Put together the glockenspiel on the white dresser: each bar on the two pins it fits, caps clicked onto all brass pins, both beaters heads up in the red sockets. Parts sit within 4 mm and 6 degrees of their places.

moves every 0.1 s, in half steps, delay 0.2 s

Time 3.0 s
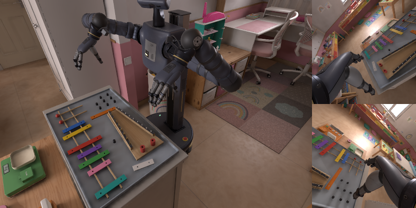C539 R409606466500600500417500444096t515488623i521606624m504606625r487607622l472604602e392574550 L502603389500600500583500556096t515512623i521394624m504394625r487393622l472396602e578609420

hold
B500500503
B501500511
B503500523
L502500500 B504500535
B505500546
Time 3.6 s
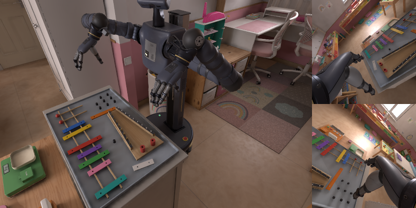C539 R410606464500600500418500442096t515488623i521606624m504606625r487607622l472604602e392574549 L505603389500600500582500558096t515512623i521394624m504394625r487393622l472396602e579609421

R503500497 L504500499 B506500555
B507500562
B508500568
L502500500 B508501573
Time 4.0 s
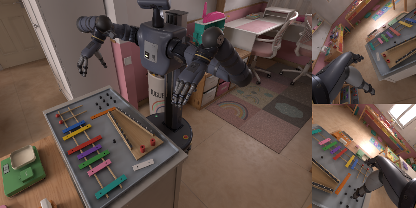C539 R421606448500600500428500431096t515488623i521606624m504606625r487607622l472604602e390574532 L526603388500600500572500569096t515512623i521394624m504394625r487393622l472396602e593609430

B509501577
B509501578
B509501577
B508501575
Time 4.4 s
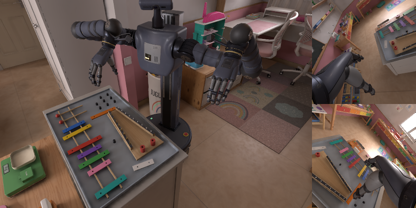C539 R441606428500600500445500417096t515488623i521606624m504606625r487607622l472604602e393574503 L557603393500600500555500583096t515512623i521394624m504394625r487393622l472396602e613610448

B508501572
B507501567
B507501560
B506500551
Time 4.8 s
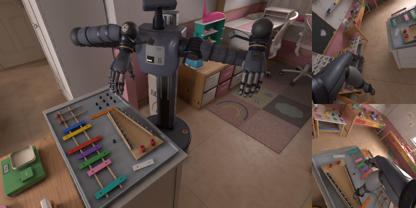C539 R466606413500600500465500406096t515488623i521606624m504606625r487607622l472604602e402574475 L587603405500600500535500594096t515512623i521394624m504394625r487393622l472396602e628610471

B505500542
L496498501 B503500532
L496498501 B502500521
B501500509
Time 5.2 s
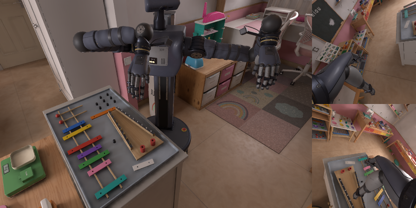C539 R484606406500600500479500402096t515488623i521606624m504606625r487607622l472604602e412573457 L604603416500600500521500598096t515512623i521394624m504394625r487393622l472396602e636610490

R496500501 L496500499
hold
hold
hold
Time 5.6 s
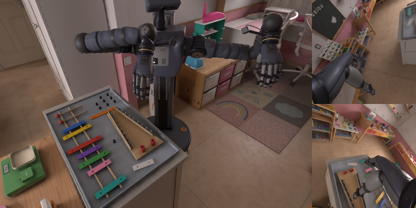C539 R487606405500600500482500402096t515488623i521606624m504606625r487607622l472604602e415573453 L607603419500600500518500598096t515512623i521394624m504394625r487393622l472396602e638609494

L502500500
hold
hold
hold
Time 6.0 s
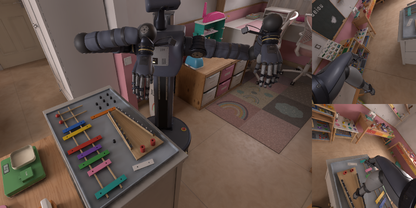C539 R487606405500600500482500402096t515488623i521606624m504606625r487607622l472604602e415574453 L607603418500600500518500598096t515512623i521394624m504394625r487393622l472396602e638609494

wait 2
R500502502501500498500
R503506505504500493500
R507510511507502486500
R512512516512502481500e488512501
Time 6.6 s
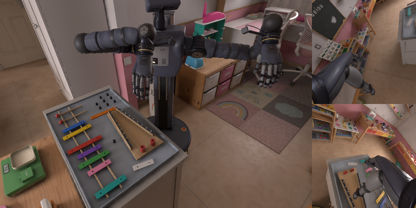C539 R487607405501600501482501402096t515488623i521606624m504606625r487607622l472604602e414574453 L607603418500600500518500598096t515512623i521394624m504394625r487393622l472396602e638609494

R515516521515502476500e484514502
R519518526519506469500e478522503
R523516534524508463500e474528504
R524512539529508458500e472534505
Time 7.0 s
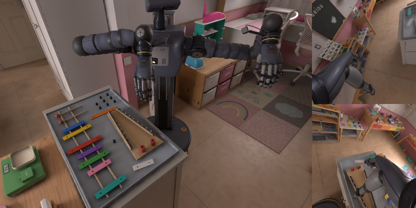C539 R490610410517598510481513403096t515488623i521606624m504606625r487607622l472604602e412577453 L607603418500600500518500598096t515512623i521394624m504394625r487393622l472396602e638609494

R525508543532510455500e466540506
R526502549537514450500e465544509
R525492553544518446500e462544513
R522482554550520444500e459546518
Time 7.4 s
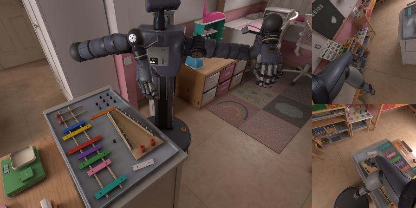C539 R497611419549583528482540410096t515488623i521606624m504606625r487607622l472604602e405584454 L607603418500600500518500598096t515512623i521394624m504394625r487393622l472396602e638609494

R517470553556522443500e456548523
R511458553564526441500e455552527
R504446549570528442500e458556529
R492436541576528442500e455558536
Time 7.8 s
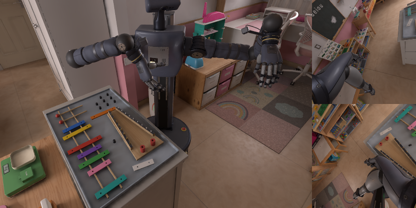C539 R503605432582540541495576436096t515488623i521606624m504606625r487607622l472604602e397594458 L607603418500600500518500598096t515512623i521394624m504394625r487393622l472396602e638609494

R479430532582528441500e453556544
R468426522589526441500e456558548
R457422510593524442500e456552554
R444426499597522443500
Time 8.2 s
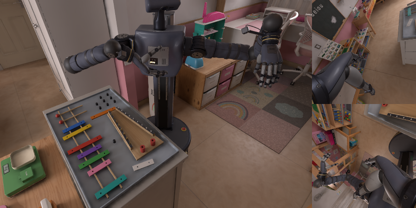C539 R502588439594478526526596486096t515488623i521606624m504606625r487607622l472604602e387606466 L607603418500600500518500598096t515512623i521394624m504394625r487393622l472396602e638609494

R433430488600520445500
R424440475600516445500
R417450465597514443500
R412464453595516442500e473534564
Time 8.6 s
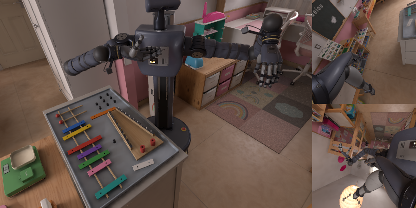C539 R488571436576439478564565541096t515488623i521606624m504606625r487607622l472604602e378616478 L606603418500600500518500598096t515512623i521394624m504394625r487393622l472396602e638609494

R409480446589518443500e476528563
R405498439586520446500e482526560
R404518435580522449500e487524555
R406538435577524454500
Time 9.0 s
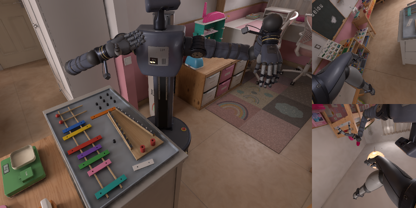C539 R468565424544447428584496554096t515488623i521606624m504606625r487607622l472604602e372622492 L606603418500600500518500598096t515512623i521394624m504394625r487393622l472396602e638609494

R408558436575526461500
R412576443571528468500e496520542
R419592454570526477500e499522537
R429606470570522485500e500520535
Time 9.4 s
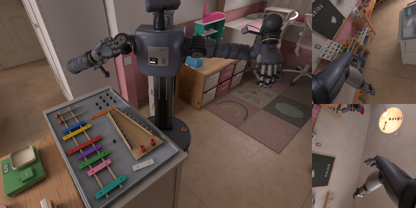C539 R446576409517488402581445520096t515488623i521606624m504606625r487607622l472604602e369626504 L606603418500600500518500598096t515512623i521394624m504394625r487393622l472396602e638609494

R443614487570516491500e500518533
R456616507566510494500e501516531
R467614525565504496500e499514531
R479606540562496499500e501510529
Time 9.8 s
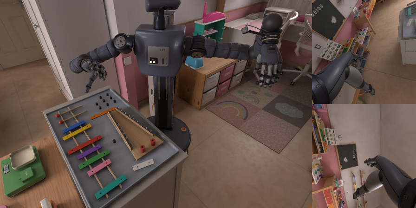C539 R431601404504538408574437477096t515488623i521606624m504606625r487607622l472604602e369630512 L606603418500600500518500598096t515512623i521394624m504394625r487393622l472396602e638609494

R489596554558488500500e500506527
R495584565556484501500e500504525
R502572574551480500500e500504525
R507558579545476497500e501502522
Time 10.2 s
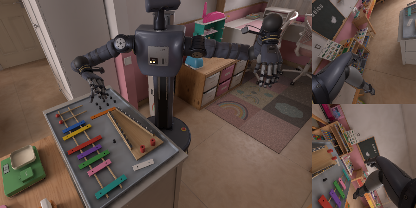C539 R427626415508575434576452455096t515488623i521606624m504606625r487607622l472604602e369633519 L606603418500600500518500598096t515512623i521394624m504394625r487393622l472396602e638609494

R509544580540472496500e501502520
R509532578536472495500e500500518
R508524576532472496500e500500516
R507516572528472495500e499500515
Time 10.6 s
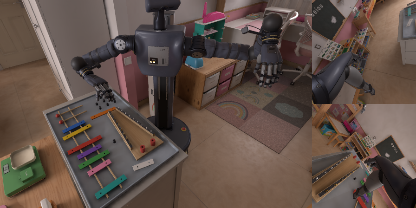C539 R429638434519591464583465457096t515488623i521606624m504606625r487607622l472604602e369633524 L606603418500600500518500598096t515512623i521394624m504394625r487393622l472396602e638609494

R506506566523474494500e499498513
R505502561521476493500
R503500553517478494500
R500498543513480495500
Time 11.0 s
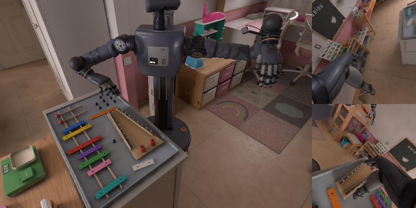C539 R431641450528595487590469468096t515488623i521606624m504606625r487607622l472604602e369633528 L606603418500600500518500598096t515512623i521394624m504394625r487393622l472396602e638609494

R501496537511484495500
R501496529507488496500
R499498521505490497500
R498498511503494497500
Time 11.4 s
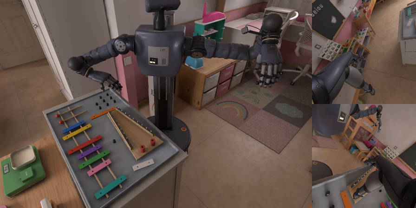C539 R432640460533594500592468478096t515488623i521606624m504606625r487607622l472604602e369633530 L606603418500600500518500598096t515512623i521394624m504394625r487393622l472396602e638609494

hold
R500500500
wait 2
Rt502501501i500501499
Rt527518502i501506497m500506499r500502499
Rt554548492i503523488m500520496r499511496l498503498
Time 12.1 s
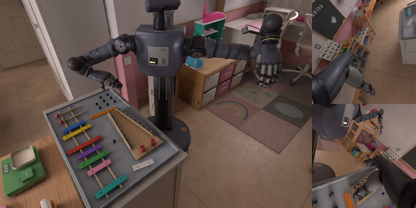C539 R432640462534594502592467481096t515488623i521606624m504606625r487607622l472604602e369634531 L606603418500600500518500598096t515512623i521394624m504394625r487393622l472396602e638609494

Rt556575473i504530481m500533487r497525488l495507495
Rt524587456i504526480m500533484r496528484l491514489
Rt488570459m501521486l491516486
Rm501510491r498510492l493511489
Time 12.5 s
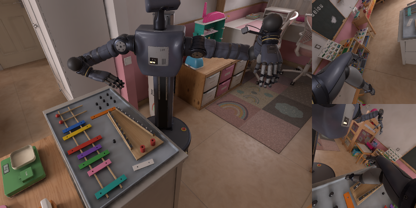C539 R432640462534594502592467481080t570532616i524627613m504627621r486620617l470606601e369634531 L606603418500600500518500598096t515512623i521394624m504394625r487393622l472396602e638609494

Rt490512492i500499500m500505494r499506495l497505494
Rt495498503i495482515m499488509r500498501
Rt494483511i491451527m499442520r501462518l501485510
Rt484469512i491424522m501404495r505416506l508446514
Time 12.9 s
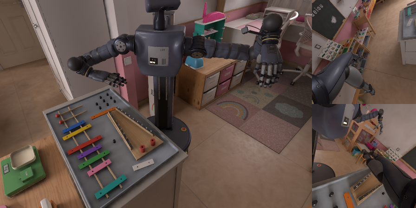C539 R432640462534594502592467481029t561600576i526640601m505650605r483641602l461620589e369634531 L606603418500600500518500598096t515512623i521394624m504394625r487393622l472396602e638609494

Rt473459504i497427507m502415460r506412469l515423488
Rt471462494i501455497m501456455r505444446l513440460
Rt479474493i501485497l512476459
Ri500497499
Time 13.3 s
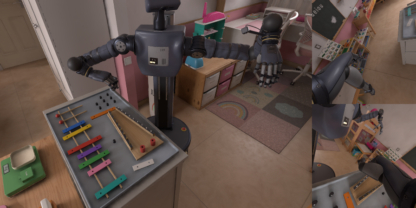C539 R432640462534594502592467481000t543571588i516564628m505554604r488557607l466563601e369634531 L606603418500600500518500598096t515512623i521394624m504394625r487393622l472396602e638609494

Rt496497498i500499500m501500495l501500494
R500508502t497498499i500498500l500500498
R500526502m500500497
R500548500
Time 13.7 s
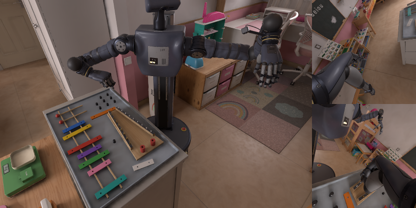C539 R432640462534594502592467481000t523546581i517549625m506543578r490540567l478539560e369634531 L606603418500600500518500598096t515512623i521394624m504394625r487393622l472396602e638609494

R500568500e513524521
R500584500
R500588500
R500582500
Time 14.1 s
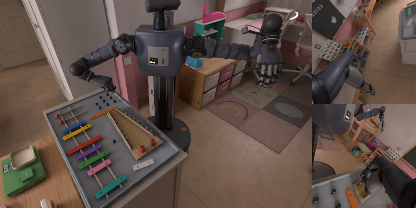C539 R432650462534594503592467481000t521544581i517547624m506543575r490540566l478539560e372638534 L606603418500600500518500598096t515512623i521394624m504394625r487393622l472396602e638609494

R500566500
R500544500
R500520500
hold
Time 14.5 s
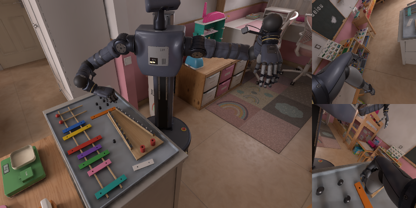C539 R432667462534594503592467481000t521544581i517547624m506543575r490540566l478539560e376644537 L606603418500600500518500598096t515512623i521394624m504394625r487393622l472396602e638609494

hold
R500512500
R500524500
R500522500
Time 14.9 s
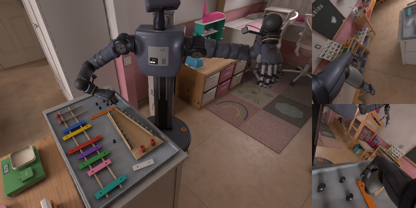C539 R432670462534594503592467481000t521544581i517547624m506543575r490540566l478539560e377645538 L606603418500600500518500598096t515512623i521394624m504394625r487393622l472396602e638609494

R498514499
R490508494
R483502490
R480500486
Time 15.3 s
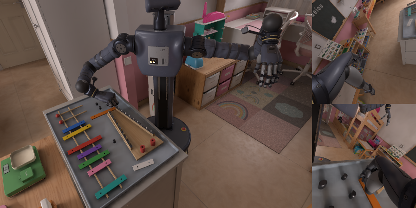C539 R432674462534594503592467481000t521544581i517547624m506543575r490540566l478539560e378647538 L606603418500600500518500598096t515512623i521394624m504394625r487393622l472396602e638609494

R480500486
R480500486
R480500486
R487500491
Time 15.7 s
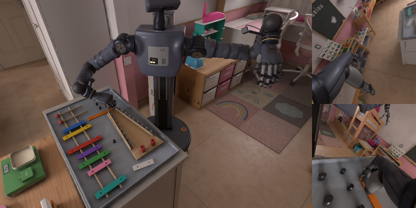C539 R428675460534594503592467481000t521544581i517547624m506543575r490540566l478539560e377647536 L606603418500600500518500598096t515512623i521394624m504394625r487393622l472396602e638609494

hold
R500496500i500502501
R502488501
R502476501i500501500
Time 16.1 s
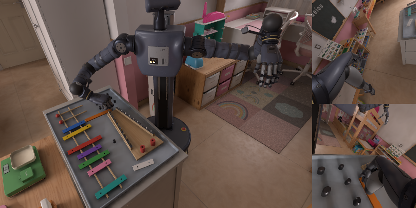C539 R425675458534594503592467481000t521544581i517547624m506543575r490540566l478539560e377647535 L606603418500600500518500598096t515512623i521394624m504394625r487393622l472396602e638609494

R502470501
R500478502
hold
hold
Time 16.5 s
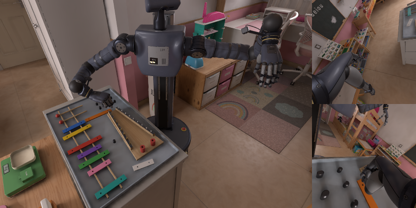C539 R425670458534594502592467481000t521544581i517548624m506543575r490540566l478539560e376645534 L606603418500600500518500598096t515512623i521394624m504394625r487393622l472396602e638609494

hold
R503482497
R510466489500502500500
R524464465500504502500
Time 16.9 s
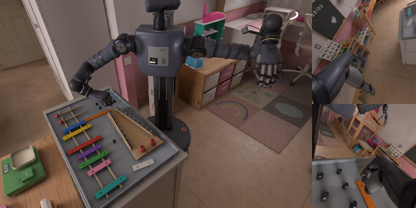C539 R426669458534594503592467481000t521544581i517548624m506543575r490540566l478539560e376645534 L606603418500600500518500598096t515512623i521394624m504394625r487393622l472396602e638609494

R542472442500506500500
R552484426500506500500
R558494418500506500500
R560498415500508500500
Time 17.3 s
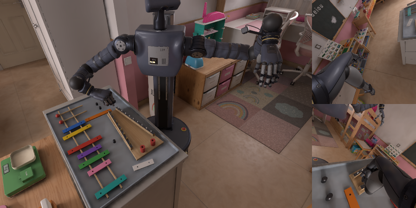C539 R432662449534594502592467478000t521544581i517548624m506543575r490540566l478539560e375646526 L606603418500600500518500598096t515512623i521394624m504394625r487393622l472396602e638609494

R562500415500508498500
R562500415498508499500
R562500417498508500500
R560502417498508500500
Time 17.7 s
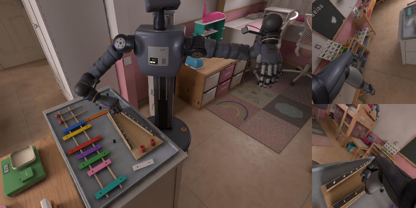C539 R445662430534594501591467473000t521544581i517548624m506543575r490540566l478539560e383652505 L606603418500600500518500598096t515512623i521394624m504394625r487393622l472396602e638609494

R560502415
R560500415500506498500
R562500415500508500500
R562502415498508500500
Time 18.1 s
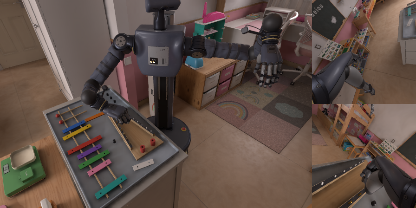C539 R458662412534594499590467470000t521544581i517548624m506543575r490540566l478539560e393654487 L606603418500600500518500598096t515512623i521394624m504394625r487393622l472396602e638609494

R560502415498508499500
R560502415500508498500
R560500415498508500500
R560500415498508500500
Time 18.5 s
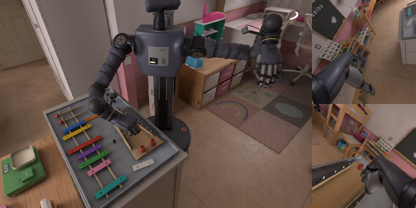C539 R472662393534594497588467465000t521544581i517548624m506543575r490540566l478539560e406651471 L607603418500600500518500598096t515512623i521394624m504394625r487393622l472396602e638609494

R560504417498508500500
R557516422500508500500
R549528432500508498500
R530538456498506499500
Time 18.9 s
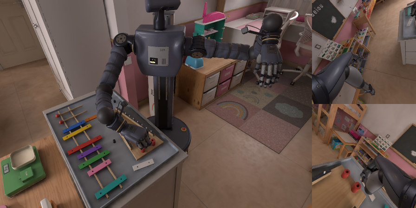C539 R485662375533594496586468460000t521544581i517548624m506543575r490540566l478539560e421644458 L607603418500600500518500598096t515512623i521394624m504394625r487393622l472396602e638609494

R513540478
R502528493
R500512500500502500500
hold
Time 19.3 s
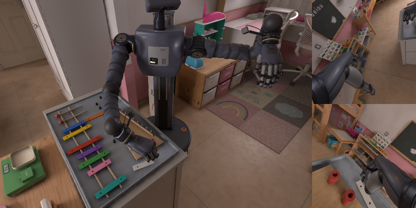C539 R491669366533594494585468458000t521544581i517548624m506543575r490540566l478539560e432639452 L607603418500600500518500598096t515512623i521394624m504394625r487393622l472396602e638609494

hold
R500514502
R500528502
R500528502500500498500
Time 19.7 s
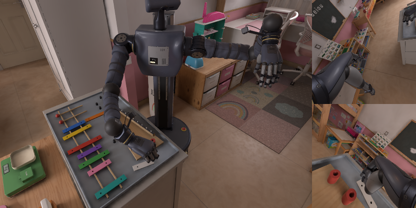C539 R491670366533594494584468457000t521544581i517548624m506543575r490540566l478539560e433640452 L607603418500600500518500598096t515512623i521394624m504394625r487393622l472396602e638609494

R498516500
R491508496
R482502492
R477498491i499503501
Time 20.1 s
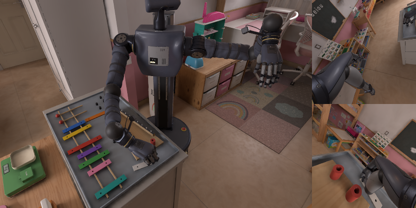C539 R491675366534594494584467457000t521544581i517548624m506543575r490540566l478539560e434642453 L607603418500600500518500598096t515512623i521394624m504394625r487393622l472396602e638609494

R477498491
R477500491
R477500491i500498500
R477500491i500498500
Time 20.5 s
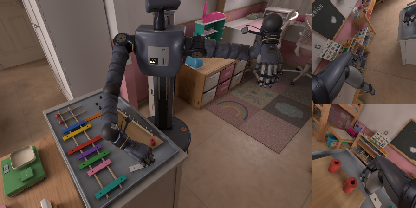C539 R486675365534594494584467457000t521544581i517551625m506543575r490540566l478539560e433640452 L606603418500600500518500598096t515512623i521394624m504394625r487393622l472396602e638609494

R477500491
R477500491i500498499
R479500491
R488498495i500498500
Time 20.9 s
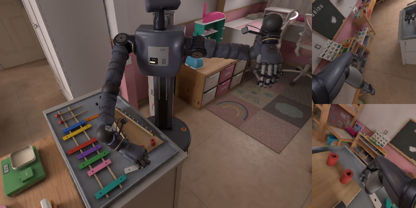C539 R481675363534594494584467457000t521544581i517549625m506543575r490540566l478539560e433637451 L607603418500600500518500598096t515512623i521394624m504394625r487393622l472396602e638609494

hold
R500496500i500499500
R500490502i500501500
R500476502
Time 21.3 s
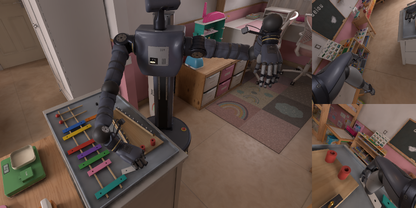C539 R479675362534594494584467457000t521544581i517547624m506543575r490540566l478539560e433635450 L607603418500600500518500598096t515512623i521394624m504394625r487393622l472396602e638609494

R500470502
R502478501i500499500
R502492500i500498500
Ri500499500
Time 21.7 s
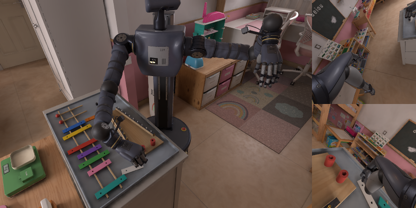C539 R479670362534594494584467457000t521544581i517548624m506543575r490540566l478539560e431635450 L606603418500600500518500598096t515512623i521394624m504394625r487393622l472396602e638609494

Ri500501500
R500498500
R498488500500506502500
R498476500501512506500
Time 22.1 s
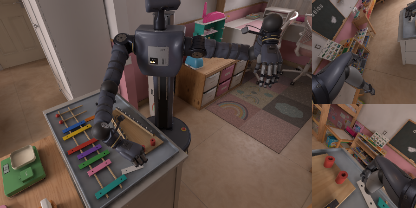C539 R479670362534594494584467457000t521544581i517546624m506543575r490540566l478539560e431634450 L607603418500600500518500598096t515512623i521394624m504394625r487393622l472396602e638609494

R491468498504520509500i500502501
R485466496507526511500e466494504
R484472494507526511500e472490503
R486480493506520507500
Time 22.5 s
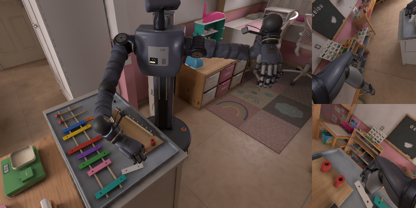C539 R478664361528596493580472447000t521544581i518546624m506543575r490540566l478539560e428636451 L607603418500600500518500598096t515512623i521394624m504394625r487393622l472396602e638609494

R491490496503510503500
hold
hold
R500500500500500500500
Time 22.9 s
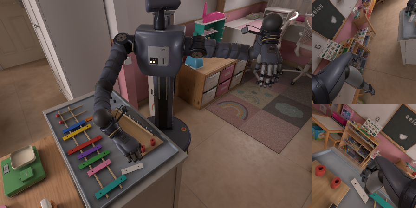C539 R475661360523597493574478437000t521544581i518548625m506543575r490540566l478539560e424634452 L607603418500600500518500598096t515512623i521394624m504394625r487393622l472396602e638609494

Rt500500507i498509502
Rt498492529i497528505
Rt496468542i498541503
Rt495449533i499548498l501500500
Rt497455514i500534495
Rt499473499
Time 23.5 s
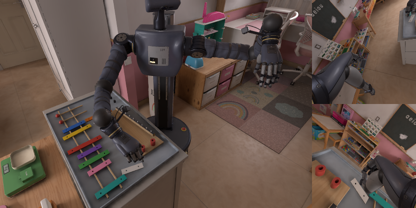C539 R475661360523597493574478437007t519535610i515572629m506543575r490540566l478539560e424634452 L607603418500600500518500598096t515512623i521394624m504394625r487393622l472396602e638609494

hold
hold
hold
hold
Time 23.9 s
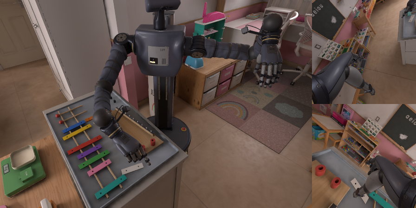C539 R475661360523597493574478437070t516490623i515605624m506543575r490540566l478539560e424634452 L607603418500600500518500598096t515512623i521394624m504394625r487393622l472396602e638609494

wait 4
R498506499503508503500t499513502i500487502
R493512498504516507500t500516500i500483500
R491520496504524509500t500515496i500485496
R488524495507530513500t500511490i500488487
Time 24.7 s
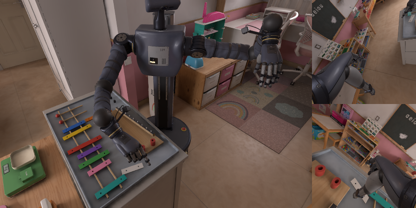C539 R475661360522597493573479435067t515491624i515602625m506543575r490540566l478539560e424634452 L607603418500600500518500598096t515512623i521394624m504394625r487393622l472396602e638609494

R486526495510534514500t501512484i501489484
R488526493507534513500t501511487i501490488
R488528493507532513500t501513492i501490495
R490526494507530513500t499505499i500497500m500500499r500500499l500501499
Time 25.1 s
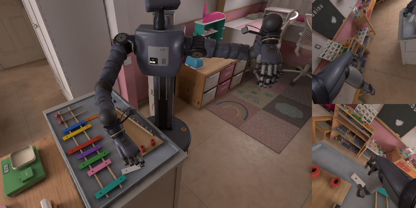C539 R472666359512599495559489420035t516511614i516580613m506543575r490540566l478539560e423635452 L606603418500600500518500598096t515512623i521394624m504394625r487393622l472396602e638609494

R491520496507526511500t500503499i500497500l500501500
R493516498506520509500t500501499i500498499
R498508499t501502499
R500504500500502502500
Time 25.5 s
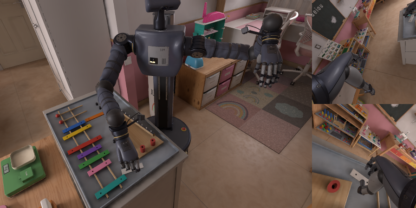C539 R469672358502600499540498408022t516521607i516573608m506543574r490540566l478539559e425636452 L607603418500600500518500598096t515512623i521394624m504394625r487393622l472396602e638609494

Rt500505499i501493498m500500499r500500499l501500499
Rt500501500i500499500m500500501r500500501l501500500
Rt500504499i500496499m500500499r500500499l501500499
Rt500498500i499503501m500500501r500500501l500500501
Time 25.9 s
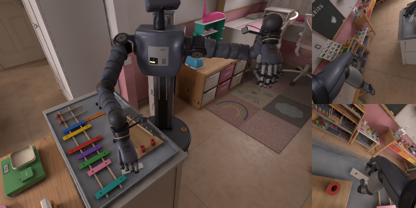C539 R469673358500600500536500407017t517524606i517569607m506543574r490540565l478539559e426635452 L607603418500600500518500598096t515512623i521394624m504394625r487393622l472396602e638609494

hold
hold
R500510500
R500522500500502500500
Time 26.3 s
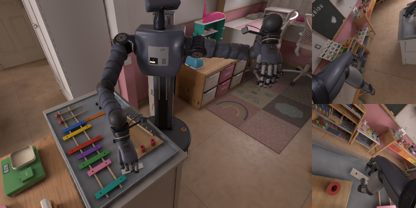C539 R469673358500600500536500407017t517525606i517569607m506543574r490540566l479539560e426635452 L607603418500600500518500598096t515512623i521394624m504394625r487393622l472396602e638609494

R500526500
R498524500t500504500i500496500
R498514500i501495500
R500506500t501504500
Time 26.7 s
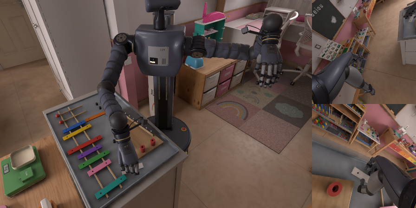C539 R469677358500600500535500406018t517524606i517570607m506543574r490540566l479539560e426637452 L607603418500600500518500598096t515512623i521394624m504394625r487393622l472396602e638609494

Ri501495500
Rt500502500i500495500
Rt500499500i500499500
Rt500502499i500497498m500500498r500500498l500500498
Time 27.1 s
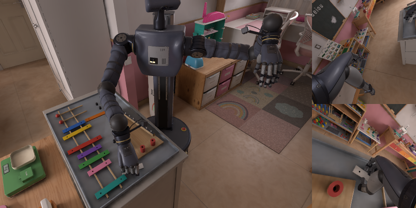C539 R469679358500600500535500406012t517528606i518565608m506543574r490540566l479539560e427638452 L607603418500600500518500598096t515512623i521394624m504394625r487393622l472396602e638609494

Rt501506498i501495497m500500497r500500497
Rt500507497i501494497m500500497r500500497l501500497
R498498500t500508497i501491497m500500497r500500497
R498490500m500500497r500500497l501501498
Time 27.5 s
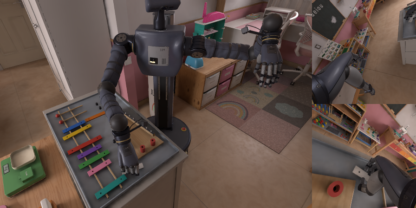C539 R469679358500600500535500406011t517528606i518564608m506543573r490540565l478539558e427638452 L607603418500600500518500598096t515512623i521394624m504394625r487393622l472396602e638609494

R499470504500498500500m500500497r500500497l501501498
R495450514500496500500i502491496m500500497r500500497l500500498
R485438539500494500500m501500497l500500498
R475438566500492500500m501500497r500501497l500500498
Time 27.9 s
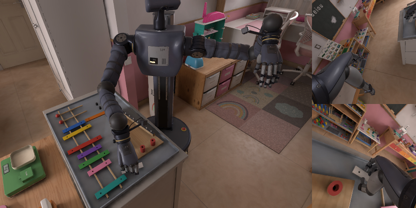C539 R469676358500600500536500407011t517528607i517564608m506543569r490540561l479540556e426637452 L607603418500600500518500598096t515512623i521394624m504394625r487393622l472396602e638609494

R466452587500490500500e419514540
R462468596502490500500m500501498r500501498l500501498e415514550
R461482600502490500500
R461492602502490500500
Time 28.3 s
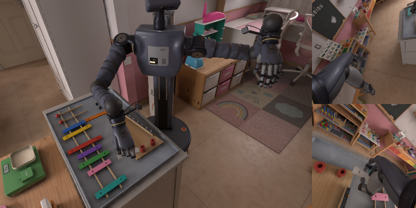C539 R464664371500600499541499409011t517528607i518564609m507543565r490541558l479540553e413638458 L607603418500600500518500598096t515512623i521394624m504394625r487393622l472396602e638609494

R460498605502490500500t501508496m500501499r500501499l500501499
R459500603502490500500
R459500603502490500500
R459500603502490500500r499502499
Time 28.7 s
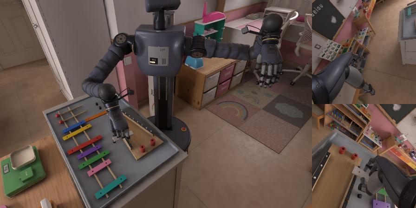C539 R455661392500600499547499412012t517528607i518564609m507545564r490541557l478541551e396642472 L607603418500600500518500598096t515512623i521394624m504394625r487393622l472396602e638609494

R461502602502490500500
R461502602502490500500
R459502603502490500500
R459504603502490500500
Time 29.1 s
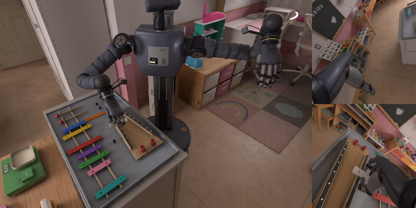C539 R447661415500600499553499415012t518528607i518564609m507545563r490543556l478542551e383642490 L606603418500600500518500598096t515512623i521394624m504394625r487393622l472396602e638609494

R461510602502492500500
R464514595502492500500
R471518575502492500500
R481520550502494500500
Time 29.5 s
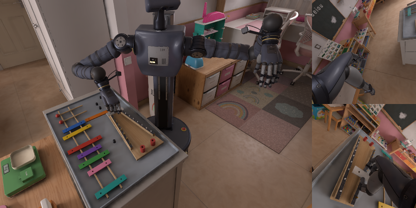C539 R438662437500600499559499419012t518528607i518564609m507545563r490543556l478542551e370634513 L606603418500600500518500598096t515512623i521394624m504394625r487393622l472396602e638609494

R492514525
hold
hold
hold
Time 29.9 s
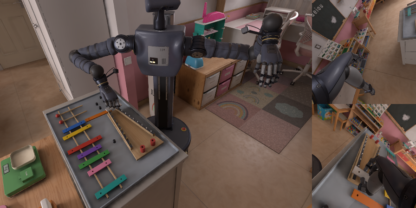C539 R434666449500600500562499422012t518528607i518564609m507545563r490543556l478542551e365621527 L606603418500600500518500598096t515512623i521394624m504394625r487393622l472396602e638609494

R498504499503498497500
R496508499505498495500
R498510499505500495500
R500514500
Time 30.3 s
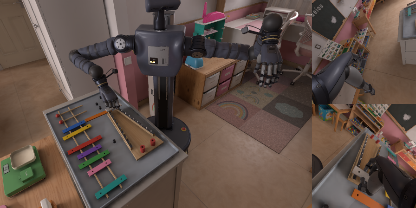C539 R434666449502600501563500422012t518528607i518564609m507545563r490543556l478542551e365621527 L607603418500600500518500598096t515512623i521394624m504394625r487393622l472396602e638609494

R500516500
R500514500
R500512500
R500508500
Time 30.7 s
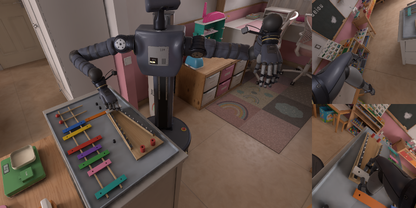C539 R433669449503600503563500422012t518528607i518564609m507545563r490543556l478542551e365622527 L606603418500600500518500598096t515512623i521394624m504394625r487393622l472396602e638609494

R500504500
hold
hold
hold
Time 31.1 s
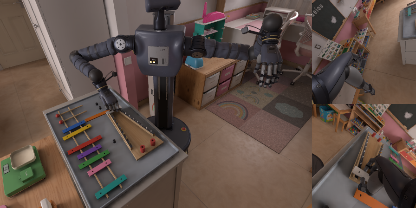C539 R434671449503600503563500422012t518528607i518564609m507545563r490543556l478542551e366623527 L606603418500600500518500598096t515512623i521394624m504394625r487393622l472396602e638609494

R500498500t500504498i500495498
Rt499500500i500499500
R500498500t500498500i500502500
R498496500t500497501i500503500
R496482501498500500500t500496500i500505500m500500501r500499501l500500501
R492470500t500498499m500499505r500498504l501498503
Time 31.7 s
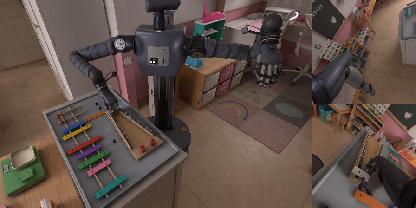C539 R434671449503600503563500422012t517528607i518564609m507545563r490543556l478542551e366623527 L606603418500600500518500598096t515512623i521394624m504394625r487393622l472396602e638609494

R470472497499502502500i499502499m500500506r500499503l501497504
R443482495499504502500i499501499m499500506r500498506l500499503
R422492494500506502500m499500505r500499504l500500502
R414500492499506502500t499499500m500499505r500500504l500500502
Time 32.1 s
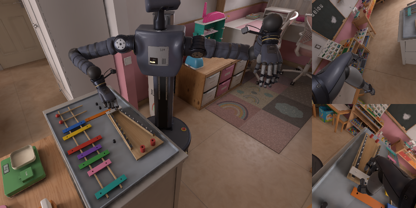C539 R430666448502600502562500422018t518524606i518569608m507544567r490542559l478540554e364618529 L607603418500600500518500598096t515512623i521394624m504394625r487393622l472396602e638609494

R428514493499504502500r500501503
R450528496499504502500r500500502l501500502
R472536496r500500502
R487538499l500500502
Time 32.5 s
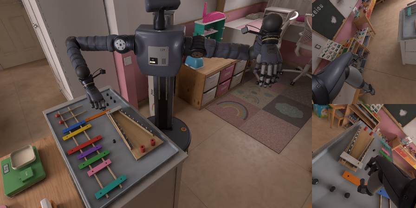C539 R414666447501600501559500419018t517524606i517570608m506544574r490541564l478540556e363602535 L606603418500600500518500598096t515512623i521394624m504394625r487393622l472396602e638609494

R498524500r500499501
Rl500500501
hold
R500500500l501499501
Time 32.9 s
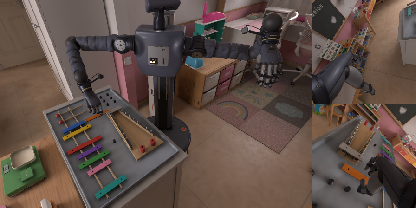C539 R410673447500600500558500419018t517523606i517570608m506544574r490541566l478540559e363603535 L606603418500600500518500598096t515512623i521394624m504394625r487393622l472396602e638609494

R500502500
R500512502500502500500
R500522502
R500526500
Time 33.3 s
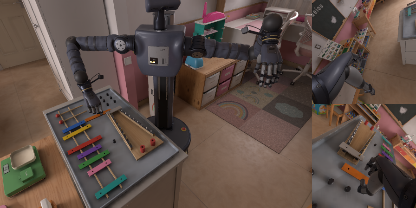C539 R410673447500600500558500419018t517523606i517570608m506544574r490540566l479539560e363603535 L606603418500600500518500598096t515512623i521394624m504394625r487393622l472396602e638609494

R500524500t501504500i501496500
R500516500t501505500i501495500
Ri501495500
R500502500i500495500
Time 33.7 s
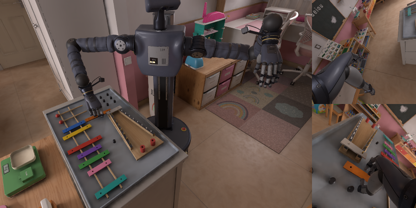C539 R410679447500600500558500418016t517525606i517568608m506544574r490540566l479539560e363606534 L606603418500600500518500598096t515512623i521394624m504394625r487393622l472396602e638609494

Rt500498500i499500500
Rt500500499i500498498m500500499l500500499
Rt500503499i501496498m500500497r500500497l500500497
Rt500502499i501497499l501500497
Rt500503499i501496499m500500497r500500497
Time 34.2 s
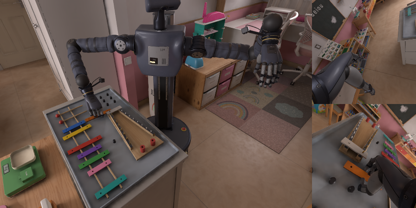C539 R410679447500600500558500418012t517527606i518564607m507544573r490540566l479539559e363607534 L606603418500600500518500598096t515512623i521394624m504394625r487393622l472396602e638609494

R500496500t500504498i501494498m500500497r500500497l501501498
R500490500t500505498i501493498m500500497l500501498
R502470500t500505498i501492497m500500497r500501497l500501498
R505450497
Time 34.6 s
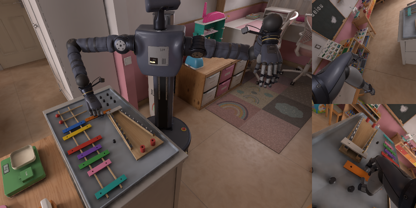C539 R410679447500600500558500418011t518528606i518565608m507544569r490540562l479540556e363606534 L606603418500600500518500598096t515512623i521394624m504394625r487393622l472396602e638609494

R516432488498498500500t500507497i501491496m500500497r500501498l500501498
R532426478
R553446462500498500500m500500497r500501498l500501498
R568472448e519636419
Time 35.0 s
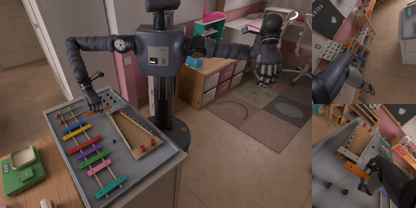C539 R412667445500600499558500419011t518528607i518564608m507544566r490541559l478541553e363603534 L607603418500600500518500598096t515512623i521394624m504394625r487393622l472396602e638609494

R578490440502498500500e532628395
R584496438m500501499r500501498l500500499
R588500439500498500500
R586500440498498500500
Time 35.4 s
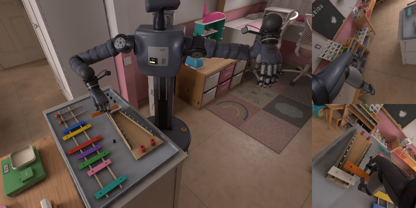C539 R427661434500600500559500420011t518528607i518564608m507544564r490541558l478541552e367627519 L606603418500600500518500598096t515512623i521394624m504394625r487393622l472396602e638609494

R584500440
R584500440500498500500
R584500440
R584500438498498500500
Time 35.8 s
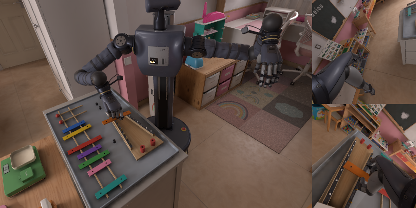C539 R446661420500600500560500420012t518528607i518564608m507545563r490542556l478541551e379641496 L606603418500600500518500598096t515512623i521394624m504394625r487393622l472396602e638609494

R582502441498498500500
R577506446
R556518460
R531526476
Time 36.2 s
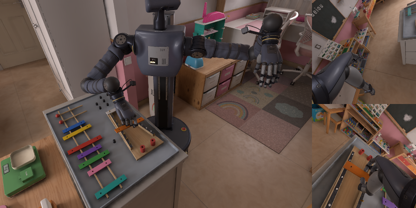C539 R464662407499600501562501421012t518528607i518564608m507545563r490542556l478541551e394645477 L607603418500600500518500598096t515512623i521394624m504394625r487393622l472396602e638609494

R512520491
hold
R500500502500498498500
hold
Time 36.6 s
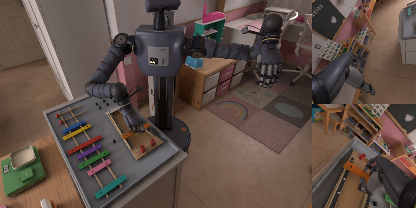C539 R471666402499600500561501421012t518528607i518564608m507545563r490542556l478541551e401647471 L606603418500600500518500598096t515512623i521394624m504394625r487393622l472396602e638609494

hold
R498502499503498495500
R498506499506496492500
R498512499505496495500
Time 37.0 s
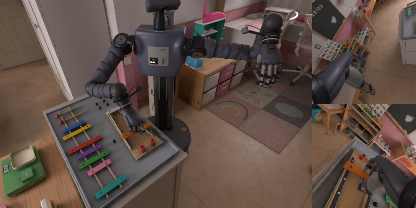C539 R471666402500600500562500422012t518528607i518564608m507545563r490542556l478541551e401647471 L607603418500600500518500598096t515512623i521394624m504394625r487393622l472396602e638609494

R500514500501498498500
R500514502
R500514500
R500512500
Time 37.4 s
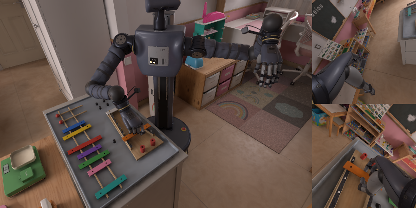C539 R471669402504600503564500423012t518528607i518564608m507545563r490542556l478541551e401648472 L606603418500600500518500598096t515512623i521394624m504394625r487393622l472396602e638609494

R500508500
hold
hold
hold
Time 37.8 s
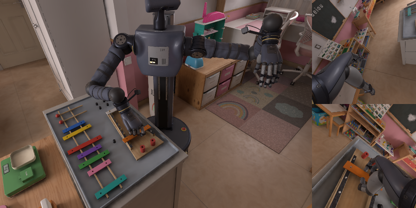C539 R471671402504600503564500423012t518528607i518564608m507545563r490542556l478541551e401649473 L606603418500600500518500598096t515512623i521394624m504394625r487393622l472396602e638609494

Rt500504498i501495498
R500498500t499500500i500499500
Rt500498500i500502500
R498496500t500497501i500503500
R495484497t500496500i499505500m500500501r500500501l500500501
R485472491t500498499m500499505r500500503
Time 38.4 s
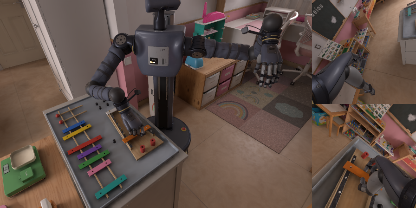C539 R471671402504600503564500423012t517527607i518564608m507545563r490542556l478541551e401649473 L607603418500600500518500598096t515512623i521394624m504394625r487393622l472396602e638609494

R463470474500502502500m500498507r500499503l501498505
R438474457499504502500t499500499i500501499m500499507r500498507l500499503
R423482447m500500506l501498504
R418488444498502500500r500500504l501498503
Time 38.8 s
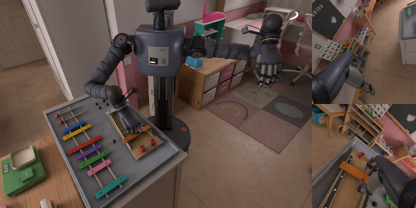C539 R467666399503600503564500423017t518524607i517569608m507543568r490542559l478541553e400646472 L607603418500600500518500598096t515512623i521394624m504394625r487393622l472396602e638609494

R418494442499504502500r500500502l501499503
R418498442m500500501r500500502
R418504442497502503500
R418508444497504503500l500500501
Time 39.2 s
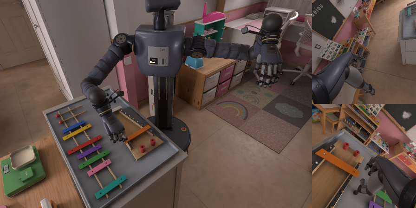C539 R449663387502600502562500421018t517524606i517570607m507543573r490540565l479538558e397641470 L606603418500600500518500598096t515512623i521394624m504394625r487393622l472396602e638609494

R421516445
R430524449497502503500
R452532464497502503500
R475532481
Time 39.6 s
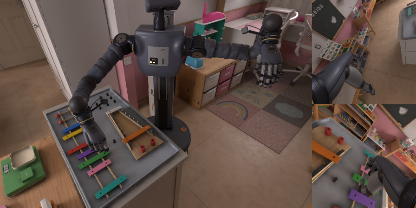C539 R431665375501600501560500420018t517524606i517570607m507543574r490540566l479538559e397636467 L606603418500600500518500598096t515512623i521394624m504394625r487393622l472396602e638609494

R490520494
R498506499
hold
hold
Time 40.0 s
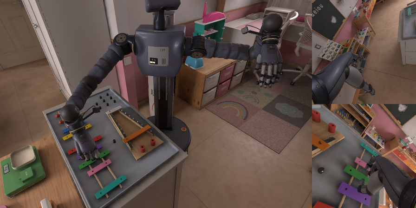C539 R424671370500600500560500420018t517524606i517570607m507543574r490540566l479538559e399636465 L606603418500600500518500598096t515512623i521394624m504394625r487393622l472396602e638609494

R502512501
R502524501
R500528502
R500524500t501504500i501496500
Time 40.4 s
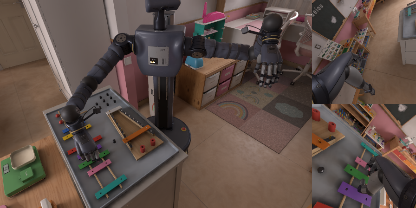C539 R425673370500600500560500420018t517524606i517570607m507543574r490540566l479538559e399636465 L607603418500600500518500598096t515512623i521394624m504394625r487393622l472396602e638609494

R500514500t501505500
R500506500i501495500
Ri500496500
Rt500499500i499500500
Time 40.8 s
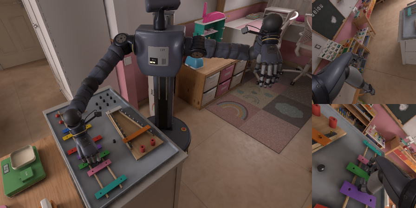C539 R425677370500600500560500420012t517527606i518566607m507543574r490540566l479538559e400638466 L606603418500600500518500598096t515512623i521394624m504394625r487393622l472396602e638609494

Rt500500499i500498499r500500499l500501500
Rt500502499i501497499m500500497r500500497l500501498
Rt500503499i501496499
Rt500504499m500500497r500500497l500500497
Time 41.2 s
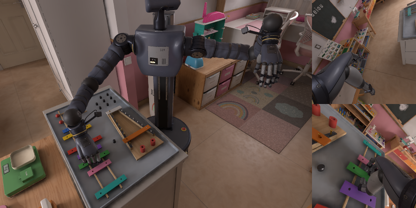C539 R425677370500600500560500420012t517527606i518565607m507543574r490540565l479539559e400638466 L606603418500600500518500598096t515512623i521394624m504394625r487393622l472396602e638609494

R500496500t500504498i500495498m500500497r500500497
R500490502t500505498i500494498m500500497l501501498
R503474503t500506498i501493498m500500497r499501498l501501498
R507458513i501492497m500500497r499501498l500501498
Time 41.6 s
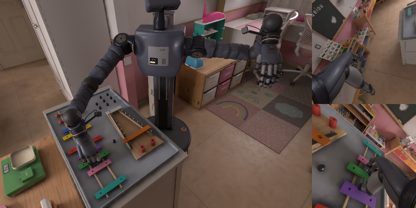C539 R425677370500600500560500420011t517528606i517565608m507543569r491540561l478539556e400638466 L606603418500600500518500598096t515512623i521394624m504394625r487393622l472396602e638609494

R525452533t501508497i502491496m500500497r500501497l500500498
R542454556
R554466569500498500500m500501498r500501498l500501498e467508535
R558478576
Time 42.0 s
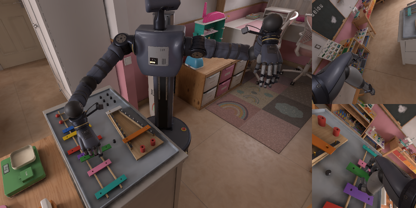C539 R428668375500600500559500420011t518528607i518564608m507543566r490541559l479540553e397637467 L607603418500600500518500598096t515512623i521394624m504394625r487393622l472396602e638609494

R561488580502498500500
R561494580t500509496i501491496m500501498r500501499l500501499
R560496578502498500500
R560498578
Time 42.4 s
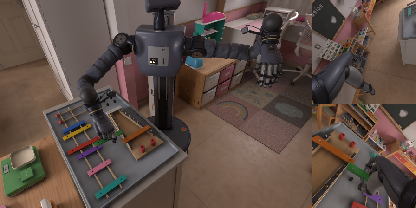C539 R441664391499600499560500420012t518528607i518564608m507544564r490542557l478542552e391640475 L606603418500600500518500598096t515512623i521394624m504394625r487393622l472396602e638609494

R560502578502498500500
R557506575
R545510557502498500500
R530514538
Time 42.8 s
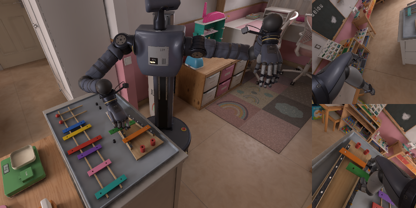C539 R455664408499600500561500421012t517528607i518564608m507545562r490543556l478542551e389644481 L607603418500600500518500598096t515512623i521394624m504394625r487393622l472396602e638609494

R515510519
hold
R500500500
R500500500
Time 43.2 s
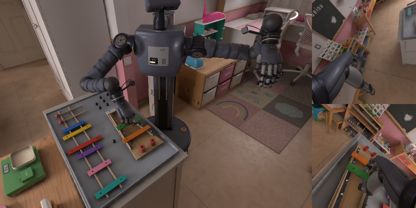C539 R460666416499600500562501421012t517528607i518564608m507545562r490543556l478542551e390647483 L606603418500600500518500598096t515512623i521394624m504394625r487393622l472396602e638609494

R500500500500498498500
R500504500503496495500
R498508499506496492500
R498510499505498495500
R500512498
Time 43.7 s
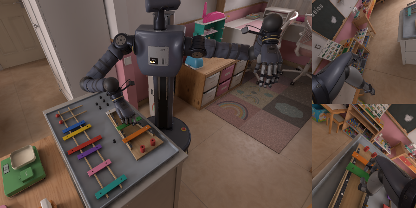C539 R460666416501600501563500422012t517528607i518564608m507545562r490543556l478542551e390647484 L607603418500600500518500598096t515512623i521394624m504394625r487393622l472396602e638609494

R500514500
R500514500
R500512500
R500510500
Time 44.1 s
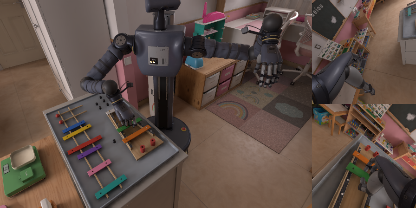C539 R460669415503600504564501423012t517528607i518564608m507545562r490543556l478542551e390648485 L607603418500600500518500598096t515512623i521394624m504394625r487393622l472396602e638609494

hold
hold
hold
Rt500504498i501495498
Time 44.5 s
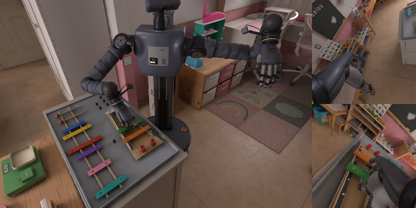C539 R460671415503600504564501423012t517528607i518564608m507545562r490543556l478542551e390649486 L606603418500600500518500598096t515512623i521394624m504394625r487393622l472396602e638609494

R500496500t499500500i500499500
Rt500498500i500502500
R498496500t500497501i500503500
R493484498t500496500i499505500m500500501r500500501l500500501
R484472494t500498499m500499505r500499502l501498503
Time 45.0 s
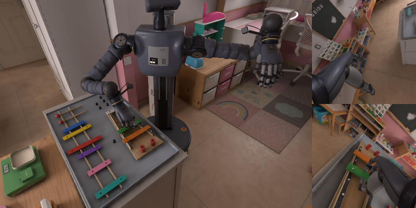C539 R460671415503600503564500423013t517527607i518565608m507545562r490543556l478542551e390649485 L606603418500600500518500598096t515512623i521394624m504394625r487393622l472396602e638609494

R458470481500502500500m500498507r500498506l501497504
R430474468498502500500i500501499m500498508r500499505l500499504
R414482459499502502500m500500506r500499503l500499502
R409490456499502502500m500500504r500500502l500500502
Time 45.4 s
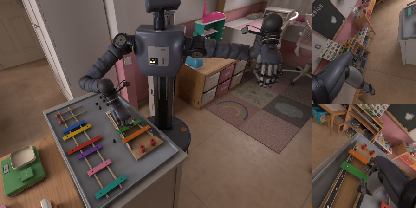C539 R454665412503600503563500422017t517524607i517569608m507543568r490541561l479540555e388646485 L607603418500600500518500598096t515512623i521394624m504394625r487393622l472396602e638609494

R407496455499502502500r500500502
R407500457499502502500m500500501l500500502
R407502457499502502500r500500502
R407506457497504503500m500500501l500500502
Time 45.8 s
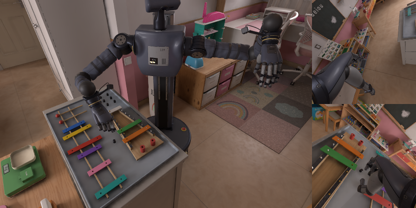C539 R434663403502600502562501421017t517524606i517570607m507543573r490541564l478540557e383641487 L607603418500600500518500598096t515512623i521394624m504394625r487393622l472396602e638609494

R411516458l501500501
R419526462498502500500r500499501l501500501
R444532474498502500500
R470532487499502502500
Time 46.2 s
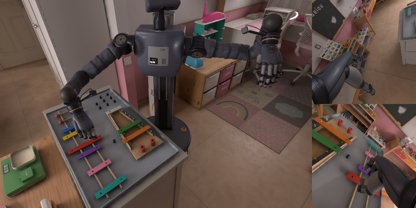C539 R414666394501600501560500420017t517524606i517570607m507543574r490541565l479540559e382638486 L606603418500600500518500598096t515512623i521394624m504394625r487393622l472396602e638609494

R488520495
R498506499
hold
hold
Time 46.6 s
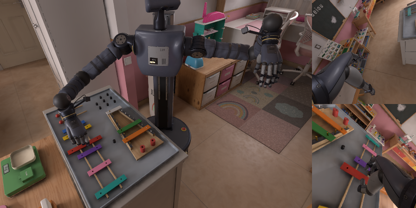C539 R407671391500600500560500420017t517524606i517570607m507543574r490540566l479540559e382638485 L606603418500600500518500598096t515512623i521394624m504394625r487393622l472396602e638609494

R502512501
R502524501
R502526500
R500524500t500504500i500496500
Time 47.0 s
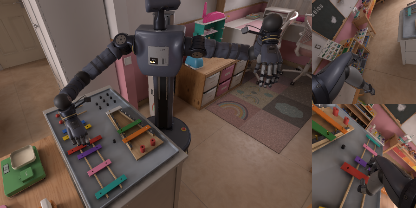C539 R408673391500600500560500420017t517524606i517570607m507543574r490540566l479540559e383639486 L607603418500600500518500598096t515512623i521394624m504394625r487393622l472396602e638609494

R500516500t500505500
Ri500495500
R500502500t500498500i501495500
Ri500500501
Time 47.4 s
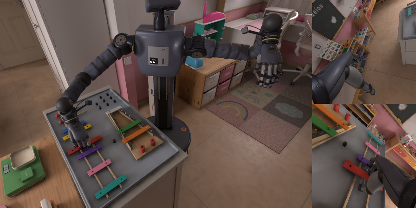C539 R408677391500600500560500420012t517528606i517566607m507543574r490540566l479540559e383641486 L606603418500600500518500598096t515512623i521394624m504394625r487393622l472396602e638609494

Rt500501499i500498499m500500499
Rt500503499i500498499m500500497r500501498l500500498
Rt500505499i500496498r500500497
R500498500i501495499m500500497l500500497
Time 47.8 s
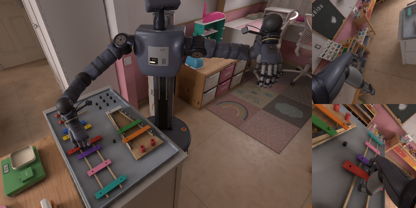C539 R408677391500600500560500420012t517527606i518564608m507543574r490540566l479540559e383641486 L606603418500600500518500598096t515512623i521394624m504394625r487393622l472396602e638609494

R500496500t500504499i501494498m500500497r500500497
R500490500t500505498m500500497r500500497l500500498
R509470502t500507497i501493497m500500497l500501498
R523452503t501508497i502492497m500500497r500501497l500501498
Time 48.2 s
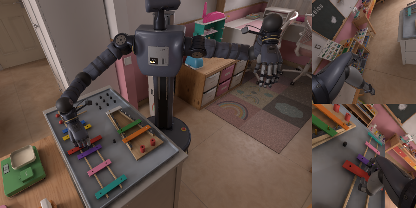C539 R408677391500600500560500420011t517528607i518564608m507543570r491540562l479540556e383641486 L606603418500600500518500598096t515512623i521394624m504394625r487393622l472396602e638609494

R554448503
R588458505500498500500t501509496i502491495m500500497r499501498l500501498
R607470507
R609480508500498500500m500501498r500501498l500501498
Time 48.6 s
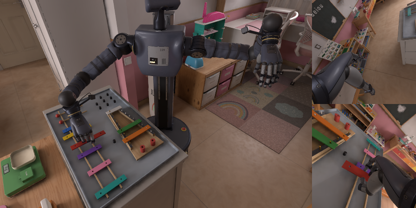C539 R416668392500600500560500420011t518528607i519564609m507543566r491541559l478541554e383639485 L606603418500600500518500598096t515512623i521394624m504394625r487393622l472396602e638609494

R612488510
R612492510
R613496507500498500500i500491496m500501499r499501499l500500499
R613498507
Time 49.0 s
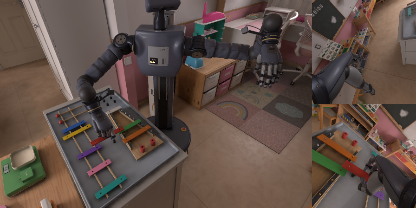C539 R441664393500600500561500420011t518528607i519564608m507544564r490542557l478542552e389641479 L606603418500600500518500598096t515512623i521394624m504394625r487393622l472396602e638609494

R611500508500498498500
R607504509
R586510508500498500500e543506473
R559514506
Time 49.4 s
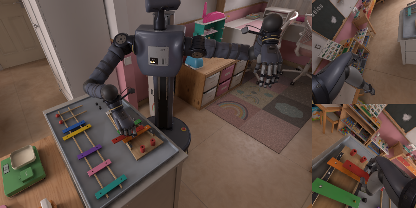C539 R465663395500600500562500421012t518528607i517564608m507545563r489543556l478542551e399644470 L607603418500600500518500598096t515512623i521394624m504394625r487393622l472396602e638609494

R529510501
hold
hold
hold
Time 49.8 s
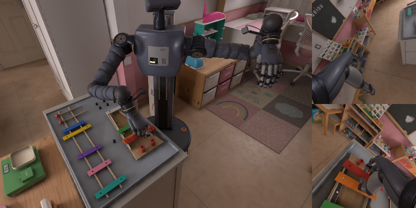C539 R476666395500600500562500422012t518528607i517564608m507545563r489543556l478542551e407645466 L607603418500600500518500598096t515512623i521394624m504394625r487393622l472396602e638609494

hold
hold
R500504500501496498500
R498508500505494495500
R498510500
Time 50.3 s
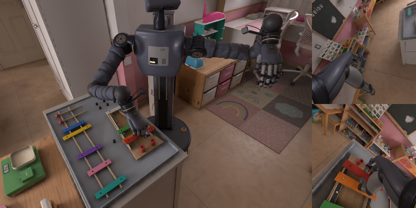C539 R476666395500600500562500422012t518528607i517564608m507545563r489543556l478542551e407645466 L607603418500600500518500598096t515512623i521394624m504394625r487393622l472396602e638609494

R500514500
R500516502
R500514502
R500512500
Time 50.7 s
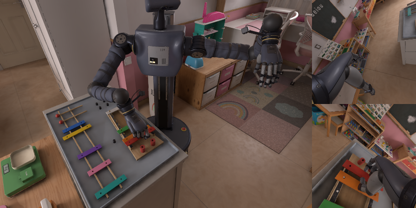C539 R476669395502600502564500423012t518528607i517564608m507545563r489543556l478542551e407646467 L606603418500600500518500598096t515512623i521394624m504394625r487393622l472396602e638609494

R500508498
hold
hold
Rt499507497i501493497
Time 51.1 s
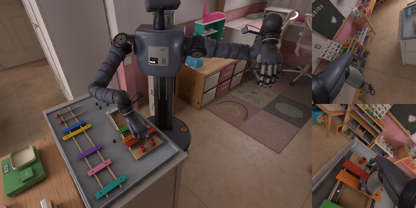C539 R476671396502600502564500423012t518528607i517564608m507545563r489543556l478542551e407647467 L606603418500600500518500598096t515512623i521394624m504394625r487393622l472396602e638609494

Rt500502499i501498499
R500500500t500499500i500501500
R498498500t500497500i500502500
R495486497t500496501i499504500
R487472489t499497500i499505500m500500501r500500501l500500501
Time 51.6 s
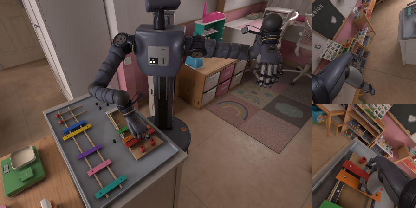C539 R476671396502600502564500423012t518528607i518565608m507545563r489543556l478542551e407647467 L607603418500600500518500598096t515512623i521394624m504394625r487393622l472396602e638609494

R466468471m500499505r500499502l501498503
R443472452i500502499m500500506r500498506l501497504
R428480439498502500500m500500506r500499504l500499504
R425490436m500500506l500500503
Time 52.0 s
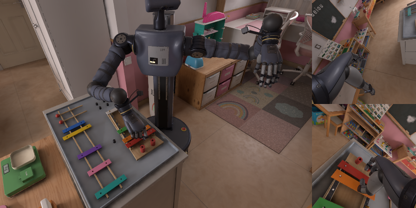C539 R473666393502600502564500423018t517524607i517570608m507545565r490542557l478541552e406644466 L607603418500600500518500598096t515512623i521394624m504394625r487393622l472396602e638609494

R425496436m500499505r500500502l501500502
R425498436499502502500l501500502
R425504436r500500502
R423508437r500500502l500500502
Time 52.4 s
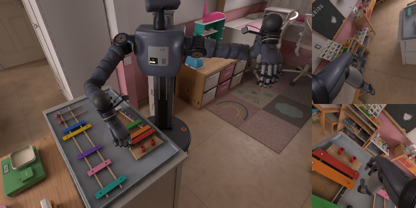C539 R456663379502600501564500423018t517524607i517570608m507544573r490541562l478540556e404638463 L606603418500600500518500598096t515512623i521394624m504394625r487393622l472396602e638609494

R425516438498502500500r500500502
R434524442497502503500r500500502
R453532460l501500501
R474532479r500499501
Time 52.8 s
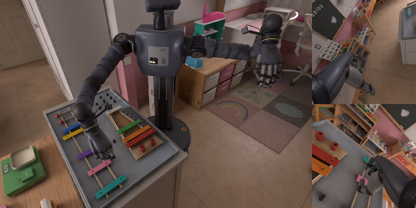C539 R440665365501600501563500422018t517524607i517570608m507544574r490541564l478539559e407632458 L606603418500600500518500598096t515512623i521394624m504394625r487393622l472396602e638609494

R490520492
hold
hold
R500502502
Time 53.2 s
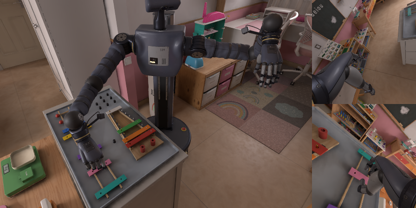C539 R433671359500600500563500422018t517524607i517570608m507544574r490540566l479539560e411630455 L607603418500600500518500598096t515512623i521394624m504394625r487393622l472396602e638609494

R500504502
R500512500
R500522500
R500526500
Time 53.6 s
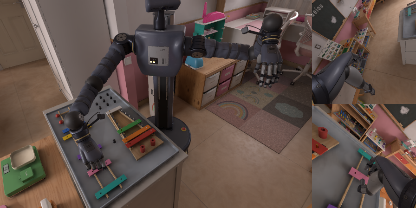C539 R433671359500600500562500422018t517524607i517570608m507544574r490540566l479539560e411630455 L607603418500600500518500598096t515512623i521394624m504394625r487393622l472396602e638609494

R500524500t500504499i500496500
R500514500t500505499i500495500
R500506500i501495500
R500502500i501495500
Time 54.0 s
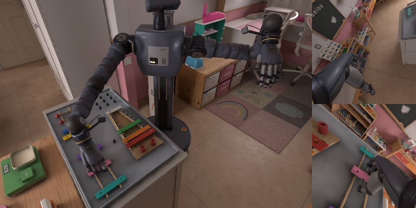C539 R433676359500600500562500422017t517525607i517569608m507544574r490540566l479539560e412632455 L607603418500600500518500598096t515512623i521394624m504394625r487393622l472396602e638609494

Rt500497500i500499500
Rt500500499i500498499r500500499l500500499
Rt501503499i501496498m500500497r500500497l500500497
Rt500502500i500498499
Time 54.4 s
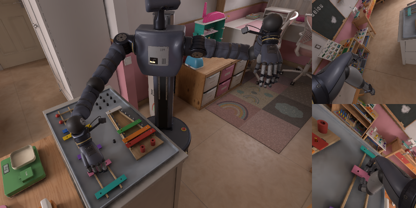C539 R433677359500600500562500422012t517527606i518565608m507544574r490540566l479539560e412632455 L607603418500600500518500598096t515512623i521394624m504394625r487393622l472396602e638609494

Rt500504500i500496499m500500497r500500497l501500497
R500498500t500504499i500495498m500500497r500500497
R500490500t500505498i501493497m500500497l500501498
R501472504t501506497m500500497r500501498l500501498
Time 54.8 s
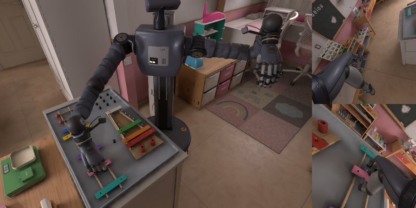C539 R433677359500600500562500422012t517528606i518565608m507544571r490540563l479539557e412632455 L606603418500600500518500598096t515512623i521394624m504394625r487393622l472396602e638609494

R501452512t501507497i502492497m500500497r500501498l500501498
R501444537
R503450563i501491496m500500497r500501498l500501498e437516544
R505470587
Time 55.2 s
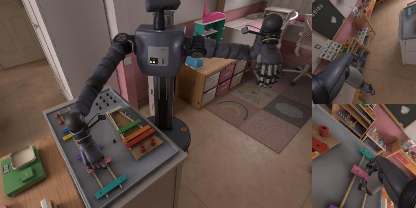C539 R433671360500600500562500422011t518528607i518565608m507544567r490541560l478541554e410631456 L607603418500600500518500598096t515512623i521394624m504394625r487393622l472396602e638609494

R506488601
R506496608t500508496m500501498r500501498l500500499
R508496609
R508498609
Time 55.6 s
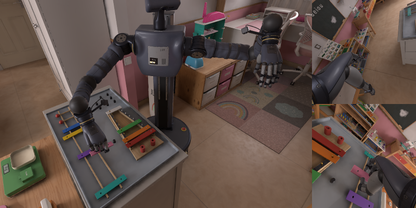C539 R434664378499600499562500422011t518528607i518564608m507544564r490541558l478541552e396637468 L606603418500600500518500598096t515512623i521394624m504394625r487393622l472396602e638609494

R508498607
R508498607
R506496608
R506498608
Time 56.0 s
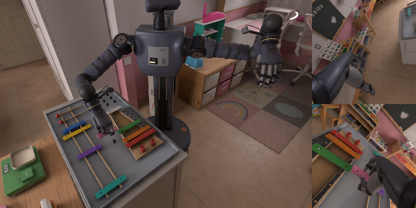C539 R436664401500600499562500422012t518528607i518564608m507545563r490542556l478541551e384641485 L606603418500600500518500598096t515512623i521394624m504394625r487393622l472396602e638609494

R508498607
R507498605
R506502599
R506512577
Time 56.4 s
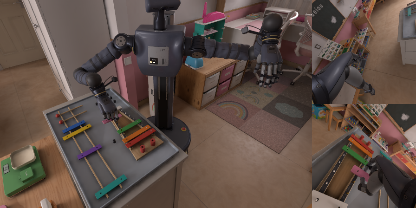C539 R438663424500600499562499422012t518528607i518564608m507545563r490542556l478541551e375639502 L606603418500600500518500598096t515512623i521394624m504394625r487393622l472396602e638609494

R504520550
R502514524
hold
hold
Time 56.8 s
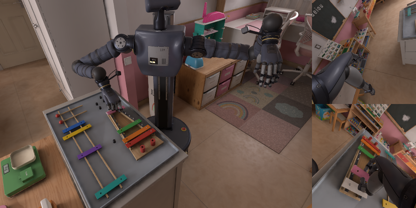C539 R439665441500600499562499422012t518528607i518564608m507545563r490542556l478541551e370634516 L606603419500600500518500598096t515512623i521394624m504394625r487393622l472396602e638609494

hold
R498506499505498495500
R497510497508496492500
R497512497504496493500
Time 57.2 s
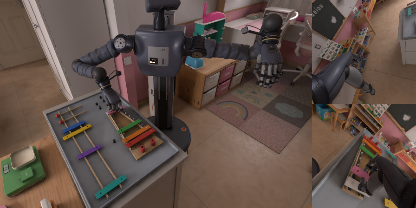C539 R439666442501600500563500422012t518528607i518564608m507545563r490542556l478541551e369633517 L607603418500600500518500598096t515512623i521394624m504394625r487393622l472396602e638609494

R500512498
R500514500500500500500
R500514502
R500512500t499508496r500501499
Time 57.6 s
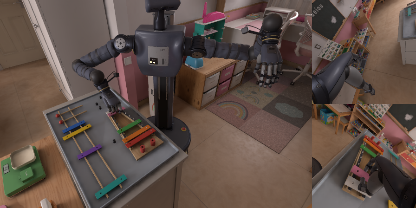C539 R439669442505600503564499423012t518528607i518564608m507545563r490542556l478541551e369634518 L606603418500600500518500598096t515512623i521394624m504394625r487393622l472396602e638609494

R500508500
R500504500
hold
hold
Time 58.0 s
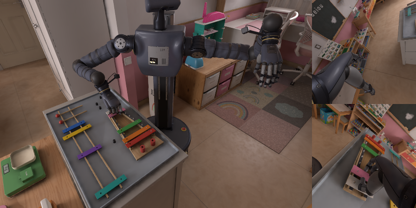C539 R439671442504600503564500423012t517528607i517564608m507545563r490543556l478541551e370635518 L606603418500600500518500598096t515512623i521394624m504394625r487393622l472396602e638609494

R500502500t500504498i501495498
Rt500500501i500499500
Rt500498500i500501500
R500498500t500496501i500503500
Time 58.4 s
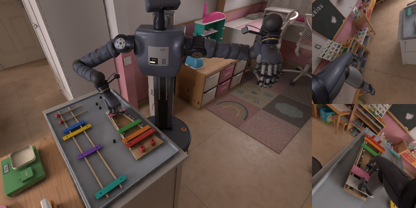C539 R439671442504600503564500423012t517528607i517565608m507545563r490543556l478541551e370635518 L607603418500600500518500598096t515512623i521394624m504394625r487393622l472396602e638609494

R496482499t500496501i500504500
R485466496t500497500
R457464484498500500500t500500499m500499505r500498504l500499501
R427472472499500502500t499499499i499502499m500499506r500499504l501498506
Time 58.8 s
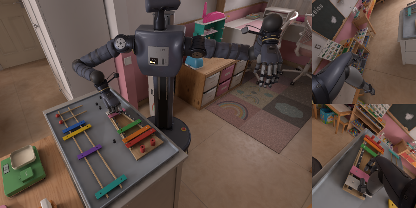C539 R438668442504600503564500423017t517525607i517568608m507545563r490543556l478541551e369634518 L606603418500600500518500598096t515512623i521394624m504394625r487393622l472396602e638609494

R406484467499500502500m500500506r500498507
R398494463m500500506l500500502
R396500464499500502500m500500505r500500503l500500502
R396500464m499500504r500500502
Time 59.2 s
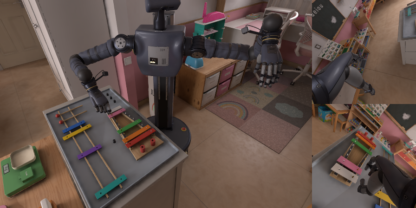C539 R422663436503600502564500423019t517524606i517570608m507544569r490541562l479539557e367627521 L607603418500600500518500598096t515512623i521394624m504394625r487393622l472396602e638609494

R396500464499500502500r500500502
R398502463497500503500m500500501l500500502
R403512464r500500501
R414524469499500504500r500500501l501500501
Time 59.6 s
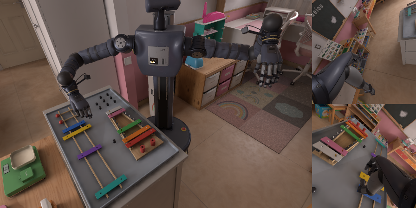C539 R399663428502600501564500423019t517523606i517570608m506544574r490540565l478539558e366624521 L607603418500600500518500598096t515512623i521394624m504394625r487393622l472396602e638609494

R444536481
R473538490
R491526498
hold
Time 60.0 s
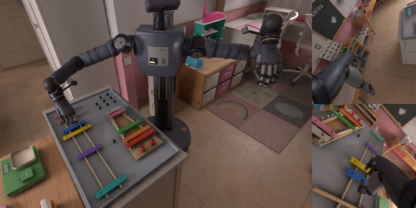C539 R383669422501600501564500423019t516523606i517570608m506544574r490540566l479539559e367628517 L606603418500600500518500598096t515512623i521394624m504394625r487393622l472396602e638609494

hold
hold
R502512500498498500500
R502524500e500500502
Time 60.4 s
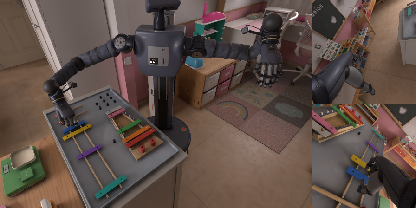C539 R383671422500600500564500423019t516523606i517570608m506544574r490540566l479539559e368629517 L606603418500600500518500598096t515512623i521394624m504394625r487393622l472396602e638609494

R502526500500500500500
R500522500t501504500i501496500
R500516502t501505500i501495500
R500508500i501495500
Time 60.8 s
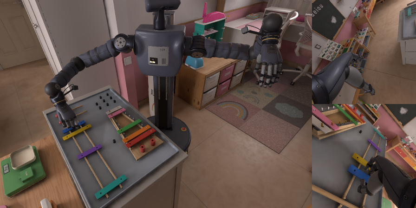C539 R383676422500600500565500424019t517523606i517570608m506544574r490540566l479539559e368629517 L606603418500600500518500598096t515512623i521394624m504394625r487393622l472396602e638609494

Ri500495500
R500500500t500499500i500495500
Rt500499499i500498499
Rt500502498i500498498m500500498r500500498l500500498
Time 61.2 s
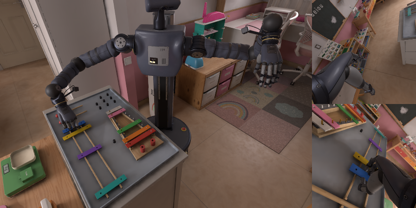C539 R383677422500600500565500424012t517527606i518565608m506544574r490540566l479539559e368630517 L607603418500600500518500598096t515512623i521394624m504394625r487393622l472396602e638609494

Rt500503499m500500497r500500497
Rt500505499i500496499m500500497l500500497
R500496500i501494499m500500497r500500497
R502490500t500505498i501493498m500500497r500500497l500500498
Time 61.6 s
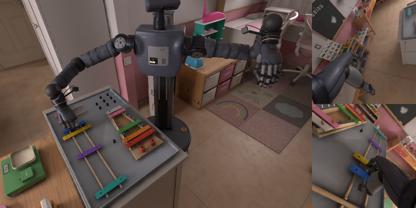C539 R383677422500600500565500424012t517528606i518565607m506544572r490540564l479539558e368630517 L606603418500600500518500598096t515512623i521394624m504394625r487393622l472396602e638609494

R508472500t500506498i501492497m500500497l500501498
R521454503t500507497m500500497r500500497l500501498
R553450506t501508497i502491496m500500497l500501498
R584456508500502500500
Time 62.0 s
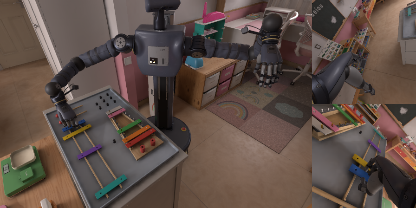C539 R384673422500600500565500424011t517528607i517564608m507544568r491540561l479540555e368629517 L606603418500600500518500598096t515512623i521394624m504394625r487393622l472396602e638609494

R602468512m500500497r499501498l500501498
R608480513
R610488512
R610492512500502500500t500509496m500501499r500501499l500501499
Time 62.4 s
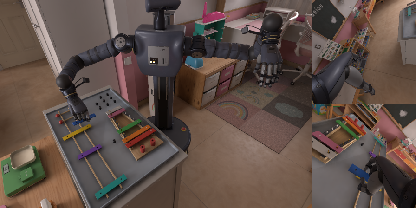C539 R403665424500600500564500423011t518528607i518564608m507544564r490541558l478541552e367627518 L607603418500600500518500598096t515512623i521394624m504394625r487393622l472396602e638609494

R612496512
R612498510
R610502510500502498500r500501499
R606504511
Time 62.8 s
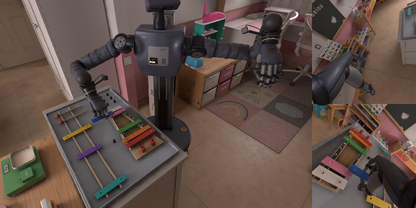C539 R427663427499600500563500422012t518528607i518564608m507545563r490542557l478542551e370633511 L606603418500600500518500598096t515512623i521394624m504394625r487393622l472396602e638609494

R585510510
R559514506
R530510503
hold
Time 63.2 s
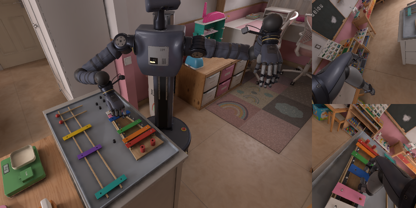C539 R447665428500600499562500422012t518528607i518564608m507545563r490543556l478542551e377641501 L607603418500600500518500598096t515512623i521394624m504394625r487393622l472396602e638609494

hold
hold
R500500500
R500502500501500498500
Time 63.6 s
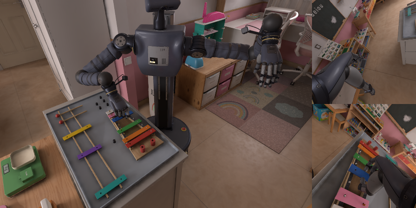C539 R450666429500600499563500422012t518528607i518564608m507545563r490543556l478542551e379643499 L606603418500600500518500598096t515512623i521394624m504394625r487393622l472396602e638609494

R498504499504502493500
R496508499506502492500
R498514500
R500516500
R500516500
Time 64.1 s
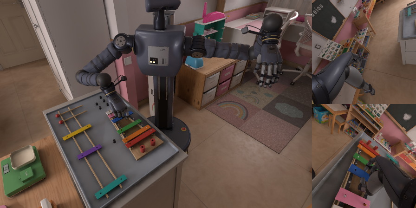C539 R449667429504600502562499421012t518528607i518564608m507545563r490543556l478542551e379643500 L606603418500600500518500598096t515512623i521394624m504394625r487393622l472396602e638609494

R500512500
R500510500
hold
hold
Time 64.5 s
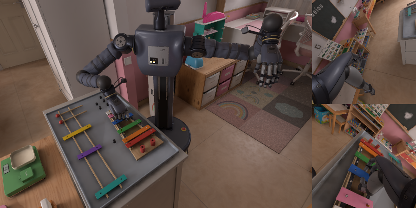C539 R450670429504600503562500421012t518528607i518564608m507545563r490543556l478542551e379644501 L607603418500600500518500598096t515512623i521394624m504394625r487393622l472396602e638609494

hold
Rt500504498i500495498
R500498500t499500500i500499500
Rt500498500i500502500
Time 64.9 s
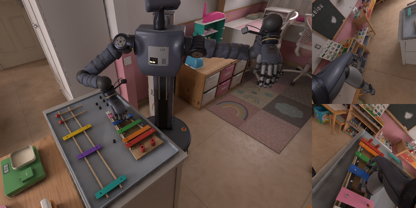C539 R450671429504600503562500421012t518528607i518564608m507545563r490543556l478542551e379645501 L607603418500600500518500598096t515512623i521394624m504394625r487393622l472396602e638609494

R500496500t500497501i500503500
R497484495t500496500i500506500m500500501r500500501l500500501
R490472484t500498499m500499505r500500503l500498503
R472470460499500502500i499502500m500498507r500499503l501497505
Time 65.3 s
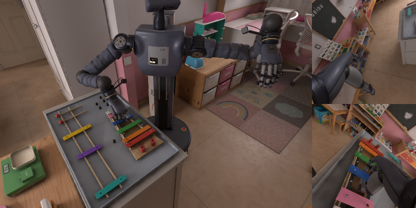C539 R450670428504600503562500421015t518525608i518566608m507545563r490543556l478542551e379645501 L606603418500600500518500598096t515512623i521394624m504394625r487393622l472396602e638609494

R456474437t499500499i499501499m500499507r500498506l501499503
R446482423500502502500m500500506r500498505l500500502
R443490417499502502500r500500504l500500502
R442496413r500500502
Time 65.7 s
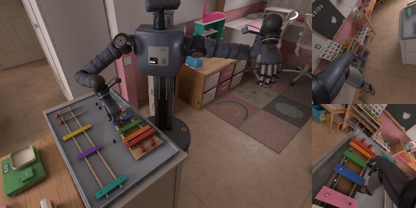C539 R442664418503600502562500421018t517524606i517570608m507543571r490541561l478540556e379642496 L607603418500600500518500598096t515512623i521394624m504394625r487393622l472396602e638609494

R442498413498502500500m500500501r500500502l500500502
R442502415499504502500
R442508415497504503500r500500502
R445518419497502503500l501500501
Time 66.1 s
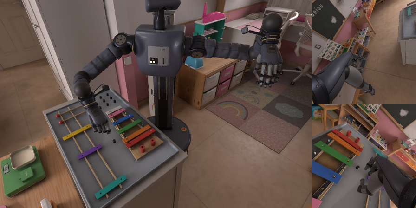C539 R429663399502600502561500421018t517524606i517570608m507543574r490541565l478540558e382639487 L606603418500600500518500598096t515512623i521394624m504394625r487393622l472396602e638609494

R449526426
R464532447499502502500l501499501
R481532472
R491520490
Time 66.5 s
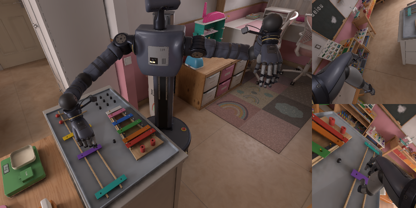C539 R418667383501600501560500420018t517524606i517570608m507543574r490541566l479540559e388637477 L606603418500600500518500598096t515512623i521394624m504394625r487393622l472396602e638609494

R498508499
hold
hold
R500512500
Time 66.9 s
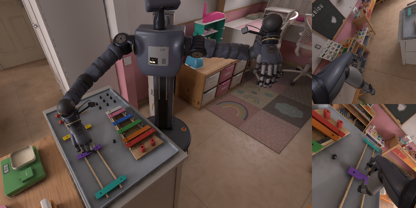C539 R416671380500600501559500419018t517524606i517570608m507543574r490540566l479539559e390638475 L606603418500600500518500598096t515512623i521394624m504394625r487393622l472396602e638609494

R500524500498500500500
R500526500
R500524500t501504500i501496500
R500516500t501505500i501495500
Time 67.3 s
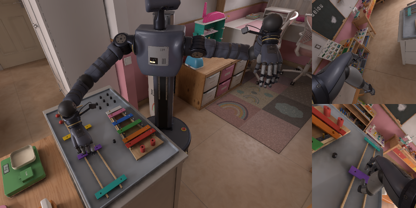C539 R416674380500600500559500419018t517524606i517570608m507543574r490540566l479539559e390639475 L607603418500600500518500598096t515512623i521394624m504394625r487393622l472396602e638609494

hold
Rt500498500i500495500
Ri500499500
Rt500501499i500498499m500500499r500500499l500500499
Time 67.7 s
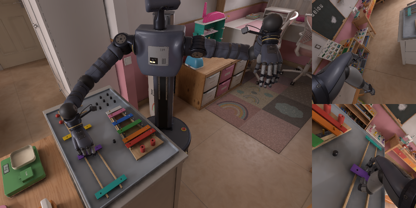C539 R416677380500600500559500419012t517528606i518566608m507543574r490540566l479539559e391640476 L607603418500600500518500598096t515512623i521394624m504394625r487393622l472396602e638609494

Rt500504499i500497499m500500497r500500497l500500498
Rt500504499l500500497
Rt500504499i501496499m500500497r500500497
R500498500t500505498i501494498m500500497r500500497l500500498
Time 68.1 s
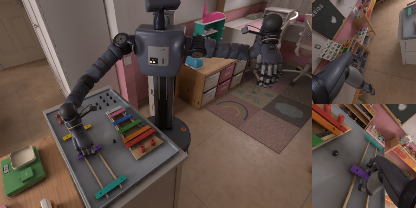C539 R416677380500600500559500419012t517527606i518564608m507543572r490540565l479539558e391640476 L606603418500600500518500598096t515512623i521394624m504394625r487393622l472396602e638609494

R500490502m500500497r500500497l500501498
R503474505t500506498i501492497m500500497r500500497l501501498
R508456515
R521450542t501507497i502491496m500500497r500501498l500501498
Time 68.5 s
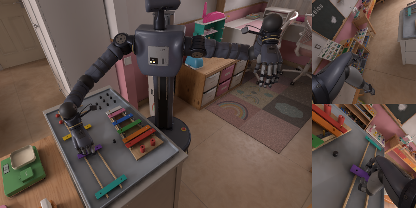C539 R416676381500600500559500419011t517528607i518564608m507543568r490540561l478540555e391640476 L606603418500600500518500598096t515512623i521394624m504394625r487393622l472396602e638609494

R533454568500498500500
R541468585t501508496m500501498r500501498l500501498
R547480591502498500500e464500554
R548488595502498500500t500508496m500501498r499501498l500501498
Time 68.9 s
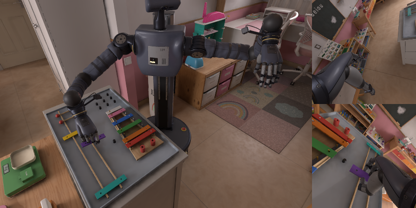C539 R422666391499600499560499420011t518528607i518564608m507544565r490541559l478541553e386639481 L607603418500600500518500598096t515512623i521394624m504394625r487393622l472396602e638609494

R548494595502498500500
R548498595502498500500
R548498593
R548502593501498498500
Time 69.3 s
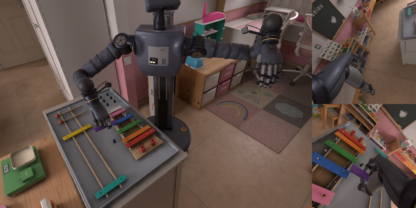C539 R432663411499600499561500420012t518528607i518564608m507545563r490542557l478542551e379639493 L606603418500600500518500598096t515512623i521394624m504394625r487393622l472396602e638609494

R545506590
R536512570502498500500
R524514548
R512510524502498500500
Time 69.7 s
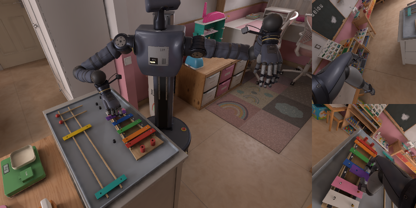C539 R442664431500600499561499421012t518528607i518564608m507545563r490542557l478542551e374639504 L606603418500600500518500598096t515512623i521394624m504394625r487393622l472396602e638609494

hold
hold
R500500500
hold
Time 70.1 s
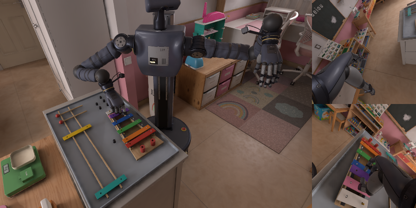C539 R444666435500600500562500422012t518528607i518564608m507545563r490542557l478542551e374639507 L606603418500600500518500598096t515512623i521394624m504394625r487393622l472396602e638609494

R498504499503498495500
R497508497506498492500
R497512497
R500514500501500498500
R500516500
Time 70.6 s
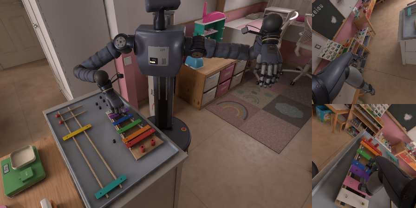C539 R444667435503600502563500422012t518528607i518564608m507545563r490542557l478542551e374639508 L607603418500600500518500598096t515512623i521394624m504394625r487393622l472396602e638609494

R498514500
R500510500
R500508500
hold
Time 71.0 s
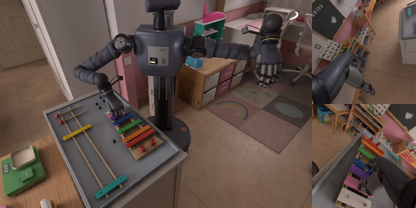C539 R444670435504600503563500422012t518528607i518564608m507545563r490542557l478542551e374640509 L607603418500600500518500598096t515512623i521394624m504394625r487393622l472396602e638609494

hold
Rt500506497i501493497r500501499
Rt500502499i500498499r500501500
R500500500t500499500i500501500r500499500
R498498500t500497500i500502500r500499500
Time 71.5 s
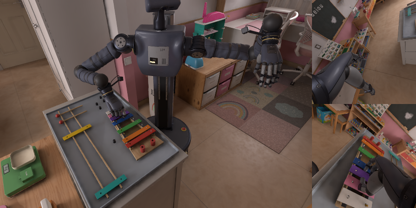C539 R444671435504600503563500422012t518528607i518564608m507545563r490542556l478542551e374640509 L607603418500600500518500598096t515512623i521394624m504394625r487393622l472396602e638609494

R493486498t500496500i500504500
R484472494t500496500
R458468481498498500500t499499500i499503500m500499505r500499504l500499501
R431472470499498502500t499500500i499503500m500500506l501498505
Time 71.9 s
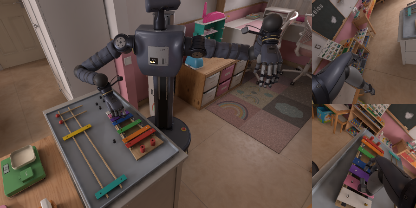C539 R443670435504600503563500422015t518525607i518566608m507545563r490542556l478542551e374640509 L606603418500600500518500598096t515512623i521394624m504394625r487393622l472396602e638609494

R412482462i499502500m500500506r500499507l500498504
R408490459498500500500t500500499m500500506l501498506
R406496459498498500500m500499505r500500504
R406498459499498502500r500500502l501500504
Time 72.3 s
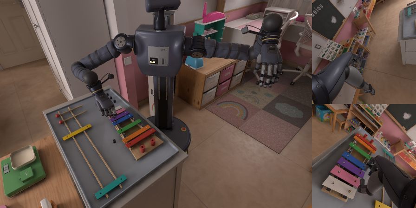C539 R430664429502600502563500423018t517524607i517570608m507544569r490540561l478540555e370634510 L607603418500600500518500598096t515512623i521394624m504394625r487393622l472396602e638609494

R406502459499500502500r500500502l500500502
R408506459497500503500
R410516460m500500501
R419526464499498502500
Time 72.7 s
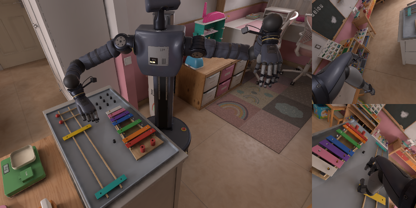C539 R409663420502600501564500423018t517524606i517570608m507543574r490540565l479539559e369631511 L607603418500600500518500598096t515512623i521394624m504394625r487393622l472396602e638609494

R442532475
R470532487499500502500
R488520495
R498508499
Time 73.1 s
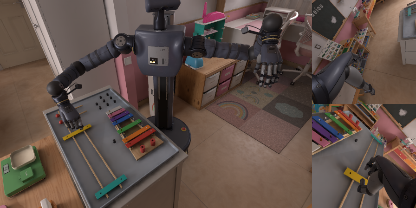C539 R392669413501600500565500424018t517524606i517570608m507543574r490540566l479539560e371633507 L606603418500600500518500598096t515512623i521394624m504394625r487393622l472396602e638609494

hold
hold
R500512502
R500522502
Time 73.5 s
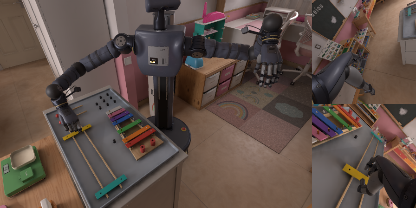C539 R391671412500600500565500424018t517524606i517570608m507543574r490540566l479539560e371633507 L607603418500600500518500598096t515512623i521394624m504394625r487393622l472396602e638609494

R500526500
R500524500t500504500i500495499
R500516500t500505500
Ri500495500
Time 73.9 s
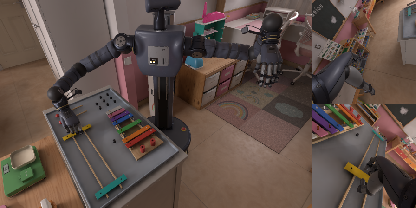C539 R391676412500600500565500424018t517524606i517570608m507543574r490540566l479539560e372635507 L606603418500600500518500598096t515512623i521394624m504394625r487393622l472396602e638609494

Ri500495500
Rt500497500i500499500
Rt500500499i500498498m500500499r500500499l500500499
Rt500502498i500498498m500500497r500500497l501500498
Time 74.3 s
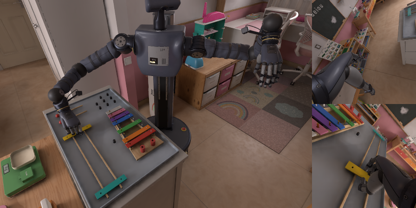C539 R391677412500600500565500424012t517527607i517565608m507543574r490540566l479539560e372635507 L607603418500600500518500598096t515512623i521394624m504394625r487393622l472396602e638609494

Rt500504499i500496499l501500497
Rm500500497r500500497
R500496500t500504499i501494499m500500497r500500497l500500498
R502492500t500505498i501493498m500500497r500500497l500500498
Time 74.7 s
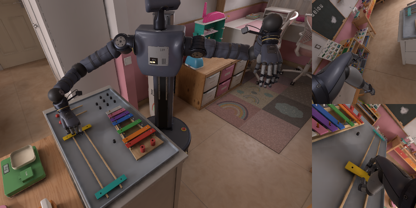C539 R391677412500600500565500424012t517528606i518565607m507543572r490540563l479539557e372635507 L606603418500600500518500598096t515512623i521394624m504394625r487393622l472396602e638609494

R508474500t500506498i501492497m500500497l500501498
R518458500t501507497i502491496m500500497r500501498l501501498
R549452498t501508497m500500497r500501498l501501498
R580456497
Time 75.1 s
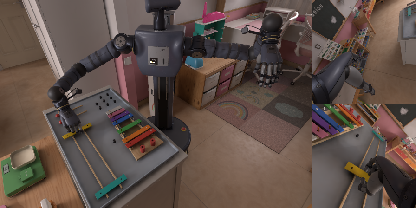C539 R392673412500600500565500424011t517528607i518564608m507543568r490540560l479540555e372635507 L606603418500600500518500598096t515512623i521394624m504394625r487393622l472396602e638609494

R598468497t500509496m500501498r500501498l500501498
R602478496500502500500
R604488495
R604492495500502500500m500501498r499501498l499501499
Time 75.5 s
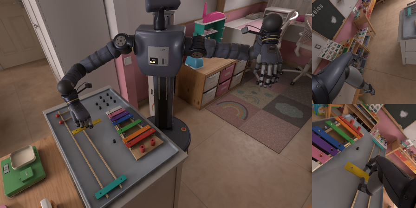C539 R410665411500600500565500424011t518528607i518564608m507544565r490541558l479541552e372634504 L607603418500600500518500598096t515512623i521394624m504394625r487393622l472396602e638609494

R606496497
R606496497
R606496497
R606498495500502500500
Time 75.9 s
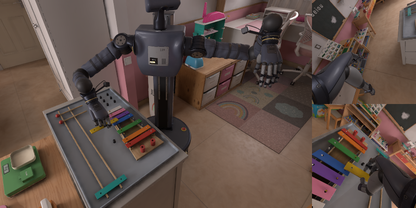C539 R433664410500600500564500423012t518528607i518564608m507545563r490542556l478542551e378639495 L606603418500600500518500598096t515512623i521394624m504394625r487393622l472396602e638609494

R604502495
R600504496
R580510499500502498500
R553514499
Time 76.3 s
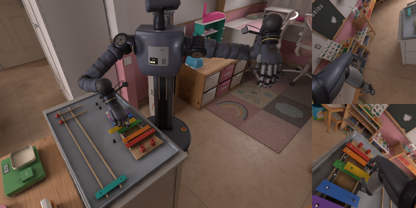C539 R455664409499600500563501422012t518528607i518564608m507545563r490542556l478542551e388644483 L606603418500600500518500598096t515512623i521394624m504394625r487393622l472396602e638609494

R527510500
hold
R500500500
hold
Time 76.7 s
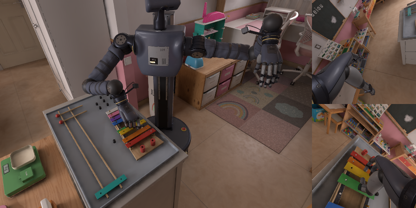C539 R466666409500600500562500422012t518528607i518564608m507545563r490542556l478542551e395647477 L607603418500600500518500598096t515512623i521394624m504394625r487393622l472396602e638609494

hold
R498502499503502497500
R496506499505502495500
R498510499503502495500
R498514500
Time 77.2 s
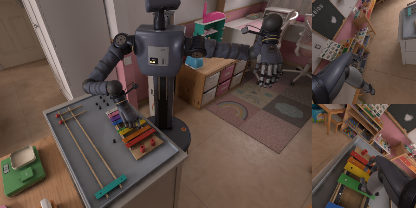C539 R465666409501600501561500421012t518528607i518564608m507545563r490542556l478542551e395647477 L607603418500600500518500598096t515512623i521394624m504394625r487393622l472396602e638609494

R500516500
R500514500
R500510500
R500508500
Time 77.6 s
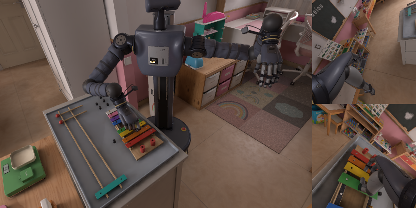C539 R465669409503600502561500421012t518528607i518564608m507545563r490542556l478542551e395649479 L607603418500600500518500598096t515512623i521394624m504394625r487393622l472396602e638609494

hold
hold
Rt500504498i500495498
R500500500t501500500i500499500
Rt500498500i500501500
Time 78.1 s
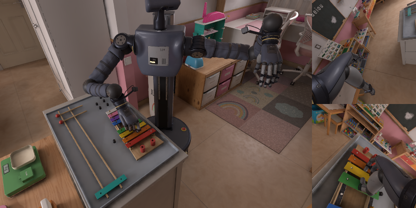C539 R465670409503600502561500421012t517528607i518564608m507545563r490542556l478542551e395649479 L607603418500600500518500598096t515512623i521394624m504394625r487393622l472396602e638609494

R500496500t499497501i500503500
R500478502500500502500t499495501i500505500
R500458502499498502500t500498500i500505500m500499503r500499502l500500501
R500446500497498503500t500500499m500499506r501497503l501498505
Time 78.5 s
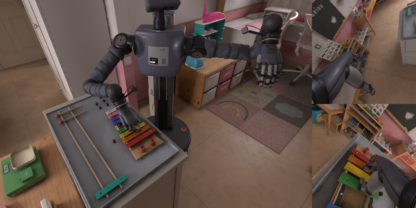C539 R465670409503600502561500421014t517526608i518565608m507545563r490542556l478542551e395649479 L606603418500600500518500598096t515512623i521394624m504394625r487393622l472396602e638609494

R500444500497498505500i499501499r500499506l501499503
R500464500t500501499m500500506r500499504l501498505
R500488500m500500505r500500503l501499504
Rm500499505r500500502l501499503
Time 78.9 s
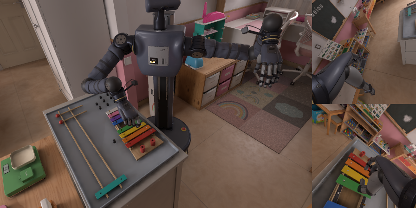C539 R465660409500600500562500421018t517524607i518570608m507544568r490540560l478540555e395645475 L607603418500600500518500598096t515512623i521394624m504394625r487393622l472396602e638609494

Rr500500502l500500502
Rr500500502 B500500501
Rr500500502l500500501 B500500510
Rr500500502 B500500526
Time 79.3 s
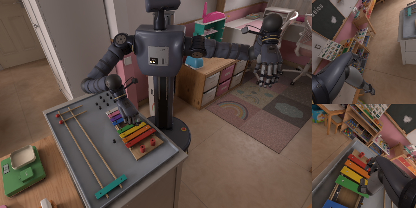C539 R465658409500600500562501422017t517525607i517569608m507543574r490540563l479539558e395644474 L606603418500600500518500598096t515512623i521394624m504394625r487393622l472396602e638609494

R502500501 L502500501 B500500544
R504498501498498500500 L505500503 B500500556
R504498501 L505500503 B500500563
R502500500 B500500563
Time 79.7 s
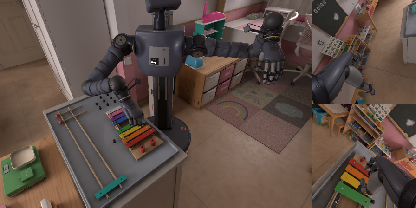C539 R474658406500600501567500426017t517525607i517569608m507543574r490540566l478539559e399644467 L614603426500600500511500599096t515512623i521394624m504394625r487393622l472396602e640609503

B500500557
B500500545
B500500530
R496500501 L498500499 B500500513
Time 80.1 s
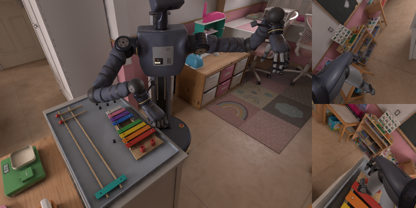C539 R498658403500600500581500441017t517525607i517569608m507543574r490540566l478539559e413644448 L632603449500600500493500600096t515512623i521394624m504394625r487393622l472396602e643610529

L495500497
R496500499
hold
hold
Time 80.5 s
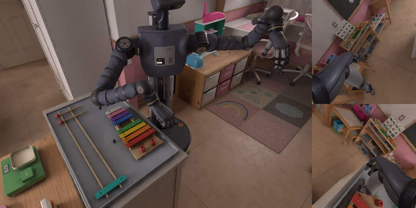C539 R505658403500600500584500445017t517525607i517569608m507543574r490540566l478539559e418644443 L637603456500600500487500599096t515512623i521394624m504394625r487393622l472396602e643610537

hold
R483502480500502500500t500499500
R462506456500506500500
R445510435500510500500
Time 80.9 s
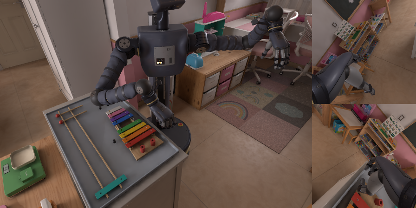C539 R505658403500600500584500445017t517525607i517569608m507543574r490540566l478539559e418644444 L636603455500600500487500599096t515512623i521394624m504394625r487393622l472396602e643609537

R433512422500512500500
R428510417500512500500
R428510415500512500500
R428512415500512500500
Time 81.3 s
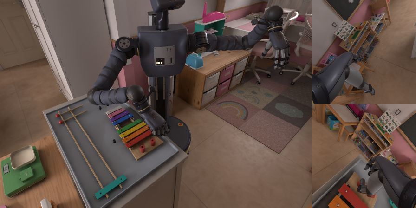C539 R494660390500600500580500440017t517524607i517569608m507543574r490540566l478539559e413642445 L636603455500600500487500599096t515512623i521394624m504394625r487393622l472396602e643609537

R428512417498512500500
R428512417498512500500
R430512416498512500500
R430512416500512500500
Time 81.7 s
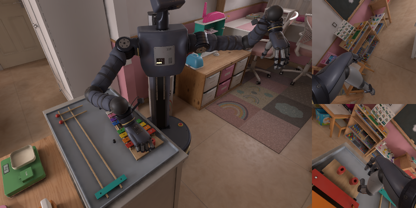C539 R478663371500600500574500433017t517524607i517569608m507543574r490540566l478539559e411639444 L636603455500600500487500599096t515512623i521394624m504394625r487393622l472396602e643609537

R430514416500512500500
R430518416498512500500
R433520420498512500500
R447522435498510500500
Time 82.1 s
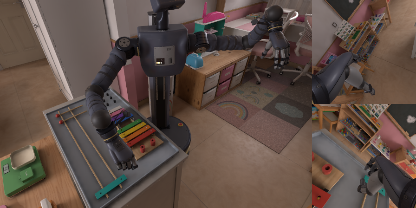C539 R462666353500600501568501427017t517524607i517569608m507543574r490540566l478539559e415635440 L636603455500600500487500599096t515512623i521394624m504394625r487393622l472396602e643609537

R464522455498506500500
R484514477
hold
R500498500
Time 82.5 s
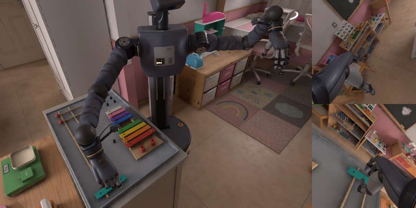C539 R450671339500600501563500422017t517524607i517569608m507543574r490540566l478539559e422629434 L636603455500600500487500599096t515512623i521394624m504394625r487393622l472396602e643609537

hold
R500502500
R500512500
R500522502
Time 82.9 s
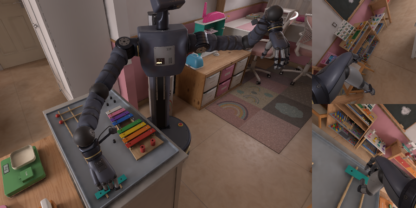C539 R450671338500600500563500422017t517524607i517569608m507543574r490540566l478539559e423628433 L636603455500600500487500599096t515512623i521394624m504394625r487393622l472396602e643609537

R500526502500502500500
R500524500t500504500i500496500
R500516500t500505500i500495500
R500506500
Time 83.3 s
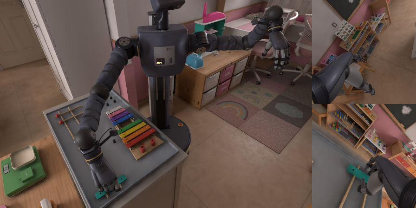C539 R450675338500600500562500422017t517524607i517569608m507543574r490540566l478539559e424630434 L636603455500600500487500599096t515512623i521394624m504394625r487393622l472396602e643609537

Ri500495500
R500500500t500498499i500499499
Rt500501498i501496498m500500499r500500499l501500499
Rm500500497r500500497l501500498
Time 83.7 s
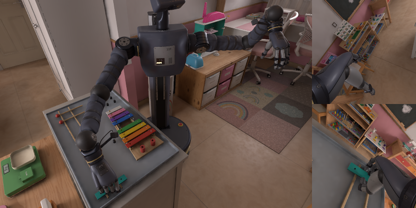C539 R450677338500600500562500421011t517528607i517565608m507543574r490540566l478539559e424630434 L636603455500600500487500599096t515512623i521394624m504394625r487393622l472396602e643609537

Rt500504499i500496499l500500497
Rt500504499m500500497r500500497
R500498500t500505498i501494498m500500497r500500497l500500498
R500490500t500506498i501493498m500500497l501501498
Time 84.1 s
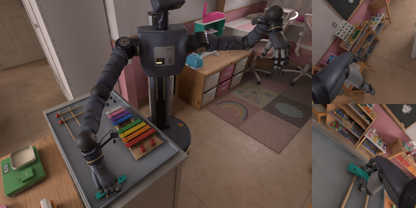C539 R450677338500600500562500421011t517527606i518564607m507543572r490540563l479539557e424630434 L636603455500600500487500599096t515512623i521394624m504394625r487393622l472396602e643609537

R501470504i501492497m500500497r500501497l501501498
R501452512t501507497i502491496m500500497l500501498
R501446537t501508496m500500497r500501498l500500498
R504450565e428516540
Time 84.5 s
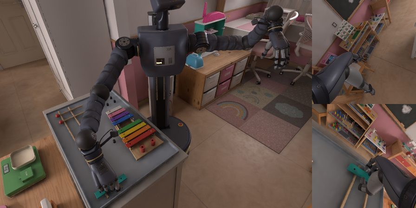C539 R450674338500600500562500422011t517528607i517564608m507543568r490540560l479540555e423630434 L636603455500600500487500599096t515512623i521394624m504394625r487393622l472396602e643609537

R503470590i501491496m500501498r500501498l500501498
R505488604
R506496610
R506498610m500501498r499501499
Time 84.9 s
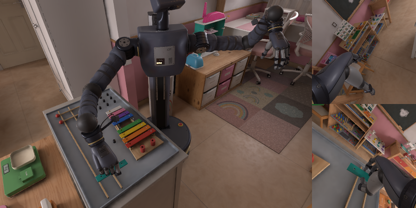C539 R450664351500600499562500421011t518528607i518564608m507544565r490541558l479541553e409633442 L636604455500600500487500599096t515512623i521394624m504394625r487393622l472396602e643610537

R506498610
R506498610
R506498608
R506498608
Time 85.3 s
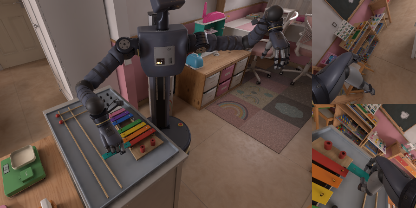C539 R452664375500600499562499421012t518528607i517564608m507545563r490542557l478542552e394637457 L636603455500600500487500599096t515512623i521394624m504394625r487393622l472396602e643609537

R506496608
R506498610
R506500608
R506502601
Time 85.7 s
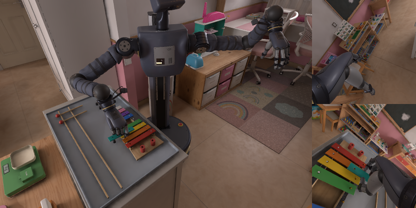C539 R453663398500600499562499421012t518528607i517564608m507545562r490542557l478542552e382633472 L636603455500600500487500599096t515512623i521394624m504394625r487393622l472396602e643609537

R505512579
R502520551
R502514524
hold
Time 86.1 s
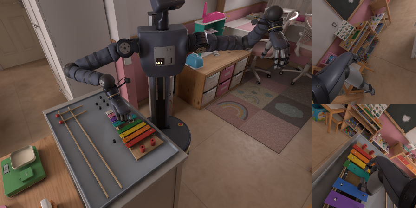C539 R455664419500600499562499421012t518528607i517564608m507545562r490542557l478542552e374622484 L636603456500600500487500599096t515512623i521394624m504394625r487393622l472396602e643609537

hold
hold
R498504499503496497500
R495508497505492495500t499508496i502490495r500501499l500500499
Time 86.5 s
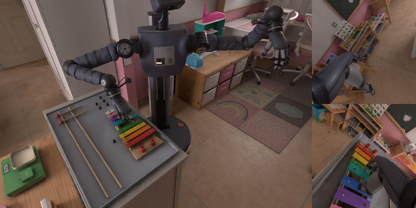C539 R455666422500600500562500421012t518528607i517564608m507545562r490542557l478542552e373620486 L636603455500600500487500599096t515512623i521394624m504394625r487393622l472396602e643609537

R498512499503494495500
R500516500
R500516500
R500514500
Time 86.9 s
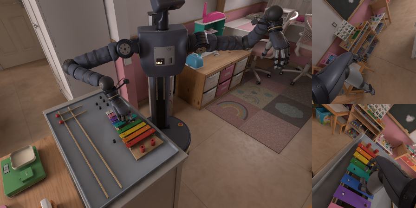C539 R455668422503600502565500424012t517528607i518564608m507545562r490543556l478542551e372619486 L636603455500600500487500599096t515512623i521394624m504394625r487393622l472396602e643610537

R500510500
R500508500
hold
hold
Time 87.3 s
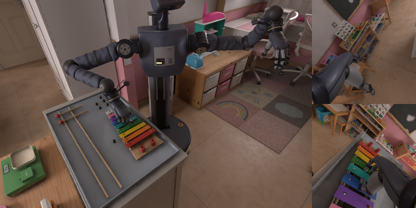C539 R455671422503600502565500424012t517528607i518564608m507545562r490543556l478542551e372620487 L636603455500600500487500599096t515512623i521394624m504394625r487393622l472396602e643610537

hold
Rt500504498i501495498
R500500500t500501500i500499500
Rt500498500i500502500
R500498500t500496501i500503500
R500488500500496500500t499495501i499504500
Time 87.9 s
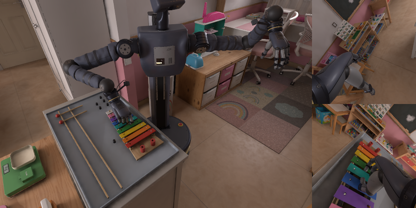C539 R455671422503600502565500424012t518528607i518564608m507545562r490543556l478542551e372620487 L636603455500600500487500599096t515512623i521394624m504394625r487393622l472396602e643610537

R500474500500488500500t499497500
R500462500499478502500t500500499i500502500m500499505r500499502l500499501
R500454500499470502500m500499506r500498506l501498505
R500458500498472500500i500501499m500500506r500499505l501499504
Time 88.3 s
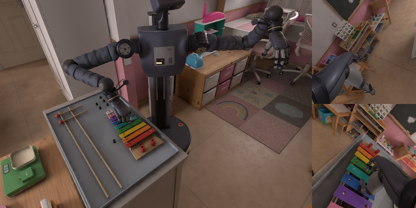C539 R455668422503600502568500426018t517523608i517568608m507545562r490543556l478542551e372619486 L636603455500600500487500599096t515512623i521394624m504394625r487393622l472396602e643610537

R500466500498478500500m500500506r500499503l501499506
R500482500500486500500m499500505r500498504
R500494500m499499504l501499504
R500500500500500500500r500499503l500500502
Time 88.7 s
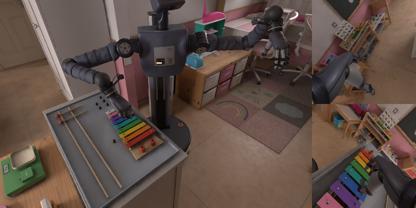C539 R455659422501600501581500441018t517524607i517569608m507544570r490541561l478540556e372618485 L636603455500600500487500599096t515512623i521394624m504394625r487393622l472396602e643610537

hold
Rr500501501
Rr500501501
B500500493
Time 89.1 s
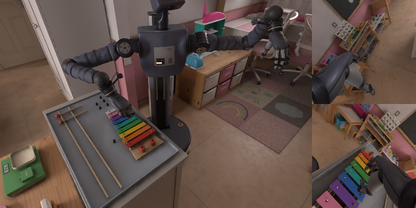C539 R455658422501600501582499443017t517524607i517569607m506543574r490539565l478539559e372618484 L636603455500600500487500599096t515512623i521394624m504394625r487393622l472396602e643609537

B500500481
R498500500 L498500499 B500500467
B500500455
R496500501 B500500444
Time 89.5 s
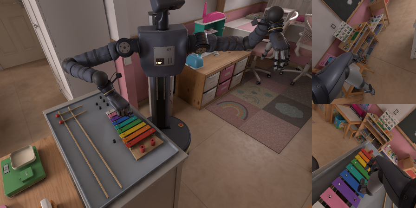C539 R451658424501600501580500440017t517524607i517569607m506543574r490540566l478539559e371618487 L634604451500600500491500600096t515512623i521394624m504394625r487393622l472396602e643610533

L498498499 B500500436
B500500430
L500500498 B500500426
B500500425
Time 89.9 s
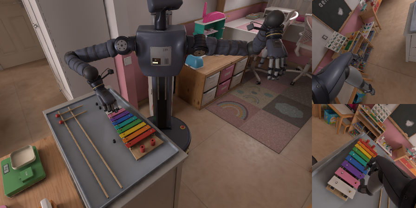C539 R433658435502600501568499427017t517524607i517569607m506543574r490540566l478539559e366617510 L617603429500600500508500600096t515512623i521394624m504394625r487393622l472396602e641609511

B500500426
B500500430
B500500437
L500500502 B500500446
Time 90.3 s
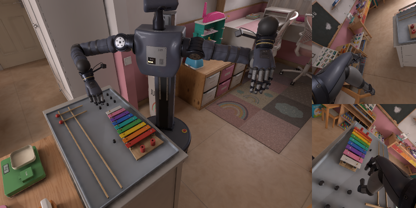C539 R413658453502600500550499413017t517524607i517569607m506543574r490540566l478539559e364617541 L591603406500600500531500595096t515512623i521394624m504394625r487393622l472396602e633609480

B500500456
L502500501 B500500467
R502500500 B500500481
L502500501
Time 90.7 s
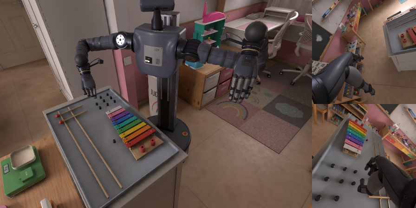C539 R402658469502600500536499407017t517524607i517569607m506543574r490540566l478539559e368617565 L570603394500600500545500589096t515512623i521394624m504394625r487393622l472396602e623609459

R501500498 L504500501
hold
hold
hold
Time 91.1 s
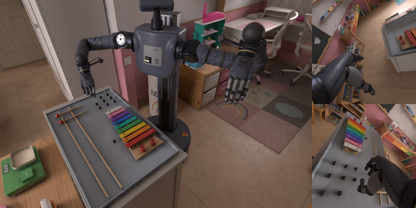C539 R400658471502600500534499406017t517524607i517569607m506543574r490540566l478539559e369618569 L568603393500600500547500588096t515512623i521394624m504394625r487393622l472396602e620609455

Ri500500501
Rt501497505i499505508
Rt501486515i498517516
Rt501474517i498529515
Rt498470510i500528507
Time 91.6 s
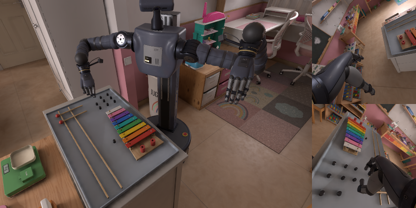C539 R400658470502600500534500406021t518522610i516573614m506543574r490540566l478539559e369618569 L568603393500600500547500588096t515512623i521394624m504394625r487393622l472396602e620610456

Rt497478502
Ri500506498
Rt499496499i500502499
hold
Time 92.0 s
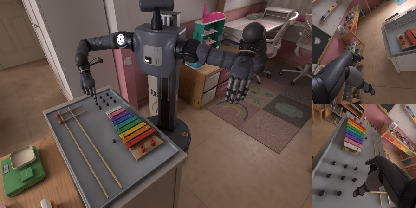C539 R400658470502600500534499406069t516490624i515603624m506543574r490540566l478539559e369618569 L568603393500600500547500588096t515512623i521394624m504394625r487393622l472396602e620610456

hold
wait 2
R511502503500492500500t500508501i500495500
R522506505500482500500t500514501i500489500
R532508506500472500500t500514501
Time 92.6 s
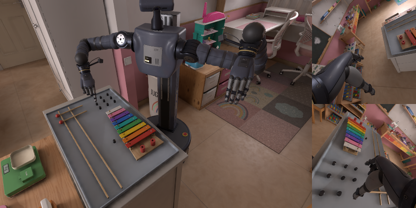C539 R401658470502600500535499406070t515488623i515601625m506543574r490540566l478539559e369618569 L568603393500600500547500588096t515512623i521394624m504394625r487393622l472396602e620610455

R539510509500466500500i500494499
R542510510500462500500i500491499
R542510510500462500500t500503498i500488500
R544510510500464500500t500510500i500489500
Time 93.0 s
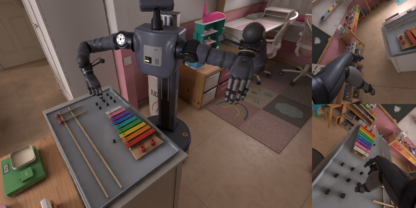C539 R408660472501600500555500416048t516504625i515589626m506543574r490540566l478539559e369621567 L568603393500600500547500588096t515512623i521394624m504394625r487393622l472396602e620610455

R544512510500464500500t500512500i500488500
R542512510498462500500t500511500i500488500
R542514510500462500500t500510500i500490500
R540516511500464502500t500509500
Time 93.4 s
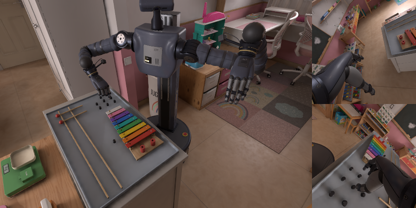C539 R418663474501600500576500435030t515514625i515574626m506543574r490540566l478539559e370628561 L568603393500600500547500588096t515512623i521394624m504394625r487393622l472396602e620610455

R535520508500466500500t500510500
R526520506500472500500t500501499i500495499
R515516503500482500500t500505499i501491498m500500499r500500498l501500499
R505508503500490500500t499500500i500499500m500500501r500500501l501500500
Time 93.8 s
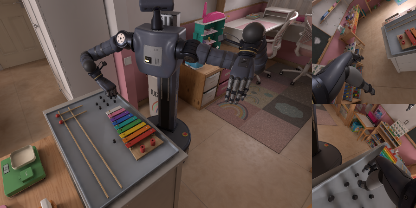C539 R426667476500600500590500457015t515525625i516566626m506543574r490540566l478539559e371635555 L568603393500600500547500588096t515512623i521394624m504394625r487393622l472396602e620610455

Rt500506499i500497499m500501500r500500499l500500499
R500500500t500501501i499505501m500500501r500500501l500500501
Rt500503500i499499500
Rt500500501i499504501m500500501
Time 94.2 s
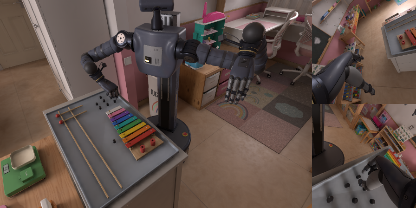C539 R427668477500600500593500464010t515528624i516561625m506544574r490540565l479539559e372637553 L568603393500600500547500588096t515512623i521394624m504394625r487393622l472396602e620610455

hold
hold
R500512500
R500524500
R500526500
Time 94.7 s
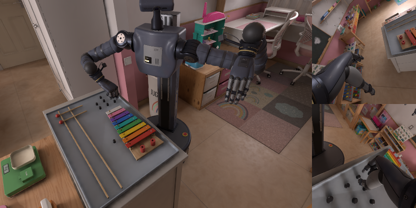C539 R427669476500600500593500463011t515528625i515565626m506544575r490540566l479539560e372637552 L568603393500600500547500588096t515512623i521394624m504394625r487393622l472396602e620610455

R500522500t500506500i500495500
R500514500t500507500
R500508500t500507500i501494500
Rt500506500i501494500
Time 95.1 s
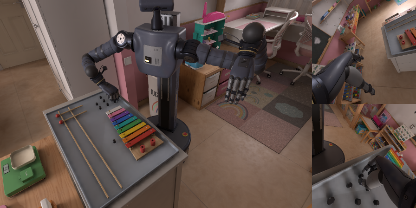C539 R427674477500600500593500463007t515531625i515563626m506544575r490540566l479539560e373639553 L568603393500600500547500588096t515512623i521394624m504394625r487393622l472396602e620610455

Rt500502499i500497499
Rt501507497i501494497m500500498r500500499l500500499
R498500500t501511496i502490496m500500497r500500497l501500497
R498496500t501513496i502489496m500500497
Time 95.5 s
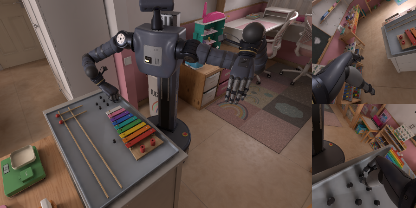C539 R427674476500600500593500463003t515534625i516560626m506544575r490540566l479539560e373639554 L568603393500600500547500588096t515512623i521394624m504394625r487393622l472396602e620610455

R500490500t501511496m500500497r500500497l501500497
R501482494m500500497r500500497l501500497
R500474482m500500497
R500468459t501511497m500500497r500500497l500500498
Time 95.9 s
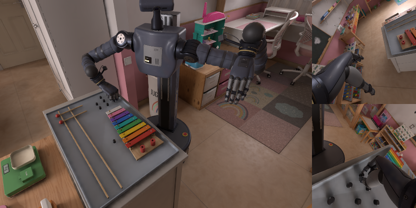C539 R427673476500600500593500463001t515536624i516559625m506544571r490540562l479539556e373639554 L568603393500600500547500588096t515512623i521394624m504394625r487393622l472396602e620610455

R501466436
R501466419m500500497r500501497l500500498
R501470411
R501474411m500500497l500501498
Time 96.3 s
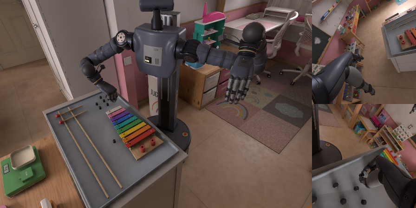C539 R427666466500600500593500463001t515536624i516559625m506544568r490540559l479539554e373641543 L568603393500600500547500588096t515512623i521394624m504394625r487393622l472396602e620610455

R500480418
R501492438m500501497r500501499
R500504459
R500506482r499501499l500501499
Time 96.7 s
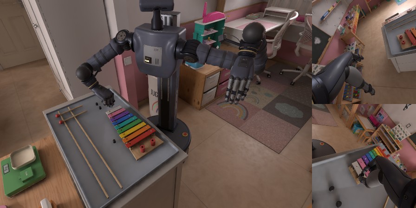C539 R427661447500600501593500463001t515536624i516559625m506544564r490541557l478540552e377642522 L568603393500600500547500588096t515512623i521394624m504394625r487393622l472396602e620610455

hold
R500500500
Rr500502499
hold
R500502500
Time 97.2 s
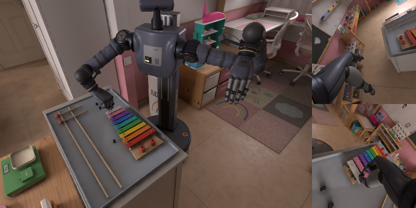C539 R427662443500600500593500463002t515536624i516559625m506545563r490542556l478541551e378643518 L568603393500600500547500588096t515512623i521394624m504394625r487393622l472396602e620610455

R498506500
R498508500
R500510500
R500510500
R500510500
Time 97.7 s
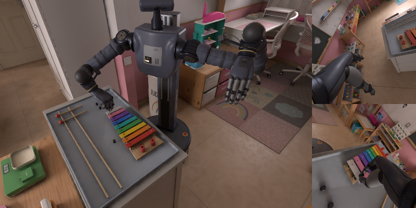C539 R427663443500600500593500463002t515536624i516559625m506545563r490543556l478541551e378643518 L568603393500600500547500588096t515512623i521394624m504394625r487393622l472396602e620610455

R500508500
hold
R500502500
hold
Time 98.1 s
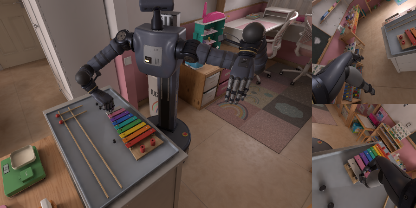C539 R427665443500600500593500463002t515536624i516559625m506545563r490543556l478541551e379644519 L568603393500600500547500588096t515512623i521394624m504394625r487393622l472396602e620610455

hold
R500498500t502508498i501492498
Rt500503499i500497499
Rt500499500i500501500
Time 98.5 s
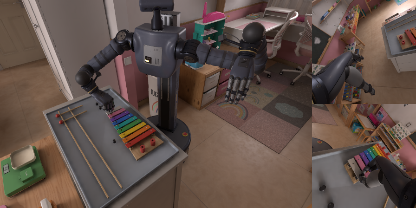C539 R427666443500600500593500463002t515536624i516559625m506545563r490543556l478541551e379644519 L568603393500600500547500588096t515512623i521394624m504394625r487393622l472396602e620610455

R500496500t500498500i500502500
R499480502t500497500i500503500
R498466507
R493462520t500497500m500500502r500499501l500499501
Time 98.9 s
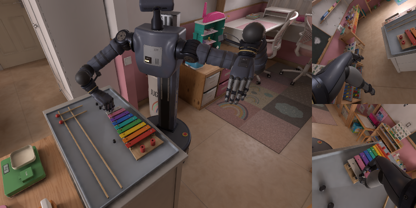C539 R427665443500600500593500463004t515534624i516561625m506545562r490543556l478541551e379644519 L568603393500600500547500588096t515512623i521394624m504394625r487393622l472396602e620610455

R485468539t500496500i500502500r500499502
R474480562m500499507r500498506l500499504
R468494580m500497506r500499504
R470502581i499501500m500499507r500499506l501499506
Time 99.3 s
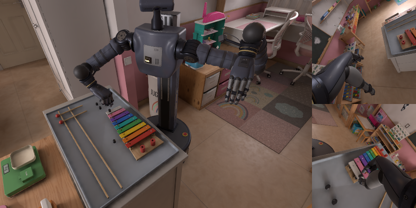C539 R425658448500600500593500463009t515530624i516564625m506545564r490543557l478541551e376641521 L568604393500600500547500588096t515512623i521394624m504394625r487393622l472396602e620610455

R474508572500500500500m500500505r500499505
R481528550r500498503l501499504
R487550532r500500502
R494552516m500500501r500500501
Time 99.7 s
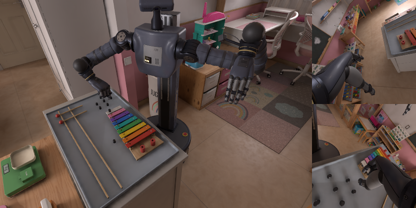C539 R419658464500600499593500463011t515528624i515566625m506543572r490541564l478539558e371638540 L568603393500600500547500588096t515512623i521394624m504394625r487393622l472396602e620610455

R497542505
R500524500
hold
hold
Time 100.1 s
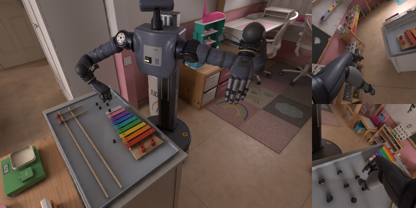C539 R417668469500600500593500463011t515528624i515566625m506543574r490540566l479539560e372638548 L568603393500600500547500588096t515512623i521394624m504394625r487393622l472396602e620610455

hold
R500510500
R500522500
R500526500
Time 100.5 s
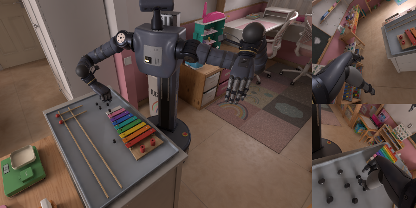C539 R417669469500600500593500463011t515528624i515566625m506543574r490540566l479539560e372639548 L568603393500600500547500588096t515512623i521394624m504394625r487393622l472396602e620610455

R500522500t500504500i501496500
R500514500t500505500i501495500
R500506500t500505500i501495500
R500502500t500505500i500495500
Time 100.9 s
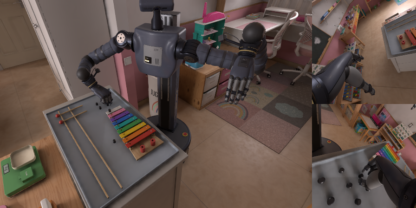C539 R417674469500600500593500463008t515530624i516564626m506543574r490540566l479539560e373640549 L568603393500600500547500588096t515512623i521394624m504394625r487393622l472396602e620610455

Rt500504500i500495500
Rt500501499i500498499
Rt500505498i501494498m500500499r500500499l500500499
R500498500t501510496i502491496m500500497r500500497l501500497
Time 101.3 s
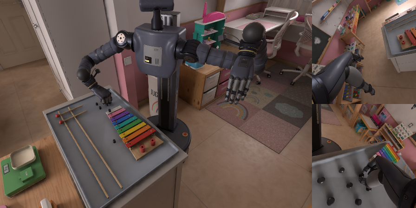C539 R417674469500600500593500463003t515534625i516560626m506543574r490540566l479539560e373641549 L568603393500600500547500588096t515512623i521394624m504394625r487393622l472396602e620610455

R500490500t501512496i502490496
R500472500m500500497r500500497l501501497
R501454496t501510497i501490497m500500497r500500497l501500497
R506436482m500500497l500500498
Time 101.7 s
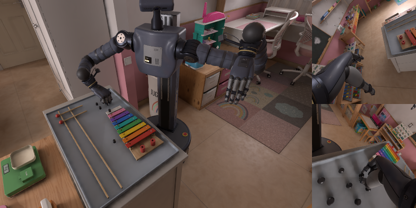C539 R417673469500600500593500463001t515535624i517559625m506543571r490540563l479539557e373640549 L568603393500600500547500588096t515512623i521394624m504394625r487393622l472396602e620610455

R515428468m500500497r500500497l500500498
R524438447
R532456428m500500497r500501497l500501498
R537478417
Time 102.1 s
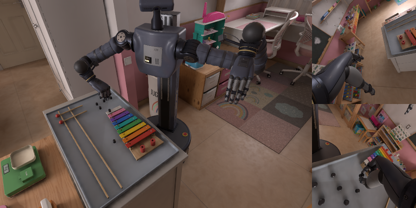C539 R419659464500600500593500463001t515535624i516559625m507543567r490540560l479539554e372639541 L568603393500600500547500588096t515512623i521394624m504394625r487393622l472396602e620610455

R538496412m500500497l500501498
R537512417m500501498r499501499
R533524426
R521532452
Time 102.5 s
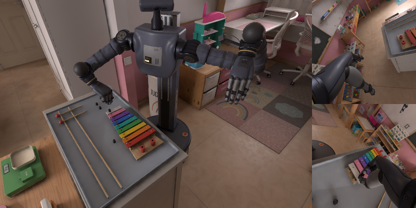C539 R427655445500600500593500463001t515535624i516559625m507544564r490541557l479540552e376640519 L568603393500600500547500588096t515512623i521394624m504394625r487393622l472396602e620610455

R511532477m500501499r500501499l500501499
R502522493
hold
R500500500
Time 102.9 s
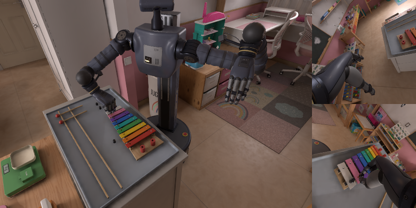C539 R432662436500600500593500463002t515535624i516559625m507545563r490542556l478541551e382643510 L568603393500600500547500588096t515512623i521394624m504394625r487393622l472396602e620610455

hold
hold
hold
R498502500
R498506499
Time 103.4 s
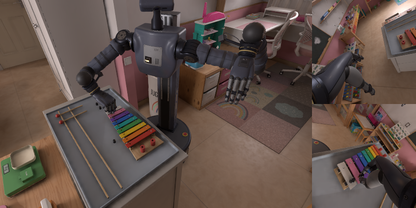C539 R432662436500600500593500463002t515535624i516559625m507545563r490542556l478542551e382643510 L568603393500600500547500588096t515512623i521394624m504394625r487393622l472396602e620610455

R500508498
R502508500
R500510500
R500510500
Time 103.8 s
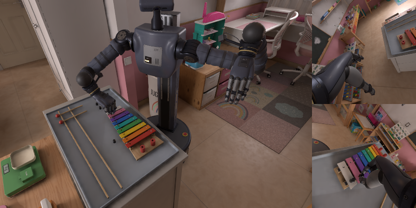C539 R431663436500600500593500463002t515535624i516559625m507545563r490542556l478542551e382643510 L568603393500600500547500588096t515512623i521394624m504394625r487393622l472396602e620610455

R500508500
R500506500
hold
hold
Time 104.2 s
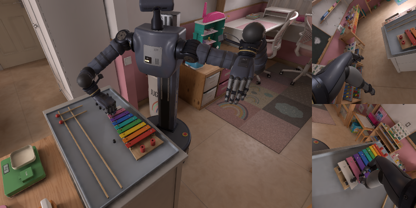C539 R431665436500600500593500463002t515535624i516559625m507545563r490542556l478542551e382644511 L568603393500600500547500588096t515512623i521394624m504394625r487393622l472396602e620610455

hold
Rt501505499i501495499
R500498500t500499500i500499500
Rt500499500i500501500
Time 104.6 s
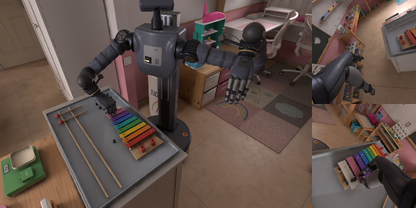C539 R431665436500600500593500463002t515535624i516559625m507545563r490542556l478542551e382644511 L568603393500600500547500588096t515512623i521394624m504394625r487393622l472396602e620610455

R500496500t500498500i500503500
R500480500500502500500t500498500
R501464494500504500500
R506462476500506500500i499501500m500500502r500499502l500499501
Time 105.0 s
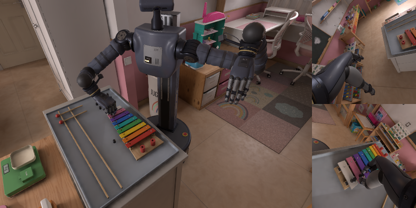C539 R431664436500600500593500463006t515532624i516561625m507545563r490542556l478542551e382644511 L568603393500600500547500588096t515512623i521394624m504394625r487393622l472396602e620610455

R511470454500510500500t500497500i499503500m500499506r500498506l501498505
R517484428500512500500m500499504l500499504
R521494408500512500500m500499507l501499506
R525498399500514500500m500501504r500500502
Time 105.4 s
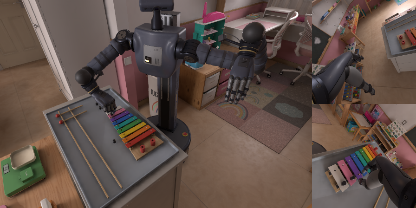C539 R433657429500600500591500458010t515530624i516564626m507544567r490540560l478540554e384641505 L568603393500600500547500588096t515512623i521394624m504394625r487393622l472396602e620610455

R525500399498514500500m499501504r500500502l501499504
R522500406498514500500m499500502r500500502l500500502
R520506415498512500500r500500502
R514528439498512500500m500500501r500500502
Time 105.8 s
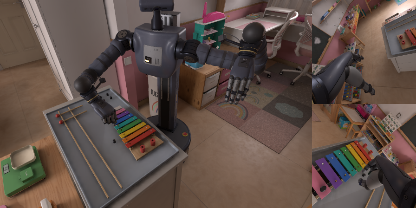C539 R438657407500600501586500449012t515529624i515565626m506545572r490540563l479539559e393637489 L568603393500600500547500588096t515512623i521394624m504394625r487393622l472396602e620610455

R507548461498510500500m500500502
R502554481498508500500
R501544494498506500500
R500526500
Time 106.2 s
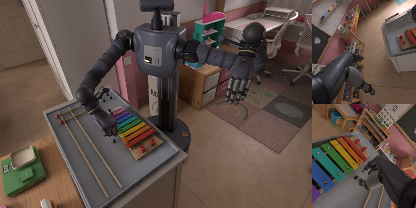C539 R441664395500600501582500442011t515529624i515565626m506544574r490540566l478539559e402635481 L568604393500600500547500588096t515512623i521394624m504394625r487393622l472396602e620610455

hold
hold
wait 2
R500512500
R500524500
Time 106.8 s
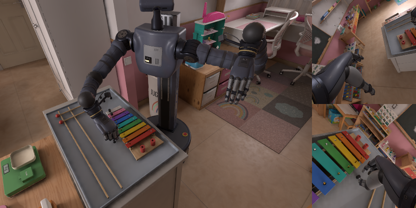C539 R441668395500600500580500441011t515529624i515565626m506544574r490540566l478539559e403637482 L568603393500600500547500588096t515512623i521394624m504394625r487393622l472396602e620610455

R500526500
R500522500t500504500i500495500
R500516500
Rt500504500i500494500
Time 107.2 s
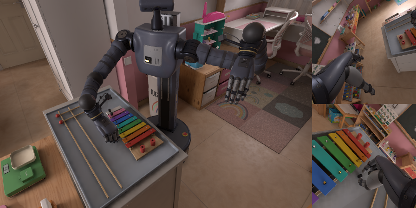C539 R441672395500600500580500441011t515529624i515565626m506544574r490540566l478539559e403639482 L568603393500600500547500588096t515512623i521394624m504394625r487393622l472396602e620610455

Rt500504500i500494500
Rt500504500i501494500
Rt500501500i500497499
Rt501505498i501493497m500499498r500500499l500500499
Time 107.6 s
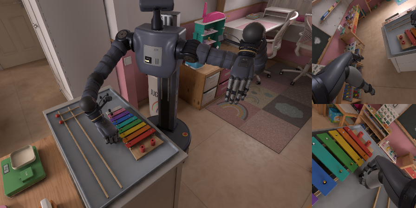C539 R441674395500600500580500441004t515533624i516559626m506544574r490540566l478539559e403640482 L568603393500600500547500588096t515512623i521394624m504394625r487393622l472396602e620610455

R500498500t501510497i502490496m500500497r500500497l501500497
R500490500t502512496i502490496m500500497
R500474502500496500500t501513496i501490496m500500497r500500497l501501497
R502458501500490500500i501490497m500500497r500500497
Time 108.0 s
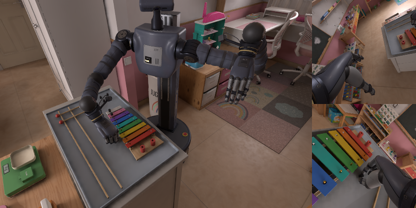C539 R441674395500600500580500441003t515533624i516557625m506544573r490540564l479539558e403640482 L568603393500600500547500588096t515512623i521394624m504394625r487393622l472396602e620610455

R509444504500484500500t501510497i502491497m500500497l500500498e496466484
R523442509500480498500t501506499i501494499m500500497r500500497l500500498
R538458513500478498500t501504499i501495498m500500497r500501498l500500498
R550482519500480500500l500501499
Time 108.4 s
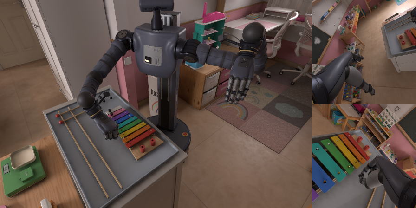C539 R442666395500600500584500446002t515534624i516557626m506544569r490540561l479540555e403635480 L568603393500600500547500588096t515512623i521394624m504394625r487393622l472396602e620609456

R546502518500482502500r500502500
R536512514502486500500i500495499
R520510507501492498500
hold
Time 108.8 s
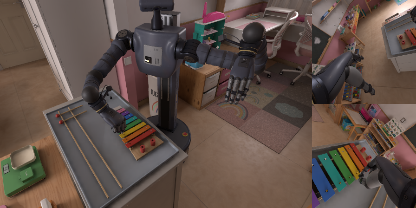C539 R451661398500600499591500460003t515533624i516557625m506544566r490541559l479541553e405634478 L568603393500600500547500588096t515512623i521394624m504394625r487393622l472396602e620609456

hold
hold
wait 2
R500504498
R500508498
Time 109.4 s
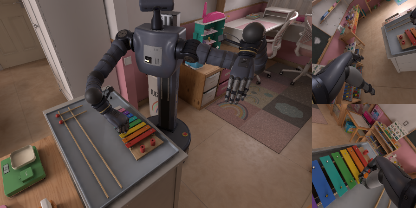C539 R454662399501600500593499463003t515533624i516558626m506544566r490542559l479541553e407634477 L568603393500600500547500588096t515512623i521394624m504394625r487393622l472396602e620609456

R500510500
R500508500
R500508500
R500508500
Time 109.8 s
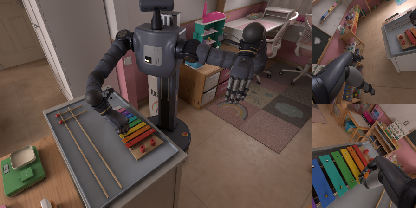C539 R454664399501600500593499463003t515533624i516558626m506544566r490542559l479541553e407635477 L568603393500600500547500588096t515512623i521394624m504394625r487393622l472396602e620609456

R500506500
hold
hold
hold
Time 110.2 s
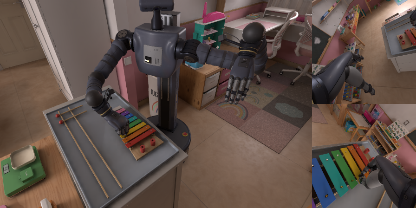C539 R454665399501600500593499463003t515533624i516558626m506544566r490542559l479541553e407636478 L568603393500600500547500588096t515512623i521394624m504394625r487393622l472396602e620609456

Rt500503499i500497499
R500498500t499500500i500499500
Rt500498500i500502500
R499494502t500497500i499503500
R497480505t501496500i500504500
R490464511
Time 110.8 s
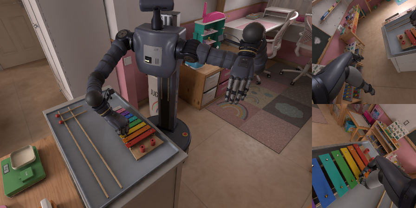C539 R454665399501600500593499463005t515532624i516559626m506544566r490542559l479541553e407636478 L568603393500600500547500588096t515512623i521394624m504394625r487393622l472396602e620609456

R473462533t500501500i499504500m500499503r500499503l500499502
R455470560t499500500i499504499m500498504r500499505l500498503
R441484578m500499504l500498503
R436496584t500499500m500499503r500499503l501499503
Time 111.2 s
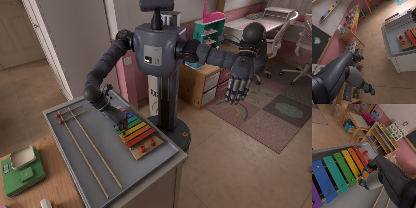C539 R451659402501600500593499463010t515529624i516563626m506544567r490542560l479541554e403635479 L568604393500600500547500588096t515512623i521394624m504394625r487393622l472396602e620609456

R435500586m500500502r500500502
R435502588m500500502r500500502e437510581
R435502588m500501502l500500501
R435500588
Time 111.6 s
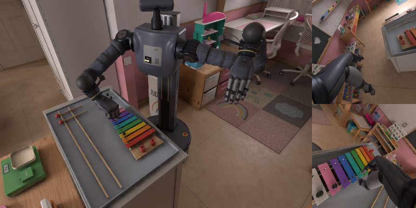C539 R438657420501600499593499463010t515529624i515565625m506542572r490540565l479539558e390639494 L568603393500600500547500588096t515512623i521394624m504394625r487393622l472396602e620609456

R435500586l500500501
R435500586502498501500m500501501
R435502586
R436508584m500500501
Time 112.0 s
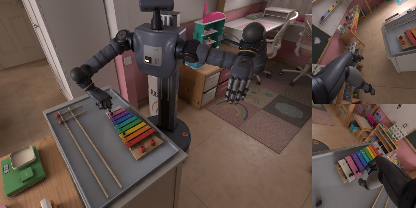C539 R424657439501600499593499463011t515529624i515566625m506543573r490541566l479539559e378640514 L568603393500600500547500588096t515512623i521394624m504394625r487393622l472396602e620610456

R446528573500500500500
R460546555
R477550530
R490544511
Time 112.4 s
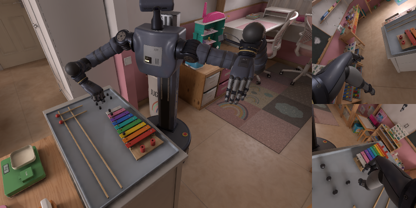C539 R410659457500600499593500463011t515529624i515566625m506543574r490541566l479539559e372638535 L568603393500600500547500588096t515512623i521394624m504394625r487393622l472396602e620610456

R499526502
R500508500
R500500500
hold
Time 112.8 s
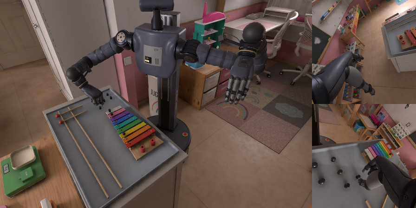C539 R407668461500600500593500463011t515529624i515566625m506543574r490541566l479539559e372640542 L568603393500600500547500588096t515512623i521394624m504394625r487393622l472396602e620610456

R500502500
R500512500
R500522500
R500524500
R500522500t500504500i500497500
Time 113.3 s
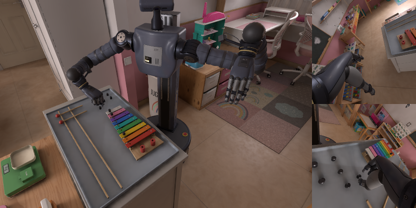C539 R407670461500600500593500463011t515529624i515566625m506543574r490541566l479539559e373640542 L568603393500600500547500588096t515512623i521394624m504394625r487393622l472396602e620610456

R500516500i500496500
R500508500t500504500
Rt500504500i501496500
Rt500504500i501496500
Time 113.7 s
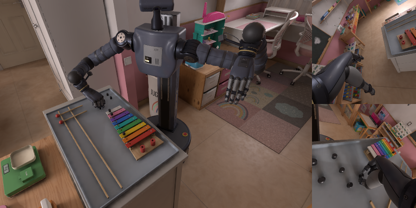C539 R407674461500600500593500463007t515532624i515563625m506543574r490541566l479539559e373641543 L568603393500600500547500588096t515512623i521394624m504394625r487393622l472396602e620610456

Rt500504500i501496500
Rt500501499i500499499
R500496500t500505498i500495498m500500498r500500499l500501499
R500488500t501510497i501491497m500500497r500500497l501500497
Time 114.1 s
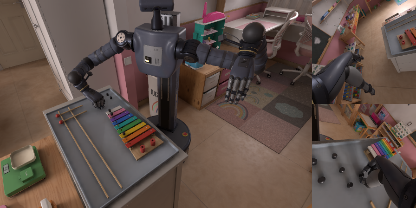C539 R407674461500600500593500463003t515534625i516561626m506543574r490541566l479539559e373641543 L568603393500600500547500588096t515512623i521394624m504394625r487393622l472396602e620610456

R501470498t501511497i501490497m500500497l501500497
R505450495m500500497r500500497l501500497
R518432481i502490497m500500497r500500497l500500497
R534424463m500500497
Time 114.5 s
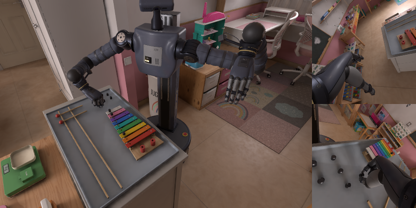C539 R408670461500600500593500463001t515536624i516560625m507544572r491541563l479539556e373641542 L568603393500600500547500588096t515512623i521394624m504394625r487393622l472396602e620610456

R552440442m500500497r499500497l500500498
R563462429
R570484423m500500497r500501497l500501498
R569498421
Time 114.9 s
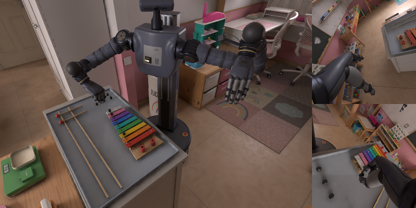C539 R416656451500600500593500463001t515536624i516559625m507544568r490540560l479539554e373639529 L568603393500600500547500588096t515512623i521394624m504394625r487393622l472396602e620610456

R568512424m500500497r500501498l500501499
R563522431
R546532452
R524534473m500501498r500501499l500501499
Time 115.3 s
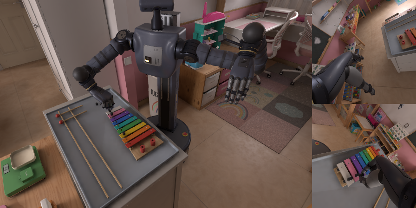C539 R431656434500600500593500463001t515536624i516560625m507544565r490541557l479540552e381640509 L568603393500600500547500588096t515512623i521394624m504394625r487393622l472396602e620610455

R508522490
hold
R500502502500500500500
R500500500
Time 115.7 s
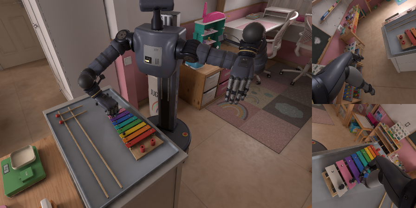C539 R436662429500600500593500463002t515536624i516560625m507545562r490542557l478541551e386643502 L568603393500600500547500588096t515512623i521394624m504394625r487393622l472396602e620610455

hold
hold
R498502500
R496504501
R498508500
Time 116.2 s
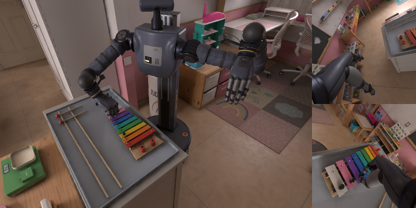C539 R436662429500600500593500463002t515536624i516560625m507545562r490542556l478541551e386643502 L568603393500600500547500588096t515512623i521394624m504394625r487393622l472396602e620610456

R500510500
R500510500
R498510500
R498508500
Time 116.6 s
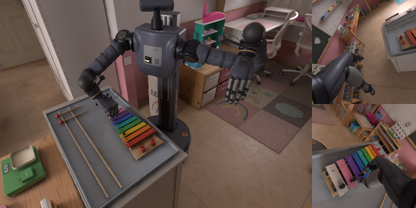C539 R436664429500600500593500463002t515536624i516560625m507545562r490542556l478541551e386643503 L568603393500600500547500588096t515512623i521394624m504394625r487393622l472396602e620610456

R500504500
R500502500
hold
Rt502510497r499501499l500501500
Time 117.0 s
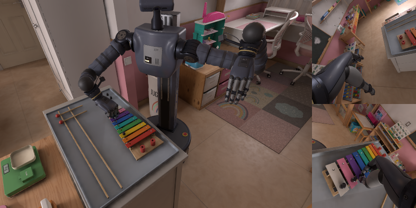C539 R435665429500600500593500463002t515536624i516560625m507545562r490542556l478541551e386644503 L568603393500600500547500588096t515512623i521394624m504394625r487393622l472396602e620610456

hold
Rt502508498i501493498
R500498500t500503499i500498499r501500500l500499500
Rt499499500i500501500
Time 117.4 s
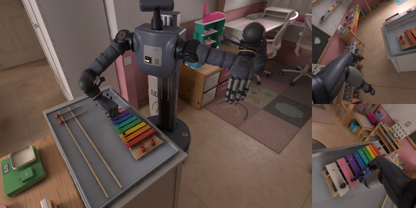C539 R436665429500600500593500463002t516536624i516559625m507545562r490543556l478542551e386644504 L568603393500600500547500588096t515512623i521394624m504394625r487393622l472396602e620610456

Rt499498500i500502500r500499500
R500496500t500497500i500502500
R499478502t500498500
R496462507t500497500m500500502r500499502l501500501
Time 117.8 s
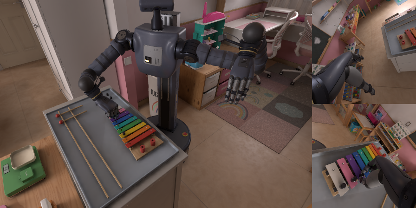C539 R436665429500600500593500463004t515534624i516562625m507545562r490543556l478541551e386644503 L568603393500600500547500588096t515512623i521394624m504394625r487393622l472396602e620610456

R488462526m500499506r500499504l501499503
R476472547t500497500i499502500m500498507l501499506
R461484569m500497505r500499506l501499505
R453494588t500498500m499500505r500499505
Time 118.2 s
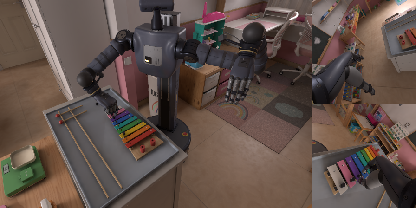C539 R434659431500600500593500463008t515531624i516563625m507544565r490541558l478541552e385642504 L568604393500600500547500588096t515512623i521394624m504394625r487393622l472396602e620610456

R449500595r500499505l500500502
R450500597m500501504r500500502l500500502
R450500597r500500502
R449500595m500501502
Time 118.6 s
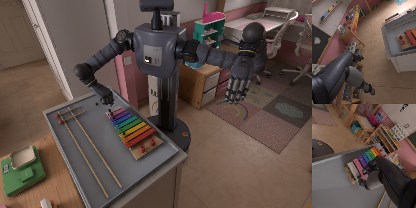C539 R425657449500600500593500463010t515529624i515565625m506543572r490540564l479540557e376641521 L568603393500600500547500588096t515512623i521394624m504394625r487393622l472396602e620610455

R452502590l500500501
R456506581e483450607
R469526559e493460582
R480546536
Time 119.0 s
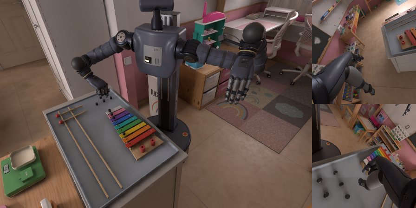C539 R414657469500600500593500463011t515529624i515565625m506544574r490540566l478540559e371636546 L568603393500600500547500588096t515512623i521394624m504394625r487393622l472396602e620610456

R490554517
R495546505
R500526500
hold
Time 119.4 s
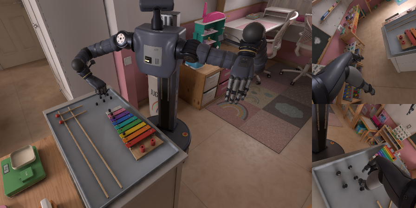C539 R409665479500600500593500463011t515529624i515565625m506544574r490540566l478540559e370630560 L568603393500600500547500588096t515512623i521394624m504394625r487393622l472396602e620610456

hold
hold
R500512500
R500522500
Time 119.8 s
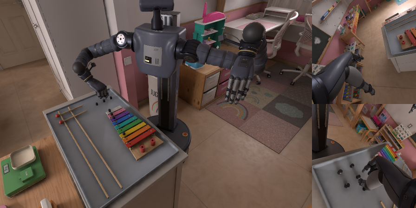C539 R409668479500600500593500463011t515529624i515565625m506544574r490540566l478540559e371631560 L568603393500600500547500588096t515512623i521394624m504394625r487393622l472396602e620610456

R500526500
R500524500t500504500i500497500
R500516500i500496500
Rt500504500i500496500
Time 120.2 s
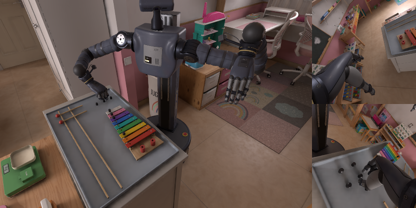C539 R409673479500600500593500463011t515529624i515565625m506544574r490540566l478540559e371632561 L568603393500600500547500588096t515512623i521394624m504394625r487393622l472396602e620610456

Rt500504500i500495500
Rt500504500i501495500
Rt500504500i501495500
Rt500503499i500497499m500500499r500500499
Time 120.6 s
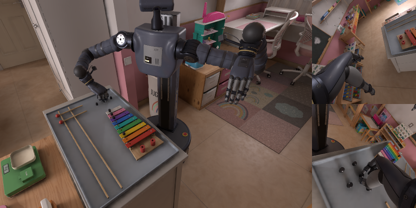C539 R409674479500600500593500463004t515533624i515560626m506544575r490540566l478540559e372633561 L568603393500600500547500588096t515512623i521394624m504394625r487393622l472396602e620610456

R500496500t501507497i501493497m500500497r500500497l501500498
R500490500t501511496i502489496
R500470500m500500497r500500497l501500497
R501446498t501511497m500500497r500500497
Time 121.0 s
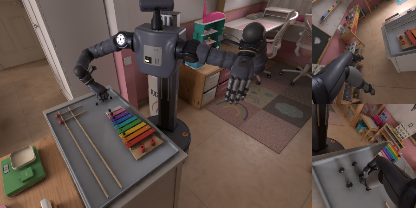C539 R409674478500600500593500463002t515534624i516559625m506544573r490540565l479540558e372633561 L568603393500600500547500588096t515512623i521394624m504394625r487393622l472396602e620610456

R510426483m500500497r500500497l500500498
R520418464m500500497r500500497l500500498
R533440441
R542470420m500500497r500501497l500501498
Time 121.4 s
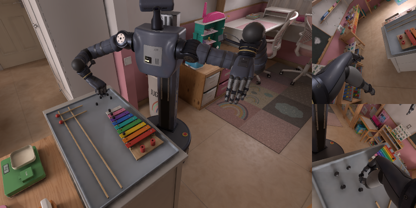C539 R411661476500600500593500463002t515535624i516558625m506544569r490540561l479540555e370631558 L568603393500600500547500588096t515512623i521394624m504394625r487393622l472396602e620610455

R550490410
R553498405m500500497r500501498l500501498
R553500405
R553500405m500500497r500501498l500501498
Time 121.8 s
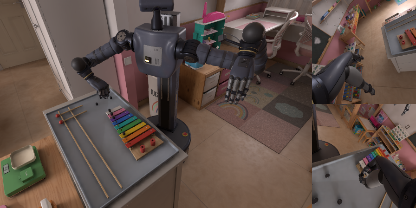C539 R420655458500600501593500463002t515535624i516559625m506544566r490541558l479541553e372638534 L568603393500600500547500588096t515512623i521394624m504394625r487393622l472396602e620610455

R553500405
R553502405
R551510407m500501499r499502499
R546520417
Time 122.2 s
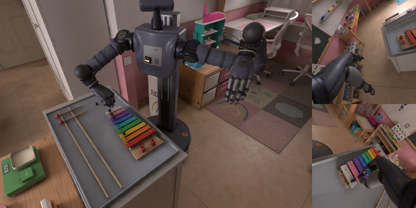C539 R432655437500600501593501463002t515535624i516559625m506544563r490541556l478542551e380640511 L568603393500600500547500588096t515512623i521394624m504394625r487393622l472396602e620610455

R529532443
R514538472
R502528491
hold
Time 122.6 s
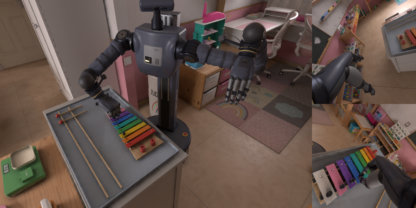C539 R440660422499600501593501464002t515535624i516559625m506545562r490543556l478542551e390640495 L568604393500600500547500588096t515512623i521394624m504394625r487393622l472396602e620610456

hold
hold
R500502498
R498504499
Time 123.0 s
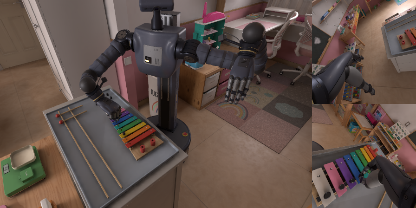C539 R440662421500600500593500463002t515535624i516559625m506545562r490543556l478542551e390641496 L568603393500600500547500588096t515512623i521394624m504394625r487393622l472396602e620610456

R498506500
R498508500t502510497
R500510500
R500510500
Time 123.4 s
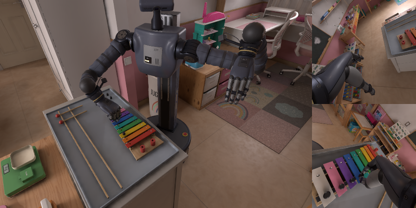C539 R440663421500600500593500463002t515535624i516559625m506545562r490543556l478542551e391642496 L568603393500600500547500588096t515512623i521394624m504394625r487393622l472396602e620610456

R500508500
R500506500
hold
hold
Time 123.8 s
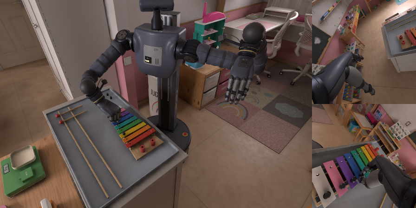C539 R440665421500600500593500463002t516535624i516559625m506545562r490543556l478542551e391643496 L568603393500600500547500588096t515512623i521394624m504394625r487393622l472396602e620610456

hold
R500498500t501505498i501495498
Rt500499500i500499500
Rt500499500i500501500
R500496500t500498500i500503500
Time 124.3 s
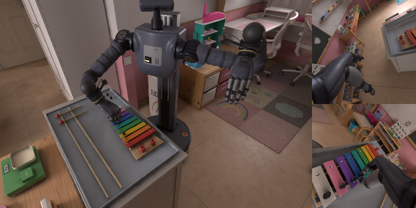C539 R440665421500600500593500463003t516535624i516559625m506545562r490543556l478542551e391643496 L568603393500600500547500588096t515512623i521394624m504394625r487393622l472396602e620610456

R499480502t500497500i500503500
R496464507
R484462520i499502500m500500502r500499502l500499501
R470470536t500498500i499503500m500499507r500498506l501498505
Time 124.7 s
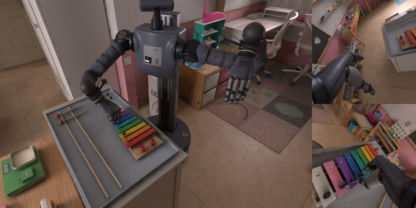C539 R440663421500600500593500463007t516532624i516561625m506545562r490543556l478542551e391642496 L568603393500600500547500588096t515512623i521394624m504394625r487393622l472396602e620610456

R452484557t499498500m500499505r500499504l500499504
R439496572m500499507r500497504l501498504
R433500580m500501504r500498504l501498503
R433500580m500501503l501499503
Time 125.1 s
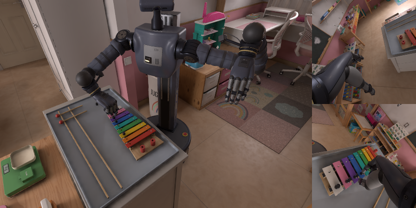C539 R434657429500600500593500463010t516529624i516565626m507544567r490541560l478540555e385640502 L568604393500600500547500588096t515512623i521394624m504394625r487393622l472396602e620610456

R435500580m500500502
R435500580r500500502l500500501
R435500580m500500502l500500501
R435500580m500500502r500501501e472472597
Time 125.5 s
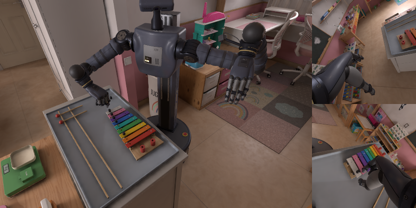C539 R420657446500600500593500463011t515529624i516565626m507545572r490539564l479539558e376640521 L568603393500600500547500588096t515512623i521394624m504394625r487393622l472396602e620610456

R440502574r500501501l500501501
R446506565
R462528546
R476548527
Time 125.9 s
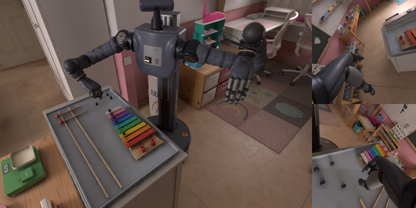C539 R406657464500600500593500463011t515529624i516565626m507544574r490540565l478539559e370635542 L568603393500600500547500588096t515512623i521394624m504394625r487393622l472396602e620610456

R488552511500500500500
R497542503
R500524502
hold
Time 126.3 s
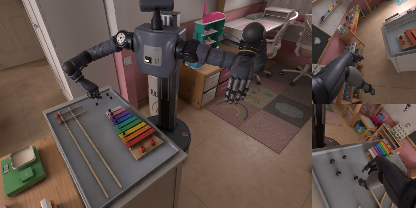C539 R400665471500600500593500463011t515529624i516565626m507544574r490540566l478539560e370634553 L568603393500600500547500588096t515512623i521394624m504394625r487393622l472396602e620610456

hold
hold
R498512500
R498524500
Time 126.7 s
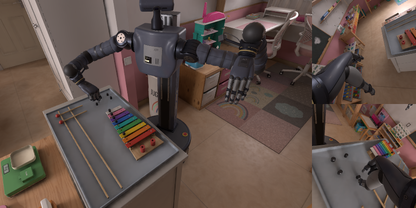C539 R400668471500600500593500463011t515529624i516565626m507544574r490540566l478539560e371634553 L568603393500600500547500588096t515512623i521394624m504394625r487393622l472396602e620610456

R500526500
R500524500t500503500i500495500
R500516500t500504500
Rt500504500i500494500
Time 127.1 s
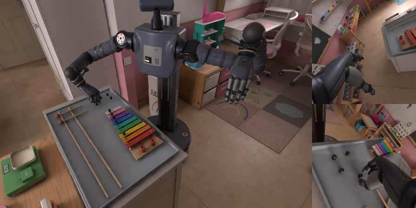C539 R400673471500600500593500463011t515529624i516565626m507544574r490540566l478539560e371635554 L568603393500600500547500588096t515512623i521394624m504394625r487393622l472396602e620610456

Rt500504500i501494500
R500500500t500504500i501494500
Rt500501500i500497499
Rt501505498i501493497m500500499r500500499l501500499
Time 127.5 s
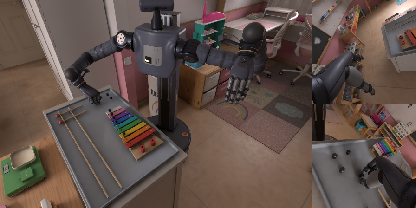C539 R400674471500600500593500463004t515532624i516559626m507544574r490540566l478539560e372636554 L568603393500600500547500588096t515512623i521394624m504394625r487393622l472396602e620610456

R500498500t501510497i502490496m500500497r500500497l501500497
R500490500t501512496i502490496
R502470500i501490496m500500497r500500497l501500497
R503448497m500500497r500500497
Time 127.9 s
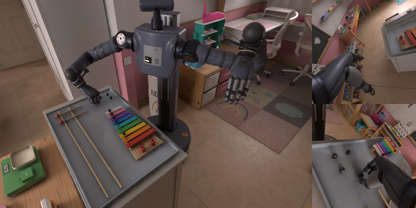C539 R400674471500600500593500463003t515533624i516557625m507544572r490540564l479539558e372636554 L568603393500600500547500588096t515512623i521394624m504394625r487393622l472396602e620610456

R511428485i502489497m500500497l501500498
R522420472m500500497r500500497l500500498
R538438454
R552466436m500500497r500501497l500500498
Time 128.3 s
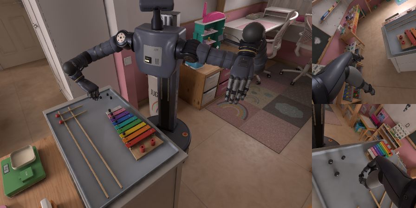C539 R401662469500600499593500463002t515534624i516557626m507544569r490540561l479539555e370634551 L568603393500600500547500588096t515512623i521394624m504394625r487393622l472396602e620610456

R562486423
R564496418m500500497r500501498l500501498
R566500418
R567500420m500501498r500501499l500501499
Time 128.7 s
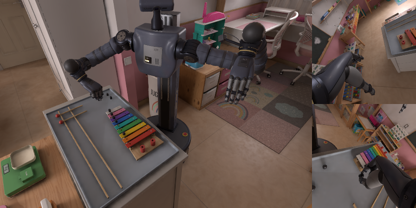C539 R413655454500600500593500463002t515534624i517557626m507544565r490541558l479539553e372637532 L568603393500600500547500588096t515512623i521394624m504394625r487393622l472396602e620610456

R567500420
R564500418
R564500418t502510497r499501499l500501499
R564502418
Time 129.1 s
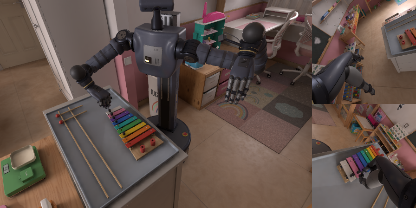C539 R427655436500600500593500463003t515534624i517557626m507545563r490542557l478541552e379640511 L568603393500600500547500588096t515512623i521394624m504394625r487393622l472396602e620609455

R563510423
R556520433
R536530454
R518536479
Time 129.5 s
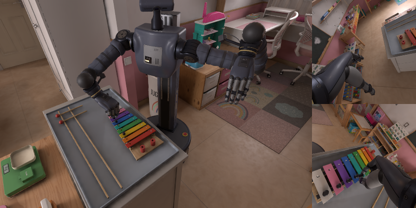C539 R441656419500600500593500463003t516534624i517557626m507545563r490542556l478542551e390638493 L568603393500600500547500588096t515512623i521394624m504394625r487393622l472396602e620609455

R504526493
hold
hold
hold
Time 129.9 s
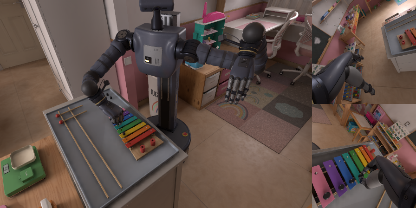C539 R445662414500600500593500463003t516534624i517557626m507545563r490542556l478542551e395640489 L568603393500600500547500588096t515512623i521394624m504394625r487393622l472396602e620610456

hold
R500504498
R500508498
R500510500
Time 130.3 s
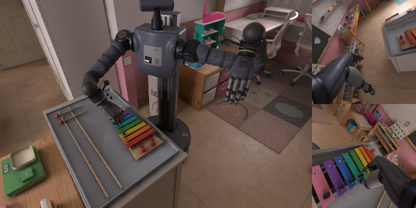C539 R445662414500600500593500463003t516534624i517557626m507545563r490542556l478542551e395640489 L568603393500600500547500588096t515512623i521394624m504394625r487393622l472396602e620610456

R500510500
R498508500
R498506500
R500506500
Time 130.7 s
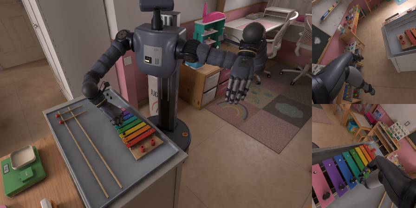C539 R445664414500600500593500463003t516534624i517557626m507545563r490542556l478542551e396641489 L568603393500600500547500588096t515512623i521394624m504394625r487393622l472396602e620610456

hold
hold
hold
Rt501505499i501494498
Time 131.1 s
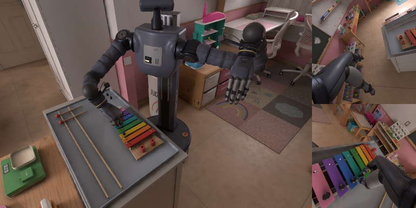C539 R445665413500600500593500463003t516534624i517557626m507545563r490542556l478542551e396641490 L568603393500600500547500588096t515512623i521394624m504394625r487393622l472396602e620610456

R500498502t500499500i500499500
Rt500499500i500502500
R498496500t500498500i500503500
R498482500t500497500i499504500
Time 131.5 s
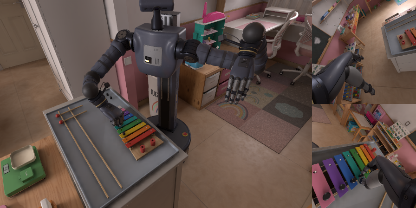C539 R445665414500600500593500463005t516532624i517558626m507545563r490542556l478542551e396641490 L568603393500600500547500588096t515512623i521394624m504394625r487393622l472396602e620610456

R495464505500502500500
R489462521500504500500t500499500i499504500m500500502r500498502l500499501
R477468541500506500500t500499500i500504499m500498506r500498506l501498506e466492529
R462482565502506500500i500503499m500499504l500499504
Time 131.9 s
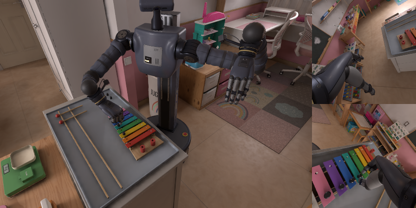C539 R444660415500600500593500462010t515529624i516562626m507545563r490542556l478542551e395640489 L568604393500600500547500588096t515512623i521394624m504394625r487393622l472396602e620610456

R452494580502506500500i499502500m499499506l500499503
R448500589500508498500m499500505r500500502l500500502
R448500589500508500500m500500505r500500502
R448500589502508500500i500499500m500500502r500500502l501500502
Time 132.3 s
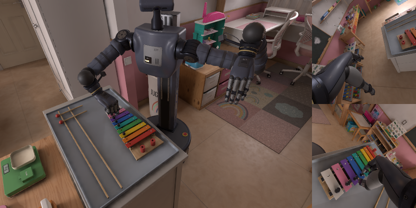C539 R436657429500600500591500458011t515529624i515566626m506544570r490540562l478540555e386640500 L568603393500600500547500588096t515512623i521394624m504394625r487393622l472396602e620610456

R448500589502508500500m500500502r500500502
R448502589502506500500r500500502l501500502
R448500589502506500500r500500502
R448500589500508500500
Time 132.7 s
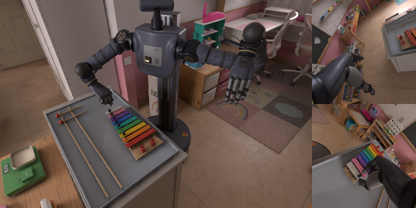C539 R424657449500600500588500452011t515529624i515566626m506543574r490540564l478540558e376641522 L568603393500600500547500588096t515512623i521394624m504394625r487393622l472396602e620610456

R450500589500508500500l500499501
R450500589502508500500
R447500587502508500500
R450502582502506500500
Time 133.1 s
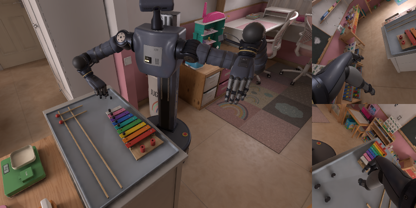C539 R413657469500600499585499447011t515529624i515566626m506543574r490540566l479539560e370635547 L568603393500600500547500588096t515512623i521394624m504394625r487393622l472396602e620610456

R458508572502506500500
R471528550500506500500
R481548531500506500500
R489552515
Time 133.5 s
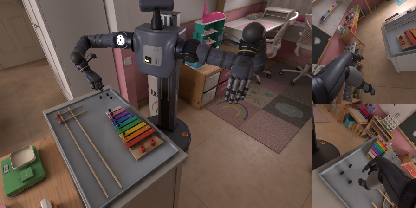C539 R403658485500600500582499443011t515529624i515566626m506543574r490540566l478539560e370613573 L568603393500600500547500588096t515512623i521394624m504394625r487393622l472396602e620610455

R495542505500502500500
R499524502
hold
R500500500
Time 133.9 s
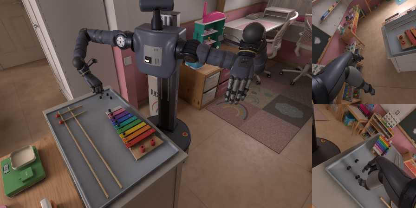C539 R402668488501600500581499441011t515529624i515566626m506543574r490540566l478539560e371602576 L568603393500600500547500588096t515512623i521394624m504394625r487393622l472396602e620610456

hold
R500502500
R500512500
R500522500500502502500
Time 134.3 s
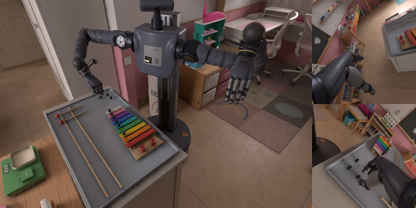C539 R401668488501600500581499441011t515529624i515566626m506543574r490540566l478539560e371603576 L568603393500600500547500588096t515512623i521394624m504394625r487393622l472396602e620610456

R500526500
R500524502t499503500i500494500
R500514500t500504500
R500506500t500504500i501493499
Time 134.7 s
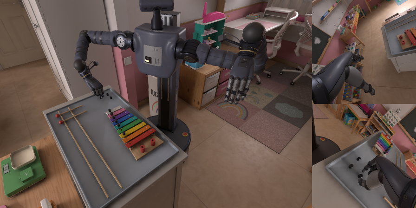C539 R402673488500600500580500440011t515529624i515565626m506543574r490540566l478539560e371605576 L568603393500600500547500588096t515512623i521394624m504394625r487393622l472396602e620610456

R500502500500500500500t500504500i501493499
R500500500t500504500i501494500
Rt500503499i500497499
Rt501507497i501494497m500500498r500500498l501501498
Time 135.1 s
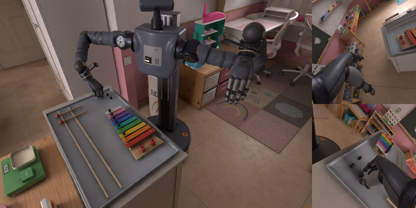C539 R402674489500600500580500440004t515532625i516558626m506544574r490540566l478539560e371607576 L568603393500600500547500588096t515512623i521394624m504394625r487393622l472396602e620610456

R500496500t501511496i502490495m500500497r500500497
R500490500m500500497l501500497
R500470500500498500500m500500497r500500497l501500497
R503450497500496500500i501491497m500500497r500500497
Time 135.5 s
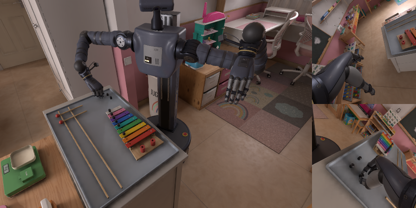C539 R402674488500600500580500440002t515533624i516557625m506544572r490540564l479540558e371607576 L568603393500600500547500588096t515512623i521394624m504394625r487393622l472396602e620610456

R511430485500494500500m500500497r500500497l500500498
R518420471500494500500m500500497r500500497l500500498e494562477
R527440452501494498500e493614438
R537466433502494500500m500500497r500501497l500501498
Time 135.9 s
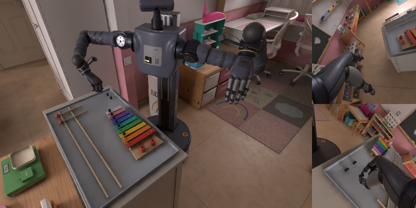C539 R403661486500600500582500443002t515533624i516557625m506544569r490540560l479539555e371606576 L568603393500600500547500588096t515512623i521394624m504394625r487393622l472396602e620610456

R546486419500494500500
R552496411500494500500m500500497l500501498
R556498408500492500500
R556498410500492500500m500501498r500501499l500501499
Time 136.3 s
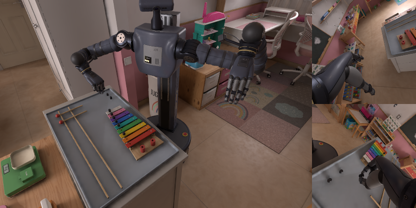C539 R411655471500600500584500446002t515533624i516557625m506544565r490541557l478540552e370630557 L568603393500600500547500588096t515512623i521394624m504394625r487393622l472396602e620609456

R554500411498494500500
R552500411498494500500
R552500411498492500500r500502499
R552500411498492500500
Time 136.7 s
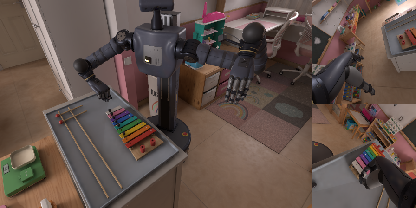C539 R423655451500600501587500451003t515533624i516557625m506545563r490542556l478541551e374640529 L568603393500600500547500588096t515512623i521394624m504394625r487393622l472396602e620609456

R554500411500494500500
R554500411500494498500
R552500411498494499500
R550500411498494500500
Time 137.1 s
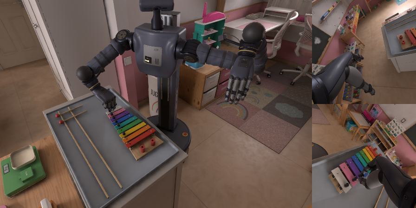C539 R435655431500600501590501456003t515533624i516557625m506545563r490543556l478541551e383641506 L568603393500600500547500588096t515512623i521394624m504394625r487393622l472396602e620609456

R549510416498494500500
R545520423498494499500
R530532447498494499500
R514538474
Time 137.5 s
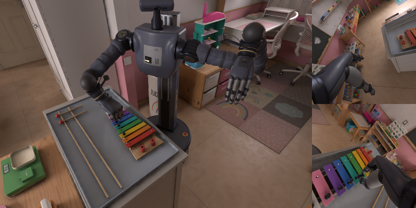C539 R446656412500600501592501461003t515533624i516557625m506545563r490543556l478541551e395637488 L568603393500600500547500588096t515512623i521394624m504394625r487393622l472396602e620609456

R502526491
R498508499
hold
hold
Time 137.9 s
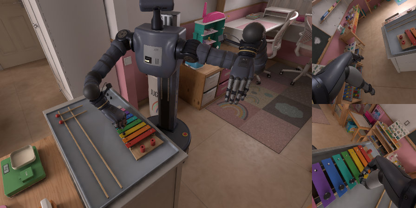C539 R449662407500600500593500463003t515533624i516557625m506545563r490543556l478541551e401637483 L568603393500600500547500588096t515512623i521394624m504394625r487393622l472396602e620609456

R500504500
R500506500
R500508500
R500508500
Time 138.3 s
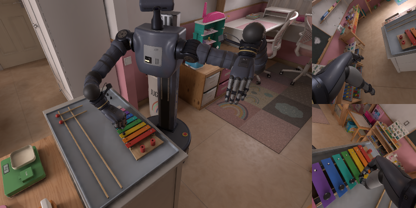C539 R449662407500600500593500463003t515533624i516557625m506545563r490543556l478541551e401638483 L568603393500600500547500588096t515512623i521394624m504394625r487393622l472396602e620609456

R500510500
R500510500
R500508500
R500504500
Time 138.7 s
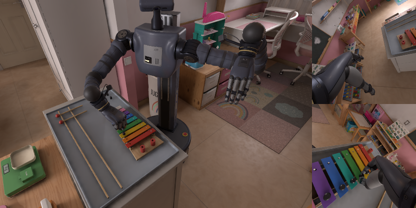C539 R449665407500600500593500463003t515534624i516557625m506545563r490543556l478541551e401639483 L568603393500600500547500588096t515512623i521394624m504394625r487393622l472396602e620609456

hold
hold
Rt501507498i501493498
R500498500t500503499i500498499
Rt500499500i500501500
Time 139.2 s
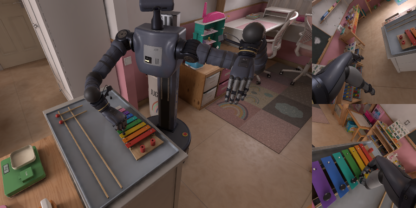C539 R449665406500600500593500463003t515534624i516557625m506545563r490543556l478541551e401639484 L568603393500600500547500588096t515512623i521394624m504394625r487393622l472396602e620609456

R500494502t500498500i500502500
R499478504t500498500
R496462509
R486462528
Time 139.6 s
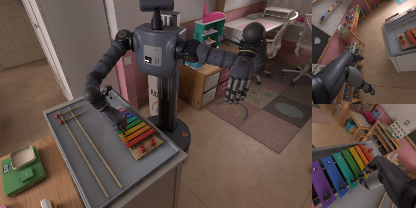C539 R449665407500600500593500463006t515532624i516559625m506545563r490543556l478541551e401639484 L568603393500600500547500588096t515512623i521394624m504394625r487393622l472396602e620609456

R476472553t500498500i499504500m500500503r500499502l500499503
R464486581i499505500m500499507r500498506
R458496597m500499504r500498504l501497504
R455500604m500498505r500497504l501499504
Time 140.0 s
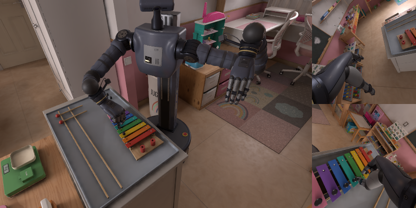C539 R447658413500600500593500463007t515531624i516561625m506545564r490543556l478541552e396638487 L568604393500600500547500588096t515512623i521394624m504394625r487393622l472396602e620609456

R455500604m500499504r500498504l501499504
R455502604t500499501m500499504
R455502604502498500500l500500502
R455500604m500501502r500501502
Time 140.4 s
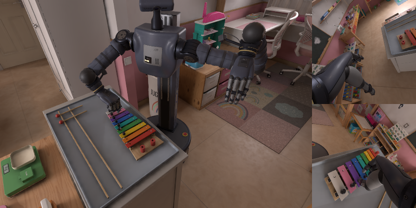C539 R437657434500600499593500462010t515529624i515565625m507543571r491539562l479539557e384643505 L568603393500600500547500588096t515512623i521394624m504394625r487393622l472396602e620609456

R455500604l500500501e457482611
R455500604
R455500604
R455500604
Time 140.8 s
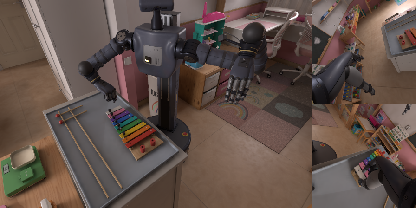C539 R428657457500600499593500463011t515528625i515565625m507543574r491540565l479539559e375642528 L568603393500600500547500588096t515512623i521394624m504394625r487393622l472396602e620610456

R455502602
R461502592
R465500583
R471512567
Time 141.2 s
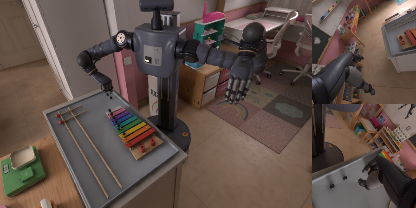C539 R418657480500600500593500463011t515528625i515565625m507544574r491540566l479539559e370631557 L568603393500600500547500588096t515512623i521394624m504394625r487393622l472396602e620610456

R480536546
R486552528
R493552512
R497536503
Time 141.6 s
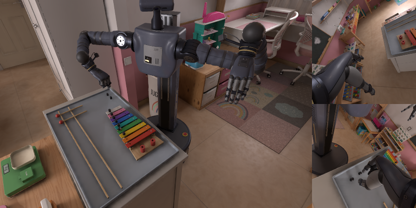C539 R412661494500600500593500463011t515528625i515565625m507544574r491540566l479539559e371604576 L568603393500600500547500588096t515512623i521394624m504394625r487393622l472396602e620609456

R498516500
R500504502
hold
hold
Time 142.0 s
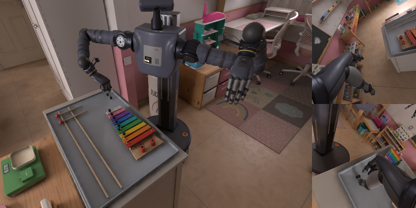C539 R411669496500600500593500463011t515528625i515565625m507544574r491540566l479539559e371603576 L568603393500600500547500588096t515512623i521394624m504394625r487393622l472396602e620609456

R500510500
R500522502
R500526502
R500522500t500505500i500497500
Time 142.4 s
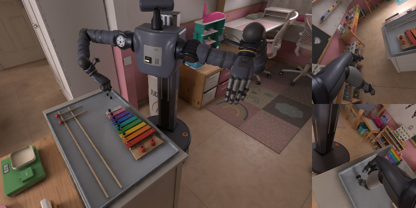C539 R412669496500600500593500463011t515528625i515565625m507544574r491540566l479539559e371603576 L568603393500600500547500588096t515512623i521394624m504394625r487393622l472396602e620609456

R500514498t500506500i500496500
R500508498t500506500i500496500
Rt500505500i500496500
Rt500505500i500496500
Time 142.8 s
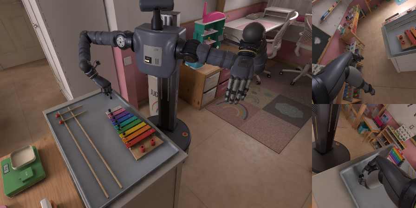C539 R412674496500600500593500463007t515532625i515563625m507544574r491540566l479539559e371607576 L568603393500600500547500588096t515512623i521394624m504394625r487393622l472396602e620610456

Rt500503499i500498499
Rt501507498i501494498m500500499r499500499l500500499
R500496500t502511496i502490497m500500497r500500497l501500497
R500488500t501509496i501491497r500500497
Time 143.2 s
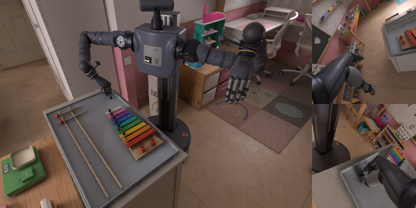C539 R412674496500600500593500463002t515535625i515561626m507544574r491540566l479539559e371607576 L568603393500600500547500588096t515512623i521394624m504394625r487393622l472396602e620609456

R500468500t501505498i501495498m500500497r500500497l501501497
R501446496t500503499m500500497r500500497l500500498
R510426481i500496499m500500497l500501498
R518418465i500496499m500500497r500501498
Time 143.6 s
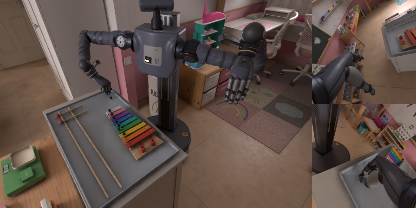C539 R412671496500600500593500463001t515536624i516560625m507544571r490540562l479539556e371605576 L568603393500600500547500588096t515512623i521394624m504394625r487393622l472396602e620610456

R524442447t501506499l500501499e494626432
R528472431t501507498i501494498m500500498l500501499
R537490415t501505499i501495499r499501499
R545496405t500504499i500496499
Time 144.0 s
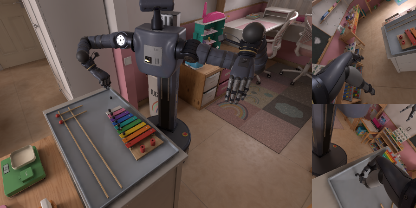C539 R415656489500600500593500463002t515535624i516560625m507544567r490541560l479540554e370619570 L568603393500600500547500588096t515512623i521394624m504394625r487393622l472396602e620610456

R548498400
R548500400t500506498i501494498
R546500400498500500500t501507498i501493498r500501499l500500499
R546500400t501508498i501492498m500501498r500501498
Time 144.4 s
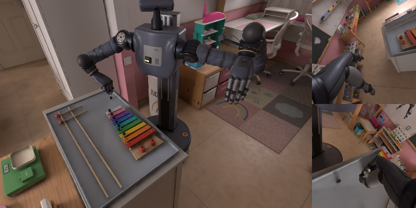C539 R424655469500600501593500463002t515535624i516560625m507544566r490541559l478541554e372638541 L568603393500600500547500588096t515512623i521394624m504394625r487393622l472396602e620610455

R545500398t501509497i501491497l500500498
R545500398t501510497i502490497m500501498r500501498
R546500400m500500498l500501499
R546500400t501510497
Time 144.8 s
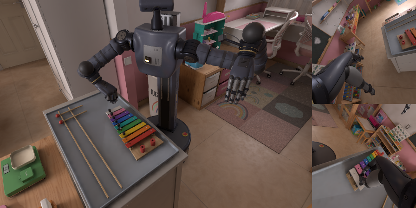C539 R434655447500600501593501463002t515536624i516560625m507545565r490542557l478541552e379642515 L568603393500600500547500588096t515512623i521394624m504394625r487393622l472396602e620610455

R546500400
R545502398
R545502398
R545500398e559460428
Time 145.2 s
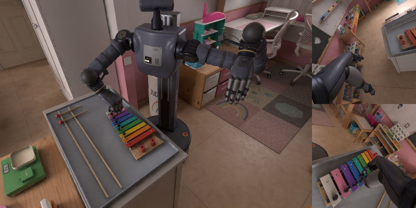C539 R444654425500600501593501463002t515536624i516560625m507545563r490543556l478542551e390639494 L568603393500600500547500588096t515512623i521394624m504394625r487393622l472396602e620610455

R542506401e560458434
R539516406
R530530429
R517538459
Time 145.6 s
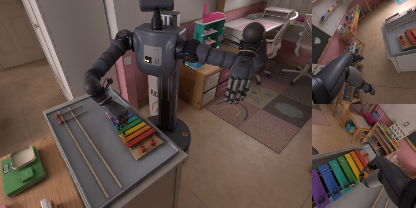C539 R454655403499600501593501464001t515536624i516560625m507545563r490543556l478542551e404631478 L568603393500600500547500588096t515512623i521394624m504394625r487393622l472396602e620610456

R504534483
Rt502508497i501492497
Rt501505498i500495498
Rt501503499i500496499m499500502r500499501l501499501
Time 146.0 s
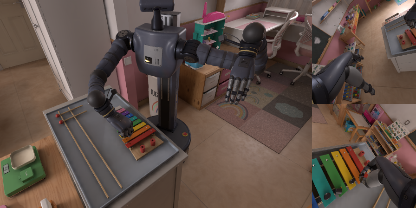C539 R458662392499600501593501464001t515536624i516560625m507545563r490543556l478542551e413629471 L568604393500600500547500588096t515512623i521394624m504394625r487393622l472396602e620610455

Rm499499503r500499502l501499502
R498502500
R494504501t500504499m500500502
R494506501
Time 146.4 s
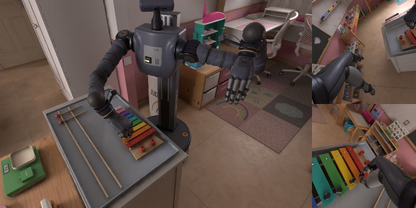C539 R458662392500600500593500463002t516535624i516560625m506544564r490542557l478541552e413630472 L568603393500600500547500588096t515512623i521394624m504394625r487393622l472396602e620610455

R498508500
R500510500
R500510500
R500508500
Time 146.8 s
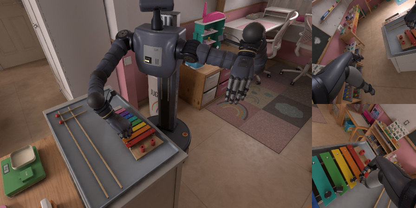C539 R457663392500600500593500463002t515535624i516560625m506544566r490542558l478541553e413630472 L568603393500600500547500588096t515512623i521394624m504394625r487393622l472396602e620610455

R500506500
hold
R499502502
hold
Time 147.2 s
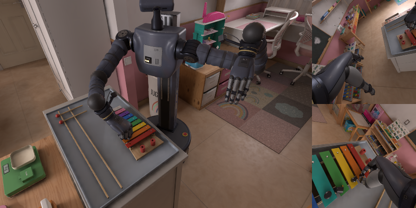C539 R458665392500600500593500463002t515535624i516560625m506544566r490542558l478541553e413631472 L568603393500600500547500588096t515512623i521394624m504394625r487393622l472396602e620610455

R500500500
hold
Rr500500501
Rt500502499i500498499
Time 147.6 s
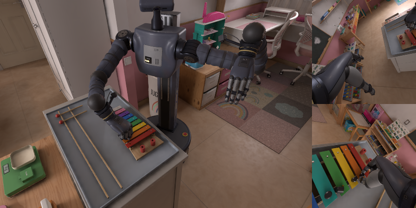C539 R458665392500600500593500463002t515535624i516561625m506544566r490542558l478541553e413631472 L568603393500600500547500588096t515512623i521394624m504394625r487393622l472396602e620610455

R498498500t500499500i500501500r500500499
Rt500498500i500502500r500500499
R500498500t500497500i500503500
R500492502498498500500
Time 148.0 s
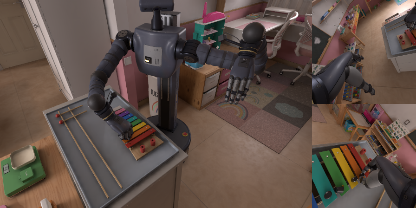C539 R457665392500600500593500463003t515535624i515561625m506544566r490542559l478541553e413631472 L568603393500600500547500588096t515512623i521394624m504394625r487393622l472396602e620610455

R500482502492496502500t500498500m500500501r500500501l500500501
R501474504484492504500t500498500m500499503r500499504l500498503
R499470504476486504500m500499505r500499505
R499472504474484504500m500500505r500499505l501499503
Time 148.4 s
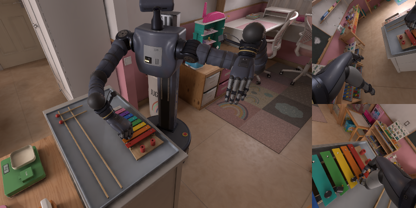C539 R458663392499600497594500465007t515532624i516564625m506544567r490542559l478541553e412631473 L568603393500600500547500588096t515512623i521394624m504394625r487393622l472396602e620610455

R499478504478488503500m500500504r500499503l501499502
R500486502486492503500r500500502l501500502
R500494502m500500502l500500502
Rr500500501
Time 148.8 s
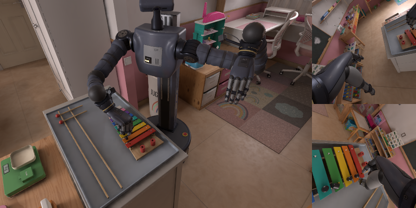C539 R457657392497598480597498474008t515531624i516564625m506544572r490540564l479539557e408632475 L568603393500600500547500588096t515512623i521394624m504394625r487393622l472396602e620610455

R500500500
hold
Rt500499500 B500500505
B500500520
L502500501 B500500539
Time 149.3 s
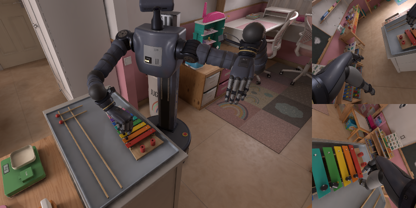C539 R457657392496597478597498476008t515531624i516564625m506543574r490540566l478539559e407632476 L568603393500600500547500588096t515512623i521394624m504394625r487393622l472396602e620610455

R504500501 B500500554
R506498501 L507500502 B500500559
B500500557
R498500500 B500500547
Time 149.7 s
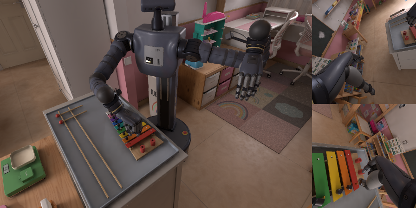C539 R472657388499597478599498486009t515530624i516564625m506543574r490540566l478539559e414632466 L582603400500600500538500593096t515512623i521394624m504394625r487393622l472396602e627610468

B500500531
L496500499
R494500499 L495500497
R494500499500500498500
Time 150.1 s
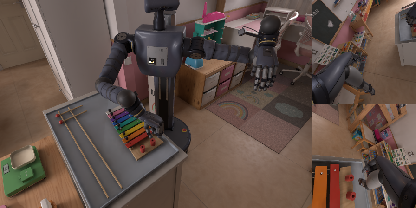C539 R493657385502597478600498500009t515530624i516564625m506543574r490540566l478539559e424632454 L600603413500600500524500597096t515512623i521394624m504394625r487393622l472396602e635610486

hold
hold
hold
hold
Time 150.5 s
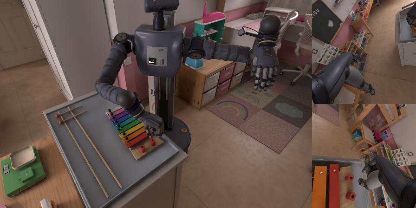C539 R492657385503597478600497500009t515530624i516564625m506543574r490540566l478539559e424633454 L600603413500600500524500597096t515512623i521394624m504394625r487393622l472396602e635610486

hold
R480500511496500501500t500499500i499501500
R459500525490500500500
R437500536484502500500
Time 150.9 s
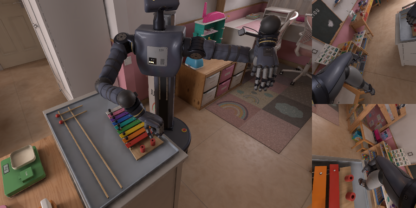C539 R492657385503597478600497500009t515530624i516564625m506543574r490540566l478539559e424633454 L600604413500600500524500597096t515512623i521394624m504394625r487393622l472396602e635610486

R420502544482502500500
R414502546480500501500
R415502548480500501500
R415502548480502501500
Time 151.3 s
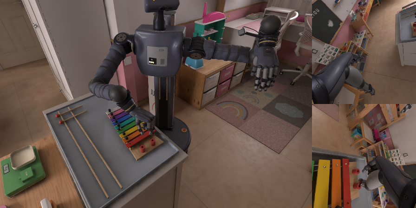C539 R480657392502594467600498499011t514529624i515565625m506544574r490540566l478539559e409638463 L600604413500600500524500597096t515512623i521394624m504394625r487393622l472396602e635610486

R415506548480502503500
R416508545480500503500
R420510544482500502500
R438516534486500501500
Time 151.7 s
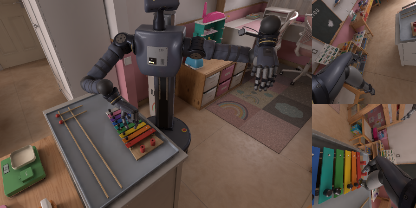C539 R461657402500588452600499499011t514529624i515565625m506544574r490540566l478539559e392643480 L600604413500600500524500597096t515512623i521394624m504394625r487393622l472396602e635610486

R460518522490500500500
R482512511
R495504503
R500502498500500500500
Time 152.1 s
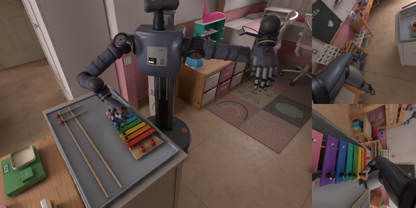C539 R448660409499581442600500499011t514529624i515565625m506544574r490540566l478539559e382644496 L600603413500600500524500597096t515512623i521394624m504394625r487393622l472396602e635610486

hold
R500502500
R500510500498502500500
R500522500496502501500
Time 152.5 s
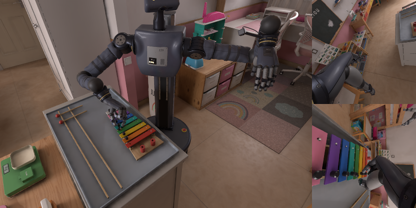C539 R447660409499581442600500499011t514529624i515565625m506544574r490540566l478539559e381644497 L600604413500600500524500597096t515512623i521394624m504394625r487393622l472396602e635610486

R500526500
R500522500
R500514500500502500500
R500508500
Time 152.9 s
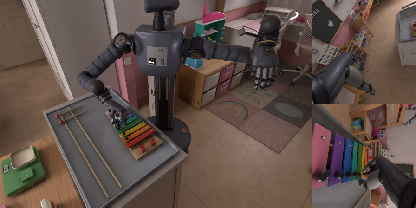C539 R447664409499580440600500498011t514529624i515565625m506544574r490540566l478539559e381646499 L600604413500600500524500597096t515512623i521394624m504394625r487393622l472396602e635610486

hold
hold
Rt501503500i501496500
Rt501504500i501495500
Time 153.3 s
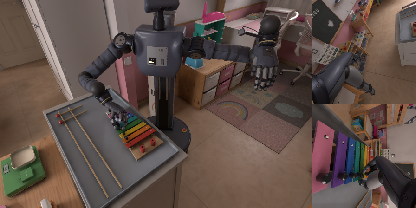C539 R447666409498580440600500497011t514529624i515565625m506544574r490540566l478539559e382647499 L600603413500600500524500597096t515512623i521394624m504394625r487393622l472396602e635610486

hold
Rt500503501i501494500
Rt500503501i501494500
Rt500504500i501493499
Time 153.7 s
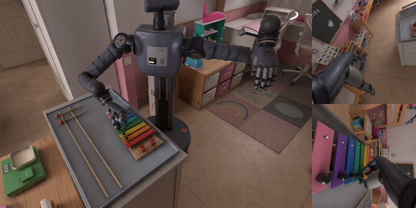C539 R447666409498580440600500497006t515532624i515562626m506544574r490540566l478539559e382647499 L600604413500600500524500597096t515512623i521394624m504394625r487393622l472396602e635610486

R498502499500500500500t500503499i501495498
Rt500507498i501491497m500500498r500500498l500501499
Rt501511496i502488496m500500497r500500497l501500497
Ri502488496m500500497r500500497l501501497
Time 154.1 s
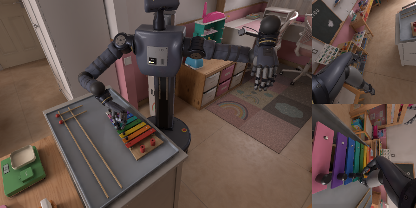C539 R447666410498580440600500497003t515534625i516560626m506544574r490540566l478539559e382647499 L600604413500600500524500597096t515512623i521394624m504394625r487393622l472396602e635610486

Rt501511496i502487496m500500497r500500497
R500498498m500500497r500500497l501501498
R500494498502500500500m500500497r500500497l500500498
R500484498505502497500m500500497r500500497l500500498
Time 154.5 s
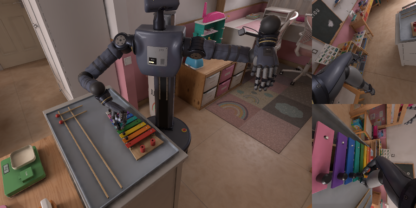C539 R447666409498580440600500497001t515535624i516559626m507544571r490540562l479540556e382647499 L600603413500600500524500597096t515512623i521394624m504394625r487393622l472396602e635610486

R499476496511506493500
R502472491520510491500t501509498i501490497m500500497r500501497l500501498
R505472488528512487500t501508498i501492497m500500497
R508476484529514485500m500500497l500501498
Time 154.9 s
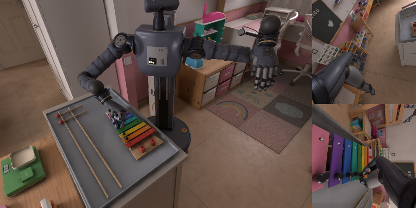C539 R447663409499583444600498495001t515535624i516558626m507544567r490540559l479540554e382646498 L600603413500600500524500597096t515512623i521394624m504394625r487393622l472396602e635610486

R510480481529516485500m500501498r499501499
R509484479530516487500i501493498r499502499
R511486477530514487500
R510490475529514485500
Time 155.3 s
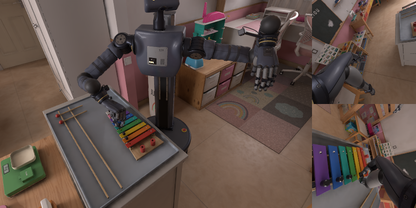C539 R449658407504593462598489483002t515534624i516558625m507544564r490541557l478541551e385643489 L600604413500600500524500597096t515512623i521394624m504394625r487393622l472396602e635610486

R512492472529514485500
R510494473530514487500
R510498473530514487500
R512498474529514485500
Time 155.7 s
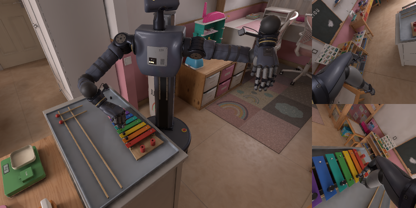C539 R451656402512598483594484470002t515534624i516558626m507545563r490543556l478541551e390641480 L600603413500600500524500597096t515512623i521394624m504394625r487393622l472396602e635610486

R512498474529514485500
R510500473530516487500
R510502473530516487500
R510504475529514485500
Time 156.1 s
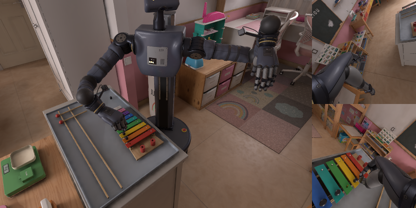C539 R454656397522597504588482456002t515534624i516558626m507545563r490543556l478541551e396639473 L600603413500600500524500597096t515512623i521394624m504394625r487393622l472396602e635610486

R510504475529514485500
R510504475530514487500t502509498
R510506475530514487500
R510508475527516485500
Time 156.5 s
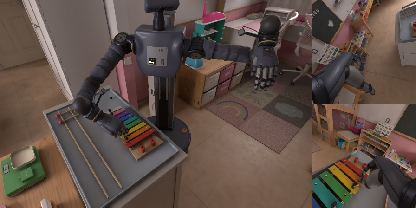C539 R457656392534591523580484443002t515534624i516558626m507545563r490543556l478541551e403637466 L600604413500600500524500597096t515512623i521394624m504394625r487393622l472396602e635610486

R511512477527516485500
R509516477530514487500
R507518480530514487500
R505520486528514487500
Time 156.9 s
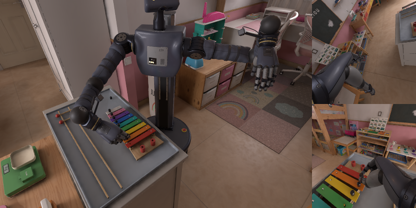C539 R460658387548580537572490431002t515535625i516559626m507545563r490543556l478541551e409635461 L600604413500600500524500597096t515512623i521394624m504394625r487393622l472396602e635610486

R502520491524512488500
R499516494517508492500
R500510498509504496500
hold
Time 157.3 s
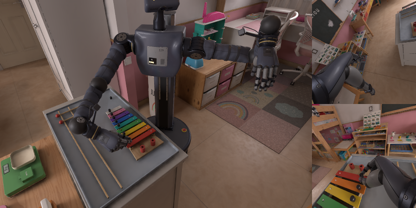C539 R461661384559565548564498423002t515535625i516559626m507545563r490543556l478541551e416633457 L600604413500600500524500597096t515512623i521394624m504394625r487393622l472396602e635610486

R500502500
R500500500500502500500
R500500500
R500500500500500500500
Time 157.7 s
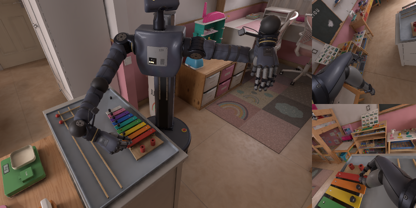C539 R461663384561562549562500422002t515535625i516559626m507545563r490543556l478541551e417633456 L600604413500600500524500597096t515512623i521394624m504394625r487393622l472396602e635610486

R500500500
hold
hold
R498502500
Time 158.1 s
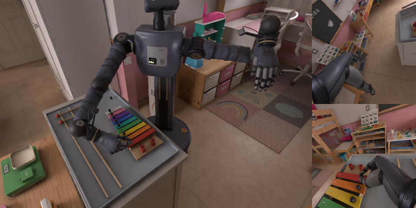C539 R461663384562562549562500422002t515535625i516559626m507545563r490543556l478541551e417633457 L600604413500600500524500597096t515512623i521394624m504394625r487393622l472396602e635610486

R496506499
R496508499
R498508500
R500510500
R500510500
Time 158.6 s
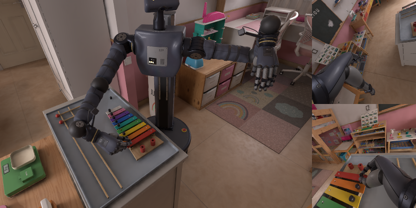C539 R461664384562562549562500422002t515535625i516559626m507545563r490543556l478541551e418633456 L600604413500600500524500597096t515512623i521394624m504394625r487393622l472396602e635610486

R500508500
R500506500
hold
hold
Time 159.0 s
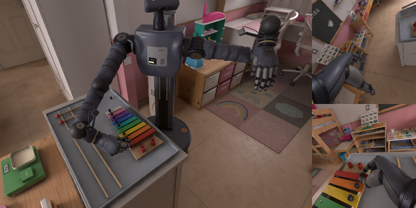C539 R461666384562562549562500422002t515535625i516559626m507545563r490543556l478541551e418633456 L600604413500600500524500597096t515512623i521394624m504394625r487393622l472396602e635610486

Rt501506498i501494498
R500498500t500502499i500498499
Rt500499500i500501500
R498496500t500498500i500502500
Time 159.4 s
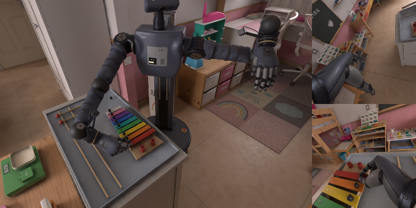C539 R461666384562562549562500422003t516534625i516559626m507545563r490543556l478541551e418633456 L600604413500600500524500597096t515512623i521394624m504394625r487393622l472396602e635610486

R499480502499498502500t500497500i499503500
R498464507497496503500t500496500i499504500
R491460523495494503500t500497500m500498503r500499502l500499502e462506520
R484466543493492504500t500498500i500503500m500499504r500498506l500498505
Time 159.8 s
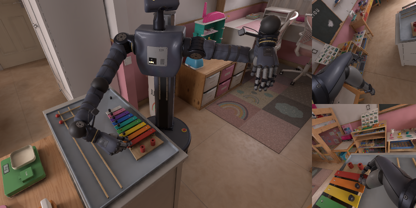C539 R461663384560563549563500422007t515531625i515561626m507545563r490543556l478541551e418633456 L600604413500600500524500597096t515512623i521394624m504394625r487393622l472396602e635610486

R473480568493490506500m500499508r500499504l500499504
R466492587491490506500t500499500
R462498596489488507500m499500505r500500502l501500502
R460498598489486507500
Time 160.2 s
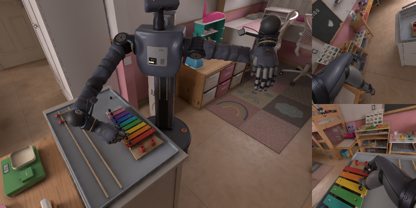C539 R456658395555568549568499426010t515529625i515565626m507543570r490541561l478540555e407637464 L600604413500600500524500597096t515512623i521394624m504394625r487393622l472396602e635610486

R460498598489486507500m500500502r500500502
R460498596489488507500r500500502l500500502e438508577
R462498596492488508500r500500502
R460498596492486508500r500500502
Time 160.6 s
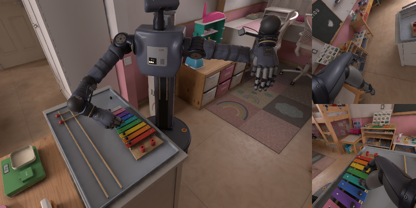C539 R448657416546575547574497433011t515528625i515565626m506543573r490541563l479540557e392644480 L600604413500600500524500597096t515512623i521394624m504394625r487393622l472396602e635610486

R460498596489486507500l501500501
R462498596489486507500r500499501
R462498598489486507500
R460498598489486507500r500499501
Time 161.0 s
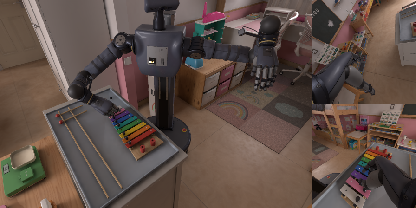C539 R439657437537581545580497440011t515528625i515565626m507543574r490541565l479539559e381644498 L600604413500600500524500597096t515512623i521394624m504394625r487393622l472396602e635610486

R460498596490488509500
R460498596490488509500
R460498596489486507500
R463498593491488506500
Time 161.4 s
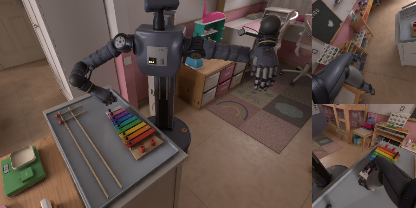C539 R430657459527587541586497448011t515528625i515565626m507543574r490540566l479539559e371638519 L600604413500600500524500597096t515512623i521394624m504394625r487393622l472396602e635610486

R471500575493490506500e474378580
R478500555495492503500e484360551
R482500544497492503500e496334526 Le500500502
R485510541495494505500e508350508
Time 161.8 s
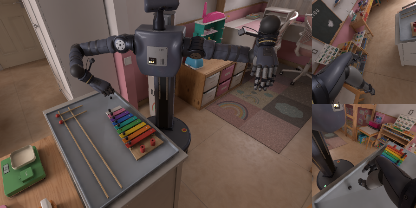C539 R423657477520591536590498456011t515528625i515565626m507543574r490540566l479539559e365616540 L600603413500600500524500597096t515512623i521394624m504394625r487393622l472396602e635610486

R486534534493494506500e510416506
R488550526493494504500
R491552515495494503500
R497538505497496503500
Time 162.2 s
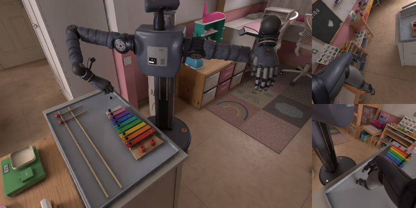C539 R420662485515593533592499461011t515528625i515565626m507543574r490540566l479539559e365588544 L600604413500600500524500597096t515512623i521394624m504394625r487393622l472396602e635609486

R500518500
hold
hold
hold
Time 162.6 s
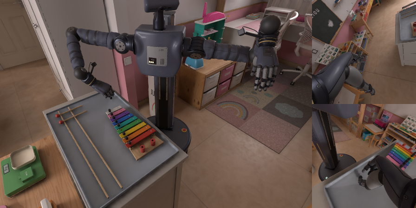C539 R419669486513594532593500463011t515528625i515565626m507543574r490540566l479539559e365591543 L600604413500600500524500597096t515512623i521394624m504394625r487393622l472396602e635609486

R500510500
R500522500500498500500
R500526500
R500522500t500505500i500494500
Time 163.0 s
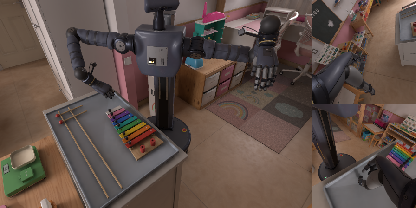C539 R419670486513594532593500463011t515528625i515565626m507543574r490540566l479539559e364592543 L600604413500600500524500597096t515512623i521394624m504394625r487393622l472396602e635609486

R500514502t500506500
R500508500i501493500
Rt500505500i501493500
Rt500502499i501496499
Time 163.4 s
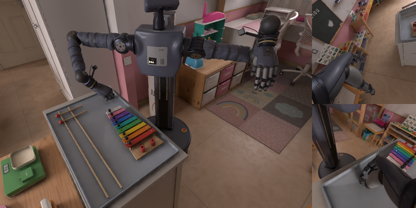C539 R419674486513594532593500464004t515533625i515560626m507543574r490540566l479539559e364597543 L600603413500600500524500597096t515512623i521394624m504394625r487393622l472396602e635609486

Rt500507497i501493497m500500499r500500499l500500499
Rt500512496i501490496m500500497r500500497l500500497
R500496500t500509497i501493497
R500488500t500505499i501496499m500500497r500500497
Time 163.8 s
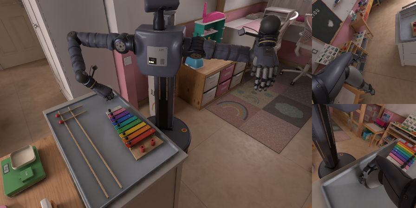C539 R419675486512594532593500464003t515533624i516558626m507543573r490540566l479539559e364598543 L600604413500600500524500597096t515512623i521394624m504394625r487393622l472396602e635609486

R500470500m500500497r500500497l501501498
R501448498m500500497l501501498
R506428484m500500497r500501498l500501498
R513420470
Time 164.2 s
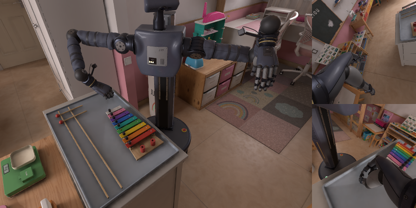C539 R419670486512594532593500464003t515534624i516559626m507543569r490540562l479540556e364594543 L600603413500600500524500597096t515512623i521394624m504394625r487393622l472396602e635609486

R516444465i500494498r500501499
R512476464t502507498i501493497m500501499r500501498l500500499e498652484
R509492463t502506499i501494498e507666471
R511492462t501506498
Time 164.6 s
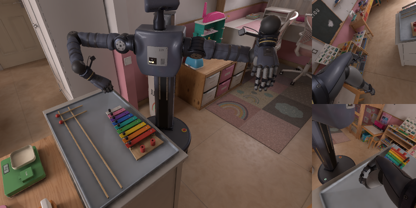C539 R422656480512594532593500464003t515534624i516559626m507544567r490541560l478541554e364598543 L600604413500600500524500597096t515512623i521394624m504394625r487393622l472396602e635609486

R518492456t500505499i500495499
R528496431
R535500409r500500501
R539500400i501494498
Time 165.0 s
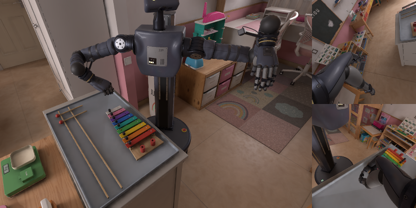C539 R425655470513594532593500463003t516534624i516559626m507545566r490541559l478541553e366626534 L600603413500600500524500597096t515512623i521394624m504394625r487393622l472396602e635609486

R539500400t500507498i501493498
R540500402t500508497i501492497m500500499r500501499
R538500402t501509497i501491497m500500498r500501498l500500499
R537500400t502510497i502490497m500500498l500501498
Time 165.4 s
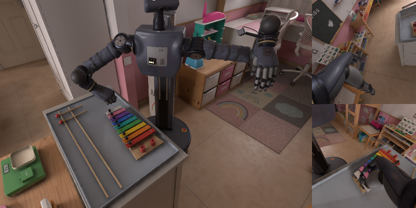C539 R433655448513594533593500464003t515534624i516558626m507545566r490541559l478541553e374640508 L600603413500600500524500597096t515512623i521394624m504394625r487393622l472396602e635609486

R537500400t502511497i502489497m500500498r500501498
R538500402i502489496
R536502405t501511497
R535512407m500500499r499500499
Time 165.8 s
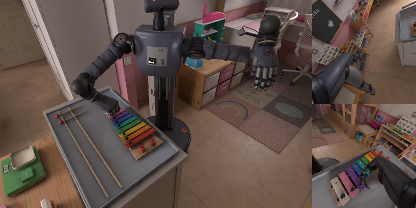C539 R441655426512594533593500464002t516534624i516558626m507545564r490543557l478542552e385642487 L600603413500600500524500597096t515512623i521394624m504394625r487393622l472396602e635609486

R530524421
R518536448
R506538476
R499522494i501490497
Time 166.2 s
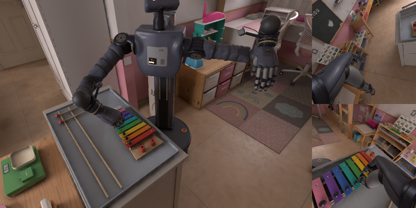C539 R449658408512594533593501464002t516534624i516558625m507545563r490543556l478542551e398638471 L600604413500600500524500597096t515512623i521394624m504394625r487393622l472396602e635609486

Rt500507498i500494498
Rt500505499i500496499m500500501r500500501
Rm500500502r500500502l501499501
Rm500500503r500499502l501499502
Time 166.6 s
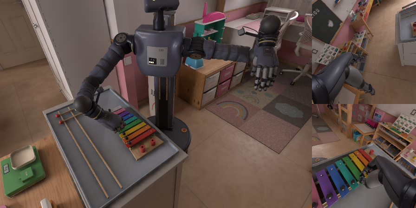C539 R449662406512594532593500464003t516534624i516559626m507545563r489543556l478542551e400639469 L600603413500600500524500597096t515512623i521394624m504394625r487393622l472396602e635609486

R500502500i501494498r500499502
R500506498
R500508498
R500510500
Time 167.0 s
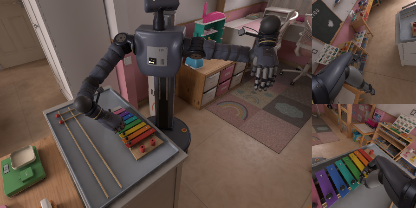C539 R449662406512594532593500464003t516534625i516559626m507545566r490542559l478541553e400639470 L600603413500600500524500597096t515512623i521394624m504394625r487393622l472396602e635609486

R500510502
R499510502
R498508500
hold
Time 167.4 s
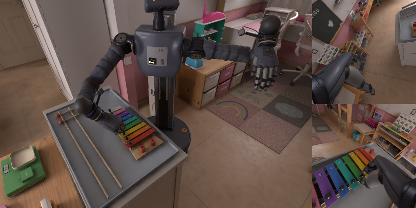C539 R449665406512594532593500464003t516534625i516559626m507545566r490542559l478541553e400640470 L600604413500600500524500597096t515512623i521394624m504394625r487393622l472396602e635609486

hold
R500500500i501496499m500499501l500500501
Rt500502499i500498499
Rt500499500i500501500m500501500l500500499
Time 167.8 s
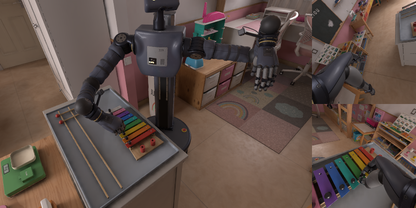C539 R449665406512594532593500464003t516534625i516559626m507545566r490542559l478541553e400641470 L600604413500600500524500597096t515512623i521394624m504394625r487393622l472396602e635609486

Rt500498500i500502500m500501499l500500499
Rt500497500i500503500
Rt500496500i499503500
Rt500498500i499503500m500500502r500500502l501500502
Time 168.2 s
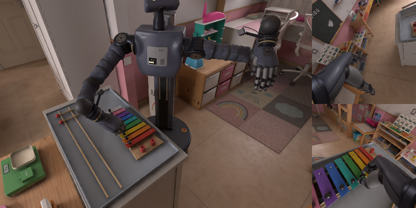C539 R449665406512594532593500464006t515532625i516560626m507545566r490542559l478541553e400641470 L600604413500600500524500597096t515512623i521394624m504394625r487393622l472396602e635609486

Rm499501503r500499504
Rm499499506r500499505
R500486500498500499500m500498504r500498503l500500502
R500468500491502496500m500499504r500500502
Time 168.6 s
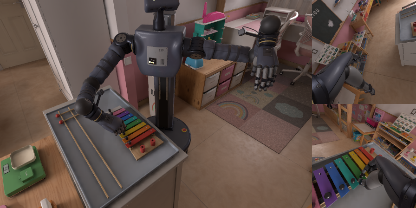C539 R449665406512594532593500464010t515529625i515564626m506545568r490541562l478541555e400641470 L600604413500600500524500597096t515512623i521394624m504394625r487393622l472396602e635609486

R506456490483504490500r500500502l500500502
R515456476476504485500m500500502
R519472467476504485500l500500502
R520494464480504486500m500500501
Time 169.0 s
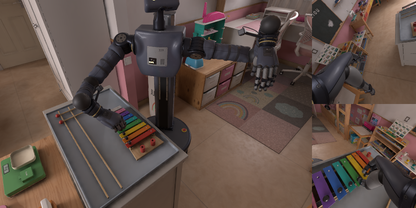C539 R450659404518596523592492462009t515529625i515564626m506544573r490540565l478540557e399640471 L600603413500600500524500597096t515512623i521394624m504394625r487393622l472396602e635609486

R515504476487502491500
R506504490l501499501
hold
hold
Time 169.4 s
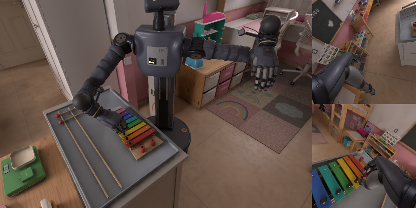C539 R454657397526596510590480463009t515529625i515564626m507543574r490540566l478540559e401642470 L600604413500600500524500597096t515512623i521394624m504394625r487393622l472396602e635609486

hold
Rt507503500i500503501m500500502
Rt532518495i499527500m499504522r500497508l500500502
Rt547536481i502555490m496538549r498515541l498502522
Rt541550466i511568473m496591537r493563552l490527543
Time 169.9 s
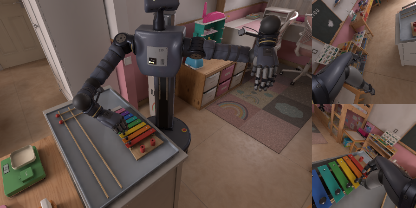C539 R454657397526596510590480462009t520531625i515567626m507543576r490540566l479540559e401642470 L600604413500600500524500597096t515512623i521394624m504394625r487393622l472396602e635609486

Rt513554457i511548474m497601503r493597525l483573530
Rt490541467i509525481m502568478r495582494l483576504
Rt494519482i503508492m503525482l488549485
Rt495505496i499497504m502503497l498515489
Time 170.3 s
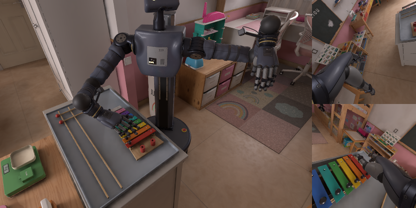C539 R454657397526596510590480462034t568589585i524638602m502639615r483617617l466589605e401642470 L600604413500600500524500597096t515512623i521394624m504394625r487393622l472396602e635609486

Rt499490508i493472522m500475516r501488507l500499500
Rt490476514i491440528m500421515r503445515l504471514
Rt480463511i494423519m501401478r506411488l512433503
Rt468456497i498440505m502428456r506423457l515429474
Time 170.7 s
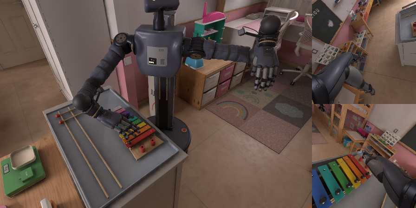C539 R454657397526596510590480462019t558596582i521625614m504633617r483629611l461615592e401642470 L600604413500600500524500597096t515512623i521394624m504394625r487393622l472396602e635609486

Rt475467492i500467497m501473461r504462449l510454458
Rt483480496i500489498l506488470
Rt493495497i500496499m501498493l503499490
Rt496497498i500495499m501499495l501500495
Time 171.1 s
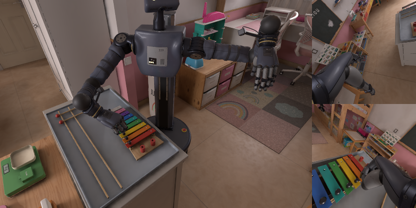C539 R454657397526596510590480462000t526549582i517554626m505544580r490540571l476538568e401642470 L600604413500600500524500597096t515512623i521394624m504394625r487393622l472396602e635609486

R512498483493502498500
R526500456485504491500
R533504442483504490500
R532512445483502490500l500501500
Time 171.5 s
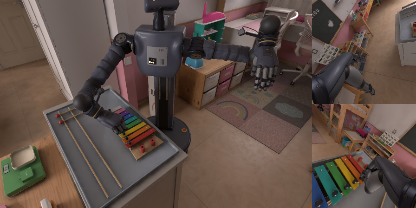C539 R456657395527596507590477462000t521545580i517548625m506543575r490540566l477538560e402642470 L600603413500600500524500597096t515512623i521394624m504394625r487393622l472396602e635609486

R522510464486502493500
R509506485
hold
hold
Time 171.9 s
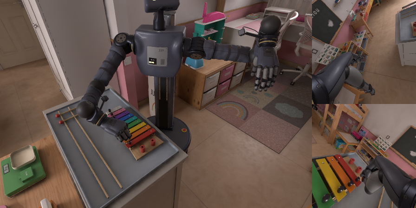C539 R462658384533594496587468464000t521544580i517547624m506543574r490540566l477539560e408643466 L600604413500600500524500597096t515512623i521394624m504394625r487393622l472396602e635609486

R500516502500500498500
R500536500
R500548500
R500546500
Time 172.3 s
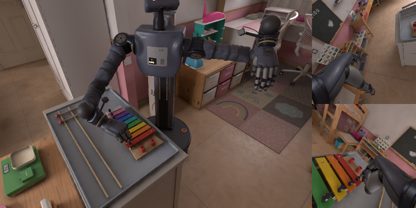C539 R462661384534594496587467464000t521544580i517547624m506543574r490540566l477539560e409644466 L600604413500600500524500597096t515512623i521394624m504394625r487393622l472396602e635609486

R499548502
hold
R496524501
R496504501e492492500
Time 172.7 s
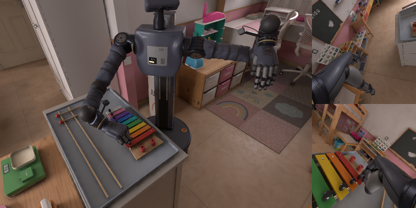C539 R462663384536593494586464464000t521544580i517548625m506543574r490540566l477539560e410646467 L600603414500600500524500597096t515512623i521394624m504394625r487393622l472396602e635609486

R498488500
R498478507
R483482531
R469496551
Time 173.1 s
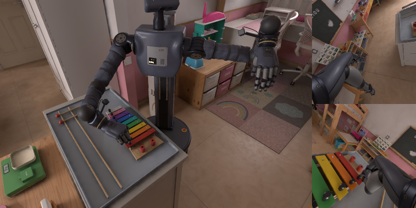C539 R461662384534594496587467464000t521544580i517547624m506543574r490540566l477539560e409644467 L600604412500600500524500597096t515512623i521394624m504394625r487393622l472396602e635609486

R477512539
R491520515
R500534500
R501546498
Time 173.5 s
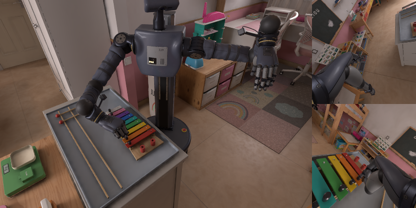C539 R457662392534594495587467464000t521544580i517547624m506543574r490540566l477539560e403647473 L600603413500600500524500597096t515512623i521394624m504394625r487393622l472396602e635609486

R498548500
R498546500i500502501
R500526498i500502501
R501506498i500501500
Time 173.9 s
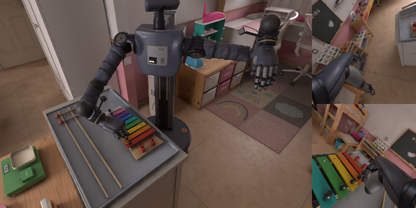C539 R457663392536593494586464464000t521544580i517548625m506543574r490540566l477539560e404648474 L600603414500600500524500597096t515512623i521394624m504394625r487393622l472396602e635609487

R502490500i500499500
R499480504
R482482529
R469496551
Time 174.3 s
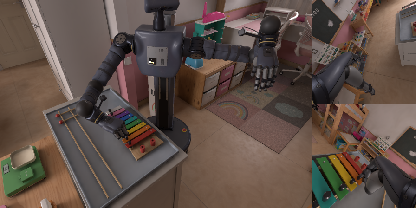C539 R457662392534594496587467464000t521544580i517548625m506543574r490540566l477539560e403648473 L600604412500600500524500597096t515512623i521394624m504394625r487393622l472396602e635609486

R477512539
R491522513i500499500
R500536500
R502546500
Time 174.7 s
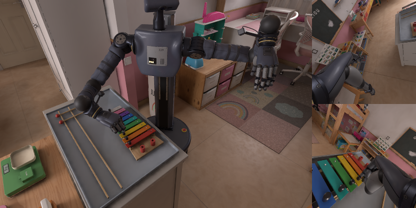C539 R453662399534594495587466464000t521544580i517548625m506543574r490540566l477539560e398650479 L600603413500600500524500597096t515512623i521394624m504394625r487393622l472396602e635609486

R500548500
hold
R498524499
R498504500
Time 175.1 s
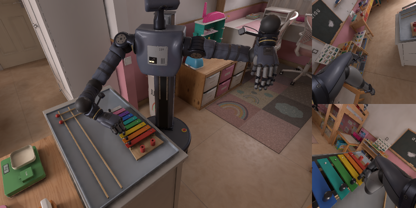C539 R453663399536593494586464464000t521544580i517548625m506543574r490540566l477539560e399651480 L600603414500600500524500597096t515512623i521394624m504394625r487393622l472396602e635609487

R498488500
R497478505
R482482529
R471496550
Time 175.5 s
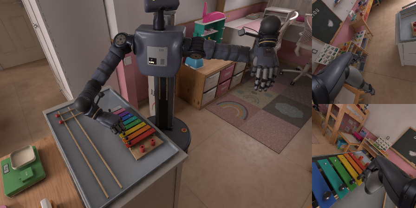C539 R453662399534594496587467464000t521544580i517547624m506543574r490540566l477539560e398650480 L600604412500600500524500597096t515512623i521394624m504394625r487393622l472396602e635609487

R477512539
R491522513
R500536500
R502546500
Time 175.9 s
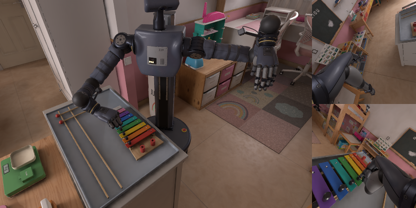C539 R448662407534594495587466464000t521544580i517547624m506543574r490540566l477539560e394651486 L600603413500600500524500597096t515512623i521394624m504394625r487393622l472396602e635609486

R500550500i500502501
R500548498
R500528498e496500501
R500504498
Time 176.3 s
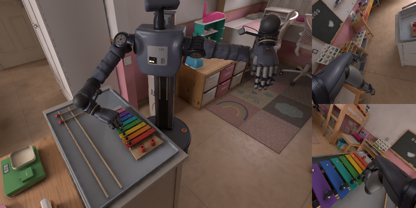C539 R448663407536593493586464464000t521544580i517549625m506543574r490540566l477539560e394652487 L600603414500600500524500597096t515512623i521394624m504394625r487393622l472396602e635609487

R501488498i500498499
R499478504i500498499
R484482529
R469496551i500499500
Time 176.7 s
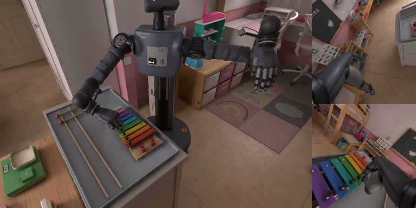C539 R448662406534594496587466464000t521544580i517548624m506543574r490540566l477539560e393651486 L600604412500600500524500597096t515512623i521394624m504394625r487393622l472396602e635609486

R477512539i500498500
R491522515i500499500
R500538500i500501500
R501546498
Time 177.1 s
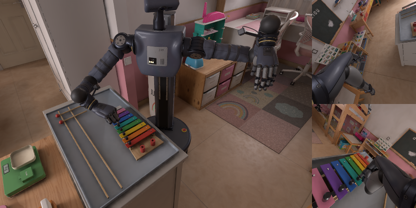C539 R444662414534594495587466464000t521544580i517547624m506543574r490540566l477539560e389652493 L600603413500600500524500597096t515512623i521394624m504394625r487393622l472396602e635609486

R500548500
R498546500i500501500
R498526499
R500504498
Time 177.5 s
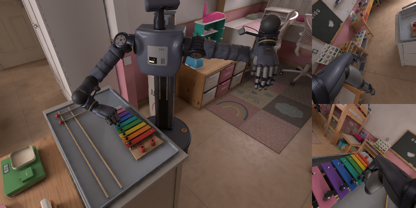C539 R444663414536593493586464464000t521544580i517547624m506543574r490540566l477539560e389653494 L600603414500600500524500597096t515512623i521394624m504394625r487393622l472396602e635609487

R500482498i500501500
R500466500i500501500
R500468502i500501500
hold
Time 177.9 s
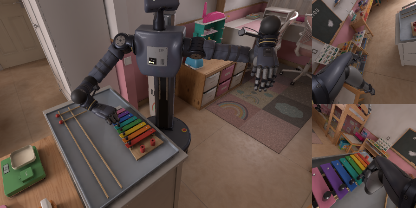C539 R444661414534594496587466464000t521544580i518546624m506543574r490540566l477539560e389652493 L600604412500600500524500597096t515512623i521394624m504394625r487393622l472396602e635609486

Ri500501500
hold
R497502503i500501500
R484510527
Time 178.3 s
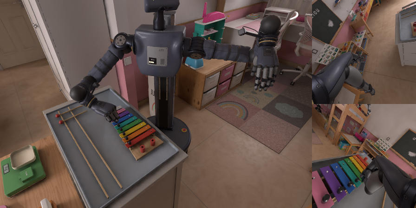C539 R444658414534594496587467464000t521544580i518545624m506543574r490540566l477539560e388650492 L600603413500600500524500597096t515512623i521394624m504394625r487393622l472396602e635609486

R471518548
R476522537i499500500
R491526513
R500538500i500502501
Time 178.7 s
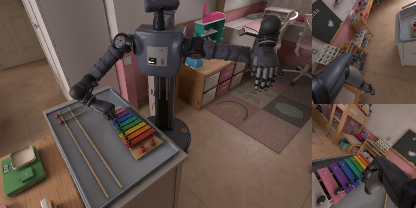C539 R440661420534594496587467464000t521544580i518545624m506543574r490540566l477539560e386651498 L600603413500600500524500597096t515512623i521394624m504394625r487393622l472396602e635609486

R502546500i500502501
R500550500
R500546500505498503500i499503501
R502528500i499503501
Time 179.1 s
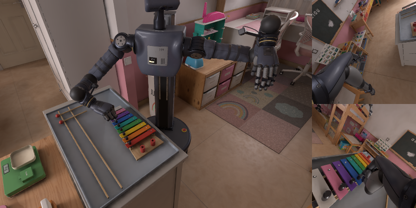C539 R439663421536593494586465464000t521544580i518546624m506543574r490540566l477539560e386653501 L600603414500600500524500597096t515512623i521394624m504394625r487393622l472396602e635609486

R502506500i499503501
R504492499
R501480504
R484482529i500501500
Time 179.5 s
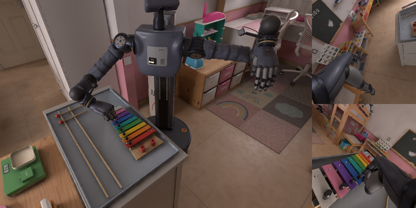C539 R439663421535594496587466464000t521544580i517548625m506543574r490540566l477539560e385652501 L600604413500600500524500597096t515512623i521394624m504394625r487393622l472396602e635609487

R469496551i500499500
R477512539
R491522513i500499500
R500536500
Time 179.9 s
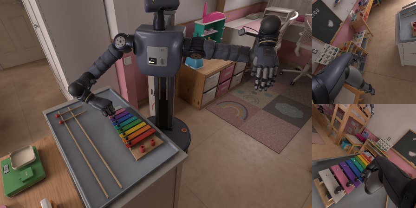C539 R435661428534594496587467464000t521544580i517549625m506543574r490540566l477539560e382651506 L600603413500600500524500597096t515512623i521394624m504394625r487393622l472396602e635609486

R501546498
R498546500
Ri500499500
R498524500
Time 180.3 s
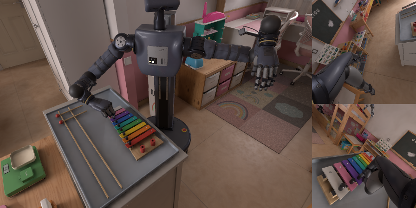C539 R435663428535593494587465464000t521544580i517549625m506543574r490540566l477539560e382652509 L601603413500600500524500597096t515512623i521394624m504394625r487393622l472396602e635609486

R500502500i500497499
R500488500
R497478505i501497499
R484482529
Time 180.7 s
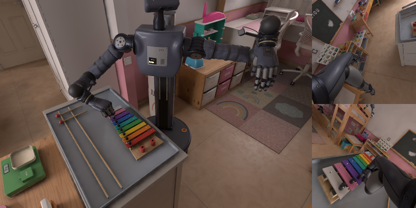C539 R435663428535594496587466464000t521544580i517549625m506543574r490540566l477539560e382652509 L600604413500600500524500597096t515512623i521394624m504394625r487393622l472396602e635609487

R471496550i500501500
R477510539
R491522515
R500538500i500499500
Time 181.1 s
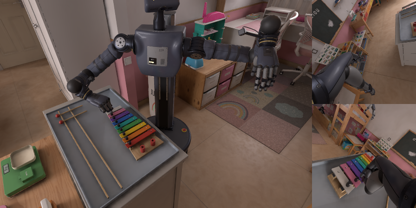C539 R431661435534594496587467464000t521544580i518547624m506543574r490540566l477539560e379650514 L600603413500600500524500597096t515512623i521394624m504394625r487393622l472396602e635609486

R500546498i500499500
R498550500i500499500
R498546499i499500500
R498524499i500499500
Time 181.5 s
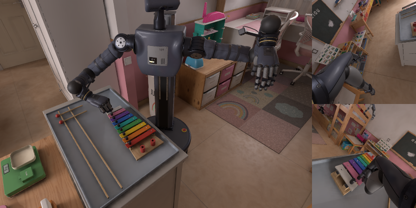C539 R431663436536593494587465464000t521544580i517549625m506543574r490540566l477539560e379650517 L601603414500600500524500597096t515512623i521394624m504394625r487393622l472396602e635609486

R500502498e493492496
R500488498
R497478505i500498499
R484482529i500499500
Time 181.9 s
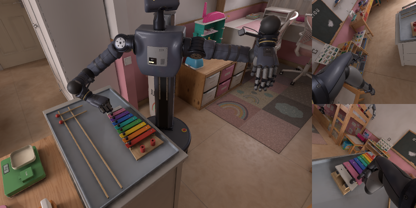C539 R431663435535594496587466464000t521544580i517548625m506543574r490540566l477539560e379650517 L600604413500600500524500597096t515512623i521394624m504394625r487393622l472396602e635609487

R471496550
R477512539
R491522515
R500536500
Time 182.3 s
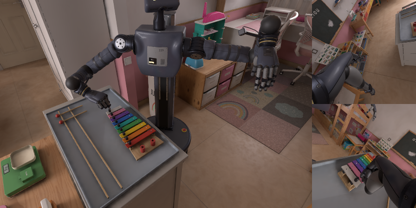C539 R427661442534594496587467464000t521544580i517547624m506543574r490540566l477539560e376647523 L600603413500600500524500597096t515512623i521394624m504394625r487393622l472396602e635609486

R501546498
R500550500i500501500
R498546499
R498524499i500499500
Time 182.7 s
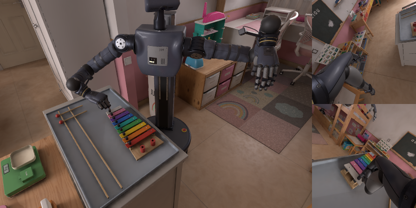C539 R427663443535593494587465464000t521544580i517549625m506543574r490540566l477539560e376647526 L601603414500600500524500597096t515512623i521394624m504394625r487393622l472396602e635609486

R498500500i499503501
R500480500i500502501
R502464500i500499500
R502470500i501496499
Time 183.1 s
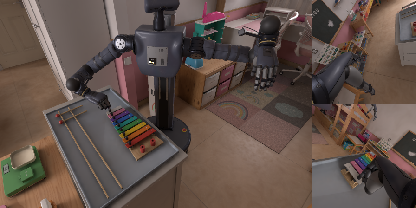C539 R426663443535594496587466464000t521544580i517550625m506543574r490540566l477539560e376647525 L600604413500600500524500597096t515512623i521394624m504394625r487393622l472396602e635609486

R500488500
hold
hold
hold
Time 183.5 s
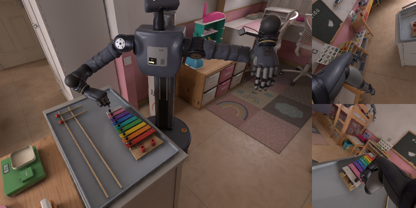C539 R426658443534594496587467464000t521544580i518548625m506543574r490540566l477539560e375645524 L600603413500600500524500597096t515512623i521394624m504394625r487393622l472396602e635609486

hold
R499512502
R497522503
R497524503
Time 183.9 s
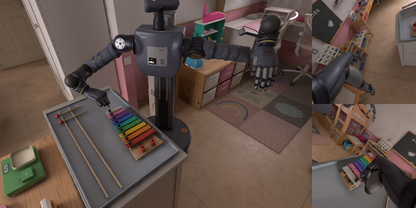C539 R426658443534594496587467464000t521544580i518547624m506543574r490540566l477539560e375645524 L600603413500600500524500597096t515512623i521394624m504394625r487393622l472396602e635609486

R499520502
R500520500
R500520500
R498520500i499501500
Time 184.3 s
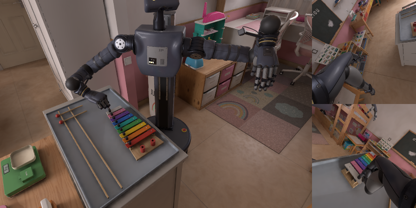C539 R426663443535594496587466464000t521544580i518547624m506543574r490540566l477539560e375647526 L600603413500600500524500597096t515512623i521394624m504394625r487393622l472396602e635609486

hold
Ri499502501
hold
hold
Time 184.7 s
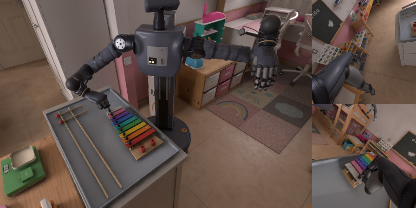C539 R426663444535594495587466464000t521544580i517547624m506543574r490540566l477539560e376647526 L600603413500600500524500597096t515512623i521394624m504394625r487393622l472396602e635609486

R500512498
R500500498i500501500
R500488498i499500500
R498474500500502502500i500499500
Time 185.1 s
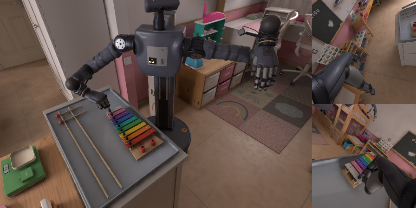C539 R426663444535594496587466464000t521544580i517548625m506543574r490540566l477539560e376647526 L600604413500600500524500597096t515512623i521394624m504394625r487393622l472396602e635609486

R490466502501506504500i500499500
R480464503499514504500
R458468504499524506500
R440474506500528508500
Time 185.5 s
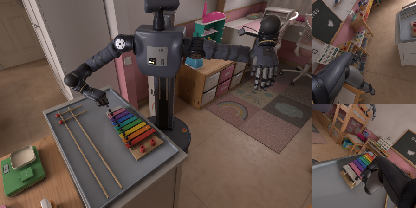C539 R424657444533594495586468461000t521544580i517548625m506543574r490540566l477539560e374644525 L600603413500600500524500597096t515512623i521394624m504394625r487393622l472396602e635609486

R444486507500526508500
R460498506501518506500
R480502503501510504500
R494502499
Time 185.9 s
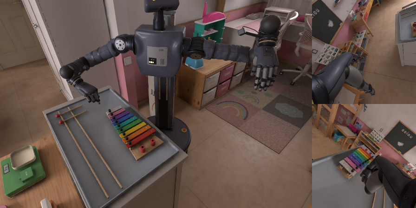C539 R413653445526596490579473445000t521544580i517548625m506543574r490540566l477539560e370637534 L600603413500600500524500597096t515512623i521394624m504394625r487393622l472396602e635609486

hold
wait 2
Rt500500508i499509502
Rt498491529i497527504
Rt496467542i497546501l501500500
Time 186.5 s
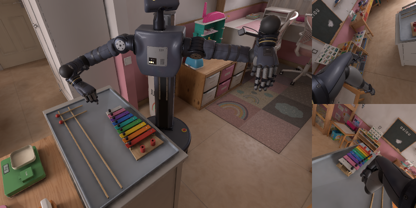C539 R411653445525596489578474443000t521544581i517548625m506543574r490540566l477539560e370635536 L600603413500600500524500597096t515512623i521394624m504394625r487393622l472396602e635609486

Rt495449533i499546498
Rt497456514i501535495l501500500
Rt499473500
Rt499489497
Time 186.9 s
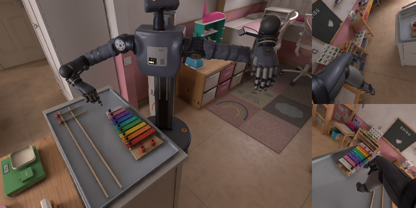C539 R411653445525596489578474443048t516505626i515592627m506543574r490540566l478539560e370635536 L600603413500600500524500597096t515512623i521394624m504394625r487393622l472396602e635609486

hold
hold
hold
hold
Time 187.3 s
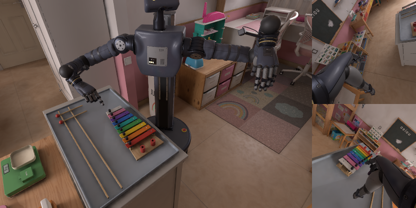C539 R411653445525596489578474443071t515488623i516605624m506543574r490540566l478539560e370635536 L600603413500600500524500597096t515512623i521394624m504394625r487393622l472396602e635609486

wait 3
R476506502500504500500t500504502i499498501e497490513
R450514504500508502500t500516502i499490501
R428522507500510502500t500517499i499488501
R412526509499512504500t500513497i500487496
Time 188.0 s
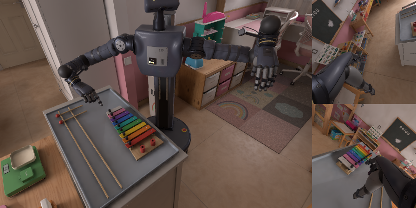C539 R407654445524596489577474441068t515490623i515603625m506543574r490540566l478539560e370635537 L600604413500600500524500597096t515512623i521394624m504394625r487393622l472396602e635609486

R401528510499514504500t500509491i500488489
R401528510501516504500t501511484i501487483
R403528509501516506500t501509486i501490487
R403528507501514506500t501511491i501490493
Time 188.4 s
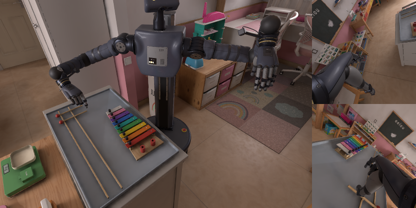C539 R388660447521597486571475434039t515509618i515583618m506543574r490540566l478539560e370634543 L600603413500600500524500597096t515512623i521394624m504394625r487393622l472396602e635609486

R403532509501514506500t501510497i501490498e498496500
R409534508499514506500t501511499i501493500e498496499
R430534507499512504500i501495500
R456530505501508504500t500499500i500499500
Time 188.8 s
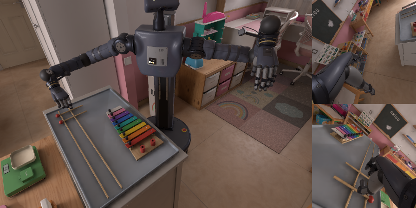C539 R367667449516598485564478427019t517523606i517570607m506543574r490540566l478539560e371634544 L600604413500600500524500597096t515512623i521394624m504394625r487393622l472396602e635609486

R478518501500504502500t500496500i501497499m500500499r500500499l501500499
Rt501500500i500498500m500501500r501500500l501500500
Rt501503500
Rt501504500
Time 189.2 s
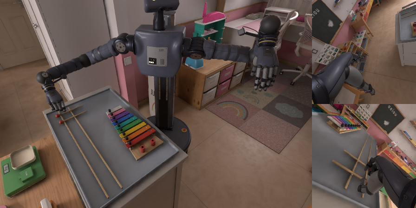C539 R358672450514598484561479423015t517524606i518566607m506543574r490540566l479539559e371635543 L600603413500600500524500597096t515512623i521394624m504394625r487393622l472396602e635609486

Rt499501499i500497499r500500499
Rt500501500i500499500r499500500
Rt500501500i501498500m500500499r499500499l500500499
Ri500501501m500499500r500500501l499500500
Rl500500501
Rm500500501l501500500
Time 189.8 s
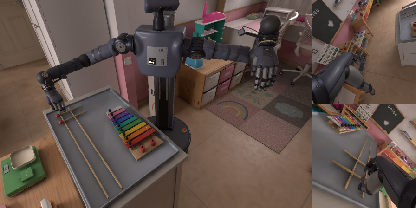C539 R358672450513598484561479423010t518529606i518564608m507544574r490540566l479539559e371635543 L600603413500600500524500597096t515512623i521394624m504394625r487393622l472396602e635609486

Rl501500500
Rr500500499
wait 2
R500512502
R500524502500500502500
R500526500
R500522500
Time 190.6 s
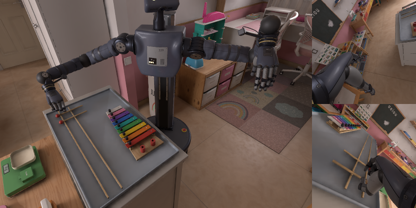C539 R358673450513598484561479423010t518529606i518565608m507544575r490540566l479539560e371636543 L600603413500600500524500597096t515512623i521394624m504394625r487393622l472396602e635609486

R500514500
R500508500
hold
hold
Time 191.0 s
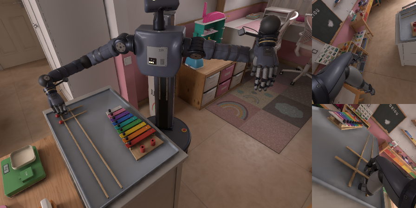C539 R358677450513598484561480423010t518529606i518565608m507544575r490540566l479539560e372638543 L600603413500600500524500597096t515512623i521394624m504394625r487393622l472396602e635609486

R500500500t500504500i500495500
Rt500505500
Ri501495500
Ri501494500
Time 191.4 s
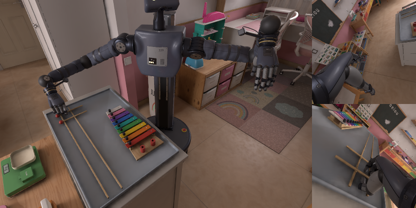C539 R358678450513598484561480423007t518531606i518562608m507544575r490540566l479539560e372638543 L600603413500600500524500597096t515512623i521394624m504394625r487393622l472396602e635609486

Rt500501500
Rt500502500i501494500
Rt500503500i501495499
Rt500503500i500499499
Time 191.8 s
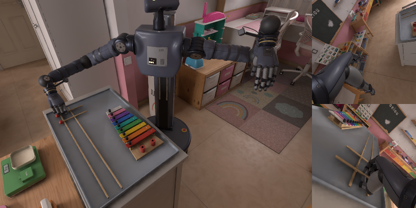C539 R358678450513598484561480423000t518534606i519556608m507544575r490540566l479539560e372638543 L600603413500600500524500597096t515512623i521394624m504394625r487393622l472396602e635609486

Rt501506496i501493495m500500498r500500499l500500499
Rt502514491i503485490m500500497r500500497l500500497
Rt503519486i505480485m500500497
Rt502518488i504481486m500500497r500500497l501500497
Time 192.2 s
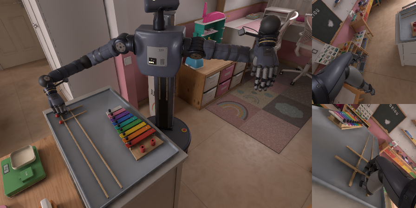C539 R358678450513598484561480423000t518537606i519554608m507544574r490540565l479539559e372638543 L600603413500600500524500597096t515512623i521394624m504394625r487393622l472396602e635609486

Rt502519488i504480486m500500497r500500497
R500496500m500500497r500500497l501501498
R502492500i504480485m500500497r500500497l500500498
R509482496
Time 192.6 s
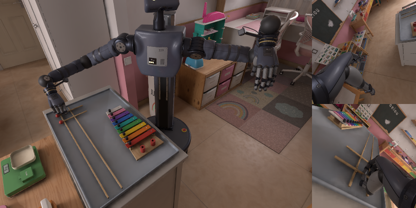C539 R358678450513598484561480423000t518538605i519553608m507544570r490540561l479539556e372638543 L600604413500600500524500597096t515512623i521394624m504394625r487393622l472396602e635609486

R520474489m500500497r500501497l500500498
R545468473
R568466457m500500497l500501498
R580466449r499501499e494492483
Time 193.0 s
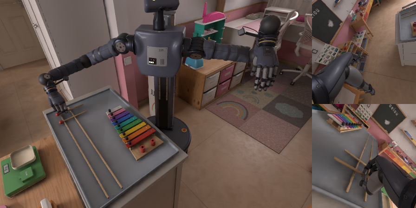C539 R361673448512598484561480423000t518538605i519553608m507544566r491541558l479540553e372637543 L600603413500600500524500597096t515512623i521394624m504394625r487393622l472396602e635609486

R586468448
R588470448m500501498r499501499l500501499
R588470446
R588470446
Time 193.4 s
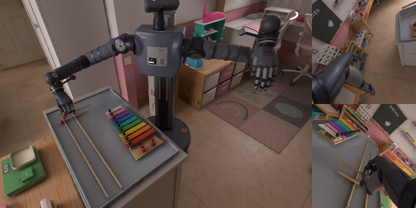C539 R379666437512598484561480423000t518538605i519553608m507544564r490542557l479540552e370635539 L600603413500600500524500597096t515512623i521394624m504394625r487393622l472396602e635609486

R588472446
R586472448497502503500
R583474451492502508500
R574476459486502518500
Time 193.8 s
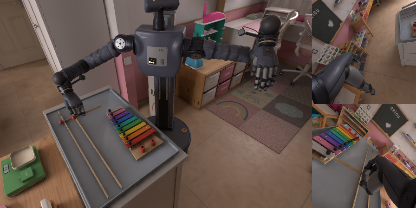C539 R398660425512598484561480423000t518538605i519553608m507545562r490542556l478541551e371638527 L600603413500600500524500597096t515512623i521394624m504394625r487393622l472396602e635609486

R568480465482504527500
R566482467480504529500
R566482467480504529500
R564482466479504532500
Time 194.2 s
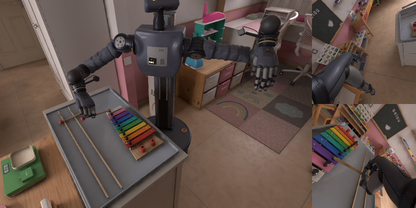C539 R414655416496596474562482424000t518538605i519553608m507545562r490542556l478541551e374642515 L600603413500600500524500597096t515512623i521394624m504394625r487393622l472396602e635609486

R563482464479504532500
R564482466479504532500
R564482466479504532500
R564484466479504532500
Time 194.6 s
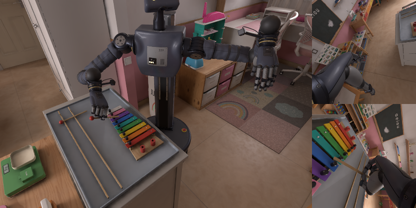C539 R427651407473588461564486424000t518538605i519553608m507545562r490542556l478541551e380646502 L600603413500600500524500597096t515512623i521394624m504394625r487393622l472396602e635609486

R563484464481504531500
R563484464481504531500
R561484464479502532500
R562484466479502532500
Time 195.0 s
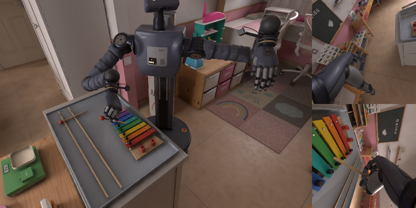C539 R440646399452572450565490424000t518538605i519553608m507545562r490542556l478541551e390649487 L600603413500600500524500597096t515512623i521394624m504394625r487393622l472396602e635609486

R564484466479504532500
R563486464480504529500
R563488464480504529500
R561490464479504532500
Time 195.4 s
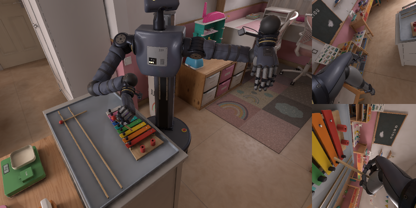C539 R453642391436550442565494424000t518538605i519553608m507545562r490542556l478541551e403649475 L600603413500600500524500597096t515512623i521394624m504394625r487393622l472396602e635609486

R561490464479502532500
R561490464481502531500
R559494465480504529500
R549502472483502523500
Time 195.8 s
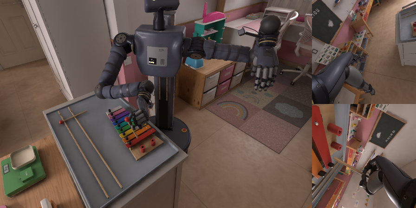C539 R467639383425525438563498423000t518538605i519553608m507545562r490542556l478541551e417648465 L600603413500600500524500597096t515512623i521394624m504394625r487393622l472396602e635609486

R532508480490500517500
R514506490494500510500
hold
hold
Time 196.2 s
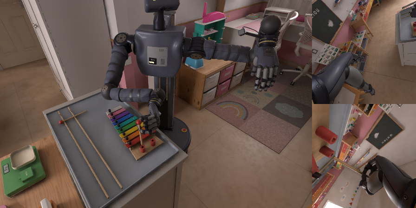C539 R476639377422506438562500422000t518538605i519553608m507545562r490542556l478541551e428646460 L600604413500600500524500597096t515512623i521394624m504394625r487393622l472396602e635609486

hold
R500504502496500499500
R502510501491500498500
R502510500
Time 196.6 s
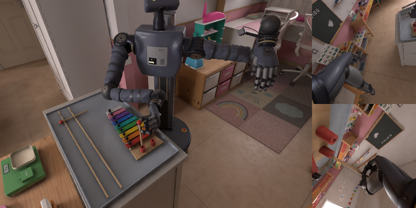C539 R476639377422505438562499422000t518538605i519553608m507545562r490542556l478541551e428646460 L600604413500600500524500597096t515512623i521394624m504394625r487393622l472396602e635609486

R500508500
R498510500
R498512500
R500508500
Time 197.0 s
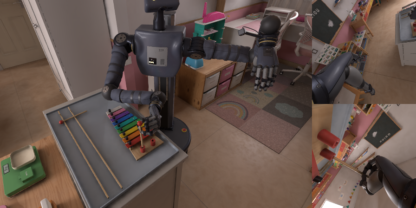C539 R476641377422503438562496422000t518538605i519553608m507545562r490542556l478541551e428647461 L600604413500600500524500597096t515512623i521394624m504394625r487393622l472396602e635609486

hold
hold
hold
R499506502
R499516502500500502500e498500500
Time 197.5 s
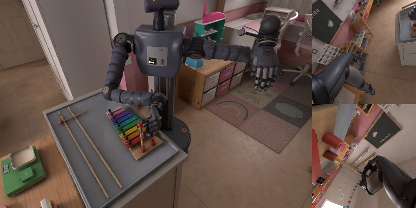C539 R476642377422503438562496422000t518538605i519553608m507545562r490542556l478541551e428648461 L600604413500600500524500597096t515512623i521394624m504394625r487393622l472396602e635609486

R500522500
R500522498
R500518500
R500512500
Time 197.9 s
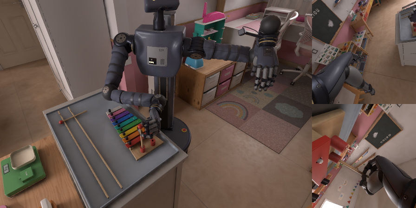C539 R476646377422503438562497422000t518538605i519553608m507545562r490542556l478541551e428648462 L600604413500600500524500597096t515512623i521394624m504394625r487393622l472396602e635609486

R500506500
hold
hold
R500500502t501510495i502489493
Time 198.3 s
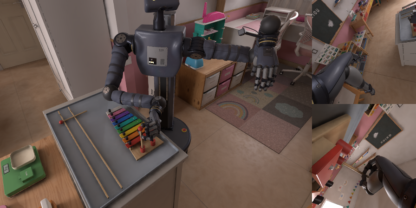C539 R476648377422503438562497422000t518538605i519553608m507545562r490542556l478541551e428650462 L600604413500600500524500597096t515512623i521394624m504394625r487393622l472396602e635609486

Rt501500500i500499500
R503500503t500498500i500501500
Rt500498500i500503500
Rt500497499i500504499
R500500502t500493500i499510500m500499503r500499502l500499501
R503500503t500492502i499510500m500498507l501497503
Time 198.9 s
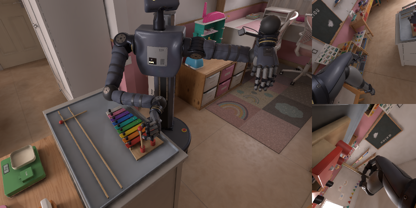C539 R477648378422503438562497422000t518535606i519555608m507545562r490542556l478541551e429650462 L600604413500600500524500597096t515512623i521394624m504394625r487393622l472396602e635609486

R508500506t500496501i499507500m500498507r500499506l501499505
R518500514m500500506r500499504l501499504
R528496524m499501505
R528480524503500497500r500500502l500500502
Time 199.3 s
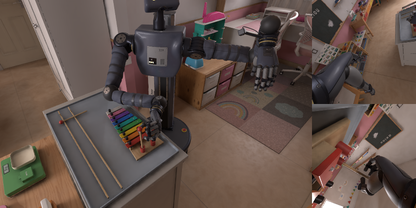C539 R477648378422503438562497422011t518528607i518565608m507543568r490541559l479539554e429650462 L600604413500600500524500597096t515512623i521394624m504394625r487393622l472396602e635609486

R519462520506502492500i500499500l500500502
R503444520510502489500m500500501r500500502
R482440521513502486500r500500502l501500502e491480488
R453458528517502484500r500500502
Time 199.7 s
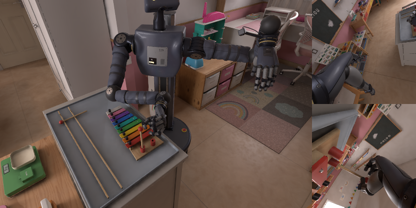C539 R483644383422506438562497422011t518528606i518566608m506544573r490540563l478539557e433650462 L600604413500600500524500597096t515512623i521394624m504394625r487393622l472396602e635609486

R428482534517502484500r500500502
R411494538519502483500
R401496543520504481500
R397496544520504481500e425504537
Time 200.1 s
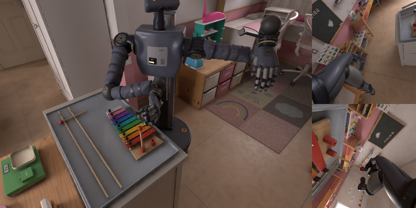C539 R474636389423522440561499421011t518528606i518565608m506543574r490540565l479539559e426649462 L600604413500600500524500597096t515512623i521394624m504394625r487393622l472396602e635609486

R399496543520504481500e424500541
R399494543522504480500
R397496544522504480500
R397496544520504481500
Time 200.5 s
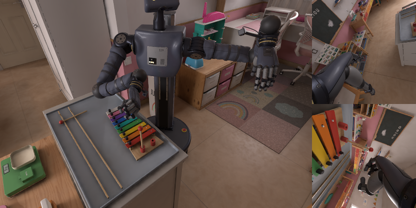C539 R453636399426542447560502420011t518528606i518565608m506543574r490540566l479539559e410650471 L600603413500600500524500597096t515512623i521394624m504394625r487393622l472396602e635609486

R399496543520504481500
R399496543522504480500
R399498543522504480500
R397498544522502480500
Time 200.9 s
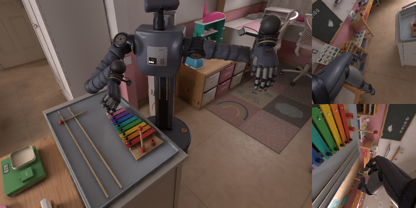C539 R431636409433560456558506419011t518528606i518565608m506543574r490540566l479539559e395650483 L600604413500600500524500597096t515512623i521394624m504394625r487393622l472396602e635609486

R397496542522502480500
R399496541521504478500
R399496541521504478500
R397498542522502480500
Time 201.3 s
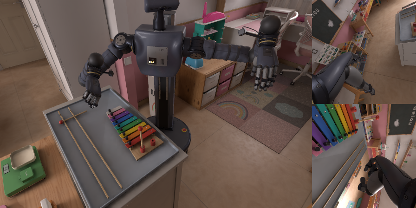C539 R408636419443576468558510419011t518528606i518565608m506543574r490540566l479539559e382646498 L600604413500600500524500597096t515512623i521394624m504394625r487393622l472396602e635609486

R399498541520502481500
R403498540520504481500e478480538
R412500538519502483500e478472536
R433508529515502486500e477464539
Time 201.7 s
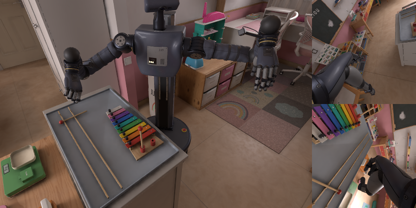C539 R387636429455588482559513420011t518528606i518565608m506543574r490540566l479539559e374640511 L600604413500600500524500597096t515512623i521394624m504394625r487393622l472396602e635609486

R451520520514502488500e485476530
R467552510516502488500
R478584503517502486500
R485602499519502483500
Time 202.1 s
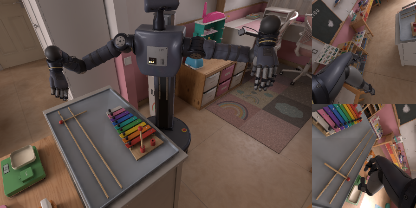C539 R372638436466594494559516421011t518528606i518565608m506543574r490540566l479539559e370635519 L600603413500600500524500597096t515512623i521394624m504394625r487393622l472396602e635609486

R490604500520504481500
R494596499518504481500
R498582499515502486500
R500554498510500491500
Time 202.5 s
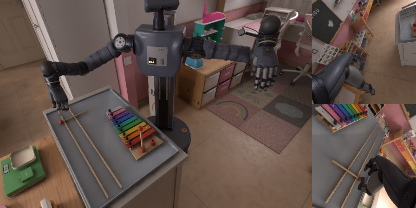C539 R368658437479597508560519422011t518528606i518565608m506543574r490540566l479539559e372640520 L600603413500600500524500597096t515512623i521394624m504394625r487393622l472396602e635609486

R500530498505500495500
R500512500
hold
hold
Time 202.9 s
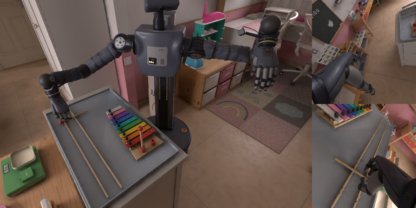C539 R368671437487598516561521423011t518528606i518565608m506543574r490540566l479539559e374643518 L600604413500600500524500597096t515512623i521394624m504394625r487393622l472396602e635609486

hold
R500510500
R500522500
R500526500502500500500
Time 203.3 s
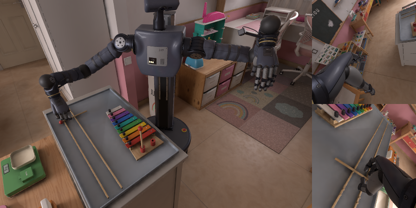C539 R368672437487598516561520423011t518528606i518565608m506543574r490540566l479539559e374644518 L600604413500600500524500597096t515512623i521394624m504394625r487393622l472396602e635609486

R500522500
R500514500
R500508500
hold
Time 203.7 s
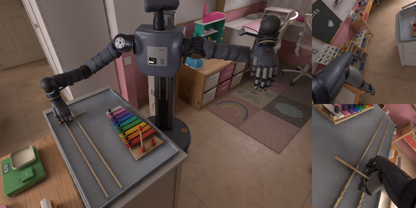C539 R368677437488598517561521424011t518528606i518565608m506543574r490540566l479539559e375645519 L600603413500600500524500597096t515512623i521394624m504394625r487393622l472396602e635609486

R500502500
Rt499504500i500495500
Rt499505500
Ri501495500
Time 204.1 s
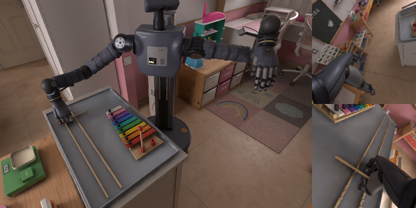C539 R368678437487598517561521423011t518528606i518565608m506543574r490540566l479539559e376645519 L600603413500600500524500597096t515512623i521394624m504394625r487393622l472396602e635609486

Rt500503500i500494500
Ri500495500
Rt500502500i500494500
Rt501503500i501494499
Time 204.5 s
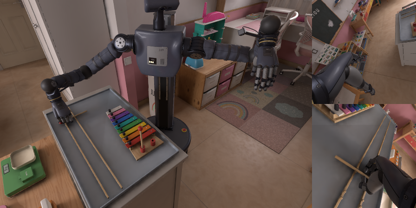C539 R368678437487598517561521423003t517533607i518559608m506543574r490540566l479539559e376645519 L600603413500600500524500597096t515512623i521394624m504394625r487393622l472396602e635609486

Rt500501500i500497499
Rt501506496i502493495m500500499r500500499l500500499
Rt502515490i503486489m500500497r500500497l500500498
Rt503520486i504481485m500500497l501500497
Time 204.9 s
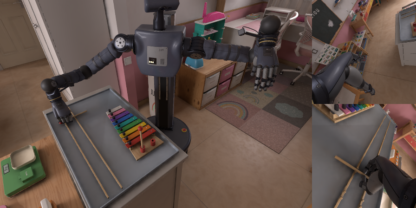C539 R368678437487598517561521423000t517535607i519554609m506543574r490540566l479539559e376645519 L600603413500600500524500597096t515512623i521394624m504394625r487393622l472396602e635609486

Rt503518488m500500497r500500497
Rt503519489i504481487m500500497r500500497l501501497
R498496500m500500497
R500490500i504481486m500500497r500500497l500500498
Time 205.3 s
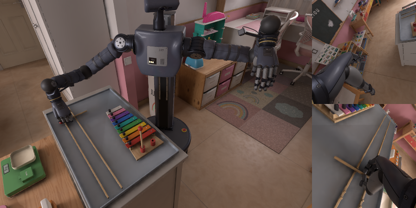C539 R368678437487598517561521423000t518537605i519553607m506543570r490540563l479539557e376645519 L600604413500600500524500597096t515512623i521394624m504394625r487393622l472396602e635609486

R509482496t503519488m500500497l500500498
R522472490m500500497r500501497l500500498
R551468479
R575466469m500501498r500501498l500501498
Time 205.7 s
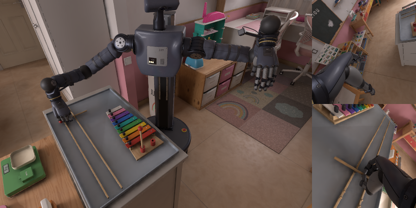C539 R369676437487598517561521423000t518537605i519553608m506544566r490540560l479539554e375645518 L600603413500600500524500597096t515512623i521394624m504394625r487393622l472396602e635609486

R589466462
R593466461
R593468461m500501499r500501499l500501499
R593468461e532512437
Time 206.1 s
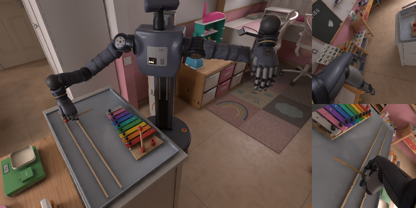C539 R383668431487598517561521424000t518537605i519553608m506544564r490541557l478540551e377646511 L600603413500600500524500597096t515512623i521394624m504394625r487393622l472396602e635609486

R595468460
R593470461498500500500r499501499e526494438
R588472464493498506500e515484451
R581474470484496510500e515490461
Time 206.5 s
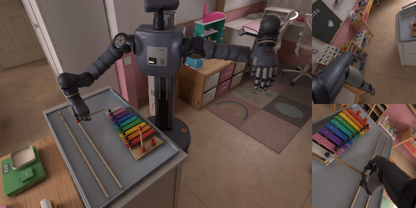C539 R404661422487598517561521423000t518537605i519553608m506545563r490542556l478541551e384648498 L600603413500600500524500597096t515512623i521394624m504394625r487393622l472396602e635609486

R572478476477494516500
R565482480474492519500
R563482480472490521500
R563482478470490522500
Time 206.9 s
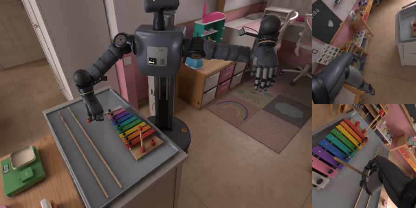C539 R422656414479598506561518423000t518537605i519553608m506545563r490543556l478541551e387646488 L600604413500600500524500597096t515512623i521394624m504394625r487393622l472396602e635609486

R563482478470492522500
R561484479470492522500
R561484481470490522500
R561484481470490522500
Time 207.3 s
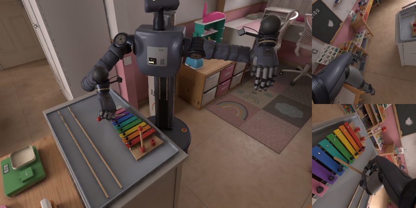C539 R435652409463592484564512424000t518537605i519553608m506545563r490543556l478541551e392647483 L600603413500600500524500597096t515512623i521394624m504394625r487393622l472396602e635609486

R561484479470492522500
R561484479472492521500
R563486478472490521500
R563486478470490522500
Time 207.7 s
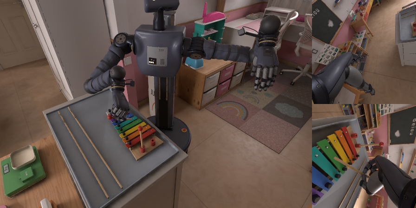C539 R448647403450578462567507426000t518537605i519553608m506545563r490543556l478541551e398647477 L600603413500600500524500597096t515512623i521394624m504394625r487393622l472396602e635609486

R561486479470492522500
R559486479470492522500
R559486479472490521500
R560488477472490521500
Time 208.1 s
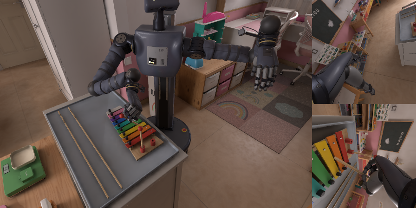C539 R461644397442559443571503430000t518537605i519553608m506545563r490543556l478541551e406647470 L600603413500600500524500597096t515512623i521394624m504394625r487393622l472396602e635609486

R560490477470492522500
R560490477470490522500
R560492477472490521500
R556496478472492521500
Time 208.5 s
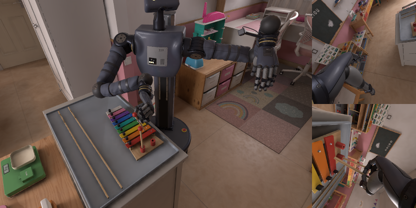C539 R474640392438535429575500434000t518537605i519553608m506545563r490543556l478541551e415647465 L600604413500600500524500597096t515512623i521394624m504394625r487393622l472396602e635609486

R545502483477494516500
R530508489484494512500
R513506495491496506500
R501502498
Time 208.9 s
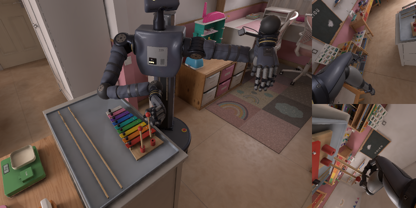C539 R486638387439511421579500439000t518537605i519553608m506545563r490543556l478541551e422647462 L600604413500600500524500597096t515512623i521394624m504394625r487393622l472396602e635609486

R500500500
hold
hold
R500506500
R500510500498500499500
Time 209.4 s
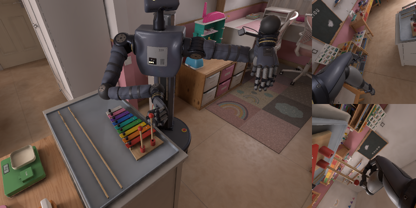C539 R488639386440506420580500440000t518537605i519553608m506545563r490543556l478541551e423647462 L600604413500600500524500597096t515512623i521394624m504394625r487393622l472396602e635609486

R500510502
R500510502e498498500
R500510500
R498510499
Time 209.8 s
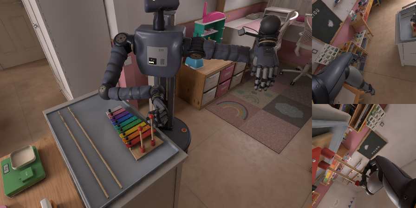C539 R488640386440505420580498440000t518537605i519553608m506545563r490543556l478541551e423648463 L600604413500600500524500597096t515512623i521394624m504394625r487393622l472396602e635609486

R498508500
hold
hold
R500508500
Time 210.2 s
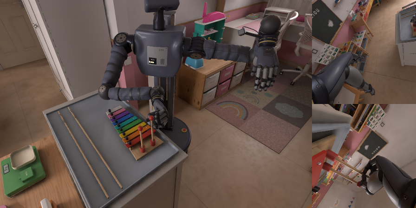C539 R488642386440505420580499440000t518537605i519553608m506545563r490543556l478541551e423648463 L600604413500600500524500597096t515512623i521394624m504394625r487393622l472396602e635609486

R500516500
R500522500i505481484
R500522500
R500518502
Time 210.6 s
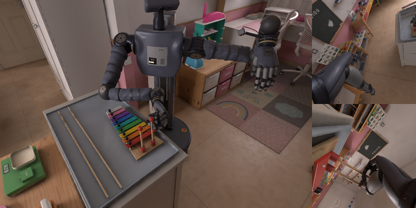C539 R488645386440505420580499440000t518537605i519553608m506545563r490543556l478541551e423649464 L600604413500600500524500597096t515512623i521394624m504394625r487393622l472396602e635609486

R500512500
R498506500
hold
hold
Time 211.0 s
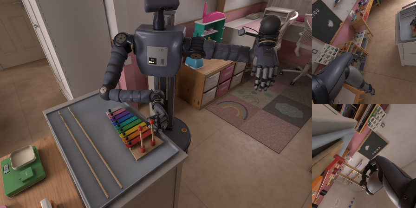C539 R488648386440505420580499440000t518537605i519553608m506545563r490543556l478541551e423650465 L600604413500600500524500597096t515512623i521394624m504394625r487393622l472396602e635609486

R500500500
Rt502514492i503485489
Rt501505498i501494497
R500500502t500499500i500501500
Rt500498500i500502500
R503500503t500497499i500503499
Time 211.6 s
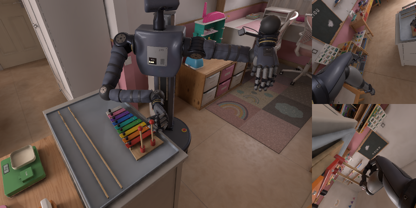C539 R488648386440505420580499440000t518537606i519553608m506545563r490543556l478541551e423651465 L600604413500600500524500597096t515512623i521394624m504394625r487393622l472396602e635609486

Rt500496501i499504500
Rt500491502i499511500m500499505r500500503l500499503
R501500504t500494501i499510500m500498507r500499503
R504500507t500497500m500498507r500498507l501498506
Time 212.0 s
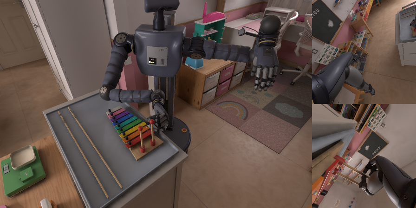C539 R489648387440505420580499440004t517532606i518557608m506545563r490543556l478541551e423651465 L600604413500600500524500597096t515512623i521394624m504394625r487393622l472396602e635609486

R513500519m500500506r500499504l501499503
R522498530t499496500i499504500m500500504
R522494530t498488502i498512500m500500503r500500502l500500502
R515486519t497485508i497519512
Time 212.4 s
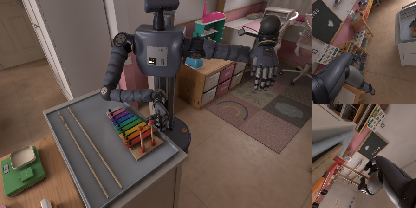C539 R491648390440505420580499440012t517528607i518566608m506543572r490541562l478539556e424651465 L600604413500600500524500597096t515512623i521394624m504394625r487393622l472396602e635609486

R496470493t499483515i499522518r500500502e497482486
R479454472t501476515i500523513r500500502l501500502
R473458467t502476508i501516504
R479472472t500485501i500510499
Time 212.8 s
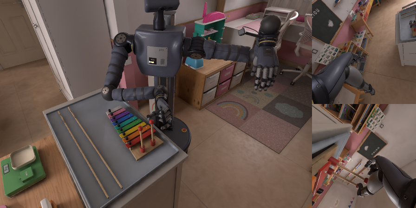C539 R492643391440505420580499440044t515509619i515591624m506543574r490541564l478539558e426651464 L600604413500600500524500597096t515512623i521394624m504394625r487393622l472396602e635609486

R488486484t499493498r500499501
R497494495i500502499
hold
hold
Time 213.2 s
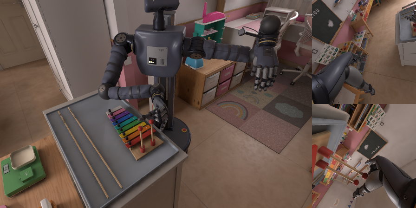C539 R488638386440505420580499440070t516489623i515605624m506543574r490540566l479539559e423647462 L600604413500600500524500597096t515512623i521394624m504394625r487393622l472396602e635609486

hold
hold
hold
hold
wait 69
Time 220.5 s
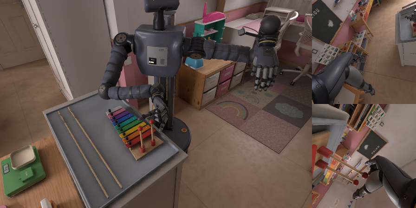C539 R488638386440505420580499440071t515488623i515603625m506543574r490540566l479539559e423647462 L600604413500600500524500597096t515512623i521394624m504394625r487393622l472396602e635609486

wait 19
R513496518
R526488537
R540470554
R546450561e543490483
R543436559
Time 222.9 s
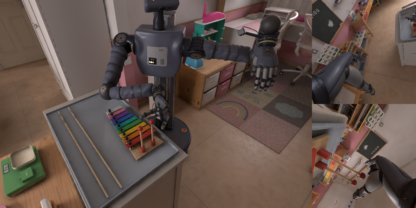C539 R491637390441505420580498440071t515488623i515604624m506543574r490540566l479539559e425648462 L600604413500600500524500597096t515512623i521394624m504394625r487393622l472396602e635609486

R537432551e544466471
R526440537e531450466
R516454523e517448469
R507474511e508466482
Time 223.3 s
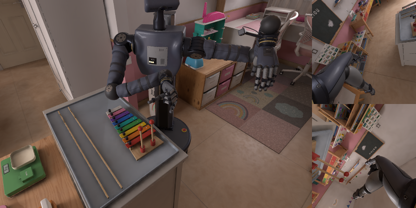C539 R500624402441505420580498440071t515488623i515604624m506543574r490540566l479539559e434644457 L600604413500600500524500597096t515512623i521394624m504394625r487393622l472396602e635609486

Re503490495
hold
hold
hold
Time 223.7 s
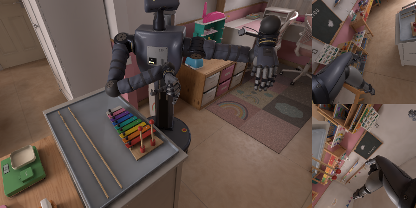C539 R503618405440505420580499440071t515488623i515604624m506543574r490540566l479539559e437636453 L600604413500600500524500597096t515512623i521394624m504394625r487393622l472396602e635609486

hold
hold
R500500500
hold
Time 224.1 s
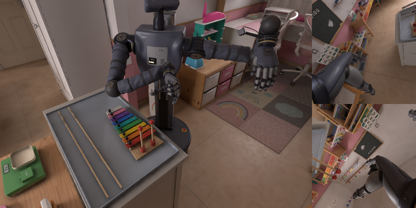C539 R503618405440505420580499440071t515488623i515604624m506543574r490540566l479539559e437637453 L600604413500600500524500597096t515512623i521394624m504394625r487393622l472396602e635609486

hold
hold
hold
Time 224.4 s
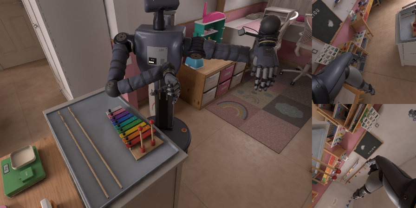C539 R503618405440505420580498440071t515488623i515604624m506543574r490540566l479539559e437637453 L600604413500600500524500597096t515512623i521394624m504394625r487393622l472396602e635609486

hold
hold
hold
hold
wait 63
done
